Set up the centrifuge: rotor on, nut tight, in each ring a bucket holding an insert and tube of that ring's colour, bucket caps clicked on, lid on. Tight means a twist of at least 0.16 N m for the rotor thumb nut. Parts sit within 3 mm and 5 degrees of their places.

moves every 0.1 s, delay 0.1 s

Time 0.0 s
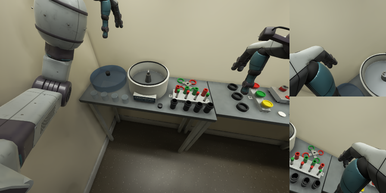C548 R595567338500600500530500595119t521486652i530630654m506630655e658569241 L464546402500600500470500405119t521513652i530370654m506370654e408583333

hold
B500499501
B500497502
B499493505
B499489507
B499485510
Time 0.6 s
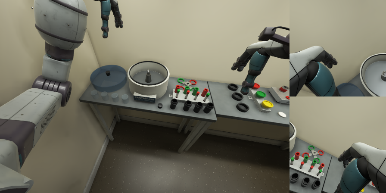C548 R596567338500600500530500595119t521486652i530630654m506630655e658569241 L465546402500600500469500405119t521513652i530370654m506370654e409583332

B499482513
B498478515
B498475517
B498472519
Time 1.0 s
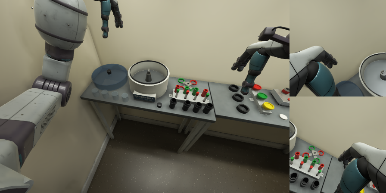C548 R596567338500600500530500595119t521486652i530630654m506630655e658569241 L465546402500600500469500405119t521513652i530370654m506370654e409583333

B498470521
B498467523
B498465524
B498463525
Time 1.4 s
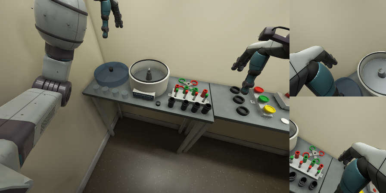C548 R596567338500600500530500595119t521486652i530630654m506630655e658569241 L465546402500600500469500405119t521513652i530370654m506370654e409584333

B497462526
B497461527
B498460528
B498459529
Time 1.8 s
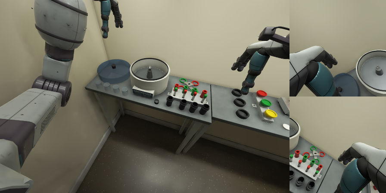C548 R595567338500600500530500595119t521486652i530630654m506630655e658569241 L465546402500600500469500405119t521513652i530370654m506370654e408584333

B498458529
B497458529
B497459528
B497460528
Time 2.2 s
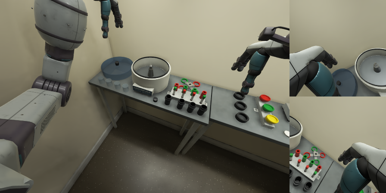C548 R595567338500600500530500595119t521486652i530630654m506630655e658569241 L465546402500600500469500405119t521513652i530370654m506370654e408584333

B498461527
B498463526
B498464524
B498466523
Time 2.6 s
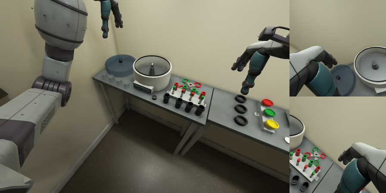C548 R595567338500600500530500595119t521486652i530630654m506630655e658569241 L465546402500600500469500405119t521513652i530370654m506370654e408584333

B498469522
B498472520
B498474518
B498477515
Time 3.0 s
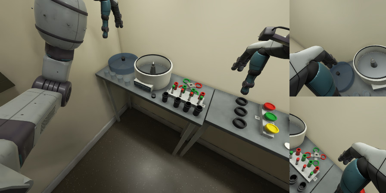C548 R595567338500600500530500595119t521486652i530630654m506630655e658569241 L465546402500600500469500405119t521513652i530370654m506370654e408584333

B498480513
B499484511
B499488509
B499491506
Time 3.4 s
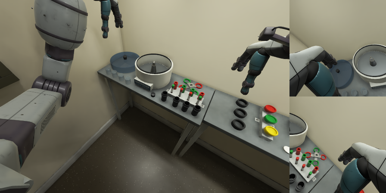C548 R595567338500600500530500595119t521486652i530630654m506630655e658569241 L465546403500600500469500405119t521513652i530370654m506370654e408584333

B499495504
hold
hold
hold
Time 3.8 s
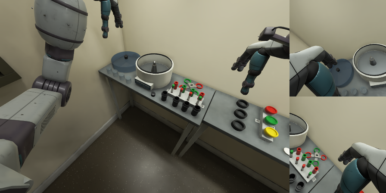C548 R595567338500600500530500595119t521486652i530630654m506630655e658569241 L465546402500600500469500405119t521513652i530370654m506370654e408584333

hold
hold
hold
hold
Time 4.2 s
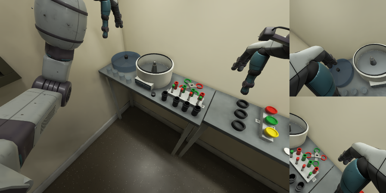C548 R595567338500600500530500595119t521486652i530630654m506630655e658569241 L465546402500600500469500405119t521513652i530370654m506370654e408583333

Li498500500m500515500
Li495500500m500548488
Li493500499m502569459
Li494500499m503555442
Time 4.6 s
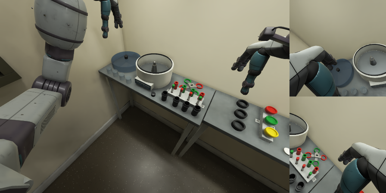C548 R595567338500600500530500595119t521486652i530630654m506630655e658569241 L465546402500600500469500405113t521514652i528371654m506390653e408583333

Lm503526453
hold
hold
hold
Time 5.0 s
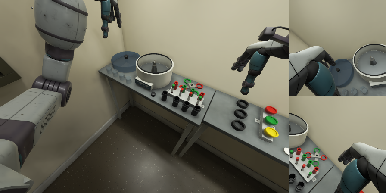C548 R595567338500600500530500595119t521486652i530630654m506630655e658569241 L465546402500600500469500405085t521514652i522371653m509445595e408583333

hold
Ri499500500m500492500
Ri496500500m500468494
Ri493500499m501438471
Ri493500499m502437445
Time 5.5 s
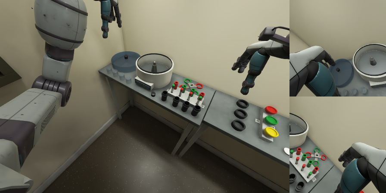C548 R595567338500600500530500595112t521486652i527629654m506608651e658569241 L465546402500600500469500405085t521514652i522371653m509445593e408583333

hold
hold
Rm501497491
Rm501499493
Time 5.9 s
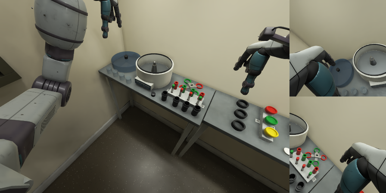C548 R595567338500600500530500595086t521486652i522629653m508555599e658569241 L465546402500600500469500405085t521514652i522371653m509445593e408583333

hold
hold
hold
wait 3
R499503505500499500500t500501500i500493502 L500489500t500499500i500507502e494488503
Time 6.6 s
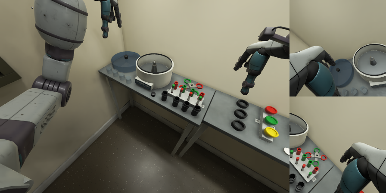C548 R595567338500600500530500595086t521486652i522629653m509555593e658569241 L465546402500600500469500405085t521514652i522371653m509445593e408583333

R498507511500498500500t500504501i500489502 L500477500t500496501i500512502e490475507
R498513517500497500500t500507501i500487501 L499461500t500493501i500514501e486460510
R497518521501496500500t500510501i500488500 L500454500t500491501i500512500e486453511
R496522526501494500500t500511501i500489500 L500451500t500489500i500510500e487451510
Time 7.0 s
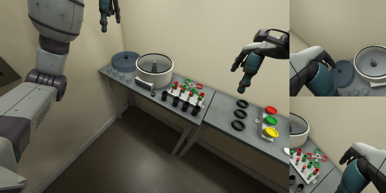C548 R595570342500600500528500596076t522490653i522618655m509555593e657570243 L465538402499600500469500405075t522510653i522383655m509445593e405575335

R496525529501494500500t500511500i500490500 L502458499501501500500t500489500i500510500e491457508
R496527530501494500500t500511500i500489500 L507472497501502500500t500489500i500511500e492468504
R495528531502494500500t500511500i500489500 L514489494502503501500t500490500i500511500e491479500
R495528531502493500500t500511500i500495500 L522509491502503502500t500489500i500511500e486488496
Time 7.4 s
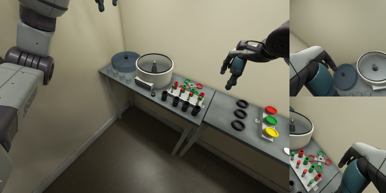C548 R593580353500600500520500598055t522504653i522604654m509555593e653575247 L466521402498600501468500405055t522496653i522396654m509445593e401557339

R495528530502493500500t500511500i500495500 L528523488503504502500t500489500i500505500e481494492
R496528530501494500500t500510500i500496500 L531536486503505503500t500489500i500504500e476495489
R495528530501494500500t500502500i500495500 L532543485503506503500t500489500i500504500e481500490
R495528530502494500500t501516498i502480497m500500497 L531549485503506503500t500497500i500506500m500500499e491511493
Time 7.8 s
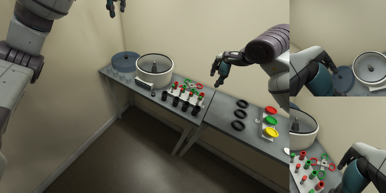C548 R591591366500600501510499599038t522517653i522596654m509555593e649580251 L476529398494600504463502407037t522483653i522405654m509445593e394552336

R496528530502493500500t500501500i500499500m499500500 L530550486503506503500t501484498i502520497m500500496e498521495
R497528531502493500500t499500500i500502500m500500501 L530551486503506503500t499500500i499500500m499500500
R496528531502494500500t499496500i498510501 L529550487503506503500t500501500i500497500m500500501
R495528530501494500500t500499500 L528551487503506504500t499504501i498490502m500500502
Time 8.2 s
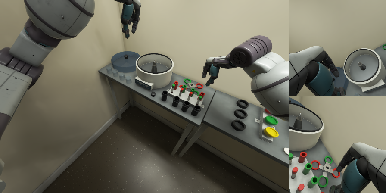C548 R589603378500600502501498600029t522523653i522590654m508554593e644585256 L488548392489599509456504410018t522471652i523419653m509446591e392559333

R495528529501494500500 L526551487503506504500
R496528529502494500500 L526552488503506504500i500498500
R496528528502494500500 L525552488503506504500e505522495
R496525525502494500500 L524552488503506504500e505521495
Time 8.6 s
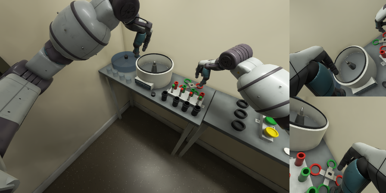C548 R587615390500600503492497600033t521522653i521594654m509555593e638588262 L499569387484598515448504415028t521475653i522409655m509446593e395569332

R497520522501495500500 L522552489503506503500e505522494
R497516516501496500500 L522554489503506503500e507527493
R499511511 L521554490503506504500e510532491
R500507505501499500500 L519555490503506504500
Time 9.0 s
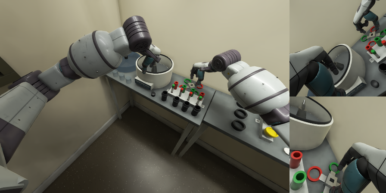C548 R586623399499600503485497599033t522522653i521594654m509555593e633590267 L509591383480596520441505420027t521475653i522409654m509446593e398578330

L517555491503506504500
R500500500 L514553493504506504500
L511550494503506503500
L507540496502504502500e500513492
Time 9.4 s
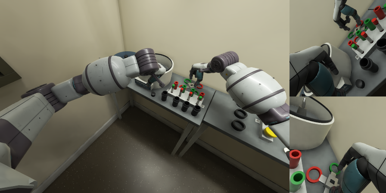C548 R585625400499600504484496599033t522522653i521594654m509555593e632591268 L516613380476593526434504425027t521475653i522409654m509446593e401590326

L504529498502503502500
L501515499
hold
L500499500
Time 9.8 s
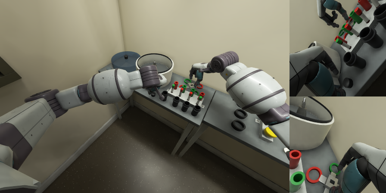C548 R586625400499600504484496599033t522522653i521594654m509555593e632591268 L518626379474592530430504428027t521475653i522409654m509446593e402595323

hold
R500501500t500502500i500499500
R501508500t500506500i501496500
R501515500
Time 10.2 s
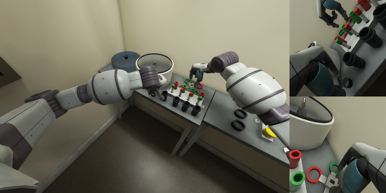C548 R586625400499600504484496599032t522522653i521594654m509555593e632591268 L518626379475592530430504428027t521475653i522409654m509446593e401595323

R501518500i501496500
R500515500t500504500i500496500e501501498
R500511500e504496499
R500506500t500503500i500496500e505494499
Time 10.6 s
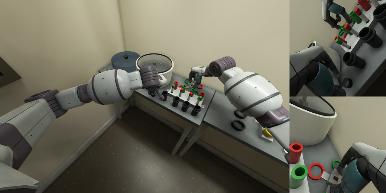C548 R586632400499600504484496599023t522528653i522589654m509555593e632592267 L518626379475592530430504428027t521475653i522409654m509446593e401595323

R500503500t499504500i500496500e503496500
R500501500
Rt500499500i501496500
Rt500502500i500498500
Rt501510498i501492498m500500497
R500501500t502517496i502486496m500499496
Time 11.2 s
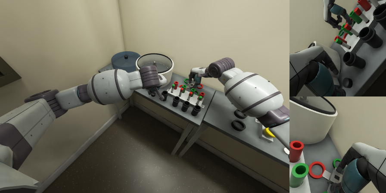C548 R586633400499600504484496599019t521530653i523585655m509555593e633590267 L518626379475592530430504428027t521475653i522409654m509446593e401595323

Rt502519495i503484496
R500499500t501519495i502483496m500500496
Ri502483496m500500496
R500497500m500500496
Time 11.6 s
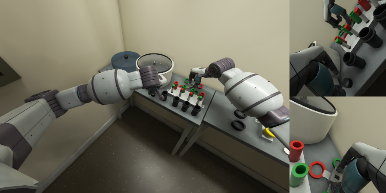C548 R586633400499600504484496599016t521533653i523584654m509554588e633590267 L518626379475592530430504428027t521475653i522409654m509446593e401595323

R500488500m500500496
R500476500
R500462500m500500496
R499453500500501501500
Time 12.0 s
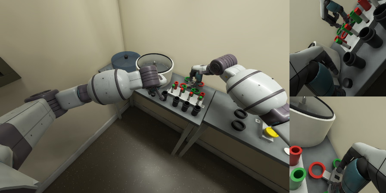C548 R586627400499600504484496599016t521533653i523584654m509554583e634588267 L518626379475592530430504428027t521475653i522409654m509446593e401595323

R496446502500506501500t502518496m500500497
R489446505499511500500
R478450509499514500500m500501498e486484526
R467456513499515500500
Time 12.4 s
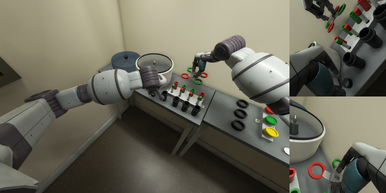C548 R583606402499600504494496600015t521533653i523584654m509554580e635580272 L518626379475592530430504428027t521475653i522409654m509446593e401595323

R458466517500515499500
R453473520500515499500
R449482521500515499500
R447487521500515499500e454492538
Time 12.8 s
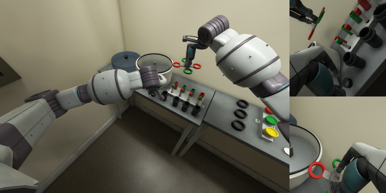C548 R566593408500600504516496599016t521533653i523584655m509555579e624575286 L518626379475592530431504428027t521475653i522409654m509446593e401595323

R446492521500515499500e450494536
R446495521500514500500e452484535
R445499522500514500500e458469533
R447501522500515499500e459457532
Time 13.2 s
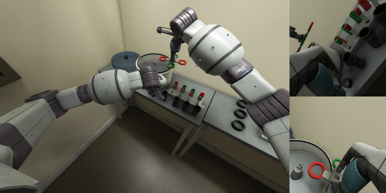C548 R545590417500600503536497593016t521533653i523584655m509555579e605570300 L518626379475592530431504428027t521475653i522409654m509446593e402595323

R449504520500514499500e458455529
R454504518501513499500e458457524
R465505514501510500500e463468518
R476505510501507500500e471483511
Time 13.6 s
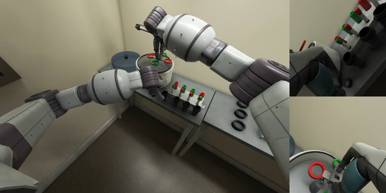C548 R525592425502600503553496584016t521533653i523584655m509555579e587553312 L518626379475592530431504428027t521475653i522409654m509446593e402595323

R488504505
R496501501500501500500
hold
hold
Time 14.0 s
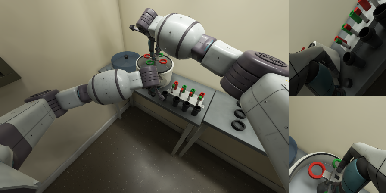C548 R520594427503600503557496582016t521533653i523584655m509555579e579549315 L518626379475592530430504428027t521475653i522409654m509446593e401595323

Rt503517495m500501500
hold
R499499500
hold
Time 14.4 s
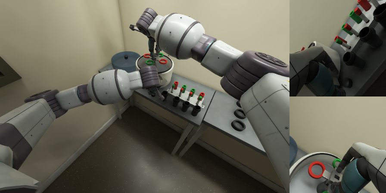C548 R520594427503600503557496582016t522533653i523584655m509556579e579549315 L518626379475592530430504428027t521475653i522409654m509446593e401595323

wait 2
R500500500501500500500
R499503500502500500500
R499505500502500500500
R500505500
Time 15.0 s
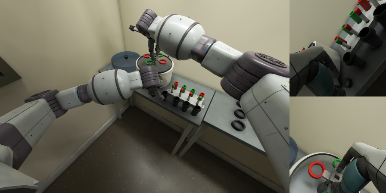C548 R520594427503600505557495582016t522533653i523584655m509556579e579549315 L518626379475592530430504428027t521475653i522409654m509446593e401595323

R501505500
R500505499
R500506499
R500505500
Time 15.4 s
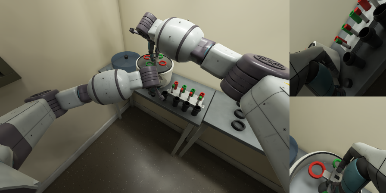C548 R520597427503600505557494582016t522533653i523584655m509556579e580550315 L518626379475592530430504428027t521475653i522409654m509446593e401595323

R500506500
R500505500
R500506500
R500505500
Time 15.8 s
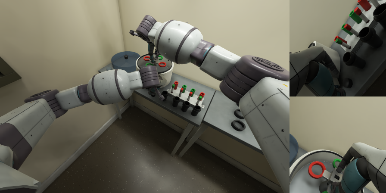C548 R520599427503600505557494582016t522533653i523584655m509556579e579552315 L518626379475592530430504428027t521475653i522409654m509446593e401595323

R500505500
R500505500
R500505500
R500505500
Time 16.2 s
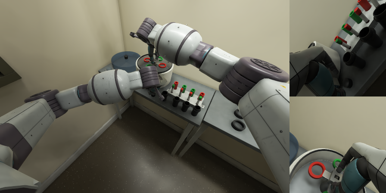C548 R520602427503600505557494582016t522533653i523584655m509556579e579553315 L518626379475592530430504428027t521475653i522409654m509446593e401595323

R500505500
R499505500
R499505499
R499505499
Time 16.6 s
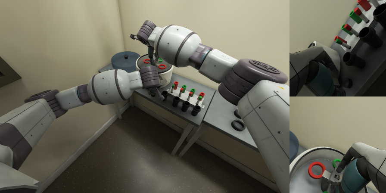C548 R520604427503600505557494582016t522533653i523584655m509556579e579554314 L518626379475592530430504428027t521475653i522409654m509446593e401595323

R500504500
hold
hold
hold
R500504500t500509498i501491498 L500509502t500496500i500502500
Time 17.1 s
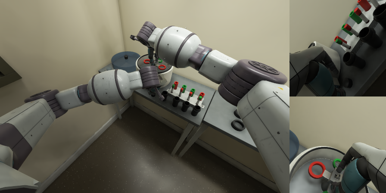C548 R520605427502600505557494582016t522533653i523584655m509556579e579554315 L518626379475592530430504428027t521475653i522409654m509446593e401595323

Rt501500500i500499500 L500517502t500494500i500504500
Rt500499500i500501500 L500521502
R500501500 L501517501t500495500i500504500
R500493499500499500500t500499500i500501500 L500512501t500496500i500504500
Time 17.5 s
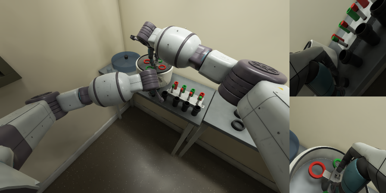C548 R520605427502600505557494582018t522532653i522585655m509556579e579554315 L518631380475592530430504428021t521470653i522412654m509446593e401597322

R502483497500498500500t500498500 L500507500t500496500i500504500
R507475488500496499500t500494500i499504500m500500501 L500504500t500496500i500504500
R513476477500494499500t500492500i499506500m500499506 Lt500496500i500504500
R520484466500493500500m500498509 Lt501495500i501504500
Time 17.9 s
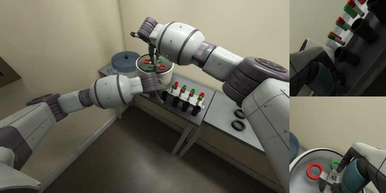C548 R521599425503600505555494583021t521530653i522587655m509556579e583551314 L518635380475592530431504428015t521466653i523416655m509446593e402598321

R526493458499492501500m500498509e555504477 L501501500t501499500i500501500
R528501453499491501500m500500507e556509473 Lt502492498i501506499m500500499
R528507451498491500500m500500505e553512470 L500500500t503485496i502513497m500501496
R527510451498491500500e550510468 Lt503481494i503518495
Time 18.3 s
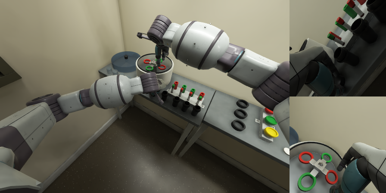C548 R530595409502600506545493589029t521524653i522592655m509554589e604552305 L518635380475592530430504428013t520465654i523418655m509446593e401598321

R527512452498491500500 Lt502485496i502515496m500500496
R527514452499491500500 Lt501490498i501510498m500500496
R527516452499491500500 Lt501492498i501509498m500500496
R527517452498492501500 Lm500500496
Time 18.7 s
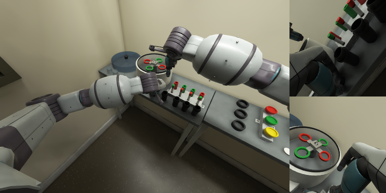C548 R541599389502600506533493594029t521524653i522592655m509554592e624556292 L518635380475592530430504428010t521463653i523418655m509446587e401598321

R527518452498492501500 L500498500m500500496
R527520453498491500500 L500489500m500500496
R526520454499491500500 L500478500
R525520456499491500500 L500463500m500499497e502484512
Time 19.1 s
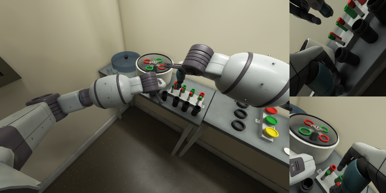C548 R552606370501600506522494597029t521524653i522592655m509554592e641559274 L518633380475592530430504428011t521463653i523418655m509446582e401598321

R523519460499492500500 L500453502e504479515
R517517469498494501500 L501445505t501491498m500499498e507477517
R512513479499496501500 L501445510t501489497i501512497m500499499e510477517
R506508489499498500500 L501449520499499500500t501491498i501510498e512477518
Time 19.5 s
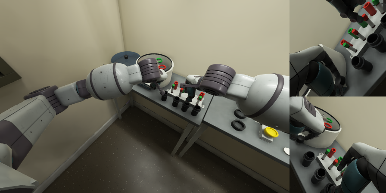C548 R561613354501600505511495599029t521524653i522592655m509554592e653561257 L518615381475592530430505428011t521463653i523418655m509445579e402590327

L502454531t501492498i501509498e514477517
L502464542e515481515
L503474550t501491498i501510497e516482514
L504487555500499500500t502489498i502512497e517487512
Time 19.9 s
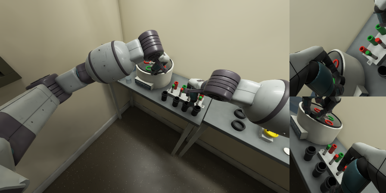C548 R563615351501600505509495599029t521524653i522592655m509554592e655561254 L519596392475592529431504428012t521463653i523418655m509444579e408581333

L504493557t502487497i502513497
L503501555t502484496i502515496
L503506550t502483495i503517495
L502509539t502481494i503518494
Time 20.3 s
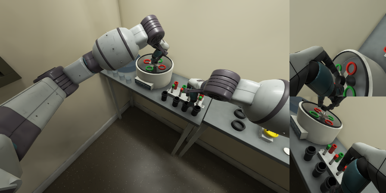C548 R563615351501600505509495599029t521524653i522592655m509554592e654561254 L520593414474592528432503427011t521463653i523419655m509444579e415577338

L501509527
L501507513
L501504504501500500500
L500501500t502487497i502512497
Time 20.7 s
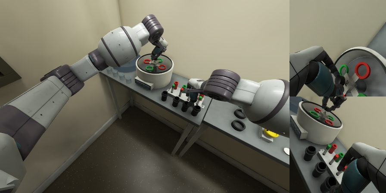C548 R563615351501600505509495599029t521524653i522592655m509554592e654561254 L521596427474592528432503427011t521463653i523419654m509444579e420577340

Lt501492498i501508498
hold
hold
L499501499501500500500
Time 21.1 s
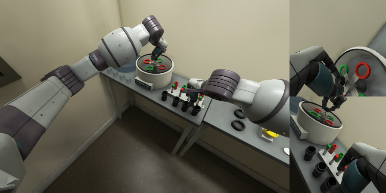C548 R563615351501600505509495599029t521524653i522592655m509554592e655561254 L521596427474592529432504427012t521463653i523419654m509444579e420577340

L498502498
L497503498501500499500
L498504499
L499505499
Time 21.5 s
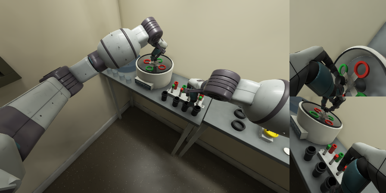C548 R563615351500600505509495599029t521524653i522592655m509554592e654561254 L520597426475592530432505427012t521463653i523419654m509444579e419578339

L501506500
L501505500
L500505500
L500505500e498499500
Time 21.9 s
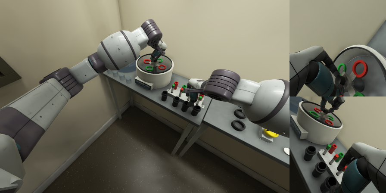C548 R563615351501600505509495599029t521524653i522592655m509554592e654561254 L520599426475592530432505427012t521463653i523419654m509444579e418579338

L500506500
L500500500
Lt502490498i501510498
hold
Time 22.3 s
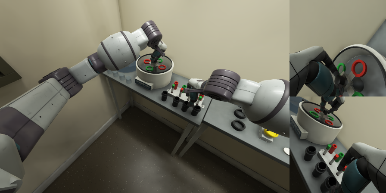C548 R563615351501600505509495599029t521524653i522592655m509554592e655561254 L520599426475592530432505427011t520463653i523418654m509444579e418578338

hold
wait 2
R500502500i500499500
R500508499t500503501i501496500 L502501500500501501500t501495499i501505499
R500515499t500504501i501494500 L503502502499501501500t500501500i500499500
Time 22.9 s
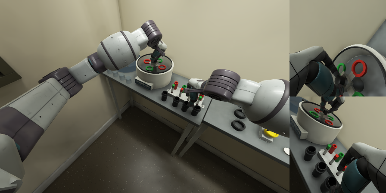C548 R563615351501600505509495599029t521524653i522592655m509554592e655561254 L520600426475592530432505427011t521463653i523419655m509444579e418578338

R500517499t500504500 L501502511496496498500
R500515500t500505500i500495500 L499501520494490494500
R500511500499500501500t500505500i500495500 L501499526493486491500t500499500i500498500
R500507501i501495500 L505499525493485490500t500497499
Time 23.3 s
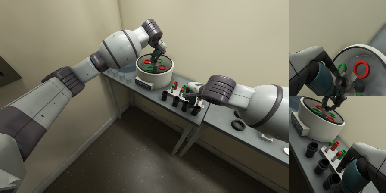C548 R563621351501600504509495599022t522528653i523586655m509554592e654564253 L520600430476594524436503423018t520470654i523418655m509444579e421578340

R501503501t500505500i501495500 L510499521494486490500t502499499i499494500m500500501
R501502500t500501500i500499500 L512499516495486491500t505502499i499491500m500501507
Rt500506499i500495499m500500499 L514499509496485490500t508503499m500500507
Rm500500497 L513500502496485490500t510504500i499496500m500500507
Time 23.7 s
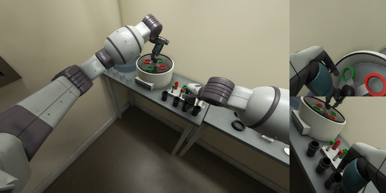C548 R563623351500600504509496600017t522531654i523583655m509554592e654565253 L522600438486598511453503412024t514473653i522412655m509445581e430578341

R501500500t501508498i501493498m500500496 L510501494497485490500t512506501m500500507
R501498500m500500496 L506502489497485490500t512510502m500501506
R500490501i501493499m500500497 L500502485499485493500t509514502m500501505
R499480503t500508498i501492498m500500497 L493503485500485497500t504515502
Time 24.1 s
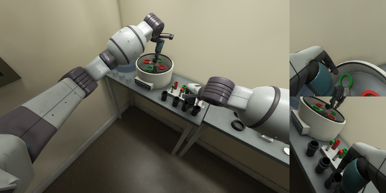C548 R563623351500600503509497600015t522532653i523582655m509554588e654564253 L526599437499600504472504404020t524467651i522408655m509445590e433581341

R497467508t500509498i501491498m500500497 L487501488500485500500t499512501
R496458512t500510498i501490498m500500497 L484499492500485500500t497506501
R496452514t501511498i502490498m500500497 L482500496500486501500t495502500e494500499
R495450515t501512497i502489497m500500497 L481501501500486501500t494499500e494498500
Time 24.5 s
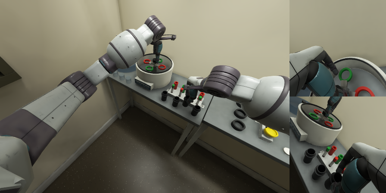C548 R562611354500600504509496600015t521532653i523582655m509554585e654560256 L522600432501600504493504400035t529483653i522408655m509446593e432584339

R495452515i502488497m500500497 L482500506500486501500t494496500
R496456515 L485500511500487500500t493493500
R497466513t501513497m500501498e496480512 L491500514500491500500t494489499
R498476510 L498500516t497487499
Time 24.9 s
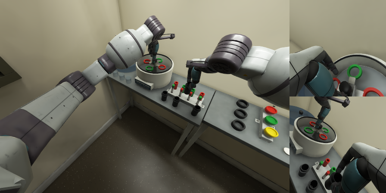C548 R560592360500600504509496600015t521533653i524581655m509554581e651551263 L515600434500600504512504401040t522487654i522408655m509446593e431584339

R499489505m500501498 L506500515t502486499
L512500512t505488500
L516499506t506492500
R501500500 L518500500t507497500
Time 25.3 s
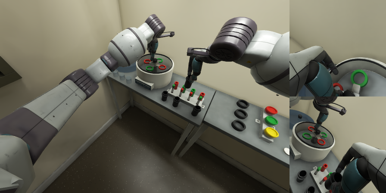C548 R560585362500600503509497600015t521533653i524581655m509555579e651547265 L516600439499600504516504401025t515473652i522408655m509446593e435582340

L517501495t507502501
L515501490t507507502
Rt502512498 L509501486t505511502
L504502483t502514502
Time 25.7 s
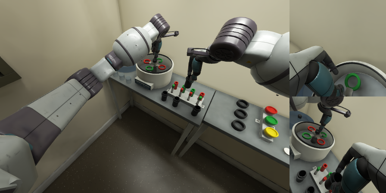C548 R560585362500600504509496600015t521533653i524581655m509555579e650547265 L521599438499600504516504401016t523463652i522408655m509446593e439582341

L497502484t498515502
L491502487t494515501
L486500493t492511500
L483500498t491506500e484499498
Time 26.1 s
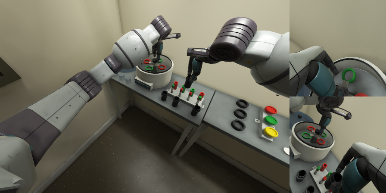C548 R560585362500600504509496600015t522533653i524581655m509555579e650547265 L521600432499600504516504401030t529477654i522408655m509446593e436584340

L484500503t491500500
L486500508t493495500
L492501512t495492499
L497500515t498491499
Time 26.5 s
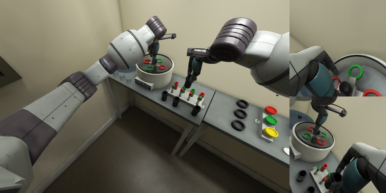C548 R560585362500600504509496600015t522533653i524581655m509555579e650547265 L515600433499600504516504401038t519486654i522408655m509446593e432584339

L503500515t501491499
L508500513t504492500
L513500509t506492500
L516500504t508495500
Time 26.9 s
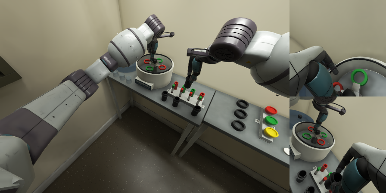C548 R560585362500600504509496600015t522533653i524581655m509555579e650547265 L515600439499600504515504401030t514477652i522408655m509446593e435582340

L518501498t509499501
L517501492t509503501
L512502487t508508502
L507502484t505511502
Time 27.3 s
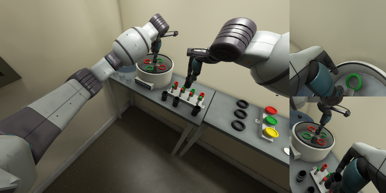C548 R560586362500600504509496600015t522533653i524581655m509555579e650547265 L521599439499600504515504401018t521465652i522408655m509446593e439582341

L500502484t501514502
L494501485t497514502e488504498
L488501489t494512501e485502498
L485501494t491508500
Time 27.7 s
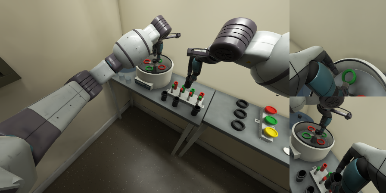C548 R560585362500600504509496600015t522533653i524581655m509555579e650547265 L522600433499600504516504401028t530475654i522408655m509446593e437584340

L484500500t490503499
L485500505t490497499
L488500510t492493499
L492500513t495490499
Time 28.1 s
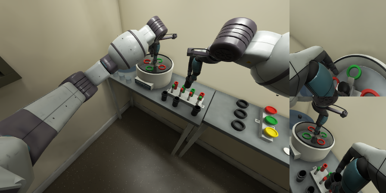C548 R560585362500600504509496600015t522533653i523581655m509555579e650547265 L516600432499600504516504401040t521487653i522408655m509446593e432584339

Rt502513497i501488497 L499501515t499489500
L505500514t502489500
L510500511t505491500
L514500507t507493500
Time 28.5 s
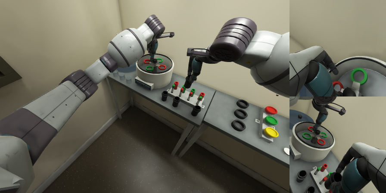C548 R560585362500600504509496600015t522533653i523581655m509555579e650547265 L515600438499600504515504401030t514478653i522408655m509446593e434583340

L516501501t508497500
L517501496t508501501
L514501490t508506501
L510501486t506509502
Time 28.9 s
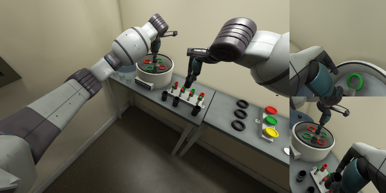C548 R560585362500600504509496600015t523533653i523581655m509555579e650547265 L520600439499600504515504401019t519466652i522408655m509446593e439582341

L504502484t503512502e495503498
L498502484t499514502
L491502486t495513501
L487501490t493511500
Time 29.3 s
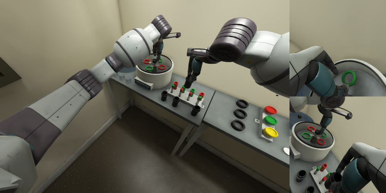C548 R560586362500600504509496600015t523533653i523581655m509555579e650547265 L522600434499600504516504401024t529472653i522408655m509446593e438583340

L489500495t490506500
Lt490501500
Lt492496500
Lt494494499
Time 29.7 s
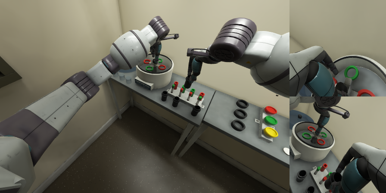C548 R560586362500600504509496600015t523533653i523581655m509555579e650547265 L519600432499600504516504401038t523485654i522408655m509446593e435585339

Lt496492499
Lt498490499
R500500500 Lt499489499
R501500501 Lt500488499
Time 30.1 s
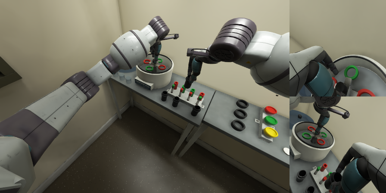C548 R560586362500600504509496600015t523533653i523581655m509555579e650547266 L519600431499600504516504401036t519483653i522408655m509446593e434585339

Lt500487499
Lt501486499
Lt501485499
Lt502484498
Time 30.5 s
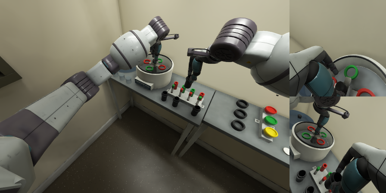C548 R560586362500600504509496600015t523533653i523581655m509555579e650547265 L519600431499600504515504401034t519482654i522408655m509446593e434585339

L496501503t502484498
L491500503t502483498
L487500506t502482498
L486500511t502481497
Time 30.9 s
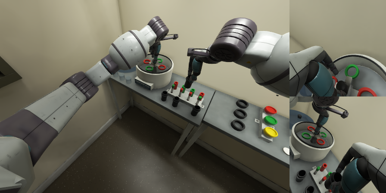C548 R560586362500600504509496600015t523533653i523581655m509555579e650547266 L518600431499600504515504401033t520481654i522408655m509446593e433585339

L489500514t503480497
L495500516
R501501500 L503500519t506491498
L509500524t502504501
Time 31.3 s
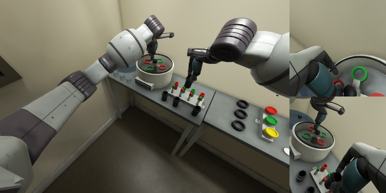C548 R560586362500600504509496600015t523533653i523581655m509555579e651547265 L514600436499600504515504401015t522462651i522408655m509446593e432584339

L518499519t499512502
L528500505t498513502e524493505
L530501486e516501502
L521499470e502508497
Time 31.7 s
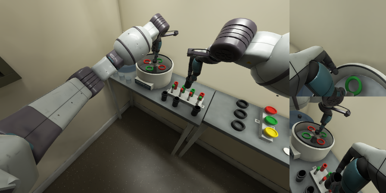C548 R560586362500600504509496600015t523533653i523581655m509555579e650547265 L522600441499600503516504401026t521473653i522408655m509446593e441580342

L502500464e486514493
L482500467e471514491
Rt500513497 L475504477
L484502489
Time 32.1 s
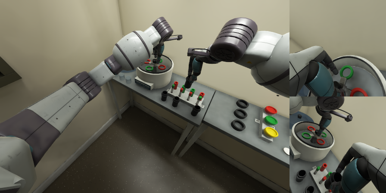C548 R560585362500600504509496600015t523533653i523581655m509555579e650547265 L522600428499600505516505401028t521475653i522408655m509446593e437585340

hold
hold
hold
hold
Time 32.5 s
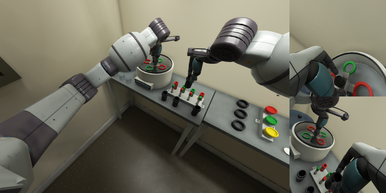C548 R560585362500600504509496600015t522533653i523581655m509555579e650547265 L520600426499600504515504401028t521475653i522408655m509446593e432586338

hold
L498500500
hold
hold
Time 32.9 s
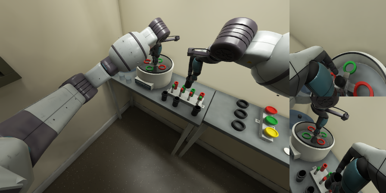C548 R560585362500600504509496600015t522533653i523581655m509555579e651547265 L519600427499600504515504401028t521475653i522408655m509446593e433586338

hold
Lt500496500i500504500
Lt500495500i500505500
hold
Lt500497500i501505500
Lt500497500i501505500
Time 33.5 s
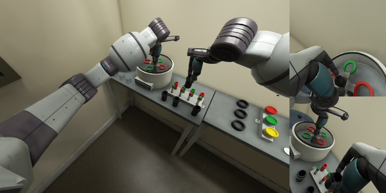C548 R560585362500600504509496600015t522533653i523581655m509555579e650547265 L519600426499600504515504401022t521471653i522412655m509446593e432586338

Li501505500
Lt500497500i500505500
Lt500497500i500505500
Lt500497500i500505500
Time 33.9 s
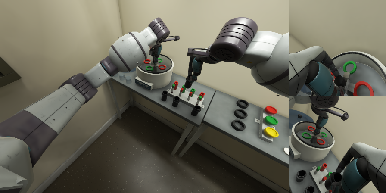C548 R560585362500600504509496600015t522533653i523581655m509555579e650547265 L519600426499600504515504401016t521468653i523418655m509446593e432586338

Lt500497501i500499500
Lt500501500i500502499
Lt501489497i502514496m500500498
Lt502476492i504527491m500501496
L500500500t503467488i506535486
L500499500500504500500m500500496
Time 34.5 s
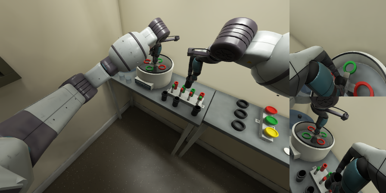C548 R560585362500600504509496600015t522533653i523581655m509555579e650547265 L519600427499600504515504401011t522465653i523421655m509446591e432586338

L501500500500512500500m500500496
L502500501500518500500t505468489i502533486m500500496
L501499501500521499500m500500496
L501499500500521499500
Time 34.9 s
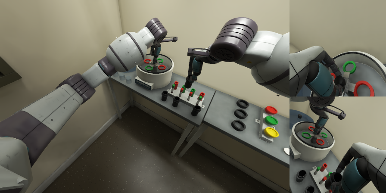C548 R560585362500600504509496600015t522533653i523581655m509555579e651547265 L519601427499600504501504400009t518464652i528422655m509446586e429586338

L500499500500520499500t508467488m500500496
L500499500500520499500e484495498
L501499500500521499500
L501499500500521500500m500499498
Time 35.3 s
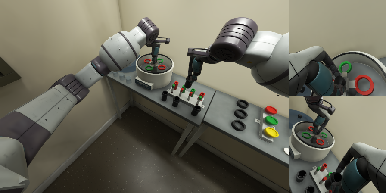C548 R560585362500600504509496600015t522533653i523581655m509555579e651547265 L519601427501600504473504404010t522465653i525422654m509446581e423585336

L501499500499521500500
L502499499499520499500
L502499499500520499500i505532487m500499499
L502499499500521499500
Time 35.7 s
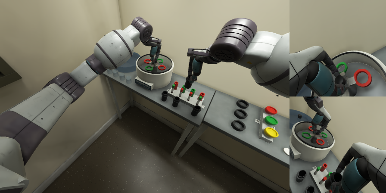C548 R560586362500600504509496600015t522533653i523581655m509555579e651547265 L519601427502600504446504416010t526464653i524422654m509445579e419584336

L502499499499521500500t500468488
L502499499499518500500
L502499498500513499500
L502498498500509499500t497469488
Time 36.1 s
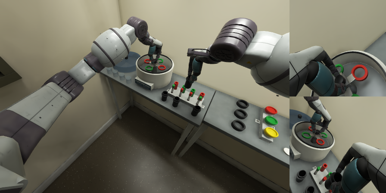C548 R560586362500600504509496600015t522533653i523581655m509555579e651547265 L519601427503600503425504434010t528464653i523422655m509445579e418582336

L502498498499508500500
L503498498499508500500
L503498498499508500500t495469488i506533486
L502498497500508500500
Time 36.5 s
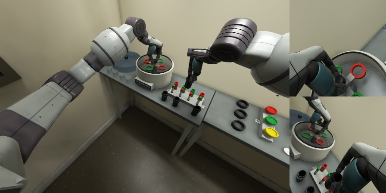C548 R560586362500600504509496600015t522533653i523581655m509555579e651547265 L520601428504600503418505442010t528464653i523422655m509445579e419582337

L502498497500508500500
L500499499500498500500
L500499500
hold
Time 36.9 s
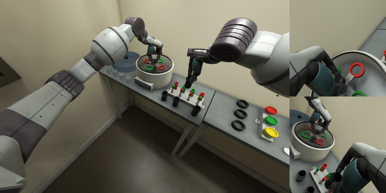C548 R560586362500600504509496600015t522533653i523581655m509555579e651547265 L520601427504600503415505447010t528464653i525422655m509445579e419582337

Lt495469489
hold
Lt496483495i502519494
Lt500498500i500502500
R498498503 Lt500501500i500499500
R494496512
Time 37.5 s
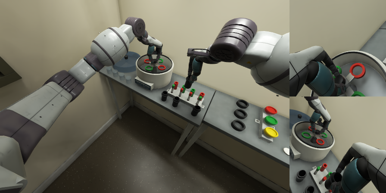C548 R560586362500600504509496600015t522533653i523581655m509555579e651547265 L519601428504600503417505445011t527465653i524421655m509445579e419582337

R489495523 Lt500500499i501500499
R484496535t502512497 L500499500i500500499
R479497543 L499494500t500503500i500496500
R477498547 L498485500t497507500i498491500m500501506
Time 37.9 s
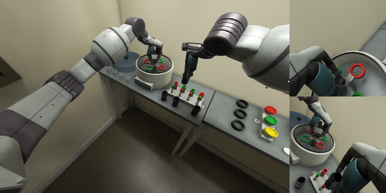C548 R556584371500600503509497600015t522533653i523581655m509555579e645546273 L520601428504600503417505445015t527467653i525420655m509445579e419582337

R476499549 L494477500500499500500t495512500i497487500m500502509
R476500549 L487473499t495512500i497488500m500501511
R476501550 L475476499499498500500
R476502550 L462483498t498503500m500499505
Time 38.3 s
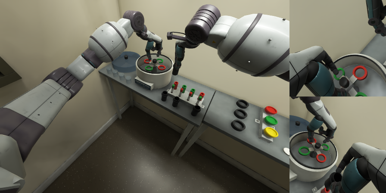C548 R546584390500600503509497600015t523533653i523581655m509555579e631546288 L517593427504600503417505444031t523478653i522407655m509447587e417579338

R476503549 L452494497499498500500
R477505546 L448503497500498500500
R481507539 L448510497500498500500e460502482
R487509528 L449516497499498500500e461502480
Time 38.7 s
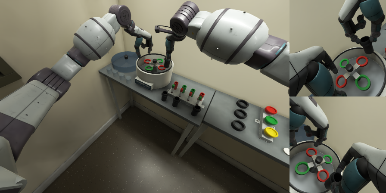C548 R536585410500600502509498600015t523533653i523581655m509555579e615545300 L499589426504600503419505442036t521481653i521404655m509446592e405578334

R493508516 L451520496499498500500
R498504507 L452524496
L454528496500498500500
L457531496
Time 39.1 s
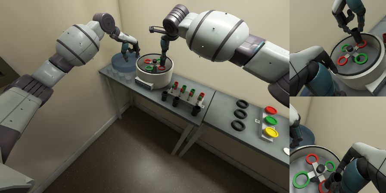C548 R532589418500600503509497600015t523533653i523581655m509555579e608546304 L479597425504600503420505440036t521481653i521404655m509446592e390580325

L462535497499498501500
L468537498499498501500
L477536498
L488529499500499500500
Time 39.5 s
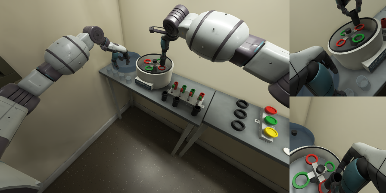C548 R532589418500600504509496600015t523533653i523581655m509555579e608546304 L463611423503600502422504438036t521481653i521404655m509446592e380583316

L495519500
hold
L500502500
hold
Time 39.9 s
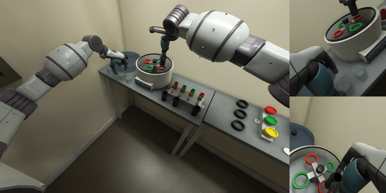C548 R532589418500600504509496600015t523533653i523581655m509555579e608546304 L460620423504600502422504437036t521481653i521404655m509446592e378586313

hold
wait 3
L501500500
hold
hold
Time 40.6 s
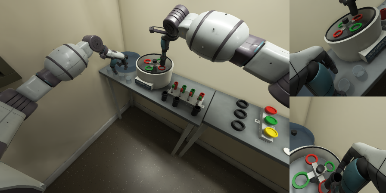C548 R532589418500600504509496600015t523533653i523581655m509555579e608546304 L460620423503600502422504437036t521481653i521404655m509446592e378586313

hold
R498503498499500499500
R497506498498500499500
R497509498
R499510499
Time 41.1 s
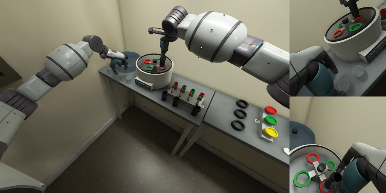C548 R532590418501600502509498600015t523533653i523581655m509555579e607546305 L460620423503600502422504437036t521481653i521404655m509446592e378586313

R500513500
R501515501t500512497
R502519501
R502522502
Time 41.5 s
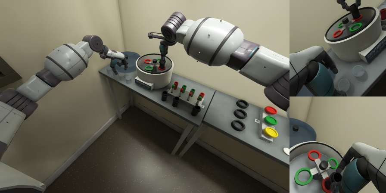C548 R532596418501600502509498600015t522533653i523581655m509555579e607549305 L460620423503600502422504437036t521481653i521404655m509446592e378586313

R502521502
R501518502
R501512501
R501508501
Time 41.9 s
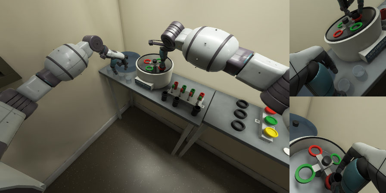C548 R532604418501600502509498600015t522533653i523581655m509555579e607553304 L460620423503600502422504437036t521481653i521404655m509446592e378586313

hold
R500501500
hold
hold
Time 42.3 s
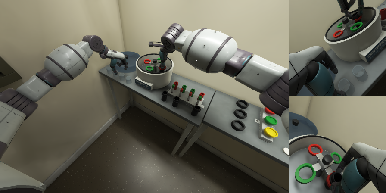C548 R533605418501600502509498600015t522533653i523581655m509555579e607554304 L460620423503600502422504437036t521481653i521404655m509446592e378586313

R500501500t501506499i501494499
Rt501500500i500499500
Rt500499500i500501500
R500499500 L500500500
R500490499t500499500i500501500
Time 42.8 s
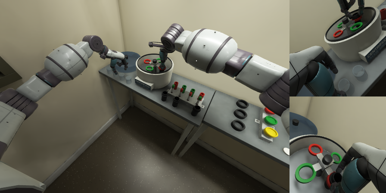C548 R533605418501600502509498600018t522531653i523583655m509555579e607554304 L460620423503600502422504437036t521481653i521404655m509446592e378586313

R501480497i500501500
R504474489t500495500i500505500m500500501
R507476479t500492500i499508500m500499506
R510484465i499508500m500500507
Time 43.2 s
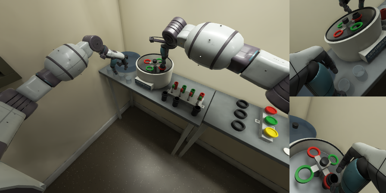C548 R534598415501600502509498600022t522528653i523586655m509555579e609550303 L460620423504600502422504437036t521481653i521404655m509446592e378586313

R514494455500500500500m500500507
R516506449t499499500m499500507
R516513448m499500506
R515517449m500500505e534515469
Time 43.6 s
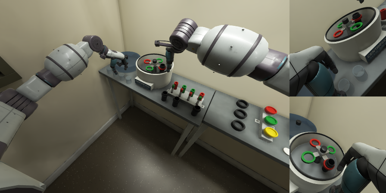C548 R539596397501600504509496600030t522523653i522593655m509554589e622550295 L460620423504600502422504437036t521481653i521404655m509446592e378586313

R515520449500499500500e532516468 Le498497501
R515523450
R514524451
R513525454
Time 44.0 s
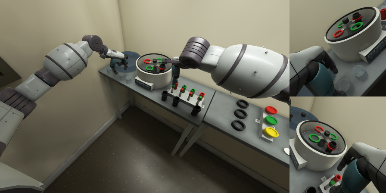C548 R546604377501600505508495600030t521523653i522593655m509555593e636555281 L460619423504600502423504437036t521481653i521404655m509446592e377584313

R512525458
R510522468
R507516478
R503509489
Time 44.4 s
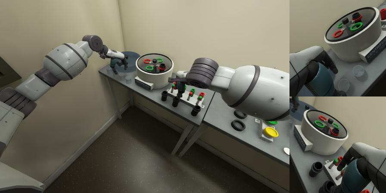C548 R550613361501600504508496600030t521523653i522593655m509555593e645560270 L460619423504600502422504437036t521481653i521404655m509446592e377585313

hold
hold
hold
R500508501500501501500t500502500i500497500
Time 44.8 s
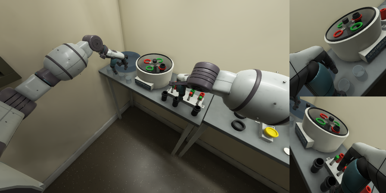C548 R551615359501600504508496600030t521523653i522593655m509555593e646561268 L460620423503600502422504437036t521481653i521404655m509446592e377585313

R500517501t500505500i500494500
R500521500t500505500i500494500
R499517500t500505500i501493500
R499511500t500504500i501493500
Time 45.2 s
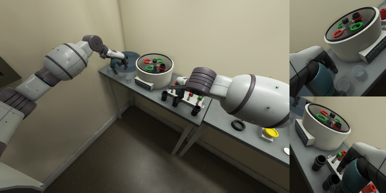C548 R551621360500600504509496600023t521528653i522587655m509555593e645564267 L460620423503600502422504437036t521481653i521404655m509446592e377585313

R500506500t500504500i501493500
R500503500t500504500i501494500
Rt500501500i500498500
Rt501505499i501494498m500500499
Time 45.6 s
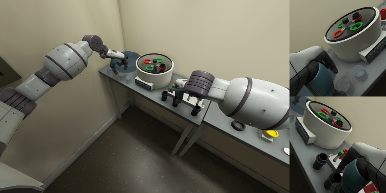C548 R551623360500600504509496600017t521531654i523581656m509555593e645566267 L460619423503600502422504437036t521481653i521404655m509446592e377585313

R500501500t501509498i501490497m500499496
R500500500t501512497i502487496
R500497500m500500496
R500488501t501512497m500500496
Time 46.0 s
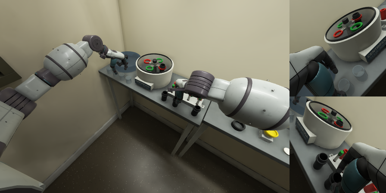C548 R550623359500600504509496600015t522531653i523580655m509554589e645566267 L460620423503600502422504437036t521481653i521404655m509446592e377585313

R500476502m500500496
R499462506m500500496
R497454512
R494451523m500500496
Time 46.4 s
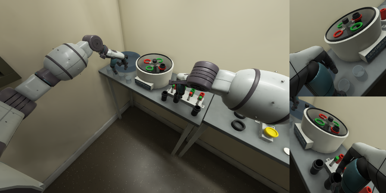C548 R550612361500600504509496599015t522531653i523580655m509554584e645562268 L460619423503600502422504437036t521481653i521404655m509446592e377585313

R491455533
R489460542m500500496
R488466547
R488472551m500501498
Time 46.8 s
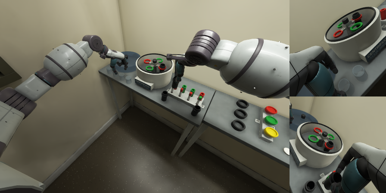C548 R546594375500600503509497600015t522531653i523580655m509554580e640552278 L460620423503600502422504437036t521481653i521404655m509446592e377585313

R487477553
R486482554
R486486556
R486490557
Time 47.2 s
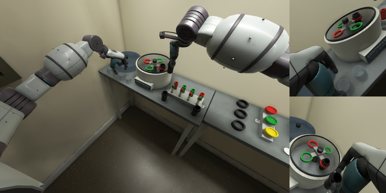C548 R541585397500600503509497600016t522531653i523580655m509555579e627547292 L460620423503600502422504437036t521481653i521404655m509446592e377585313

R486493557
R486496557
R486500557
R486505555
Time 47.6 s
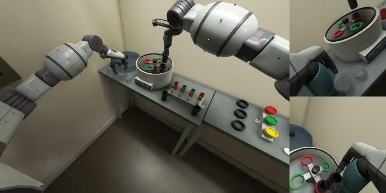C548 R535582420500600502509498600016t522531653i523580655m509555579e609543304 L460620423503600502422504437036t521481653i521404655m509446592e377585313

R487510550
R491515536
R495516522
R500511510
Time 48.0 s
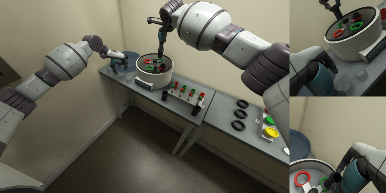C548 R530587438500600502509498600016t522532653i523580655m509555579e590542312 L460620423503600502422504437036t521481653i521404655m509446592e378584313

R501505503502501500500
hold
hold
hold
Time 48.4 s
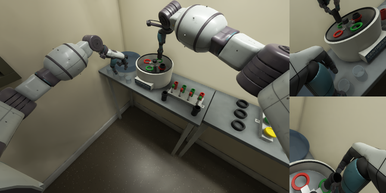C548 R529588440500600504510496599016t522532653i523580655m509555579e587543313 L460619423503600502422504437036t521481653i521404655m509446592e377585313

hold
hold
R499500500
hold
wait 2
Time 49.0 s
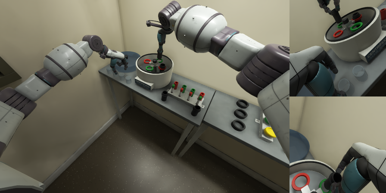C548 R529589440500600504510496599016t522532653i523580655m509555579e587543313 L460620423503600502422504437036t521481653i521404655m509446592e377585313

R500502500499500500500
R500504500498500499500
R500507500
R500509500499500500500
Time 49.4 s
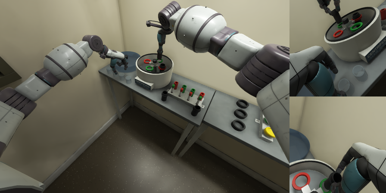C548 R529590440500600503510497599016t522532653i523580655m509555579e587543314 L460620423503600502422504437036t521481653i521404655m509446592e377585313

R500513500
R500515500
R500519500
R500521500
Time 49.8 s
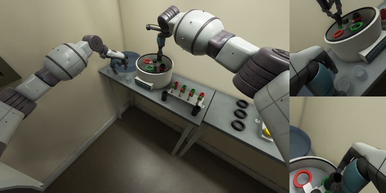C548 R529595440500600502510498599016t522532653i523580655m509555579e586546314 L460620423503600502422504437036t521481653i521404655m509446592e377585313

R499521500
R499518500
R499512500
R500507500
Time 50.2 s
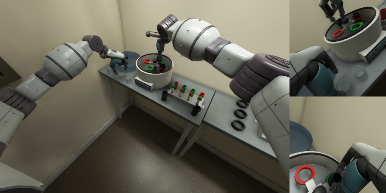C548 R529603440500600502510498599016t522532653i523580655m509555579e586550313 L460620423503600502422504437036t521481653i521404655m509446592e377585313

R500503500
hold
hold
hold
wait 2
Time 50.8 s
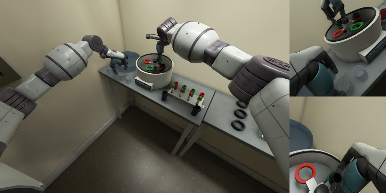C548 R529605440500600502510498599016t522532653i523580655m509555579e585551313 L460620423503600502422504437036t521481653i521404655m509446592e377585313

R500499499
hold
R500499500
hold
hold
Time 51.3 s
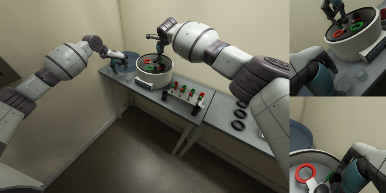C548 R529605440500600502510498599016t522532653i523580655m509555579e586551313 L460620423503600502422504437036t521481653i521404655m509446592e377585313

R500500500t501506499i501494499
Rt500499500i500499500
Ri500501500
R500498500
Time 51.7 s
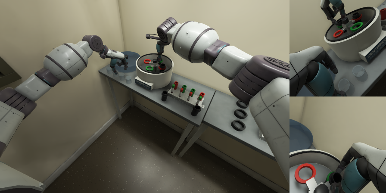C548 R529605440500600502510498599017t522531653i523581655m509555579e586551313 L460620423503600502422504437036t521481653i521404655m509446592e377585313

R500489499t500499500i500501500
R501479496i500501500
R501471487t500495500i499505500m500500501
R503470476t500492500i499510500m500499507
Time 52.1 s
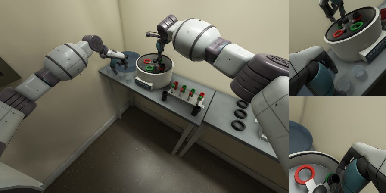C548 R529601439500600502510498600019t522529653i523582655m509555579e587549313 L460620423503600502422504437036t521481653i521404655m509446592e377585313

R503475462500500500500t500494500i499509500m500500507
R505483451t500497500m500500507e543499481
R505493445500499500500m499500507
R505500444m499500506
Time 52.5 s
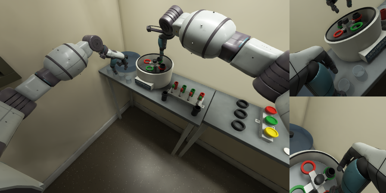C548 R530590425500600503510497599030t521523653i522592655m509555586e601545308 L460620423504600502422504437036t521481653i521404655m509446592e377585313

R504506444m500500505
R503511444t500501500
R503516445
R504519446499500500500
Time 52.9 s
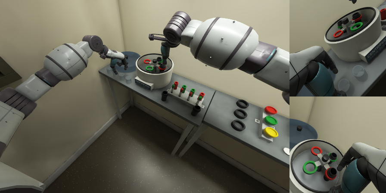C548 R532592403500600504509496599030t521523653i522592655m509554592e617548298 L460620423504600502422504437036t521481653i521404655m509446592e377585313

R504523448
R504528451
R503534457
R502536465499499500500
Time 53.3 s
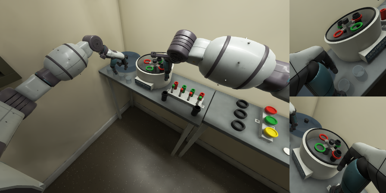C548 R534600382500600505509495599030t521523653i522592655m509554593e629553289 L460620423504600502422504437036t521481653i521404655m509446592e377585313

R501533478
R501525489
R500514496
hold
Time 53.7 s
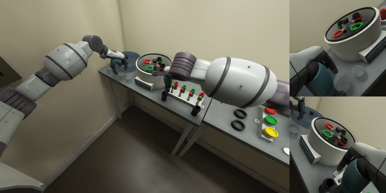C548 R535613371500600504508496600030t521523653i522592655m509554593e633560283 L460620423503600502422504437036t521481653i521404655m509446592e377585313

hold
hold
R499509500t500503500i500496500
R498518500t500505500i500494500
R498522500i500494500
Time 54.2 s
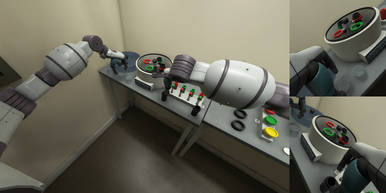C548 R535615371500600504508496600029t521524653i522592655m509554593e633561283 L460620423503600502422504437036t521481653i521404655m509446592e377585313

R499517500500501501500t500504500i501494500
R500512499t500503500i501494500
R500507499t500503500i501494500
R500503500t500504500i501494500
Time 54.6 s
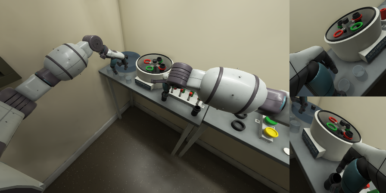C548 R534623371500600504509496600020t522529653i523584655m509554593e632565282 L460620423503600502422504437036t521481653i521404655m509446592e377585313

R500502500t500499500i500499500
Rt500503499i500495498m500500499
R500500500t500508498i501491497m500500496
Rt500506499i500494498
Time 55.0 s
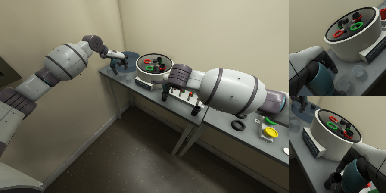C548 R535623371499600504509496599018t522530653i523581655m509554593e632566282 L460620423503600502422504437036t521481653i521404655m509446592e377585313

R500497500i501495499m500500496
R500488500t501507499i501494499m500500496
R500477501t501508499i501493499m500500496
R500462502t501509498i501491498m500500496
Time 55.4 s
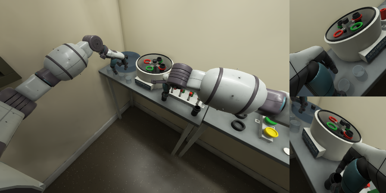C548 R534622371499600504509496599017t521530653i523580655m509555587e632565282 L460620423503600502422504437036t521481653i521404655m509446592e377585313

R499453504t501510498i502490497m500500496
R495447512t501511498i502489497m500500496
R492449520
R488452530t501512498i501488498m500501497
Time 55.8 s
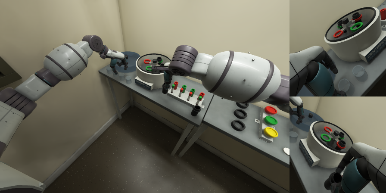C548 R534604373499600504509496599016t522531653i524580655m509555582e632556286 L460620423503600502422504437036t521481653i521404655m509446592e377585313

R486458537
R483465542
R482471546
R480476549
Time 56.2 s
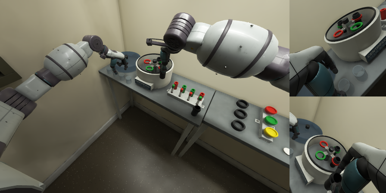C548 R528587387499600503509497600016t522531653i523580655m509556579e622546295 L460620423503600502422504437036t521481653i521404655m509446592e377585313

R480480551
R479487552
R479492553
R479499554e451499523
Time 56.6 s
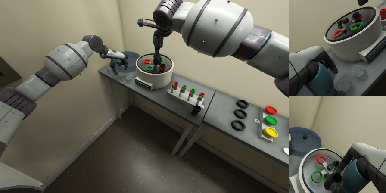C548 R520578408499600503509498600016t522531653i523580655m509556579e606540306 L460620423503600502422504437036t521481653i521404655m509446592e377585313

R479506553
R481516548
R484523541
R490526527
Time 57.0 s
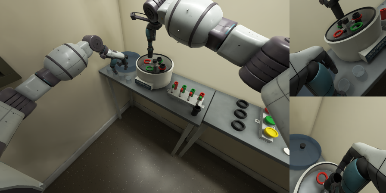C548 R511580429499600502509498600016t522531653i523580655m509556579e585539314 L460620423503600502422504437036t521481653i521404655m509446592e377585313

R495524513
R499515504
hold
R501500500
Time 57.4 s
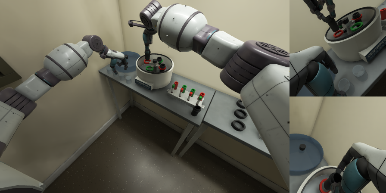C548 R508589436499600503509497600016t522531653i523580655m509556579e576543316 L460620423503600502422504437036t521481653i521404655m509446592e377585313

hold
hold
hold
hold
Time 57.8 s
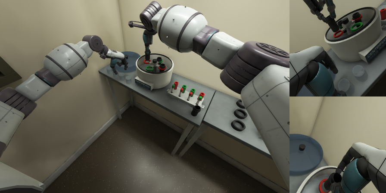C548 R508589436499600504509496599016t522531653i523580655m509556579e576543316 L460620423503600502422504437036t521481653i521404655m509446592e377585313

R500501500
hold
hold
hold
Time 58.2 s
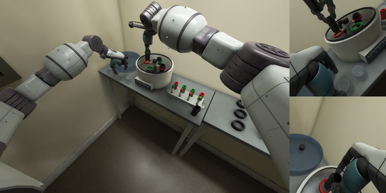C548 R508589436499600504509496599016t522531653i523580655m509556579e576543316 L460620423503600502422504437036t521481653i521404655m509446592e377585313

R500501500
R499503501500500499500
R499506501
R499509500
R500513500
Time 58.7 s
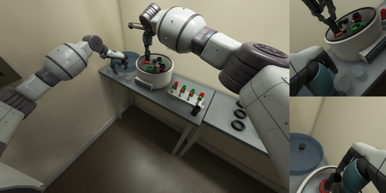C548 R507591437500600504509496599016t522531653i523580655m509556579e576543317 L460620423503600502422504437036t521481653i521404655m509446592e377585313

R501516500
R500519500
R500521500
R499520500
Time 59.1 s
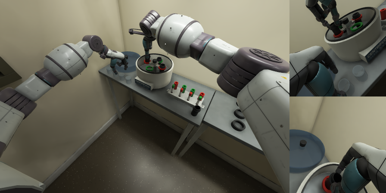C548 R507598437500600504509496599016t522531653i523580655m509556579e576547316 L460620423503600502422504437036t521481653i521404655m509446592e377585313

R500518499
R500513499
R500508500
hold
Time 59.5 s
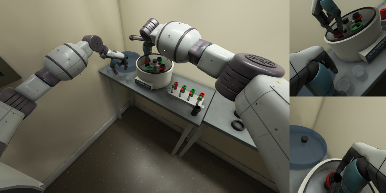C548 R507605436500600504509496599016t522531653i523580655m509556579e575550316 L460620423503600502422504437036t521481653i521404655m509446592e377585313

hold
hold
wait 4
Rt500506499i501494498
Rt501500500i500499500
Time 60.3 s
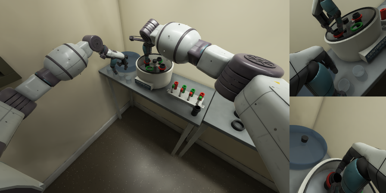C548 R507605436500600504509496599016t522531653i523580655m509556579e575551316 L460620423503600502422504437036t521481653i521404655m509446592e377585313

Rt500499500i500501500
R500498499
R501490498t500499500i500501500
R503480496
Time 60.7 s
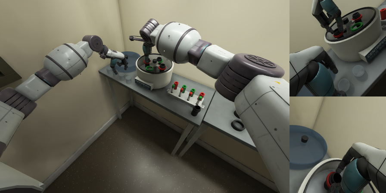C548 R507604436500600504509496599019t522529653i523582656m509556579e575551316 L460620423503600502422504437036t521481653i521404655m509446592e377585313

R510475487500498500500t500495500i499505500m500500501e522493495
R518477476499497500500t500493500i499510499m500499506
R527485464499497500500t500491500i499510499m500500507
R532491458499497501500t499495500m500500507
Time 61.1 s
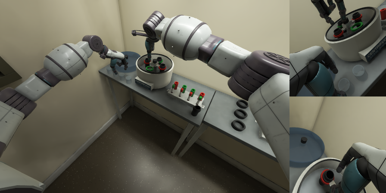C548 R513595430501600504507496600027t522524653i522588655m509555583e584548314 L460620423504600502422504437036t521481653i521404655m509446592e378585313

R534499454499496501500t500499500m500500507
R534503453499496500500t500502500m499499506
R534506453499496500500
R533507453498496501500m500500502
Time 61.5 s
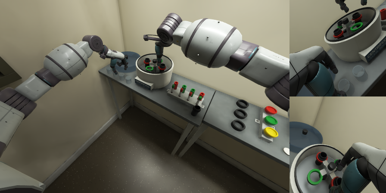C548 R526594411500600505502495600031t522522653i522593655m508554591e607549304 L460620423504600502422504437036t521481653i521404655m509446592e377585313

R534509453498496501500
R534510453499497500500m500500501
R534512453499497500500
R533513454498496500500
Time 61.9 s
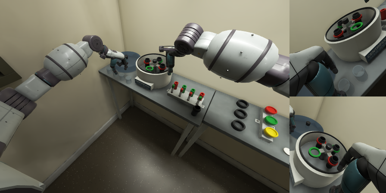C548 R540598392500600505497495600030t522523653i522593655m509554593e627551290 L460620423504600502422504437036t521481653i521404655m509446592e377585313

R533514454498496500500
R533514454499496500500
R533515454499496501500
R533515455499496501500
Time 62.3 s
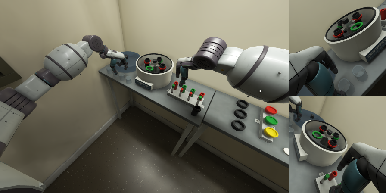C548 R554603374500600505491495599030t522523653i522593655m508554593e644554273 L460620423504600502422504437036t521481653i521404655m509446592e377585313

R533516455499496500500
R532516455499497500500
R530517457499497500500
R528516461499497500500
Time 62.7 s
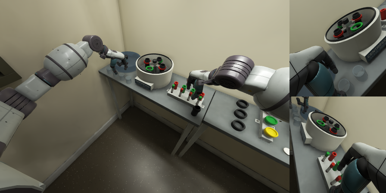C548 R567609355499600505487495599030t522523653i522593655m508554593e657555252 L460620423504600502422504437036t521481653i521404655m509446592e377585313

R523514469499497500500
R516511479
R508506489
hold
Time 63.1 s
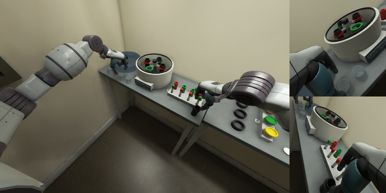C548 R576614344499600505483495599030t522523653i522593655m508554593e663556236 L460620423504600502422504437036t521481653i521404655m509446592e377585313

hold
hold
R500510500499499500500t500502500i500498500
R499518500t499505500i500495500
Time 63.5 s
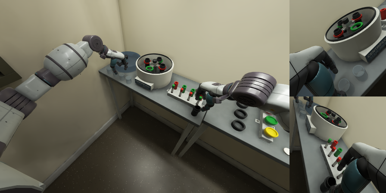C548 R576614344499600504483496599030t522523653i522593655m508554593e664555234 L460620423503600502422504437036t521481653i521404655m509446592e377585313

R499522500
R499517501t500505500i501495500
R500512500t500504500i500495500
R500507500t500504500i500495500
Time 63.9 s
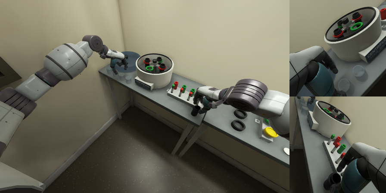C548 R576622343499600503482497598022t521528653i523588655m508554593e663559235 L460620423503600502422504437036t521481653i521404655m509446592e377585313

R500504500t500504500i500495500
Rt500505500i501495500
Rt500501500i500499500
R500500500t501504499i501495499m500500499
R500500500t501506498i501494498m500500496
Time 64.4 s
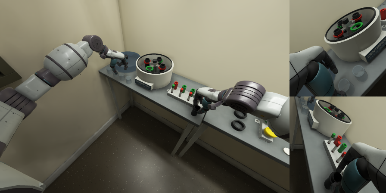C548 R576623344499600503483497598017t521532654i523583655m508554593e663560235 L460620423503600502422504437036t521481653i521404655m509446592e377585313

R500498501t501507498i501493498
R498490503m500500496
R494480506t500508499i500493499m500500496
R486471515i501492499m500500496e495489522
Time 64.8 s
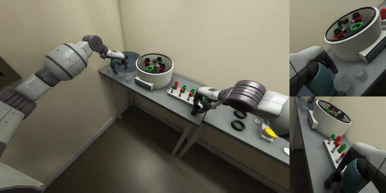C548 R575622344499600503483497598015t521532653i523582654m508554589e663559235 L460620423503600502422504437036t521481653i521404655m509446592e377585313

R478468524t501509498i501491498m500500496e490489534
R473467532t501511498i501490498m500500496e485490543
R469469535t502512497i502489497e481492547
R467471537t502513497i502488497m500501497e478492548
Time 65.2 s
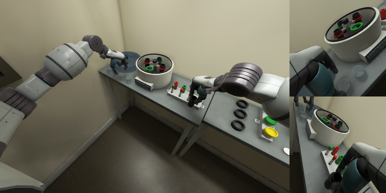C548 R568610353499600503482497598015t521533653i523581655m509555584e659555247 L460620423503600502422504437036t521481653i521404655m509446592e377585313

R466473537e475491548
R466475537m500501497
R465477538
R465477539
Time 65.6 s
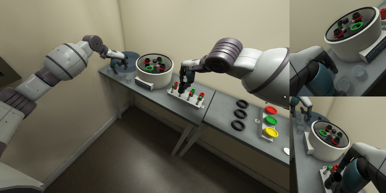C548 R554599368499600503482497598015t521533653i523581655m509556580e648552267 L460620423503600502422504437036t521481653i521404655m509446592e377585313

R465479539
R465480539
R464481540
R464483540
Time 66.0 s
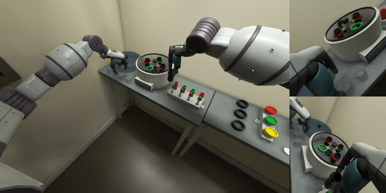C548 R539590384499600502482497598015t521533653i523581655m509556579e634548284 L460620423503600502422504437036t521481653i521404655m509446592e377585313

R463486540501499500500
R463490541
R464492541501500500500
R466499538
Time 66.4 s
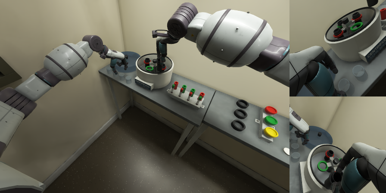C548 R524584400499600502481498598015t521533653i523581655m509556579e617544299 L460620423503600502422504437036t521481653i521404655m509446592e377585313

R470507532
R480515522
R491517512
R498513504
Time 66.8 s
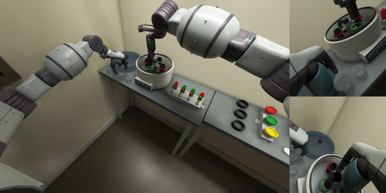C548 R511586413499600502482498598015t521533653i523581655m509556579e601544308 L460620423503600502422504437036t521481653i521404655m509446592e378585313

hold
hold
hold
R502502500
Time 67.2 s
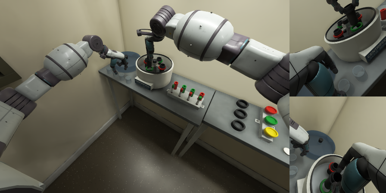C548 R510589414499600503482497598015t521533653i523581655m509556579e600545308 L460620423503600502422504437036t521481653i521404655m509446592e377585313

R503504500499500500500
R503507500
R501509499
R500513499
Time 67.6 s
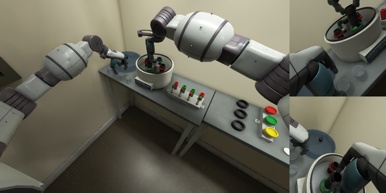C548 R511591414499600502482498598015t521533653i523581655m509556579e600546308 L460620423503600502422504437036t521481653i521404655m509446592e377585313

R500515500
R500519501
R500521501
R500521500
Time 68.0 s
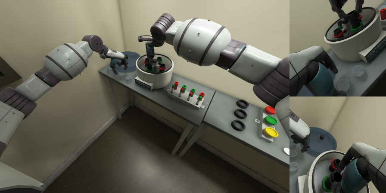C548 R511597414499600502482498598015t521533653i523581655m509556579e600549308 L460620423503600502422504437036t521481653i521404655m509446592e377585313

R500518500t503512497i501488497
R500513500
R500508500
hold
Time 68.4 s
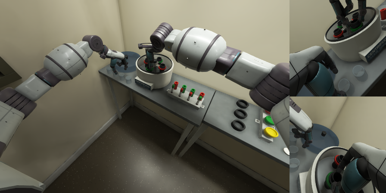C548 R511604414499600502482498598015t522533653i523581655m509556579e600553307 L460620423503600502422504437036t521481653i521404655m509446592e377585313

hold
hold
hold
R500501500t501506499i501494499
Rt500499500i500499500
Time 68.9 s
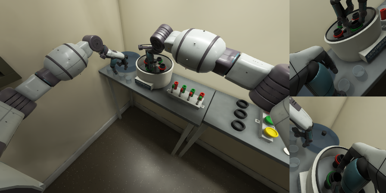C548 R511605414499600502482498598015t523533653i523581655m509556579e600553307 L460620423503600502422504437036t521481653i521404655m509446592e377585313

Ri500501500
R500498500
R501490499t500499500i500501500
R504480498i500501500
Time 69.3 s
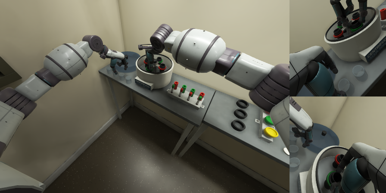C548 R511605414499600502482498598018t522531653i523583655m509556579e600553307 L460620423503600502422504437036t521481653i521404655m509446592e377585313

R513474492t500495500i499505500m500500501
R524476485t500494500i499507500m500499506
R536483478500500500500t499495500m500498509
R545491473m500498509
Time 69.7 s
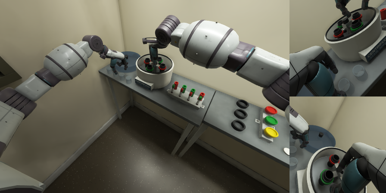C548 R518595410499600503482497598025t522527653i522589655m509555583e606549305 L460620423504600502422504437036t521481653i521404655m509446592e378585313

R549499470m500500507
R549504470m500500503
R548507470500500500500m500500503
R548510470m500501502
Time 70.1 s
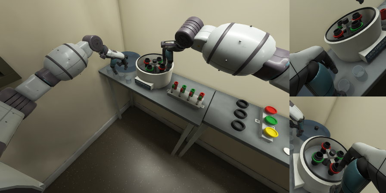C548 R538595398499600503482497598027t522525653i522591655m509554591e624549293 L460620423504600502422504437036t521481653i521404655m509446592e377585313

R549512470m500501502
R549514470
R548515471
R547516471
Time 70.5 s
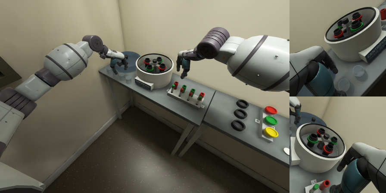C548 R558600386499600504482496598027t522525653i522591655m509554593e641551277 L460620423504600502422504437036t521481653i521404655m509446592e377585313

R546517471500501500500
R546517471
R544518472
R541517475
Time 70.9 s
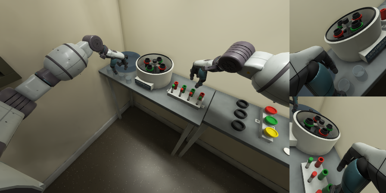C548 R577607375499600505483495598027t522525653i522591655m509554593e653554259 L460620423504600502422504437036t521481653i521404655m509446592e377585313

R532515481
R522512487
R510507494
R504503498
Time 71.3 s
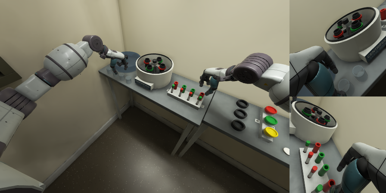C548 R589612367499600504483496598027t522525653i522591655m509554593e660555246 L460620423503600502422504437036t521481653i521404655m509446592e377585313

R500500500
hold
R499501500t500502500i501497500
R500509499t500505500i501494500
R500516499i501494500
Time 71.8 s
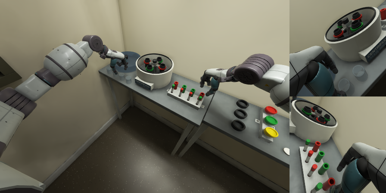C548 R589612367499600504483496598027t522525653i522590655m509554593e660555245 L460620423503600502422504437036t521481653i521404655m509446592e377585313

R500519499t499504500i500494500
R499516500t499504500i500494500
R500511499t500504500i500494500
R500506500t501504500i501494500
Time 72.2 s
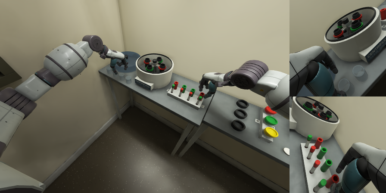C548 R589619367499600504483496598017t521531653i523582655m509554593e660558244 L460620423503600502422504437036t521481653i521404655m509446592e377585313

R500502500t500504500i501494500
R499502500t500504500i501494500
R500501500t500501500i500497499
R500500500t501504499i501495498m500500499
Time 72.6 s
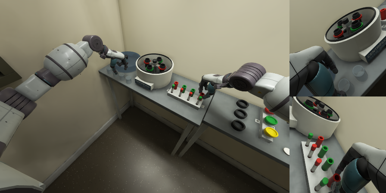C548 R589621367499600504483496598011t521534653i524577656m509555593e659559244 L460620423503600502422504437036t521481653i521404655m509446592e377585313

Rt501508498i501492497m500499496
R500497500t501510497i501491497
R500488500i501491498m500500496e502491500
R500476500m500500496
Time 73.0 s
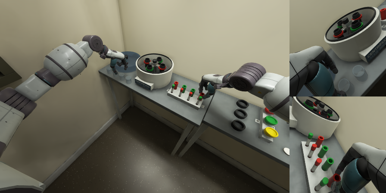C548 R589621367499600504483496598009t521535653i524575655m509554590e659559244 L460620423503600502422504437036t521481653i521404655m509446592e377585313

R498461502m500500496
R495452505m500500496
R486450513
R476454520m500500496
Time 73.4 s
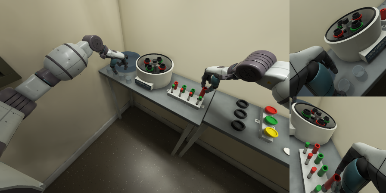C548 R588606368499600504483496598009t521535653i524575655m509554585e660552246 L460620423503600502422504437036t521481653i521404655m509446592e377585313

R467461528
R463468533t502509498m500500496e478485545
R459475535
R458478536m500501498
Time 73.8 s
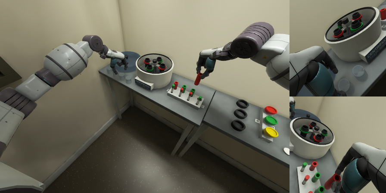C548 R576590378499600504483496598009t521535653i524575655m509554581e653547260 L460620423503600502422504437036t521481653i521404655m509446592e377585313

R457484536
R457487537
R456489538
R455491539
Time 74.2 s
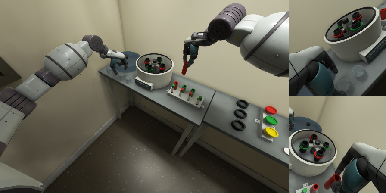C548 R559583393499600503483497598010t521535653i524575655m509555579e640543279 L460620423503600502422504437036t521481653i521404655m509446592e377585313

R455494538
R455496538
R455497538
R455499538
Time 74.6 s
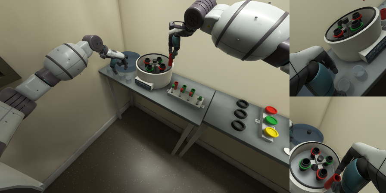C548 R540579408499600503483497598010t521535653i524575655m509555579e622541296 L460620423503600502422504437036t521481653i521404655m509446592e377585313

R455501538
R456503538
R458504537
R461506534
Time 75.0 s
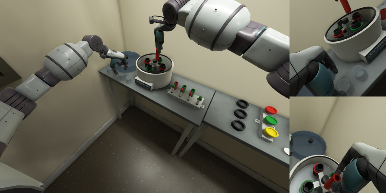C548 R521579424499600503483497598010t521535653i524575655m509555579e600539309 L460620423503600502422504437036t521481653i521404655m509446592e377585313

R470508527
R480509518
R491507509
hold
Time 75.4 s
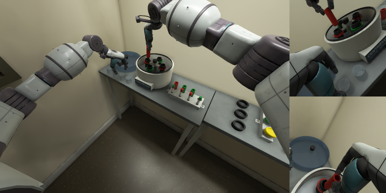C548 R508582435499600503483497598010t521535653i524575655m509555579e582539315 L460620423503600502422504437036t521481653i521404655m509446592e378584313

hold
hold
R502502501502500501500
R502505502503500501500
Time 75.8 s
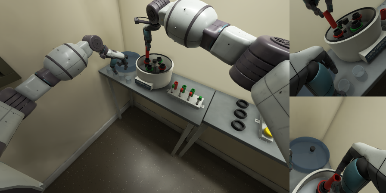C548 R507583435499600504483496598010t521535653i524575655m509555579e581539315 L460619423503600502422504437036t521481653i521404655m509446592e377585313

R502508502503500501500
R501510501
R501513500
R500516500t503509498m500501500
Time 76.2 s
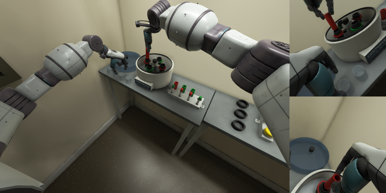C548 R508586436498600507483492598010t521535653i524575655m509555579e583542315 L460620423503600502422504437036t521481653i521404655m509446592e377585313

R500522500
R500526501
R500527501
R500523501
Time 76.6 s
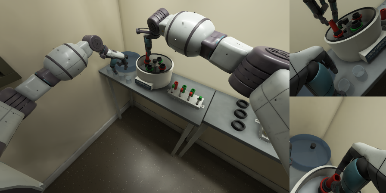C548 R508594436498600507483493598010t522535653i524575655m509556579e583546315 L460620423503600502422504437036t521481653i521404655m509446592e377585313

R500516500
R500510500
R500504500
hold
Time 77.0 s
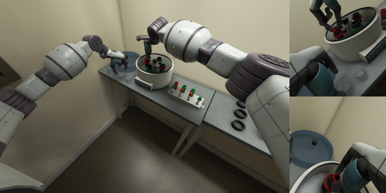C548 R508602436498600507483492598010t522535653i524575655m509556579e583549314 L460620423503600502422504437036t521481653i521404655m509446592e377585313

hold
hold
R500501500t501505499i501495498
Rt500501500i500499500
Rt500499500i500501500
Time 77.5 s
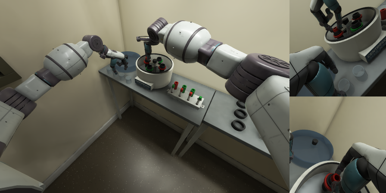C548 R508602436498600507483492598011t522535653i524576655m509556579e583550314 L460620423503600502422504437036t521481653i521404655m509446592e377585313

R500498500
R501489499t500499500i500501500
R503480497t500499500
R512474490t500495500i499505500m500500501
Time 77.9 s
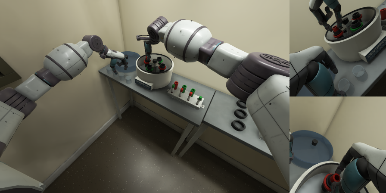C548 R508599436498600507483492598013t522533653i524578655m509556579e583549314 L460620423503600502422504437036t521481653i521404655m509446592e377585313

R522477480499500499500t500491500i499511499m500501504
R534484471t500491500i499511499m500498508
R541493465t500495500m500496507
R545502461t499499500i499503500m500498509
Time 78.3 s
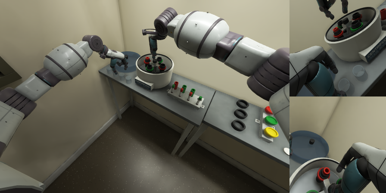C548 R518591427499600507483492598026t522525653i523588654m509555585e595544311 L460620423504600502422504437036t521481653i521404655m509446592e378585313

R544507461t500501500
R544510461498500500500t500502500m500501505
R543512461e546510466
R543514461
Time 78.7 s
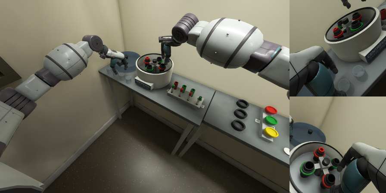C548 R536594412499600507483493598026t522525653i522590655m509554592e617546299 L460620423504600502422504437036t521481653i521404655m509446592e377585313

R543517462498500500500
R544517462
R543518462498500500500
R542519462
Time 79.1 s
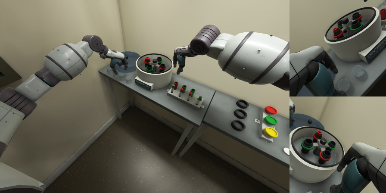C548 R554600396499600506483494598025t522526653i522590655m509554593e635550284 L460620423504600502422504437036t521481653i521404655m509446592e377585313

R542520463498500500500
R540520465
R537519468
R528516475
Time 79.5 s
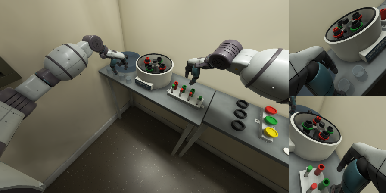C548 R571608382499600505483495598025t522526653i522590655m509554593e648553267 L460620423504600502422504437036t521481653i521404655m509446592e377585313

R520513482
R510507491
hold
R499501500
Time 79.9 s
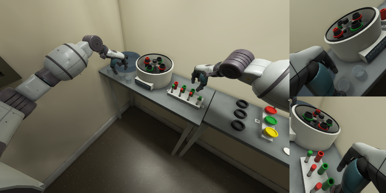C548 R578612375499600505483495598025t522526653i522590655m509554593e654555256 L460620423503600502422504437036t521481653i521404655m509446592e377585313

hold
hold
hold
R499509500499499500500t500503500i501497500
R499517499t500504500i501496500
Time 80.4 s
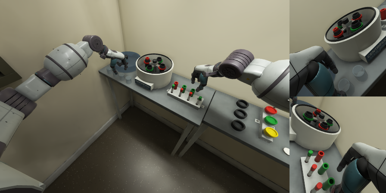C548 R578612375499600504483496598025t522526653i522590655m509554593e654555257 L460620423503600502422504437036t521481653i521404655m509446592e377585313

R499521499i501496500
R500516500t499503500i500496500
R500511500t500503500i500496500
R500507500t500503500i500496500
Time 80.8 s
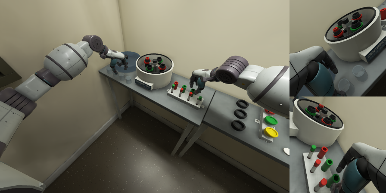C548 R578620375499600503482497598019t521530653i523585655m509554593e654558256 L460620423503600502422504437036t521481653i521404655m509446592e377585313

R499503500t500503500i500496500
R499502500t500503500i500496500
R500500500t500503500i501496500
R500499500t500504500i501496500
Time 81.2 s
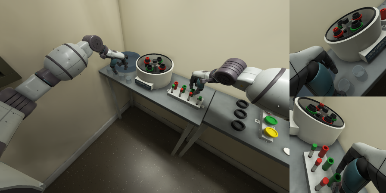C548 R578621375499600504482496598013t522534653i523580655m509554593e654559256 L460620423503600502422504437036t521481653i521404655m509446592e377585313

R500498500i501496500
R500497500t499500500i500499500
R500489500t500503499i500496499m500500499
R500478500t501507498i501493498m500499496
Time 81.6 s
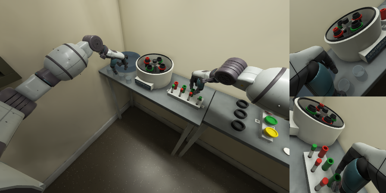C548 R578620375499600503482496598011t521535653i524578655m509554593e654559256 L460620423503600502422504437036t521481653i521404655m509446592e377585313

R498466501t501509498i501492498e501481505
R495459503t501509498i501491498m500500496
R485456510m500500496
R475459516m500500496
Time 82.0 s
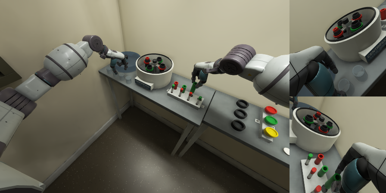C548 R576606376499600504483496598009t521536653i524576655m509553588e654553258 L460620423503600502422504437036t521481653i521404655m509446592e377585313

R465465521m500500496
R460470524
R456476526t502509498m500500496
R455479527
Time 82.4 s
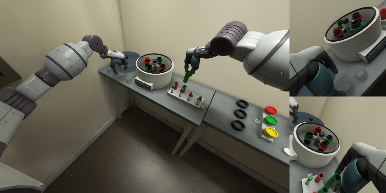C548 R562592384499600503482497598009t521536653i524576655m509554584e647547270 L460620423503600502422504437036t521481653i521404655m509446592e377585313

R454482527m500500497
R453485527m500501498
R453488528e463490536
R453489528m500502498
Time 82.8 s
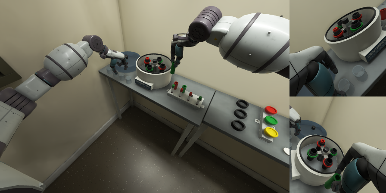C548 R543585395499600503482497598009t521536653i524576655m509554580e633544286 L460620423503600502422504437036t521481653i521404655m509446592e377585313

R452491528
R452494528
R455496527
R459500524
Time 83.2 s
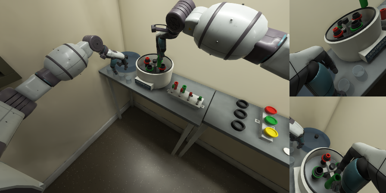C548 R523582407499600503482497598010t521536653i524576655m509556579e615540300 L460620423503600502422504437036t521481653i521404655m509446592e377585313

R469504518
R479506513
R491505507
hold
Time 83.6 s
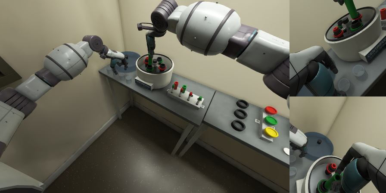C548 R511583414499600503482497598010t521536653i524576655m509556578e602540308 L460620423503600502422504437036t521481653i521404655m509446592e378585313

hold
hold
R501502500502499500500
R502505501503499500500
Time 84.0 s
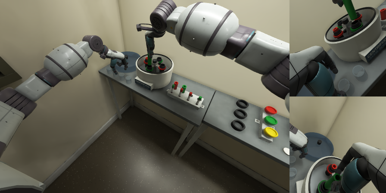C548 R511584414499600504482496598010t521536653i524576655m509556578e601540308 L460620423503600502422504437036t521481653i521404655m509446592e377585313

R502508500
R501510500
R500513500
R500516500
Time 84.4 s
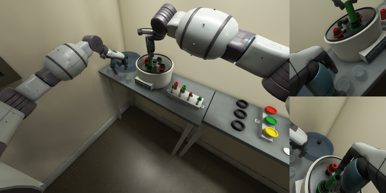C548 R511587414499600506482494598010t521536653i524576655m509556578e602542308 L460620423503600502422504437036t521481653i521404655m509446592e377585313

R500521500
R500527500
R500527501
R499522501
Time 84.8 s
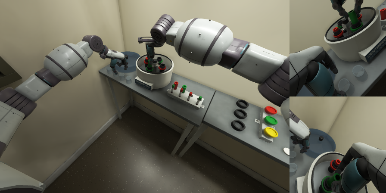C548 R511596414499600506482494598010t522536653i524576655m509556578e602546307 L460620423503600502422504437036t521481653i521404655m509446592e377585313

R500516500
R500511500
hold
hold
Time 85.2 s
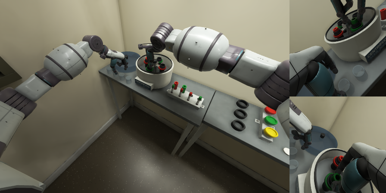C548 R511602414499600506482494598010t522536653i524576655m509556578e602550307 L460620423503600502422504437036t521481653i521404655m509446592e377585313

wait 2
R500501500t501504499i501496499
R500502500t500501500i500499500
R500501500t500499500i500501500
R500499500
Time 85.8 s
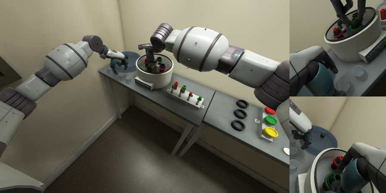C548 R511603414499600506482494598011t521535653i524577655m509556578e602550307 L460620423503600502422504437036t521481653i521404655m509446592e377585313

R501491500t500499500i500501500
R504483498t500499500i500501500
R514479492t500495500i499505500m500500501
R526483484t500492500i498510499m500499506
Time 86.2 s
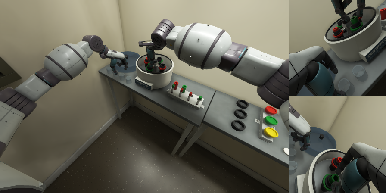C548 R513598414499600506482494598013t521534653i524579655m509556578e603549307 L460620423504600502422504437036t521481653i521404655m509446592e378585313

R539491478500501501500t500492500i498510499m500498509
R546497474499501501500i499507500m500498509
R549503473t500499500m499500507
R548507472m499501505
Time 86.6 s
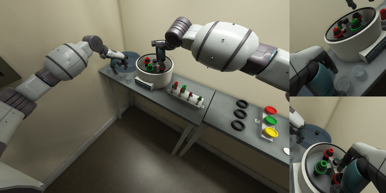C548 R528595405499600506483493598025t521526653i522589655m509553588e617547299 L460620423504600502422504437036t521481653i521404655m509446592e377585313

R547512472m500500503
R547514473m500500502
R547516474
R545519474498500500500
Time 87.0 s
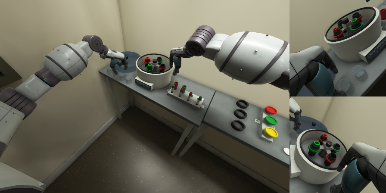C548 R548599394499600506483493598025t521526653i522590655m509554592e634549285 L460620423504600502422504437036t521481653i521404655m509446592e377585313

R541524476
R535525480499501500500
R524524486
R514521492
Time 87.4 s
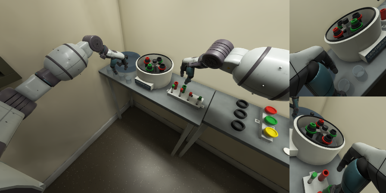C548 R564609385499600505483495598026t521526653i522590655m508554592e645553271 L460620423504600502422504437036t521481653i521404655m509446592e377585313

R505512497
R502505499
hold
hold
R499508500499499500500t500501500i500497500
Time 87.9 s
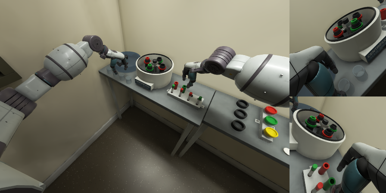C548 R566613383499600505483495598026t521526653i522590655m508554592e647555268 L460620423503600502422504437036t521481653i521404655m509446592e377585313

R499516500t500505500i501494500
R499519500i501494500
R500515500t500504500i501494500
R500510499t500503500i500494500
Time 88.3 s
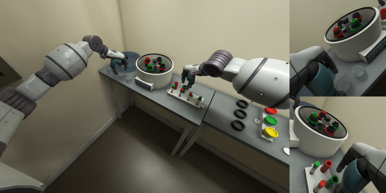C548 R566618383499600504482496598020t521530653i523585655m508554592e647557268 L460620423503600502422504437036t521481653i521404655m509446592e377585313

R501506499t500503500i500494500
R501502500t500504500i501494500
Rt500504500i501494500
Rt500504500i501494500
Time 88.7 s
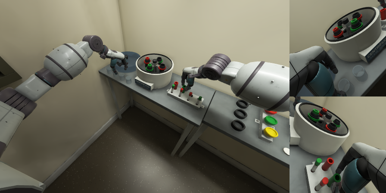C548 R566621383498600504483496598013t522533653i523579655m508554592e647559268 L460620423503600502422504437036t521481653i521404655m509446592e377585313

Rt500501500i500497499
R500499500t500505499i500495498m500500498
R500497500t501509498i501492497m500500496
R500488500
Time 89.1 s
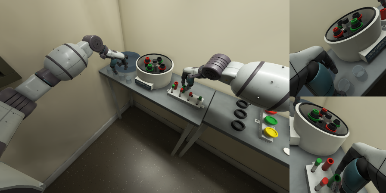C548 R566621383498600504483496598011t521534653i524576655m508554592e647559268 L460620423503600502422504437036t521481653i521404655m509446592e377585313

R499477501t501510498i501491498m500500496
R497464504m500500496
R494456509m500500496
R489451517m500500496
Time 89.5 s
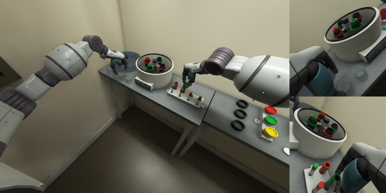C548 R566612384498600504483496598009t521535653i524575655m509554587e647555268 L460620423503600502422504437036t521481653i521404655m509446592e377585313

R484454525
R479460533m500500496
R476466538
R472471542t502510497m500501497e466482538
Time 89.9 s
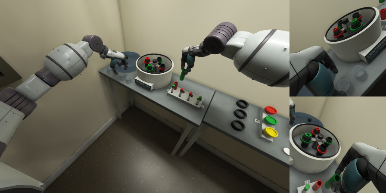C548 R560594393498600504482496598009t521535653i524575655m509554582e641547278 L460620423503600502422504437036t521481653i521404655m509446592e377585313

R471477544
R470482545
R470487546
R469490548
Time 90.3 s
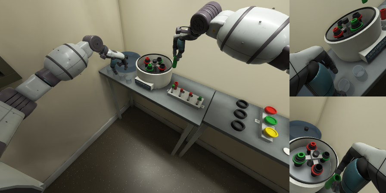C548 R548584411498600503482497598010t521536653i524575655m509555580e625541293 L460620423503600502422504437036t521481653i521404655m509446592e378585313

R469494548
R470499546
R473503542
R480507532
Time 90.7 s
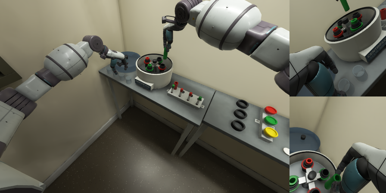C548 R535581430498600503482497598010t521536653i524575655m509555580e604538307 L460620423503600502422504437036t521481653i521404655m509446592e378585313

R487509521
R495507510
hold
hold
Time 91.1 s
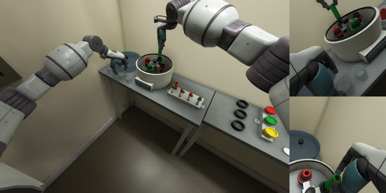C548 R529584439498600503482497598010t521536653i524575655m509555580e591539312 L460620423503600502422504437036t521481653i521404655m509446592e378585313

R501501500
R500501501501499500500
R500503501502499500500t503509498m500501499
R502505501503500500500
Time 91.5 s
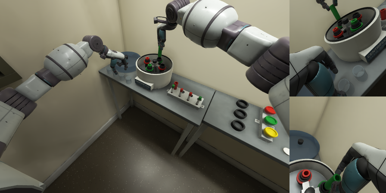C548 R529584440498600504482496598010t521536653i524575655m509555580e591539312 L460620423503600502422504437036t521481653i521404655m509446592e377585313

R502508501
R500510500
R499513500
R500516500
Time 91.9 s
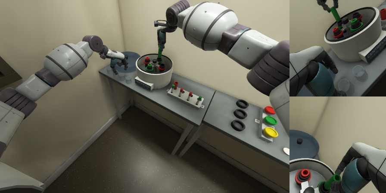C548 R529587440498600507482493598010t522535653i524575655m509556579e593541312 L460620423503600502422504437036t521481653i521404655m509446592e377585313

R500521501
R500526501
R500527500
R500523500
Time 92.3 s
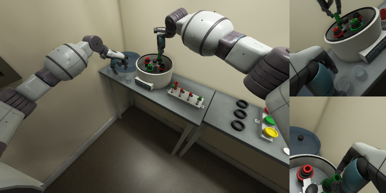C548 R529595440498600507482493598010t522535653i524575655m509556579e592545312 L460620423503600502422504437036t521481653i521404655m509446592e377585313

R500515501
R500510500
R500505500
hold
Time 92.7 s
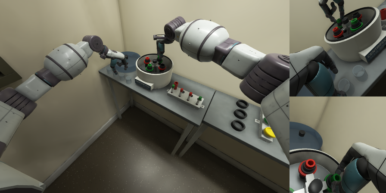C548 R529602440498600507482493598010t522535653i524575655m509556579e592549311 L460620423503600502422504437036t521481653i521404655m509446592e377585313

hold
R500502500t501505499i501495498
Rt499500500i500499500
R500501500t500499500i500501500
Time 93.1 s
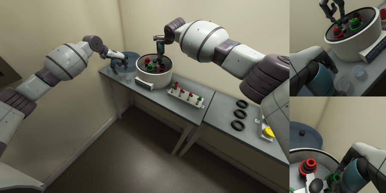C548 R529603440498600507482493598011t522535653i524576655m509556579e592549311 L460620423503600502422504437036t521481653i521404655m509446592e377585313

R500499500t500499500
R501491500t500499500i500501500
R502483497i500501500
R507477487t500495500i499505500m500500501
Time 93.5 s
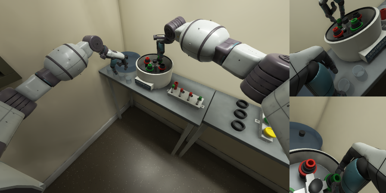C548 R529601440498600507482493598013t522533653i524578655m509556579e592548311 L460620423503600502422504437036t521481653i521404655m509446592e377585313

R512479476499500500500t500492500i499511499m500501504
R520483465t500491500i499511499m500498508
R523490458m500498510
R525498453499500500500t500498500m500498509
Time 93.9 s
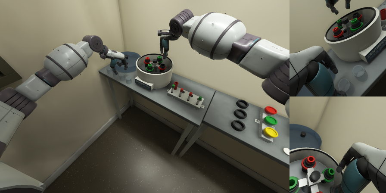C548 R535593429499600507482493598026t522525653i523588654m509555585e604544307 L460620423504600502422504437036t521481653i521404655m509446592e378585313

R525504453t500501500m500500506
R525509453498500500500
R524514454
R523519456498500500500m500500501
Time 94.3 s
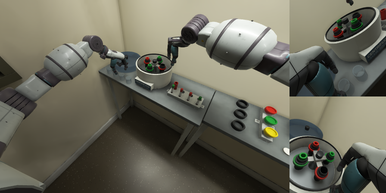C548 R545595410499600507482493598026t522525653i522590654m509554592e623545295 L460620423504600502422504437036t521481653i521404655m509446592e377585313

R522524458
R519530465498500500500
R514533473
R508531483
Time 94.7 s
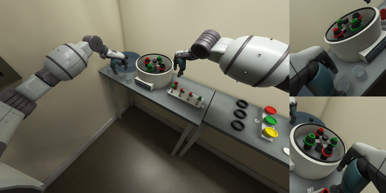C548 R554605395499600506482494598026t522526653i522590654m509554593e636550282 L460620423504600502422504437036t521481653i521404655m509446592e377585313

R504524492
R501513498499500500500
hold
hold
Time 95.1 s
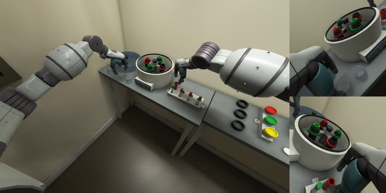C548 R555613391499600504483495598026t522526653i522590654m509554593e639555278 L460620423503600502422504437036t521481653i521404655m509446592e377585313

hold
R499508499t500501500
R499516499499500500500t500504500i500496500
R499520499
R499516500t499504500
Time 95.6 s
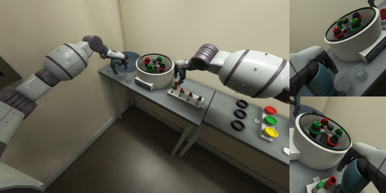C548 R555616391499600504483496598025t522527653i522589654m509554593e639556279 L460620423503600502422504437036t521481653i521404655m509446592e377585313

R499511499t499503500i500496500
R500506500t499503500
R500503500t500503500i500496500
Rt500503500i500496500
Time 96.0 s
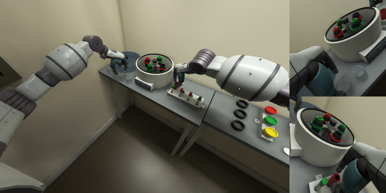C548 R555621391499600503483497598018t521531653i523584654m509554593e638558278 L460620423503600502422504437036t521481653i521404655m509446592e377585313

Rt500504500i500496500
R500499500i500496500
Rt500504500i500496500
R500497500t500504500i500496500
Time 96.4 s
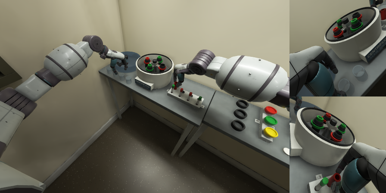C548 R555621391499600503483497598012t521535653i523580655m509554593e638559278 L460620423503600502422504437036t521481653i521404655m509446592e377585313

R500489500t501500500i500499500
R500478500t501503499i501496499m500500499
R500465501t501507498i501493498m500499496
R499456502t500509498i501492498
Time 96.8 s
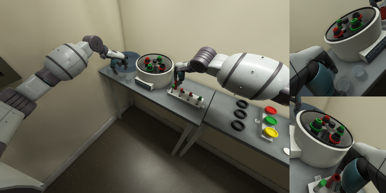C548 R555617391499600504483496598011t521535653i523578655m509554593e638556278 L460620423503600502422504437036t521481653i521404655m509446592e377585313

R496449505500501500500t500509498i501491498m500500496
R492448510t501509498m500500496
R486451518m500500496
R481456525m500500496
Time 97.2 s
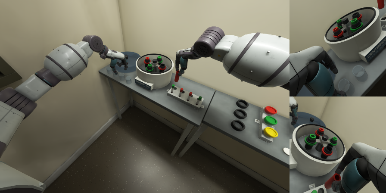C548 R553597393499600504483496599008t521537653i523577655m509554588e638547281 L460620423503600502422504437036t521481653i521404655m509446592e377585313

R475467532
R471477537t502509498m500500496
R469488539
R471496537m500500496
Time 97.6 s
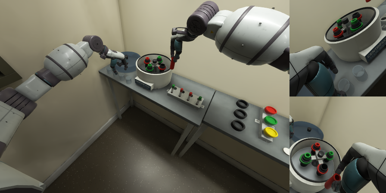C548 R544583405499600503483497599009t521537653i523577655m509554583e626540293 L460620423503600502422504437036t521481653i521404655m509446592e377585313

R477504529
R485506520m500501498
R493505510502500500500
hold
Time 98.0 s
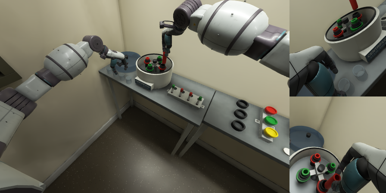C548 R534583417499600503483497599009t521537653i523577655m509554579e613539302 L460620423503600502422504437036t521481653i521404655m509446592e378585313

hold
hold
R500503499501500500500
R500506499501500501500
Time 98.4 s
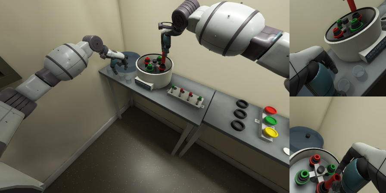C548 R533583418499600504483496599009t521537653i523577655m509555579e612540302 L460620423503600502422504437036t521481653i521404655m509446592e377585313

R500509499501500501500
R500510500
R500513500
R500516500
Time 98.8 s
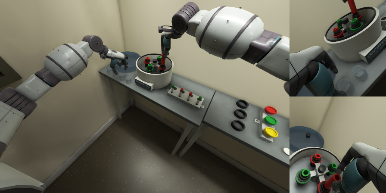C548 R533586418498600505483494598009t521537653i523577655m509555579e613542302 L460620423503600502422504437036t521481653i521404655m509446592e377585313

R500522500
R500526500
R500527500
R499522500
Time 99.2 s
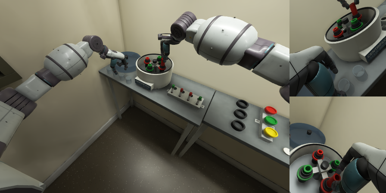C548 R533595418498600505483495598009t521537653i523577655m509555579e613546301 L460620423503600502422504437036t521481653i521404655m509446592e377585313

R499516500
R500510500
R500504500
hold
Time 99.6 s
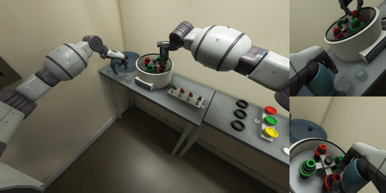C548 R533602418498600505483494598009t521537653i523577655m509555579e613550301 L460620423503600502422504437036t521481653i521404655m509446592e377585313

hold
R500501500t502507498i501494498m500501500
Rt500502500i500498500m500501500
Rt500499500i500501500m500499500
R500498500m500499500
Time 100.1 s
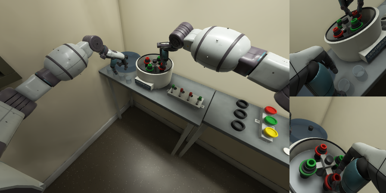C548 R533603418498600505483494598010t521536653i523578655m509556579e613550301 L460620423503600502422504437036t521481653i521404655m509446592e377585313

R500491499t500499500i500501500
R501482497t500499500
R505480488t500497500i499503500
R510485476t500494500i499507500m500500502
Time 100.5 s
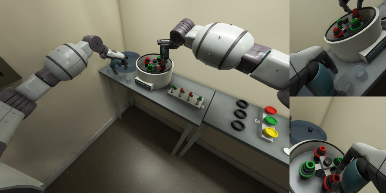C548 R533598417498600506483494598012t521535653i523579655m509555579e614548301 L460620423503600502422504437036t521481653i521404655m509446592e377585313

R516496464t500496500m500499505
R519505456499500500500t501498500m500501509
R521515452m500501509
R520521452m500500507
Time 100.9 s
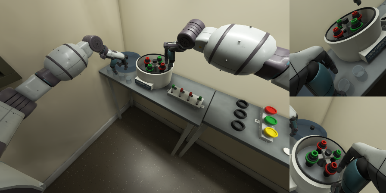C548 R540597402498600506484494598020t521530653i522586655m509555586e625547293 L460620423504600502422504437036t521481653i521404655m509446592e377585313

R518525456499499499500m500499505
R516526462m499500502
R511525472m499500502
R507520483498500500500
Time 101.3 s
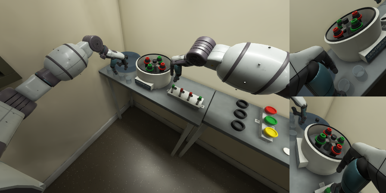C548 R547607385499600506483494598020t521530653i522586655m509554592e638552280 L460620423504600502422504437036t521481653i521404655m509446592e377585313

R503512492m500500501
R501504498
hold
hold
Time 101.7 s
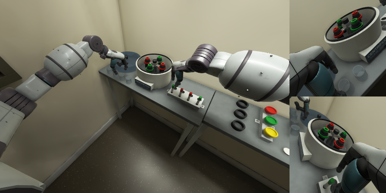C548 R548611382499600504483496598020t521530653i522586655m508554593e640554277 L460620423503600502422504437036t521481653i521404655m509446592e377585313

R499508500t500501500i500496499
R499516500t500505500i501493500
R499520500
R500517500t500504500i501495500
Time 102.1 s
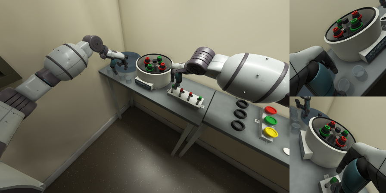C548 R548615382499600504483496598015t521533653i523582655m508554593e640556277 L460620423503600502422504437036t521481653i521404655m509446592e377585313

R500512500t500503500i501494500
R500506500t500503500i501494500
R500503500500500501500t500504500i500495500
Rt500504500i500494500
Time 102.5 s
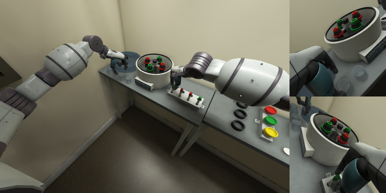C548 R548619382499600504483496598008t522537653i524575655m508554593e639559277 L460620423503600502422504437036t521481653i521404655m509446592e377585313

Rt499504500i500494500
R500499500t499500500i501498500
Rt501503499i501496498m500500499
R500497500t501508498i501493497m500500496
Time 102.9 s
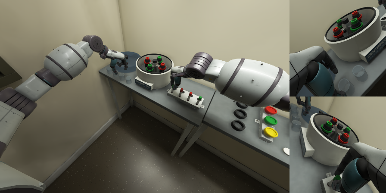C548 R548619382498600504483496598005t521538654i524572656m508554593e640559277 L460620423503600502422504437036t521481653i521404655m509446592e377585313

R500489500t502510497i501491497e501490502
R500478500m500500496
R500465501t501510497m500500496
R499456503t501509498m500500496
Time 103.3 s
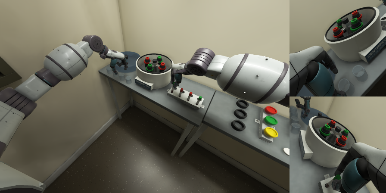C548 R548613382498600504483496598003t522540653i524571655m508554588e640555277 L460620423503600502422504437036t521481653i521404655m509446592e377585313

R497450510m500500496
R494450518
R491454528m500500496
R488461537
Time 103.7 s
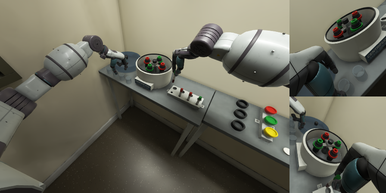C548 R547593387498600504483496598002t521540653i524571655m508554584e639546281 L460620423503600502422504437036t521481653i521404655m509446592e377585313

R486469543m500500496
R485476547
R484482550m500501498
R483487552
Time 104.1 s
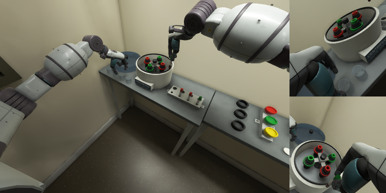C548 R541581405498600503483497598003t521540653i524571655m508555579e627539292 L460620423503600502422504437036t521481653i521404655m509446592e377585313

R483492553501500499500
R483495552
R484499550
R486502546
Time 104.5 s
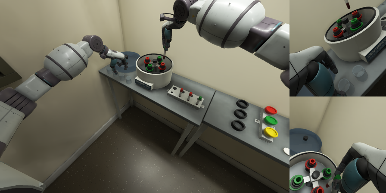C548 R533577426499600502482498598003t521540653i524571655m508556579e608536305 L460620423503600502422504437036t521481653i521404655m509446592e377585313

R489505536
R492506525
R497504513
hold
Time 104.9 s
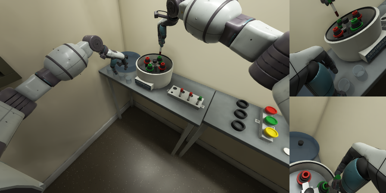C548 R529579439499600503483497598003t521540653i524571655m508556579e591536312 L460620423503600502422504437036t521481653i521404655m509446592e378585313

hold
hold
hold
hold
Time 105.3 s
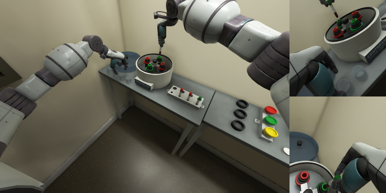C548 R529579440499600504483496598003t521540653i524571655m508556579e590536313 L460620423503600502422504437036t521481653i521404655m509446592e377585313

R499501501
R499501501
hold
hold
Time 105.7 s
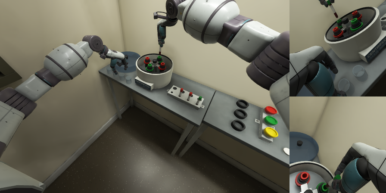C548 R529579440499600504483496598003t521540653i524571655m508556579e590536313 L460620423503600502422504437036t521481653i521404655m509446592e377585313

R500502500501500500500
R500504500
R500508500
R500510500
R500514500
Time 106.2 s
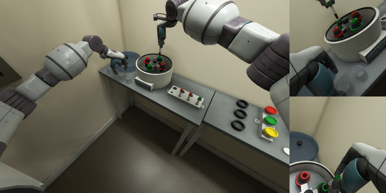C548 R529581440499600505483495598003t521540653i524571655m508556579e591537313 L460620423503600502422504437036t521481653i521404655m509446592e377585313

R500517500
R500523500t502509498
R500528500
R500529500
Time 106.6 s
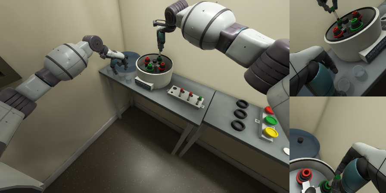C548 R529588440499600505483495598003t521540653i524571655m508556579e591540312 L460620423503600502422504437036t521481653i521404655m509446592e377585313

R500525500
R500518500
R500512499
R500505500
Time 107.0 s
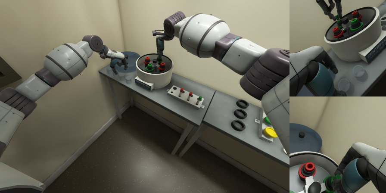C548 R529599440499600504483496598003t522540653i524571655m508556579e591546312 L460620423503600502422504437036t521481653i521404655m509446592e377585313

hold
hold
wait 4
R501499499
hold
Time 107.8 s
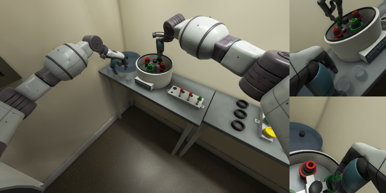C548 R529600440499600505483495598003t522540653i524571655m508556579e591546312 L460620423503600502422504437036t521481653i521404655m509446592e377585313

hold
hold
R499501501t502507498i501493498
Rt500502499i500498499
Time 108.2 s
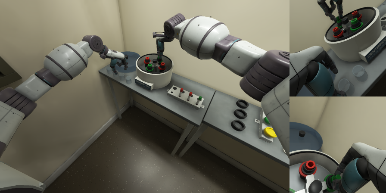C548 R529600440499600505483495598003t522540653i524571655m508556579e591546312 L460620423503600502422504437036t521481653i521404655m509446592e377585313

Rt500499500i500501500
R501498499
R501490499t500499500i500501500
R502480497t500499500i500501500
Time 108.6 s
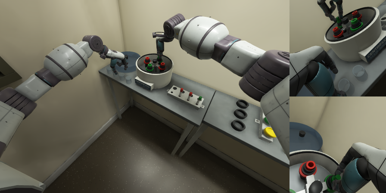C548 R529600440499600505483495598005t522539653i524573655m508556579e591546312 L460620423503600502422504437036t521481653i521404655m509446592e377585313

R505475489t500497500i499503500
R509477479t500494500i499508500m500499503
R515485467t500491500i499511499m500500505
R520493457i499510499m500497507
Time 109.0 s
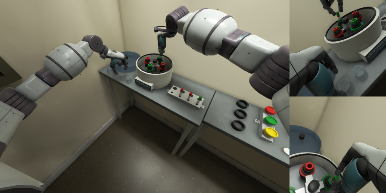C548 R531591436499600505483495598010t521536653i523577655m508555579e597542310 L460620423504600502422504437036t521481653i521404655m509446592e378585313

R523503451t500497500m500499508
R523509450m500501505
R523514451t500501500m500501505
R522517452i500499500
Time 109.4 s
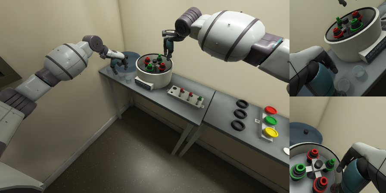C548 R539591417499600506483494598020t521529653i523587654m509554588e617542299 L460620423504600502422504437036t521481653i521404655m509446592e377585313

R522519452m500500503
R522521452m500500502
R522522453
R521524454m500500501
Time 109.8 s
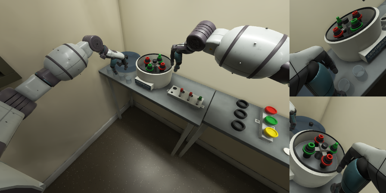C548 R549597398499600506483494598020t521530653i523586654m509554592e634546285 L460620423504600502422504437036t521481653i521404655m509446592e377585313

R519524456
R518522460
R514519470
R510514480
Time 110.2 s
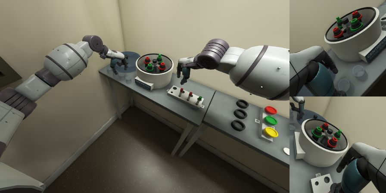C548 R557607380499600505483495598019t521530653i523586654m509554592e646551271 L460620423504600502422504437036t521481653i521404655m509446592e377585313

R504509490
R501504496
R500501500499500500500
hold
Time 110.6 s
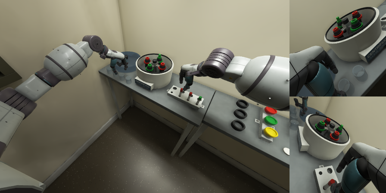C548 R559611374499600505483495598019t521530653i523586654m509554592e649553266 L460620423503600502422504437036t521481653i521404655m509446592e377585313

R500501500t500501500
R500508499499500500500t500504500i500497500
R500516498t500504500
R501519499499500500500t500504500i500497500
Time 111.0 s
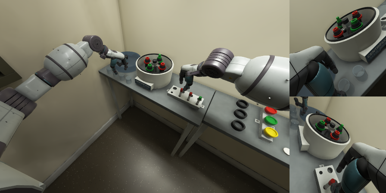C548 R559612374499600504483496598018t522531653i523585654m509554592e649553266 L460620423503600502422504437036t521481653i521404655m509446592e377585313

R501517499t500504500i500497500
R500511500i500497500
R499507500t500503500i501497500
R499503500t499503500i500497500
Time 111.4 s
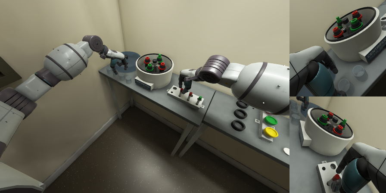C548 R560618373499600503483497598011t522536653i523581654m509554592e648556266 L460620423503600502422504437036t521481653i521404655m509446592e377585313

Rt499504500i500497500
Rt500504500i500497500
R500499500t500504500i500496500
Rt500504500
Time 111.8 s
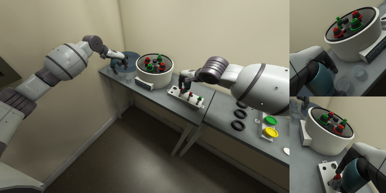C548 R560619373499600503483497598005t521540653i523578655m509554593e648557266 L460620423503600502422504437036t521481653i521404655m509446592e377585313

R500497500t500504500i500496500
R500489500t500501499i500499499
R500479500t501504498i501495498m500500498
R500466502t501508497i501492497m500499496
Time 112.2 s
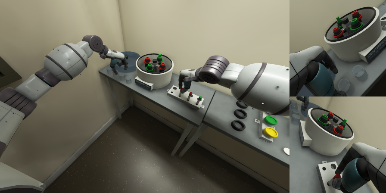C548 R559617373499600503483497598002t521543653i524576655m509554593e648556266 L460620423503600502422504437036t521481653i521404655m509446592e377585313

R498457505
R493453513m500500496e494473515
R487455522m500500496e486475524
R481461532m500500496
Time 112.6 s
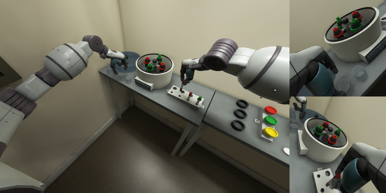C548 R558601376499600503483497598000t522543652i524575654m509553588e648548269 L460620423503600502422504437036t521481653i521404655m509446592e377585313

R478467538m500500496
R476474542
R475477543m500500496
R474481544
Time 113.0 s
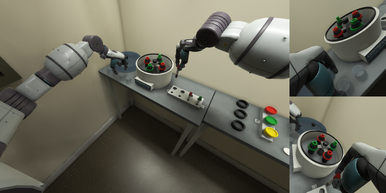C548 R550587390499600502483497598001t521543652i524575654m509554583e637541282 L460620423503600502422504437036t521481653i521404655m509446592e377585313

R473484545
R474489544m500501498
R476492541
R482497532
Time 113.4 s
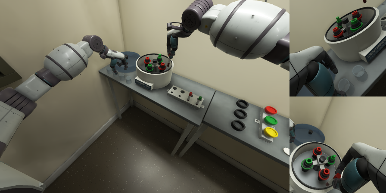C548 R539580408499600502483498598001t521543652i524575654m509554580e621537296 L460620423503600502422504437036t521481653i521404655m509446592e377585313

R487500522501500499500m500501499
R494501511
hold
hold
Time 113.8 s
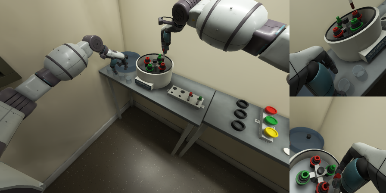C548 R533580418500600502482498598002t521543652i524575654m509555579e611536303 L460620423503600502422504437036t521481653i521404655m509446592e378585313

hold
hold
hold
R501503499501500501500
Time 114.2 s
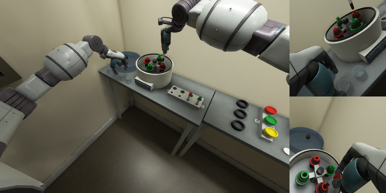C548 R533580418500600503483497598002t521543652i524575654m509556579e611536303 L460620423503600502422504437036t521481653i521404655m509446592e377585313

R502505498502500501500
R502508498502500501500
R500510499
R499514500
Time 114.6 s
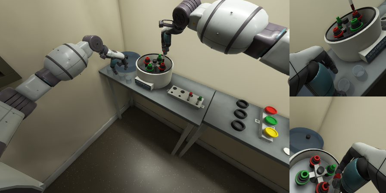C548 R533581418499600505483495598002t521543652i524575654m509556579e613538302 L460620423503600502422504437036t521481653i521404655m509446592e377585313

R499518500
R500524500
R500529500
R500528500
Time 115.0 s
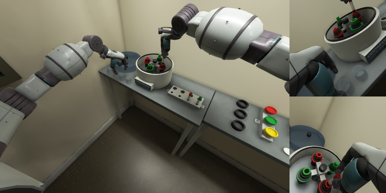C548 R533589418499600505483495598002t521543652i524575654m509556579e613542302 L460620423503600502422504437036t521481653i521404655m509446592e378585313

R499524500
R499518500
R500512500
hold
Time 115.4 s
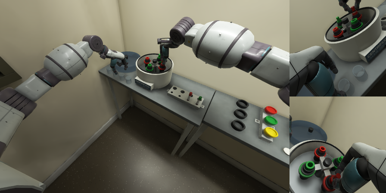C548 R533599418498600505483495598002t521543652i524575654m509556579e613547301 L460620423503600502422504437036t521481653i521404655m509446592e377585313

R500502500
hold
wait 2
R500501500t501505499i501495499
R500502500t500502500i500498500
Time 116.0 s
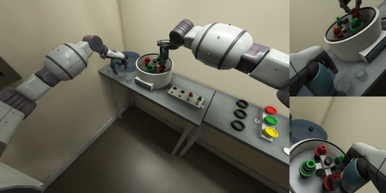C548 R533600418499600505483495598002t521543652i524575654m509556579e613548301 L460620423503600502422504437036t521481653i521404655m509446592e377585313

R500501500t500499500i500501500
R500499500
R500491500t500499500
R501482500t500499500i500501500
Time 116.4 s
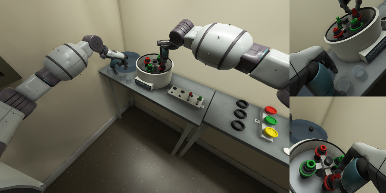C548 R533600418499600505483495598003t521542653i524577654m509556579e613548301 L460620423503600502422504437036t521481653i521404655m509446592e377585313

R503477497t500497500i499503500
R506479491t501491500i499508500m500499503
R514485481t500490500i499508500m500500505
R521494472m500498509
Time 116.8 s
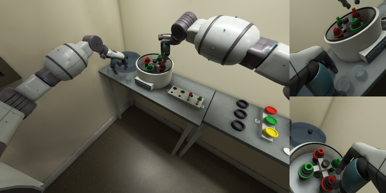C548 R534592416499600505483495598009t521539653i523580654m509555579e615544300 L460620423504600502422504437036t521481653i521404655m509446592e378585313

R527503464m500499509
R530509459m500500504
R531513458t500499501m500500503
R530516458m500500503
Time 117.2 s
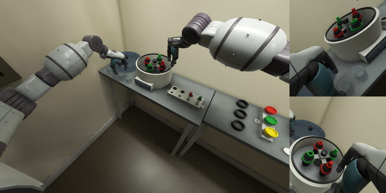C548 R544592403499600506483494598018t521531653i523586654m509554589e629544290 L460620423504600502422504437036t521481653i521404655m509446592e377585313

R529517459m500500503
R529519459m500501502
R529520459498501500500m500501502
R529521460e527504462
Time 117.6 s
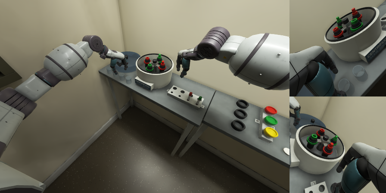C548 R556599386499600506483494598019t521531654i523586654m509554592e643548275 L460620423504600502422504437036t521481653i521404655m509446592e377585313

R527521463
R524520467
R518516475
R513513482
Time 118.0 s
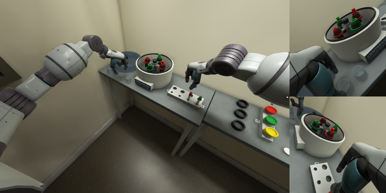C548 R568607370499600505484495599019t521531654i523586654m509555593e654550259 L460619423504600502422504437036t521481653i521404655m509446592e377585313

R506508491
hold
hold
hold
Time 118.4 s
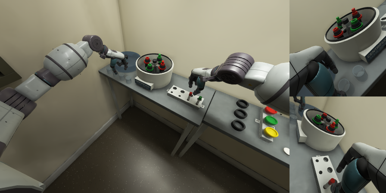C548 R571610366499600504483495599019t521531654i523586654m509555593e656551254 L460620423503600502422504437036t521481653i521404655m509446592e377585313

R500508500499499499500t501503500
R499516499t500506500i500497501
R499519499t500506500
R500516500t500505499i500496500
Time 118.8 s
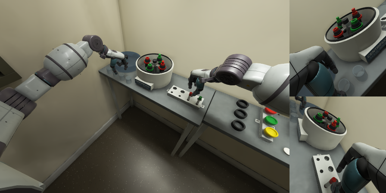C548 R571613365499600503483497598016t521533654i523585655m509555593e656552255 L460620423503600502422504437036t521481653i521404655m509446592e377585313

R500511501t500505500i501494500
R500506500t500504500i501494500
R500503500t500503500i501494500
Rt500504500i501494500
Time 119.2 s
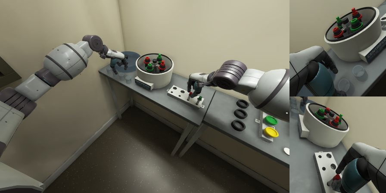C548 R571618365499600503483497598007t521539653i523579655m509555593e655555255 L460620423503600502422504437036t521481653i521404655m509446592e377585313

Rt500505500i501494500
R500499500t500502500i500497500
Rt500503499i500496499m500500499
R500497500t501506497i501493497m500500496
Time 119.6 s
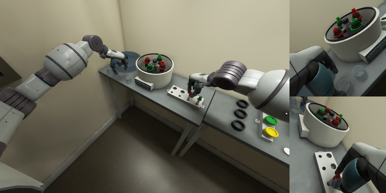C548 R571619365499600503483497598003t521542654i524575656m509555593e655555254 L460620423503600502422504437036t521481653i521404655m509446592e377585313

R499488500t501509497i502491497
R499477501m500500496
R496464505t501510497i501491497m500500496e499481507
R491456510m500500496e496477514
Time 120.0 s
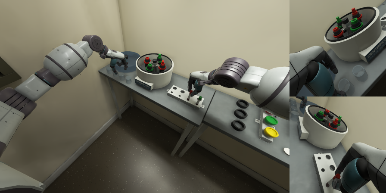C548 R571614365499600504483496598002t522542653i525574655m509555589e656553255 L460620423503600502422504437036t521481653i521404655m509446592e377585313

R483454519m500500496
R476460526
R470464534t501509498m500500496
R467470537
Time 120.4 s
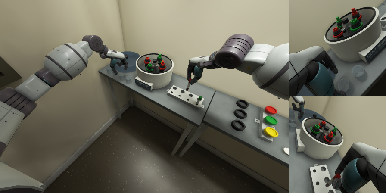C548 R565596373499600503483496598001t522543653i524574655m509555584e652545264 L460619423503600502422504437036t521481653i521404655m509446592e377585313

R465476539m500500496
R464480540
R464483541m500501497
R463486541
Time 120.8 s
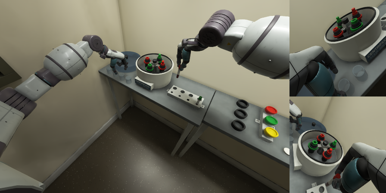C548 R550586388499600503483497598001t522542653i524574655m509555580e639540281 L460620423503600502422504437036t521481653i521404655m509446592e377585313

R462490541
R462491542e456490536
R462492543501499499500
R462494543
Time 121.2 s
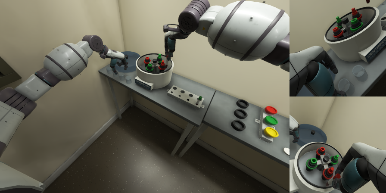C548 R535581405499600502482498598002t522543653i524574655m509556578e621537296 L460620423503600502422504437036t521481653i521404655m509446592e377585313

R462497542501500500500
R463497543
R464498541
R467501538
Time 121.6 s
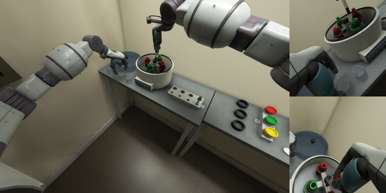C548 R519579422500600502482498598002t522543653i524574655m509556578e600535309 L460620423503600502422504437036t521481653i521404655m509446592e377585313

R474502530
R482503521
R492502511
R498502504
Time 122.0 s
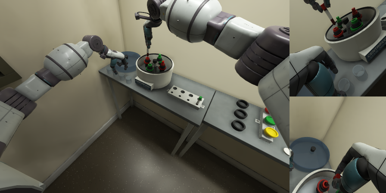C548 R507579435500600502482498598002t522543653i524574655m509556578e581534315 L460620423503600502422504437036t521481653i521404655m509446592e378585313

hold
hold
R503501500502500500500
R505503500502500501500
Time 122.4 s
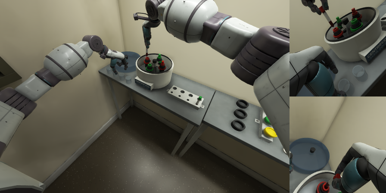C548 R507580436500600503482497598002t522543653i524574655m509556578e579534316 L460620423503600502422504437036t521481653i521404655m509446592e377585313

R505507500
R503510501
R500514501
R499517500
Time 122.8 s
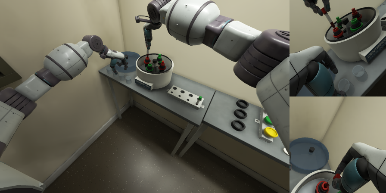C548 R508582436499600505482495598002t522543653i524574655m509556578e582536315 L460620423503600502422504437036t521481653i521404655m509446592e377585313

R499524500
R501528500
R501529500
R500525500
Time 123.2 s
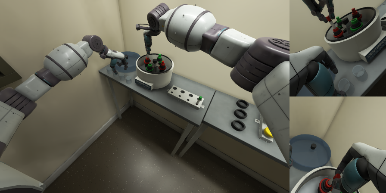C548 R508591436499600504482495598002t522543653i524574655m509556578e582541315 L460620423503600502422504437036t521481653i521404655m509446592e377585313

R500519500
R500511500
R500505500
hold
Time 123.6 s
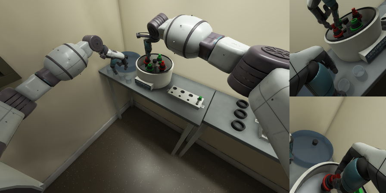C548 R508599436499600505482495598002t522543653i524574655m509556578e582545315 L460620423503600502422504437036t521481653i521404655m509446592e377585313

hold
R500501500t500507498i501493498 L500509499t500497500i500502500
Rt500502499i500498499 L500517498500499500500t500494500i501505500
Rt500499500i500501500 L500521498i501505500
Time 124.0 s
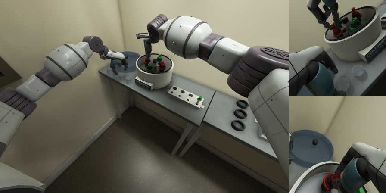C548 R508600436499600505482495598002t522542653i524574655m509556578e582545315 L460622423503600502422504437034t521479653i521405655m509446592e377585313

R500498500 L500517500t500496500i501506500
R500490500t500499500i500501500 L500512500t500497500i500505500
R501481500t500499500 L500506500t500497500i500505500
R505476495t500497500i499503500 L500503500t500497500i500505500
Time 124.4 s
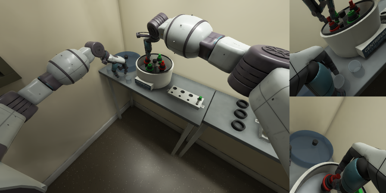C548 R508597436499600505482495598005t521541653i524576655m509556578e582544315 L460628422503600502423504436025t521474653i522412655m509446592e378588311

R511479488t500493500i499506500m500498503 Lt500497500i501505500
R521485478t500490500i499509500m500499505 Lt500497500
R530492469m500499510 L500500500t501487498i502513497m500500497
R537498462 L500499500t502477495i503522494m500501496
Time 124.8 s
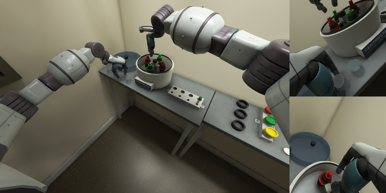C548 R514590430499600505482495598016t521533653i523583655m509554582e590540313 L460629422504600502423504436023t521473653i523414655m509446592e378588311

R539502459m499500508 L501497500t502475493i503524492
R539505458m500499504e553507470 L502490500t503473493i504526492m500500496
R539507458m500500503 L502481501m500500496
R540509458m500501502 L505470502m500500496
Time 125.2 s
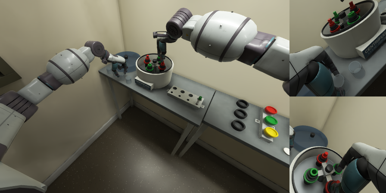C548 R530590413499600506482494598019t521530653i523586655m509554591e612541302 L460626422504600502423504436020t521471653i523416655m509446587e378587311

R540509459 L508460502m500500496
R539511459 L511454502
R539512459 L511451503m500500496
R539513458 L511450504
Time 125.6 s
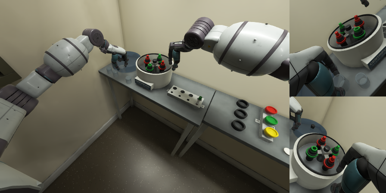C548 R546594397499600506482494598020t521530653i523586655m509555593e631543288 L463609423504600503423504436020t521471653i523416655m509446582e379583315

R539513459 L512450504e510481517
R538513459 L512453504m500499498e511481516
R538514459 L511458503e511484515
R538516459 L508468502e509488511
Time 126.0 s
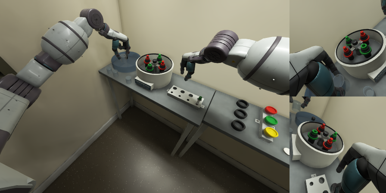C548 R562600380499600505482494598020t521530653i523586655m509555593e646546271 L468590425503600502423504436020t521471653i523416655m509445579e383576322

R538517460499501500500 L506478502
R536516464 L503488502
R532518466 L501497500
R524516474
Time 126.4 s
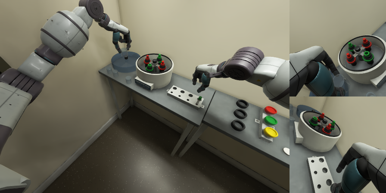C548 R577606364499600505483495598020t521530653i523586655m509555593e658548252 L470582426503600502423504436021t521471653i523416655m509445579e386572326

R515513483
R507508492
R503504498
hold
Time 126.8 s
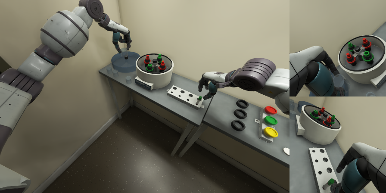C548 R583611358499600505483495598020t521530653i523586655m509555593e662550241 L470582425503600502423504436021t521471653i523416655m509445579e386572326

Lt505473493i504525493m500499500
R500501500t500501500i500498500
R499508499499500500500t500505500i500495500
R498515498
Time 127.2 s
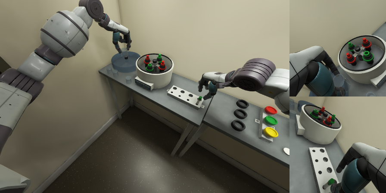C548 R583611358499600505483495598019t521530653i523585655m509555593e662550242 L470582425503600502423504436021t522471653i524416655m509444579e386572326

R498518498t500504500i500495500
R499516499t500504500i501495500e499503501
R500511500i501495500
R500506500t500504500i501495500
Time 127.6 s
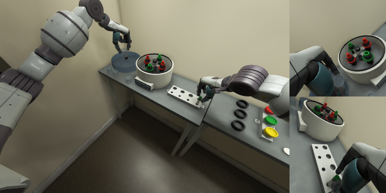C548 R582618357499600504483496598010t521536653i523578655m509555593e662552242 L470582425503600502423504436021t522471653i524416655m509444579e386572326

R500503500t500504500i500495500
Rt500504500i500495500
Rt500504500i501495500
Rt500501499i500497499
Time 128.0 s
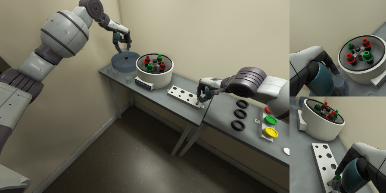C548 R582619358499600504483496598004t521540653i524573655m509555593e662552242 L470582425503600502423504436021t522471653i524416655m509444579e386572326

R500499500t500505499i501494498m500500498
R500497500t501509497i501491496m500499496
R500489500i501492497
R500479500t501510497i501491497m500500496
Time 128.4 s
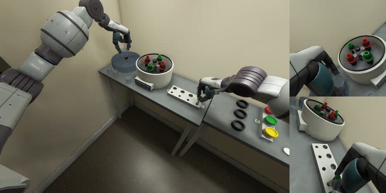C548 R582618357499600504483496598002t521540653i524572655m509554590e662552242 L470582425503600502423504436021t522471653i524416655m509444579e386572326

R498467501m500500496
R495460504499500500500t501509498m500500496
R486458512m500500496
R476461521
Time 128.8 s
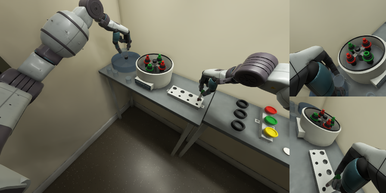C548 R581605359499600504483496598002t521541653i524572655m509554585e662548243 L470582425503600502423504436021t522471653i524416655m509444579e386572326

R467467528m500500496e483485541
R462473531
R459478533m500500497
R458480533m500501498
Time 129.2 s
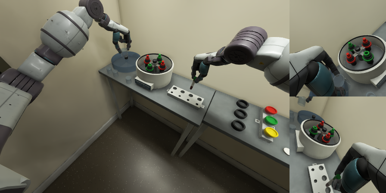C548 R567591370499600503483497598002t521541653i524572655m509554581e655542258 L470582425503600502423504436021t522471653i524416655m509444579e386572325

R458484534
R458485534 L500500500500500499500
R457488535e465492542
R457489535e464491540
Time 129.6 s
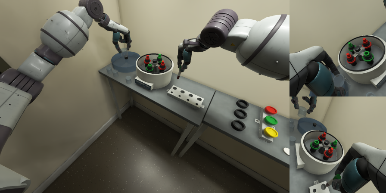C548 R550585384499600502483497598003t521541653i524572655m509555579e642539277 L470582425504600502423504436021t522471653i524416655m509444579e386572326

R457490535
R457492535
R457492535
R457494535
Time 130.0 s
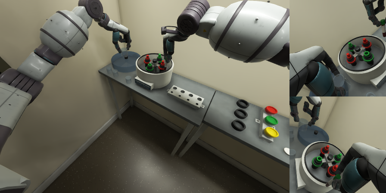C548 R532581398499600502483498599003t521541653i524572655m509555579e626536293 L470581425504600502423504436021t522471653i524416655m509444579e386572325

R459495533
R462496531
R470499524
R479501517
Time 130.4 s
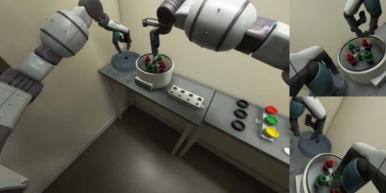C548 R515579411499600502483498599003t521541653i524572655m509555579e608534305 L470582425504600502423504436021t522471653i524416655m509444579e386572325

R490501509
R497500503501499500500
hold
hold
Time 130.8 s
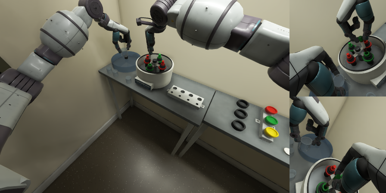C548 R511579414499600503482497598003t521541653i524572655m509555579e601534308 L470581425504600502423505436021t522471653i524416655m509444579e386572325

R501502500501500499500
R501504501501500498500 L500500500
R501507501
R501510500
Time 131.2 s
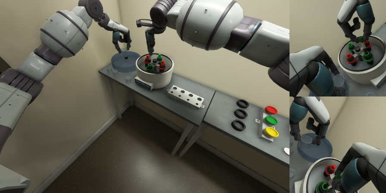C548 R511580414501600504482496598003t521541653i524572655m509555579e601534308 L470581425504600502423505436021t522471653i524416655m509444579e386572325

R501514500 Lt505473493i503525492
R500517500
R500523500
R500528500
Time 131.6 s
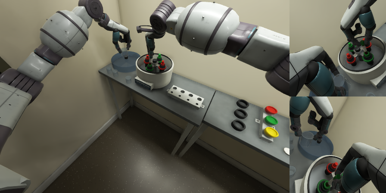C548 R511586414501600504482496598003t521541653i524572655m509555579e601537308 L470581425504600502423505436021t524471653i523416655m509444579e386572325

R500529500
R500525501
R500519500
R500512500
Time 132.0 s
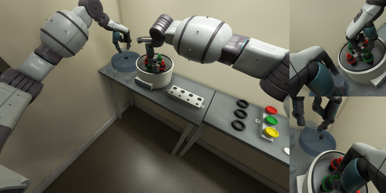C548 R511597414501600504482496598003t521541653i524572655m509555579e601542308 L470581425504600502423505436021t524471653i523416655m509444579e386572325

R499505500
hold
R500500500 Lt502473493
hold
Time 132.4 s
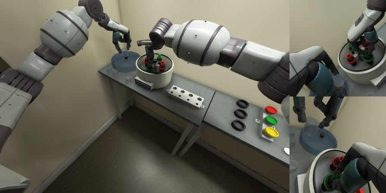C548 R511599414501600504482496598003t521541653i524572655m509555579e601544308 L470581425504600502423505436021t524471653i523416655m509444579e386572325

Rt501507498i501494498m500500499
Rt500502499i500498499m500500499
R500501500t500499500i500501500m500500501
Rm500500501
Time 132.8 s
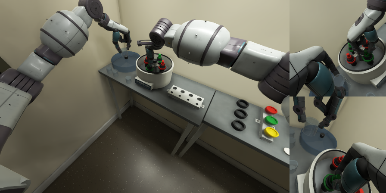C548 R511599415501600504482496598004t521540653i524573655m509555579e601544308 L470581425504600502423505436021t524471653i523416655m509444579e386572325

R500498500t500499500i500501500
R500490499t500499500
R502481498t500497500i499503500 L502500500t501473493
R508472494t500494500i499508500m500500502 L509498499
R515469488t500491500i498511500m500501505 L520497497
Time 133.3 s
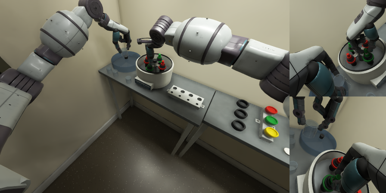C548 R512596414501600504482496598007t521538653i524574655m509555580e601542308 L470581425504600502423505436021t523471653i523416655m509444579e386572325

R525473479t500489500i498512500m500500506 L534497495
R534479472t500488500i498512500m500501506 L545499493500500501500
R540488468499500501500t500489500i499511500m500497506 L552500493
R541494467t500494500m500498505 L554501493e530502514
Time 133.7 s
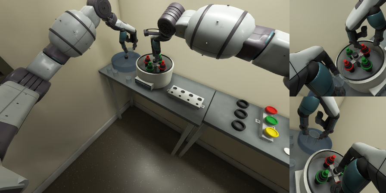C548 R521585407501600505482496598026t521526653i522589655m509556586e613537302 L483581424504600502423504436021t522471653i523416655m509444579e393573329

R541500466m500499505 L554502493e531502513
R540502466 L554503492e533502513
R540506466 L554504491
R540508466499500501500 L554503492
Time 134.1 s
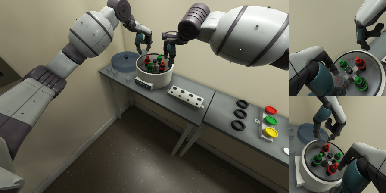C548 R538584393500600505482496598034t521520653i521596655m509554592e630537290 L505582421503600502423504436021t522471653i523416655m509444579e406575335

R538510468 L552504493
R534511472 L548505493
R526510479 L536504495
R517509485 L524504496
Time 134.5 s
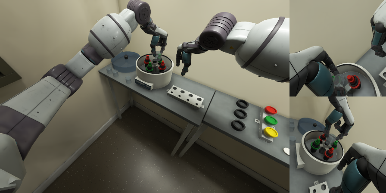C548 R553587380499600505482495598035t521520653i521596655m509554593e644539275 L526584418503600502423503436021t522471653i523416655m509444579e420576340

R508505492 L512503499
hold
R500500501 L500500500500501499500
hold
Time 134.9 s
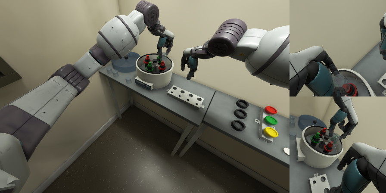C548 R558590376499600504482496598035t521520653i521596655m509554593e648541270 L533585418503600502423504436021t522471653i523416655m509444579e425577341

hold
L500507502
L500515503500500501500
L500520502
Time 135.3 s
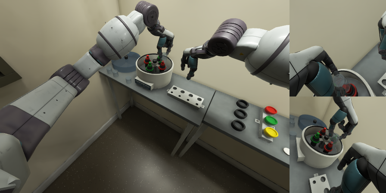C548 R558590376500600504482496598035t521520653i521596655m509554593e648541270 L533586418504600502422504437021t522471653i523416655m509444579e425578341

L500518501
L500515500
L500511499e496503498
L500509499
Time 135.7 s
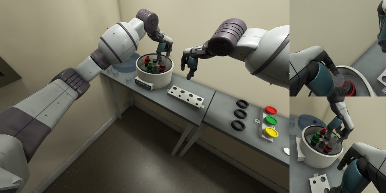C548 R558590376500600504482496598035t521520653i521596655m509554593e648541270 L533593418503600502422503437021t522471653i523416655m509444579e425581339

L500510500
L500511500
L500512500
L499514500
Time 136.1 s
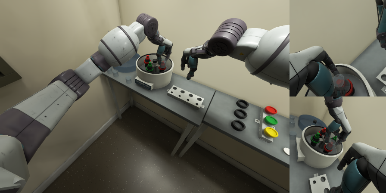C548 R558590376500600504482496598035t521520653i521596655m509554593e648541270 L533596418503600502422504437021t522471653i523416655m509444579e424582339

L499518500
Lt502474493i504526492
L500516501
hold
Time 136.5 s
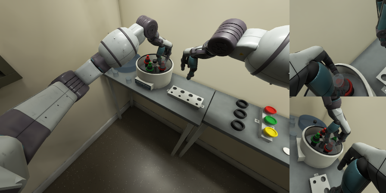C548 R558590377500600504482496598035t521520653i521596655m509554593e648541271 L533598419504600503422505437020t521471653i523415655m509444579e424583339

hold
L500507501t502481496i503520495
L500499500t501493499i501507499
L500495500t500501500i500501500
L500493500i500499500
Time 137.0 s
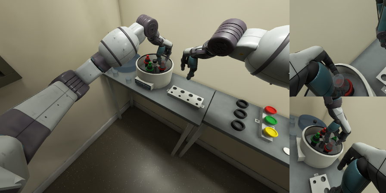C548 R558590376500600504482496598035t521520653i521596655m509554593e648541270 L533597418503600502423504437021t521471653i523415655m509444579e424582339

L500493500
L500493499t500500499i500499500
L500488500t500502500i500498500
L500479501500499500500t500507500i499493499m500501504
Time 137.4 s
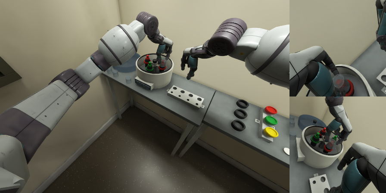C548 R558590376500600504482496598035t521520653i521596655m509554593e648541270 L533594418503600502422504437024t521473653i522413655m509444579e425581339

L496470501500497500500t500508500i499490499m500500507
L490467499500494500500m500500507
L477471498500492500500i500496500m500500508e483486501
L465479498500490500500t501500500m500501506
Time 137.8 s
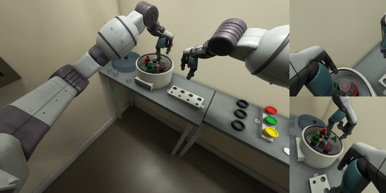C548 R558590376500600504482496598035t521520653i521596655m509554593e648541270 L531584418503600502425504434036t521480653i521404654m509445585e424577341

L453492498500489500500m499501506
L448504497499489500500
L447513497499489500500m500500502
L449517497499488500500
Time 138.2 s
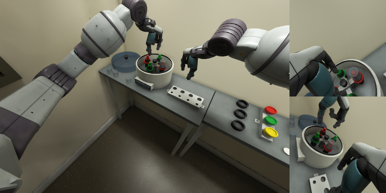C548 R558590376500600504482496598035t521520653i521596655m509554593e648541270 L514580417503600503436504423036t522481653i522403654m508446592e411576337

L451523496500488501500
L453527496500489501500
L456532496500489501500e463507476
L459536497499488500500e466506476
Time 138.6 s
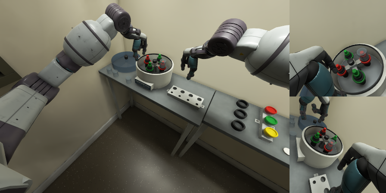C548 R558590376499600504482496598035t521520653i521596655m509554593e648541270 L494588415502600503450504414036t522481653i522403654m509446593e394580328

L463539498499488500500
L467543497500489501500
L475544497500489501500
L482543498500490500500
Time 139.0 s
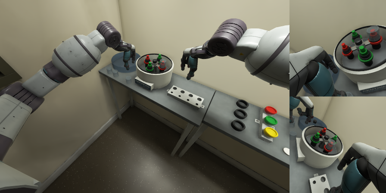C548 R558590376500600504482496598035t521520653i521596655m509554593e648541270 L478604413501600503465503407036t522481653i522403654m509446593e382583318

L490535499500492500500
L495526499500494501500
L499514500
hold
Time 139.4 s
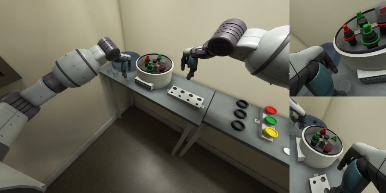C548 R558590376500600504482496598035t521520653i521596655m509554593e648541270 L473619413501600503476503403036t522481653i522403654m509446593e379588312

hold
hold
L501508499501500500500t500497500i500503500
L502517499t500495500i500504500
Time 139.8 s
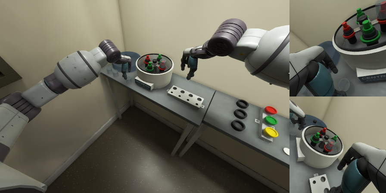C548 R558590376500600504482496598035t521520653i521596655m509554593e648541270 L473620413501600503477503403036t522481653i522403654m509446593e380589312

L502521499501500499500i500504500
R500500500 L500517500t499497500i500504500e498504496
L499512500t499497500i500504500e498501498
L500507500i500504500
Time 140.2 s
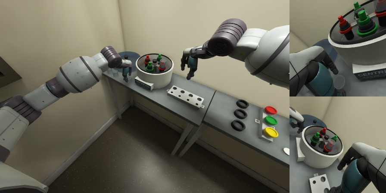C548 R558590376500600504482496598035t521520653i521596655m509554593e648541270 L473627413501600504477504403029t521476653i522408654m509446593e379591310

L501504500t500497500i500504500
Lt500497500
Lt500497500i500504500
L499499500t500497500
hold
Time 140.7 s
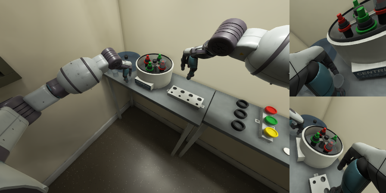C548 R558590376500600504482496598035t521520653i521596655m509554593e648541270 L473629413501600504477504403024t521473653i522412654m509446593e379592310

L500497500t501487498i502512498m500500497
L501488500t502478495i503521495m500501496
L500476500t502476493i504523493
L500461500t502474493i504525493m500500496
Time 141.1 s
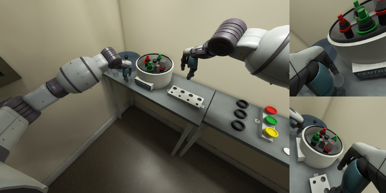C548 R558590376500600504482496598035t521520653i521596655m509554593e648541270 L473627413501600504477504403020t522471653i523414655m509446590e379591310

L501451500m500500496
L506444503m500500496
L512444506m500500496e514482522
L523449510e525484528
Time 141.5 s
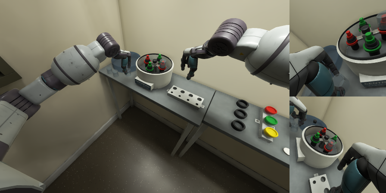C548 R558590376500600504482496598035t521520653i521596655m509554593e648541270 L474608413502600505477505403019t521470653i523415654m509446586e380586315

L532455515500499501500m500500496e536487531
L541464519e546490533
L547472522m500499497e550491531
L551482523500500500500e552492529
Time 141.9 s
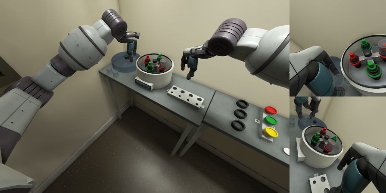C548 R558590376500600504482496598035t521520653i521596655m509554593e648541270 L486589419501600504478504403020t521470653i523415654m509446581e393580327

L553486524
L553492524
L553496524
L551500523
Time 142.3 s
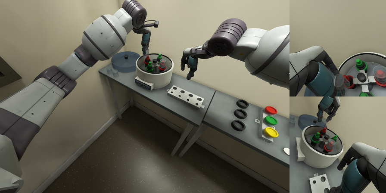C548 R558590376500600504482496598035t521520653i521596655m509554593e648541270 L507583429501600503478504403020t521470653i523415654m509445580e415576338

L548503522
L538506517
L526507512
L512505507
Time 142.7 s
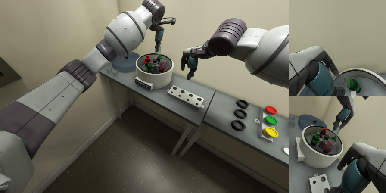C548 R558590376500600504482496598035t521520653i521596655m509554593e647541270 L526584437501600503478503403020t521470653i523415654m509445580e435573344

hold
L499501500
hold
L500501500
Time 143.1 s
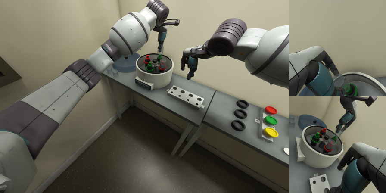C548 R558590376500600504482496598035t521520653i521596655m509554593e648541270 L529585439501600504478504403020t521470653i523415654m509445580e439573344

L499508500
L498515500e494505498
L498519500
L499518501501500499500
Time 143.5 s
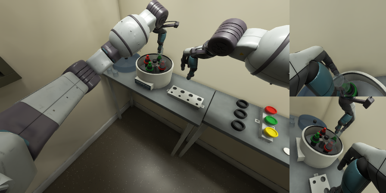C548 R558590376500600504482496598035t521520653i521596655m509554593e648541270 L529588439501600504478504403020t521470653i523415654m509445580e437574344

L500515500
L500512500500500500500
L500509500
L500510500
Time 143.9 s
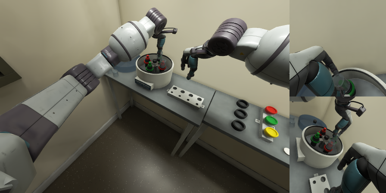C548 R558590376500600504482496598035t521520653i521596655m509554593e648541270 L529594439502600505478505403020t521470653i523415654m509445580e436577342

L500511500
L500512500
L499515499
L499518500t503475494m500499499
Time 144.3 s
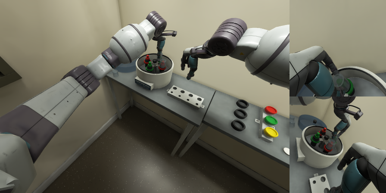C548 R558590376500600504482496598035t521520653i521596655m509554593e648541270 L529597440502600505478505403020t521470653i523414654m509445580e436579342

hold
L499516501
hold
hold
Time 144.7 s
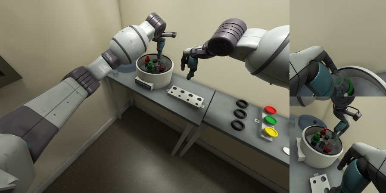C548 R558590376500600504482496598035t521520653i521596655m509554593e648541271 L529597440502600506478506403020t522469652i523414655m509444579e436580342

L500507501t502482496i503520495
L501498500t501494499i501507499
L501495500t500501500i499500500
L501493500i500499500
L500493499i500499500
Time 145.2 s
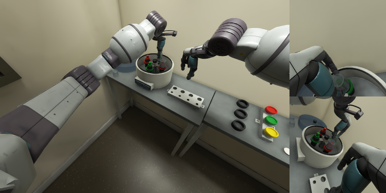C548 R558590376500600504482496598035t521520653i521596655m509554593e648541270 L529596439502600505478505403022t522471653i523413655m509444579e436579342

L500492499t500500499
L498489500500501500500t500502500i500498500
L495485501500503500500t500507500i499494499m500501504e494490503
L484486500500506500500t500509501i499492500m500502508
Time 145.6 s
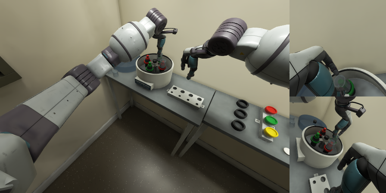C548 R558589376500600504482496598035t521520653i521596655m509554593e648541270 L529593439502600505477505403023t522471652i523411655m509444579e437578343

L472490498500509500500m500502509
L458499497500512500500m500500509
L449506497499514500500
L445512497499515500500t500501500m500499504
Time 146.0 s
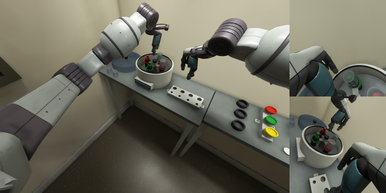C548 R558590376499600504482496598035t521520653i521596655m509554593e648541270 L519589438501600505466505406035t521480653i522403655m509446588e426576341

L445515497499516500500
L445517497499516500500e453503482
L446518497499516499500e457501482
L447520497499516499500
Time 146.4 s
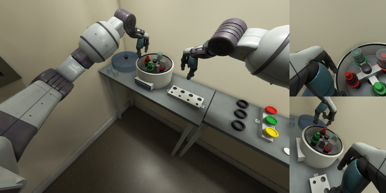C548 R558590376500600504482496598035t521520653i521596655m509554593e648541270 L497595437502600504446505416036t522481653i522403655m509445592e407579334

L447521497499516500500
L447522497499515500500
L448522497499515500500
L449524496499516500500
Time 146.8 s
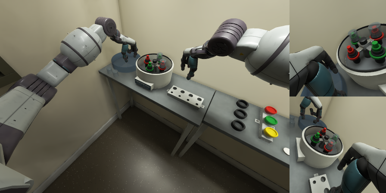C548 R558590376500600504482496598035t521520653i521596655m509554593e648541270 L475603435503600503428505430036t522481653i522403655m509445592e393580327

L450524496499516500500
L453525497499515500500
L458524497499513501500
L469522498499511501500
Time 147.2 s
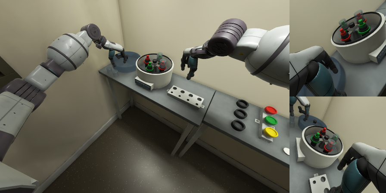C548 R558590376500600504482496598035t521520653i521596655m509554593e648541270 L455613433504600502415505448036t522481653i522403655m509445592e385581321

L480517498499508501500
L491510499
hold
L500500500500500500500
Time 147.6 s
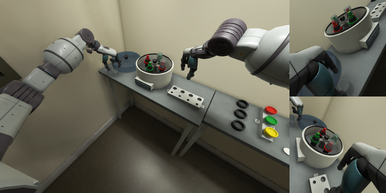C548 R558590376500600504482496598035t521520653i521596655m509554593e648541270 L445620432504600501409504458036t522481653i522403655m509445592e383582319

hold
hold
L501510501t500498500i500502500
L501518501501501500500t500495500i500505500
L501521500e501506498
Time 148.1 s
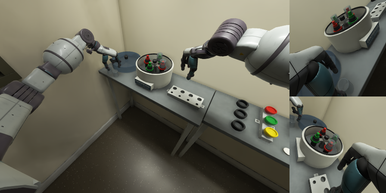C548 R558590376500600504482496598035t521520653i521596655m509554593e648541270 L445621433504600501409504458036t522480653i522404655m509445592e384582320

L501516501t500496500i500505500e500504498
L500512500t500496500i501506500e500503499
L500508500500500499500i501506500e501503499
Lt500496500i501506500
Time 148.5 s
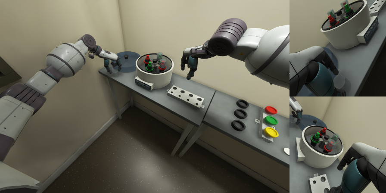C548 R558590376500600504482496598035t521520653i521596655m509554593e648541270 L446628433504600502409504459027t522475653i522410655m509445592e384584319

L500501500t499496500i500505500
Lt500499500i500501500
L500500500t501491498i501510498m500501499
L500499500t502481496i503519495m500501496
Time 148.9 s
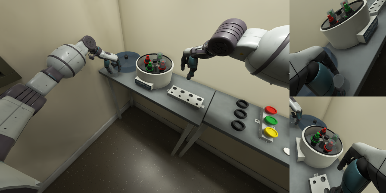C548 R558590376500600504482496598035t521520653i521596655m509554593e648541270 L446629433505600502409505459023t521473653i523414655m509445592e384585319

L500497500t502475493i504525492
L502489500m500500496
L505481501500499500500t502474493i504526492m500500496
L514471501m500500496
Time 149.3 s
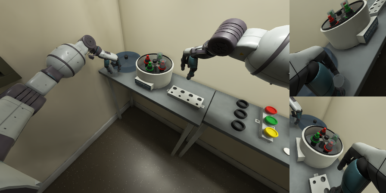C548 R558590376500600504482496598035t521520653i521596655m509554593e648541270 L446627433505600502409505459020t521471653i523416654m509446588e384584319

L524465501500498500500m500500496
L533461501500498500500
L537462501500498500500t503474493m500500496
L541464501500498500500
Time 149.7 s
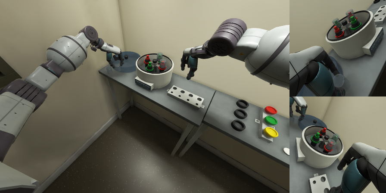C548 R558590376500600504482496598035t521520653i521596655m509554593e648541270 L455614433505600502410505457020t521471653i523416654m509446583e387581322

L543466501500498500500
L543468502500497500500m500499498e520488517
L544468502
L545470502500498500500
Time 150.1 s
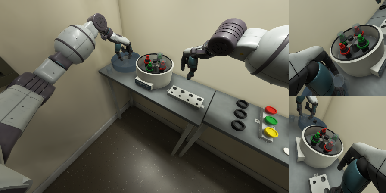C548 R558590376500600504482496598035t521520653i521596655m509554593e648541270 L472599434504600502411505454020t521471653i523416654m509446580e394577329

L547472501500498499500
L547474502500497499500
L547477502501497500500
L544482501501498500500
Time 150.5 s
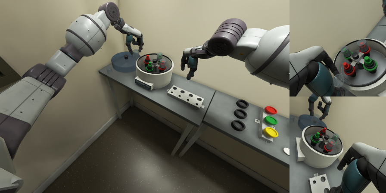C548 R558590376500600504482496598035t521520653i521596655m509554593e648541270 L490588435505600502413505451020t521471653i523416654m509445579e405573336

L539489501500499500500
L527499501500499500500
L516506501
L506508500
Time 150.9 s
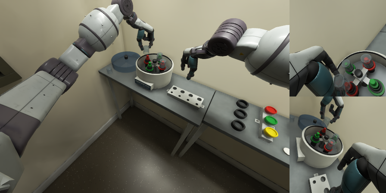C548 R558590376500600504482496598035t521520653i521596655m509554593e648541270 L506583436504600502414505449020t521471653i523416654m509445579e416570341

hold
hold
hold
L500508501
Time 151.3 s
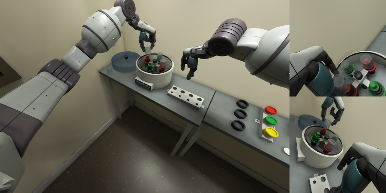C548 R558590376500600504482496598035t521520653i521596655m509554593e648541270 L508585436504600502414505449020t521471653i523416654m509445579e418572341

L499516502e497504498
L499520502
L499517501500499499500
L500515500
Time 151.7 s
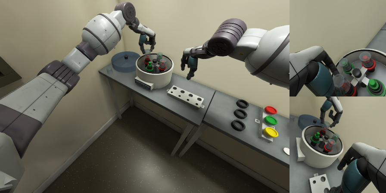C548 R558590376500600504482496598035t521520653i521596655m509554593e648541270 L508590436504600502414505449020t521471653i523416654m509445579e417573340

L500512499
L500507500
L499504500
L499504500
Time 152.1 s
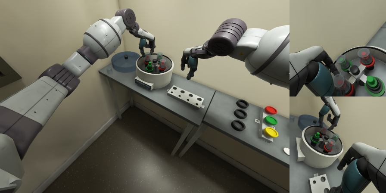C548 R558590376500600504482496598035t521520653i521596655m509554593e648541270 L508595436505600502415505448020t521471653i523416654m509445579e416576339

L499506500
L500509500
L500512500
L500514500
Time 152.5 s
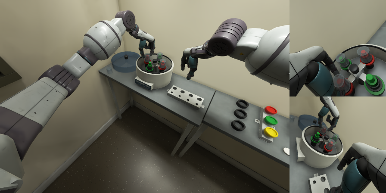C548 R558590376500600504482496598035t521520653i521596655m509554593e648541270 L507597436505600502415506448020t521471653i523416654m509445579e416577338

L500517500
L500517500
hold
hold
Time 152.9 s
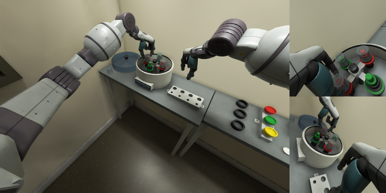C548 R558590377500600504482496598035t521520653i521596655m509554593e648541271 L507598437506600503415506448020t521471653i523416654m509445579e416578339

hold
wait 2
L501506501t501487498i502513497
L501498501t500499500i500501500
L501495501t500501500i500499500
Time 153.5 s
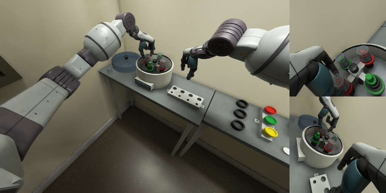C548 R558590376500600504482496598035t521520653i521596655m509554593e648541271 L507597437505600503415506448020t521471653i523415655m509445579e416578339

L500493500
L500493499t500500499
L500492499t500501500i500500499
L499487500500498501500t500504500i499496500m500500501
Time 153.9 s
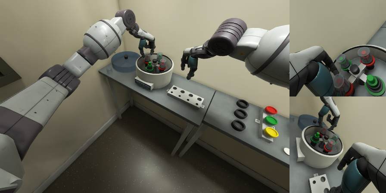C548 R558590376500600504482496598035t521520653i521596655m509554593e648541270 L508595436505600502415505448024t521473653i523413655m509445579e416576339

L497481501500495501500t501508500i499490500m500501506
L488478502500491500500t501507500m500502509
L476482502500488500500m500501509
L463491503500485500500t500501501m500499507e471495492
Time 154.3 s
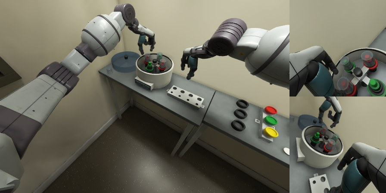C548 R558590376500600504482496598035t521520653i521596655m509554593e648541270 L506588436504600503419505442033t521480653i522405655m509446585e415574339

L454502504500482500500
L450511505500480500500m499499503
L451516505500480500500
L452519505500481501500m500500501
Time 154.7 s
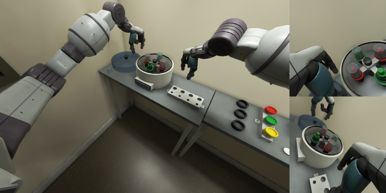C548 R558590376500600504482496598035t521520653i521596655m509554593e648541270 L488588438503600504435505424036t521481653i522404654m509445592e402573334

L453520504500481501500
L454523504500480501500
L454524504500480501500e475504483
L454525504500480501500e477503484
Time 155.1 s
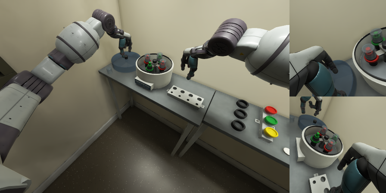C548 R558590376500600504482496598035t521520653i521596655m509554593e648541270 L469596439502600504459504409036t521481654i522404654m509445593e390576327

L455525504500481501500e480503485
L456527504500481501500
L456527504500481501500
L458527504500481500500
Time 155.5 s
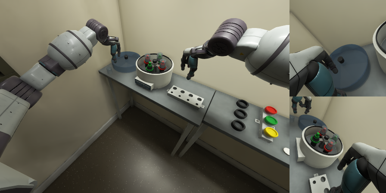C548 R558590376500600504482496598035t521520653i521596655m509554593e648541270 L450606441500600504486504401036t521481654i522404654m509445593e382578320

L461526503500482501500
L468522503500485501500
L478517502500489501500
L489510501500494501500
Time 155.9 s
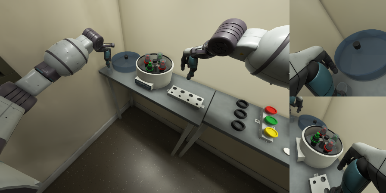C548 R558590376500600504482496598035t521520653i521596655m509554593e648541270 L434617442499600503511504401036t521481654i522404654m509445593e378581316

hold
hold
hold
hold
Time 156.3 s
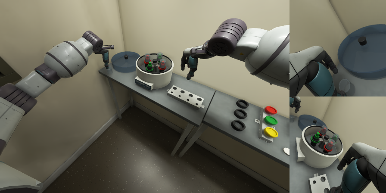C548 R558590376500600504482496598035t521520653i521596655m509554593e648541270 L431619442498600503516504401036t521481654i522404654m509445593e378582315

L501509499501500499500t500498500i500501500
L501518498t500494500i500505500
L501522498e498505495
L501518500t500495500i500505500
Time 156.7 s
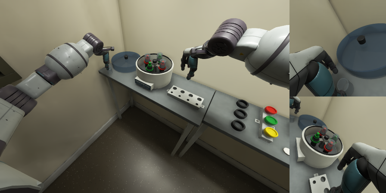C548 R558590376500600504482496598035t521520653i521596655m509554593e648541270 L431623442499600504516504401033t521479654i522405655m509445593e378583314

L500512500t500496499i500505500
L500508499t500496499
L499503500t500496500i501504500
L500502500i501505500
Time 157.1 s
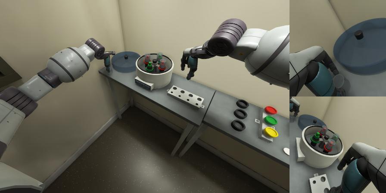C548 R558590376500600504482496598035t521520653i521596655m509554593e648541270 L432628442499600504516504401024t522473653i522411655m509445593e378584314

L500501500t500497499i501505499
Lt501487497i502514497m500500497
L500500500t502478494i503522494m500501496
L500497500t502476494i503523494
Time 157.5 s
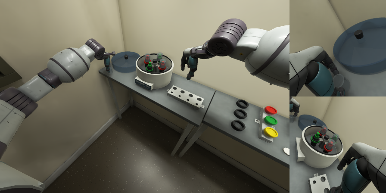C548 R558590376500600504482496598035t521520653i521596655m509554593e648541270 L432629442499600504516504401021t522471653i523414654m509445591e378585314

L502489499500501499500t502475494i503524494m500500496
L507479498m500500496
L518470494500502500500i504524493m500500496
L530466489500504500500m500500496
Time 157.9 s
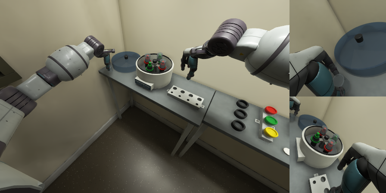C548 R558590376500600504482496598035t521520653i521596655m509554593e648541270 L434623441500600504515504401020t522470653i522414655m509446586e378583314

L538465486500504500500
L542466485500504500500m500500496e510494512
L545468484500504500500e513494514
L546470483499504500500m500499497e516495514
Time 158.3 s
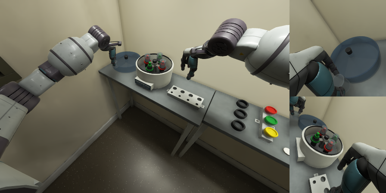C548 R558590376500600504482496598035t521520653i521596655m509554593e648541270 L449609436500600505509505401020t522470653i523414655m509446581e380581317

L547471483499505500500
L547472483499505500500
L548475482500504500500
L548475483500504500500
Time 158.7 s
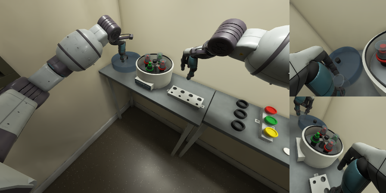C548 R558590376500600504482496598035t521520653i521596655m509554593e648541270 L468597429500600505503505400020t522470653i523414655m509445579e388580323

L549476482499504500500e526496517
L550477482499505500500e528495517
L550480482500505500500e530495517
L550482482500504500500
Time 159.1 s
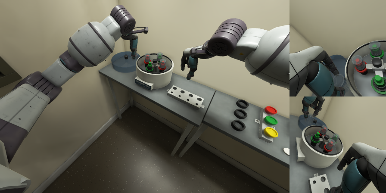C548 R558590376500600504482496598035t521520653i521596655m509554593e648541270 L489588421500600505497505400020t522470653i523414655m509445579e398579330

L548486482500504500500
L544491483499504500500
L532500488
L519506493500502499500
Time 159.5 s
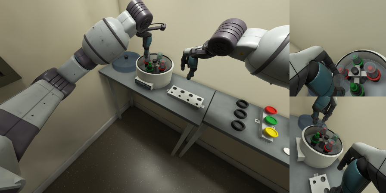C548 R558590376500600504482496598035t521520653i521596655m509554593e648541270 L508582415500600504491504400020t522470653i523414655m509445579e411578336

L508508497
hold
Lt503475493m500499499
hold
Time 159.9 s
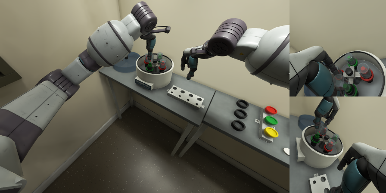C548 R558590376500600504482496598035t521520653i521596655m509554593e648541270 L511585413501600505490505401020t522470653i523414655m509445579e415580336

L500501500
L500508501
L499515503
L499520502e496505497
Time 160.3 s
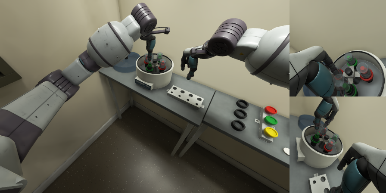C548 R558590376500600504482496598035t521520653i521596655m509554593e648541270 L511587414501600505490505401021t522470653i523414655m509444578e414581336

L499518501
L500515500
L500511500500500500500
L500510500
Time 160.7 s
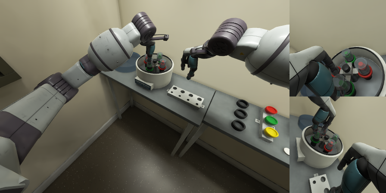C548 R558590376500600504482496598035t521520653i521596655m509554593e648541270 L511593414501600505490505401021t522470653i523414655m509444578e413583335

L499510500
L499511500
L499512499
L500515500
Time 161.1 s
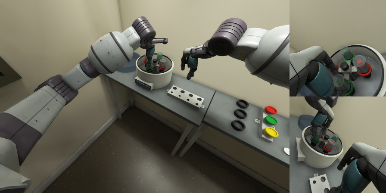C548 R558590376500600504482496598035t521520653i521596655m509554593e648541270 L511597414501600505490505401021t522470653i523415654m509444578e412585334

L500518500
L500517501
hold
hold
L500507501t501488498i502513498
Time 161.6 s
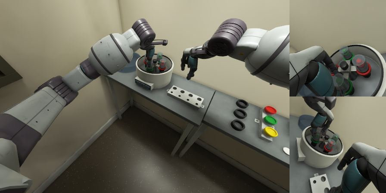C548 R558590377500600504482496598035t521520653i521596655m509554593e648541271 L511597415502600506490506401020t522469652i523414654m509444578e412586334

L501498500t500499500i500500501
L501495500t500501500i500499500
L500493500
L500493499t500500499i500500499
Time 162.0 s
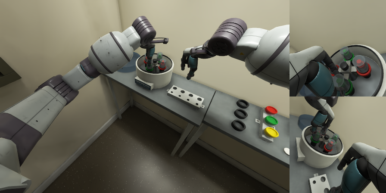C548 R558590376500600504482496598035t521520653i521596655m509554593e648541269 L511596413501600504490504401023t522471653i523411655m509444578e412585333

L500492499t500501500
L499489501t500505500i499496500m500500501
L497484505i499495500m500501506e501488505
L490484515t500505500m500500507
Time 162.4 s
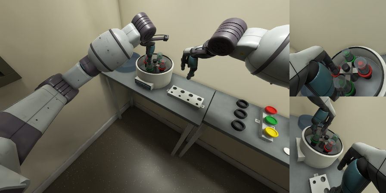C548 R558589376500600504482496598035t521520653i521596655m509554593e648541270 L511592414501600505490505401027t522474652i522409654m509444579e413584334

L481488524m500500507
L472498534499500501500m500500507
L467504541t500501501m500501506
L465510544m500501505
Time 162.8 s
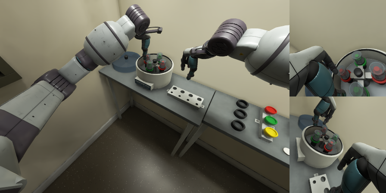C548 R558590376500600504482496598035t521520653i521596655m509554593e648541270 L502589425500600503490503401031t522477652i522406654m509445589e411579336

L465514544e491495499
L466516543e494495500
L466517543m500500501e497496501
L466518542e500497501
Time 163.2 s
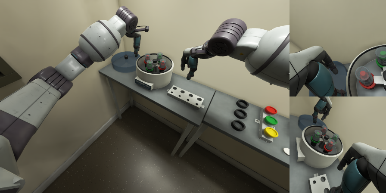C548 R558590376500600504482496598035t521520653i521596655m509554593e648541270 L488594442500600503490503401032t522478653i522406654m509446592e409577336

L466520542e503496503
L466521542501499500500
L467523541
L470524538501500501500
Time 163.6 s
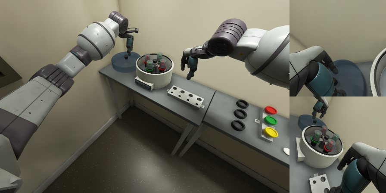C548 R558590376500600504482496598035t521520653i521596655m509554593e648541270 L474602460500600502491502400032t522478653i522406654m509446593e411575337

L473524534
L480521526
L487518517
L494511508
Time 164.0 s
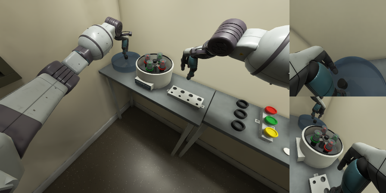C548 R558590376500600504482496598035t521520653i521596655m509554593e648541270 L464611472500600502490502401032t522478653i522406654m509446593e416573340

hold
L501500500500500500500
hold
hold
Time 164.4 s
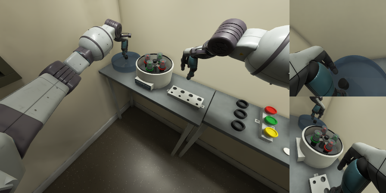C548 R558590376500600504482496598035t521520653i521596655m509554593e648541270 L462613474500600503490503401032t522478653i522406654m509446593e418573340

L500502500501500500500t500498500i500501500
L500505501501500499500t500495500i500504501
L500509501501500499500t500495500
L500512501t500495500i501505500
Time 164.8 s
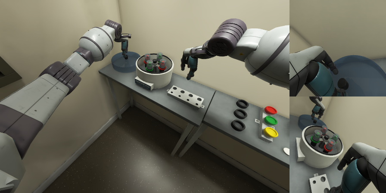C548 R558590376500600504482496598035t521520653i521596655m509554593e648541270 L463614474500600503490503401028t522475653i522408655m509446593e418574340

L501514500t500496500i501506500
L501513500t500496500i501507500
L500510500t499496500
L499506500t500495500i501506500
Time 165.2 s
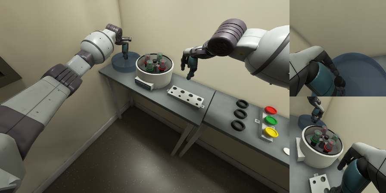C548 R558590376500600504482496598035t521520653i521596655m509554593e648541270 L463619474501600504490504401019t522470653i523415655m509446593e418576339

L500503500t500495500i501506500
Lt500495500i500506500
Lt500499499i500503499
Lt501493498i501509497m500500498
Lt501486496i502516495m500501496
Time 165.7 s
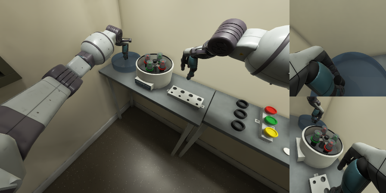C548 R558590376500600504482496598035t521520653i521596655m509554593e648541270 L463620474501600504490504401014t521467654i523419656m509446593e419577339

Lt502481495i503519494
Lm500500496
L500499500t502481495m500500496
Lm500500496
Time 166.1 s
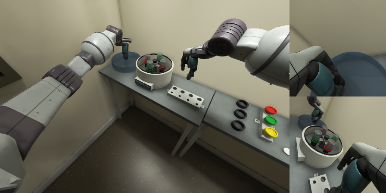C548 R558590376500600504482496598035t521520653i521596655m509554593e648541270 L463620474501600504490504401012t522466653i523421655m509446589e419577339

L500496500m500500496
L500487500
L500475500m500500496
L500460500e495483505
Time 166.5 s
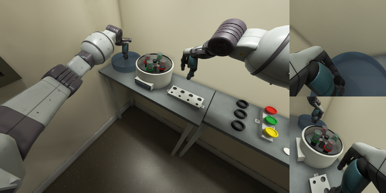C548 R558590376500600504482496598035t521520653i521596655m509554593e648541270 L463619474500600504490504401012t521466653i523421655m509446584e418576339

L500448499m500500497e494478506
L499443498m500499498e495477506
L499443496e496478505
L504445489e493480503
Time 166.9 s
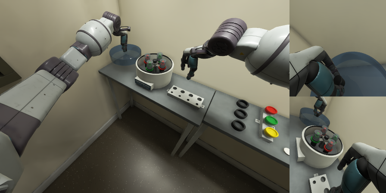C548 R558590376500600504482496598035t521520653i521596655m509554593e648541270 L462600474500600504490504401012t521466653i523421655m509446580e416569341

L510448481
L520454473
L529461469
L537470466
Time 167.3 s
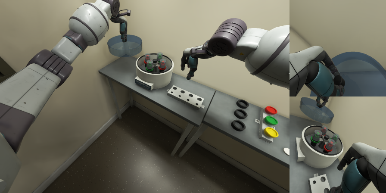C548 R558590376500600504482496598035t521520653i521596655m509554593e648541270 L466580467500600504490504401012t521466653i523421655m509445579e413563342

L542478465
L545487464499500499500e506503501
L547492464e509504502
L548497465e512506502
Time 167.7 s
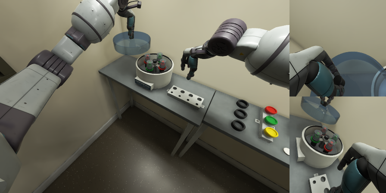C548 R558590376500600504482496598035t521520653i521596655m509554593e648541270 L483571453501600505490505401012t521466653i523421655m509445579e413564342

L549501465e517508503
L549505466e519509502
L547509467e520510502
L544514470e519512501
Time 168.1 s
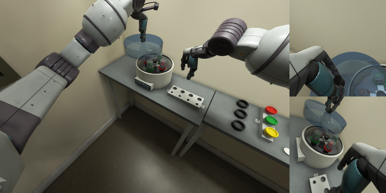C548 R558590376500600504482496598035t521520653i521596655m509554593e648541270 L502571439501600504490505401012t521466653i523421655m509445579e419567343

L539517473e518513500
L528519481e513512499
L516517489e507510498
L506511495e502506498
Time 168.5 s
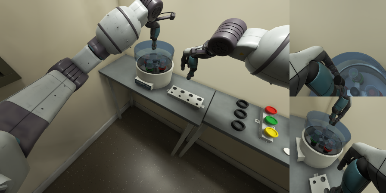C548 R558590376500600504482496598035t521520653i521596655m509554593e648541270 L518578428501600504490504401012t521466653i523421655m509445579e426572343

hold
hold
L500499500
hold
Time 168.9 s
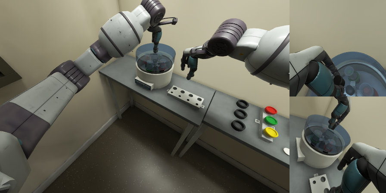C548 R558590376500600504482496598035t521520653i521596655m509554593e648541270 L520581427501600504490504401012t521466653i523421655m509445579e427574342

L500503500
L499506499500499499500
L499509499
L500508499500500499500
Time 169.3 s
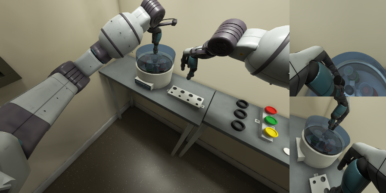C548 R558590376500600504482496598035t521520653i521596655m509554593e648541270 L520583427501600504491504400012t521466653i523421655m509445579e426575342

L500508499
L500507500
L500506500
L500505500
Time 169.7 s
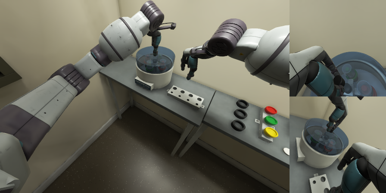C548 R558590376500600504482496598035t521520653i521596655m509554593e648541270 L520587427502600504491504400012t521466653i523421655m509445579e426577341

L500503499
L500501500
L500501500
hold
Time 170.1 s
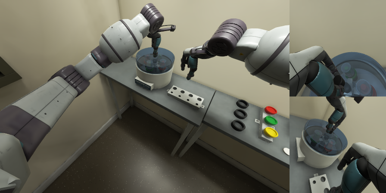C548 R558590376500600504482496598035t521520653i521596655m509554593e648541270 L520588427502600504491504400012t521466653i523421655m509445579e426578340

hold
Lt503482495i503517495m500499499
L500502500t501492498i501508498
L500503500t500501500i499500500m500501500
Li500499500m500501501
L500500500t500501500
L499489500i500499500
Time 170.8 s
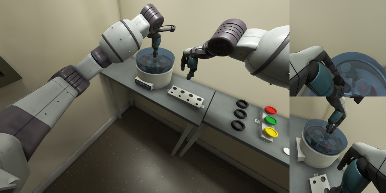C548 R558590376500600504482496598035t521520653i521596655m509554593e648541270 L520589427502600504491504400015t521467653i523419655m509445579e426578341

L496477500t500501500i500499500
L485465499500500501500t500505500i499494500m500500501e491482505
L472461498t501508500i499491500m500501507e482480503
L459465497t500511500i498489500m500500507e472484499
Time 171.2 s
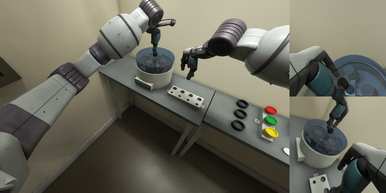C548 R558590376500600504482496598035t521520653i521596655m509554593e648541270 L517581427502600504491504401018t521469653i523417655m509445580e424574342

L454475496t500508500i499491500m500500508e467490494
L459489497500500501500m499500507e469495492
L471495499
L485501499
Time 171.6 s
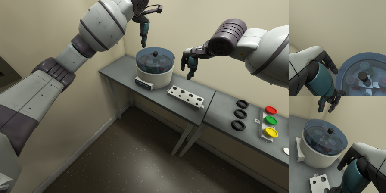C548 R558590376500600504482496598035t521520653i521596655m509554593e648541270 L501570425501600504491504401033t521479653i521405655m509446589e412569340

Lm500500501
hold
hold
hold
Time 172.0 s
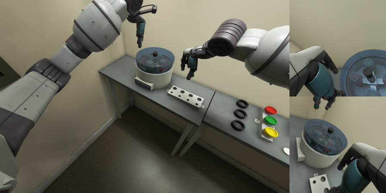C548 R558590376500600504482496598035t521520653i521596655m509554593e648541270 L497570425501600504491504401034t521480653i522404655m508446592e409570339

hold
hold
hold
hold
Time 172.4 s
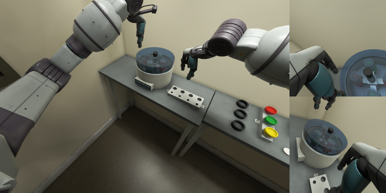C548 R558590376500600504482496598035t521520653i521596655m509554593e648541270 L497570425501600504491504401035t521480653i521404655m508446592e409570339

hold
hold
hold
hold
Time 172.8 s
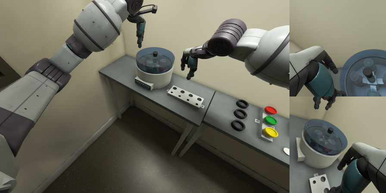C548 R558590376500600504482496598035t521520653i521596655m509554593e648541270 L497570425500600504491504401035t521480653i521404655m508446592e409570339

done
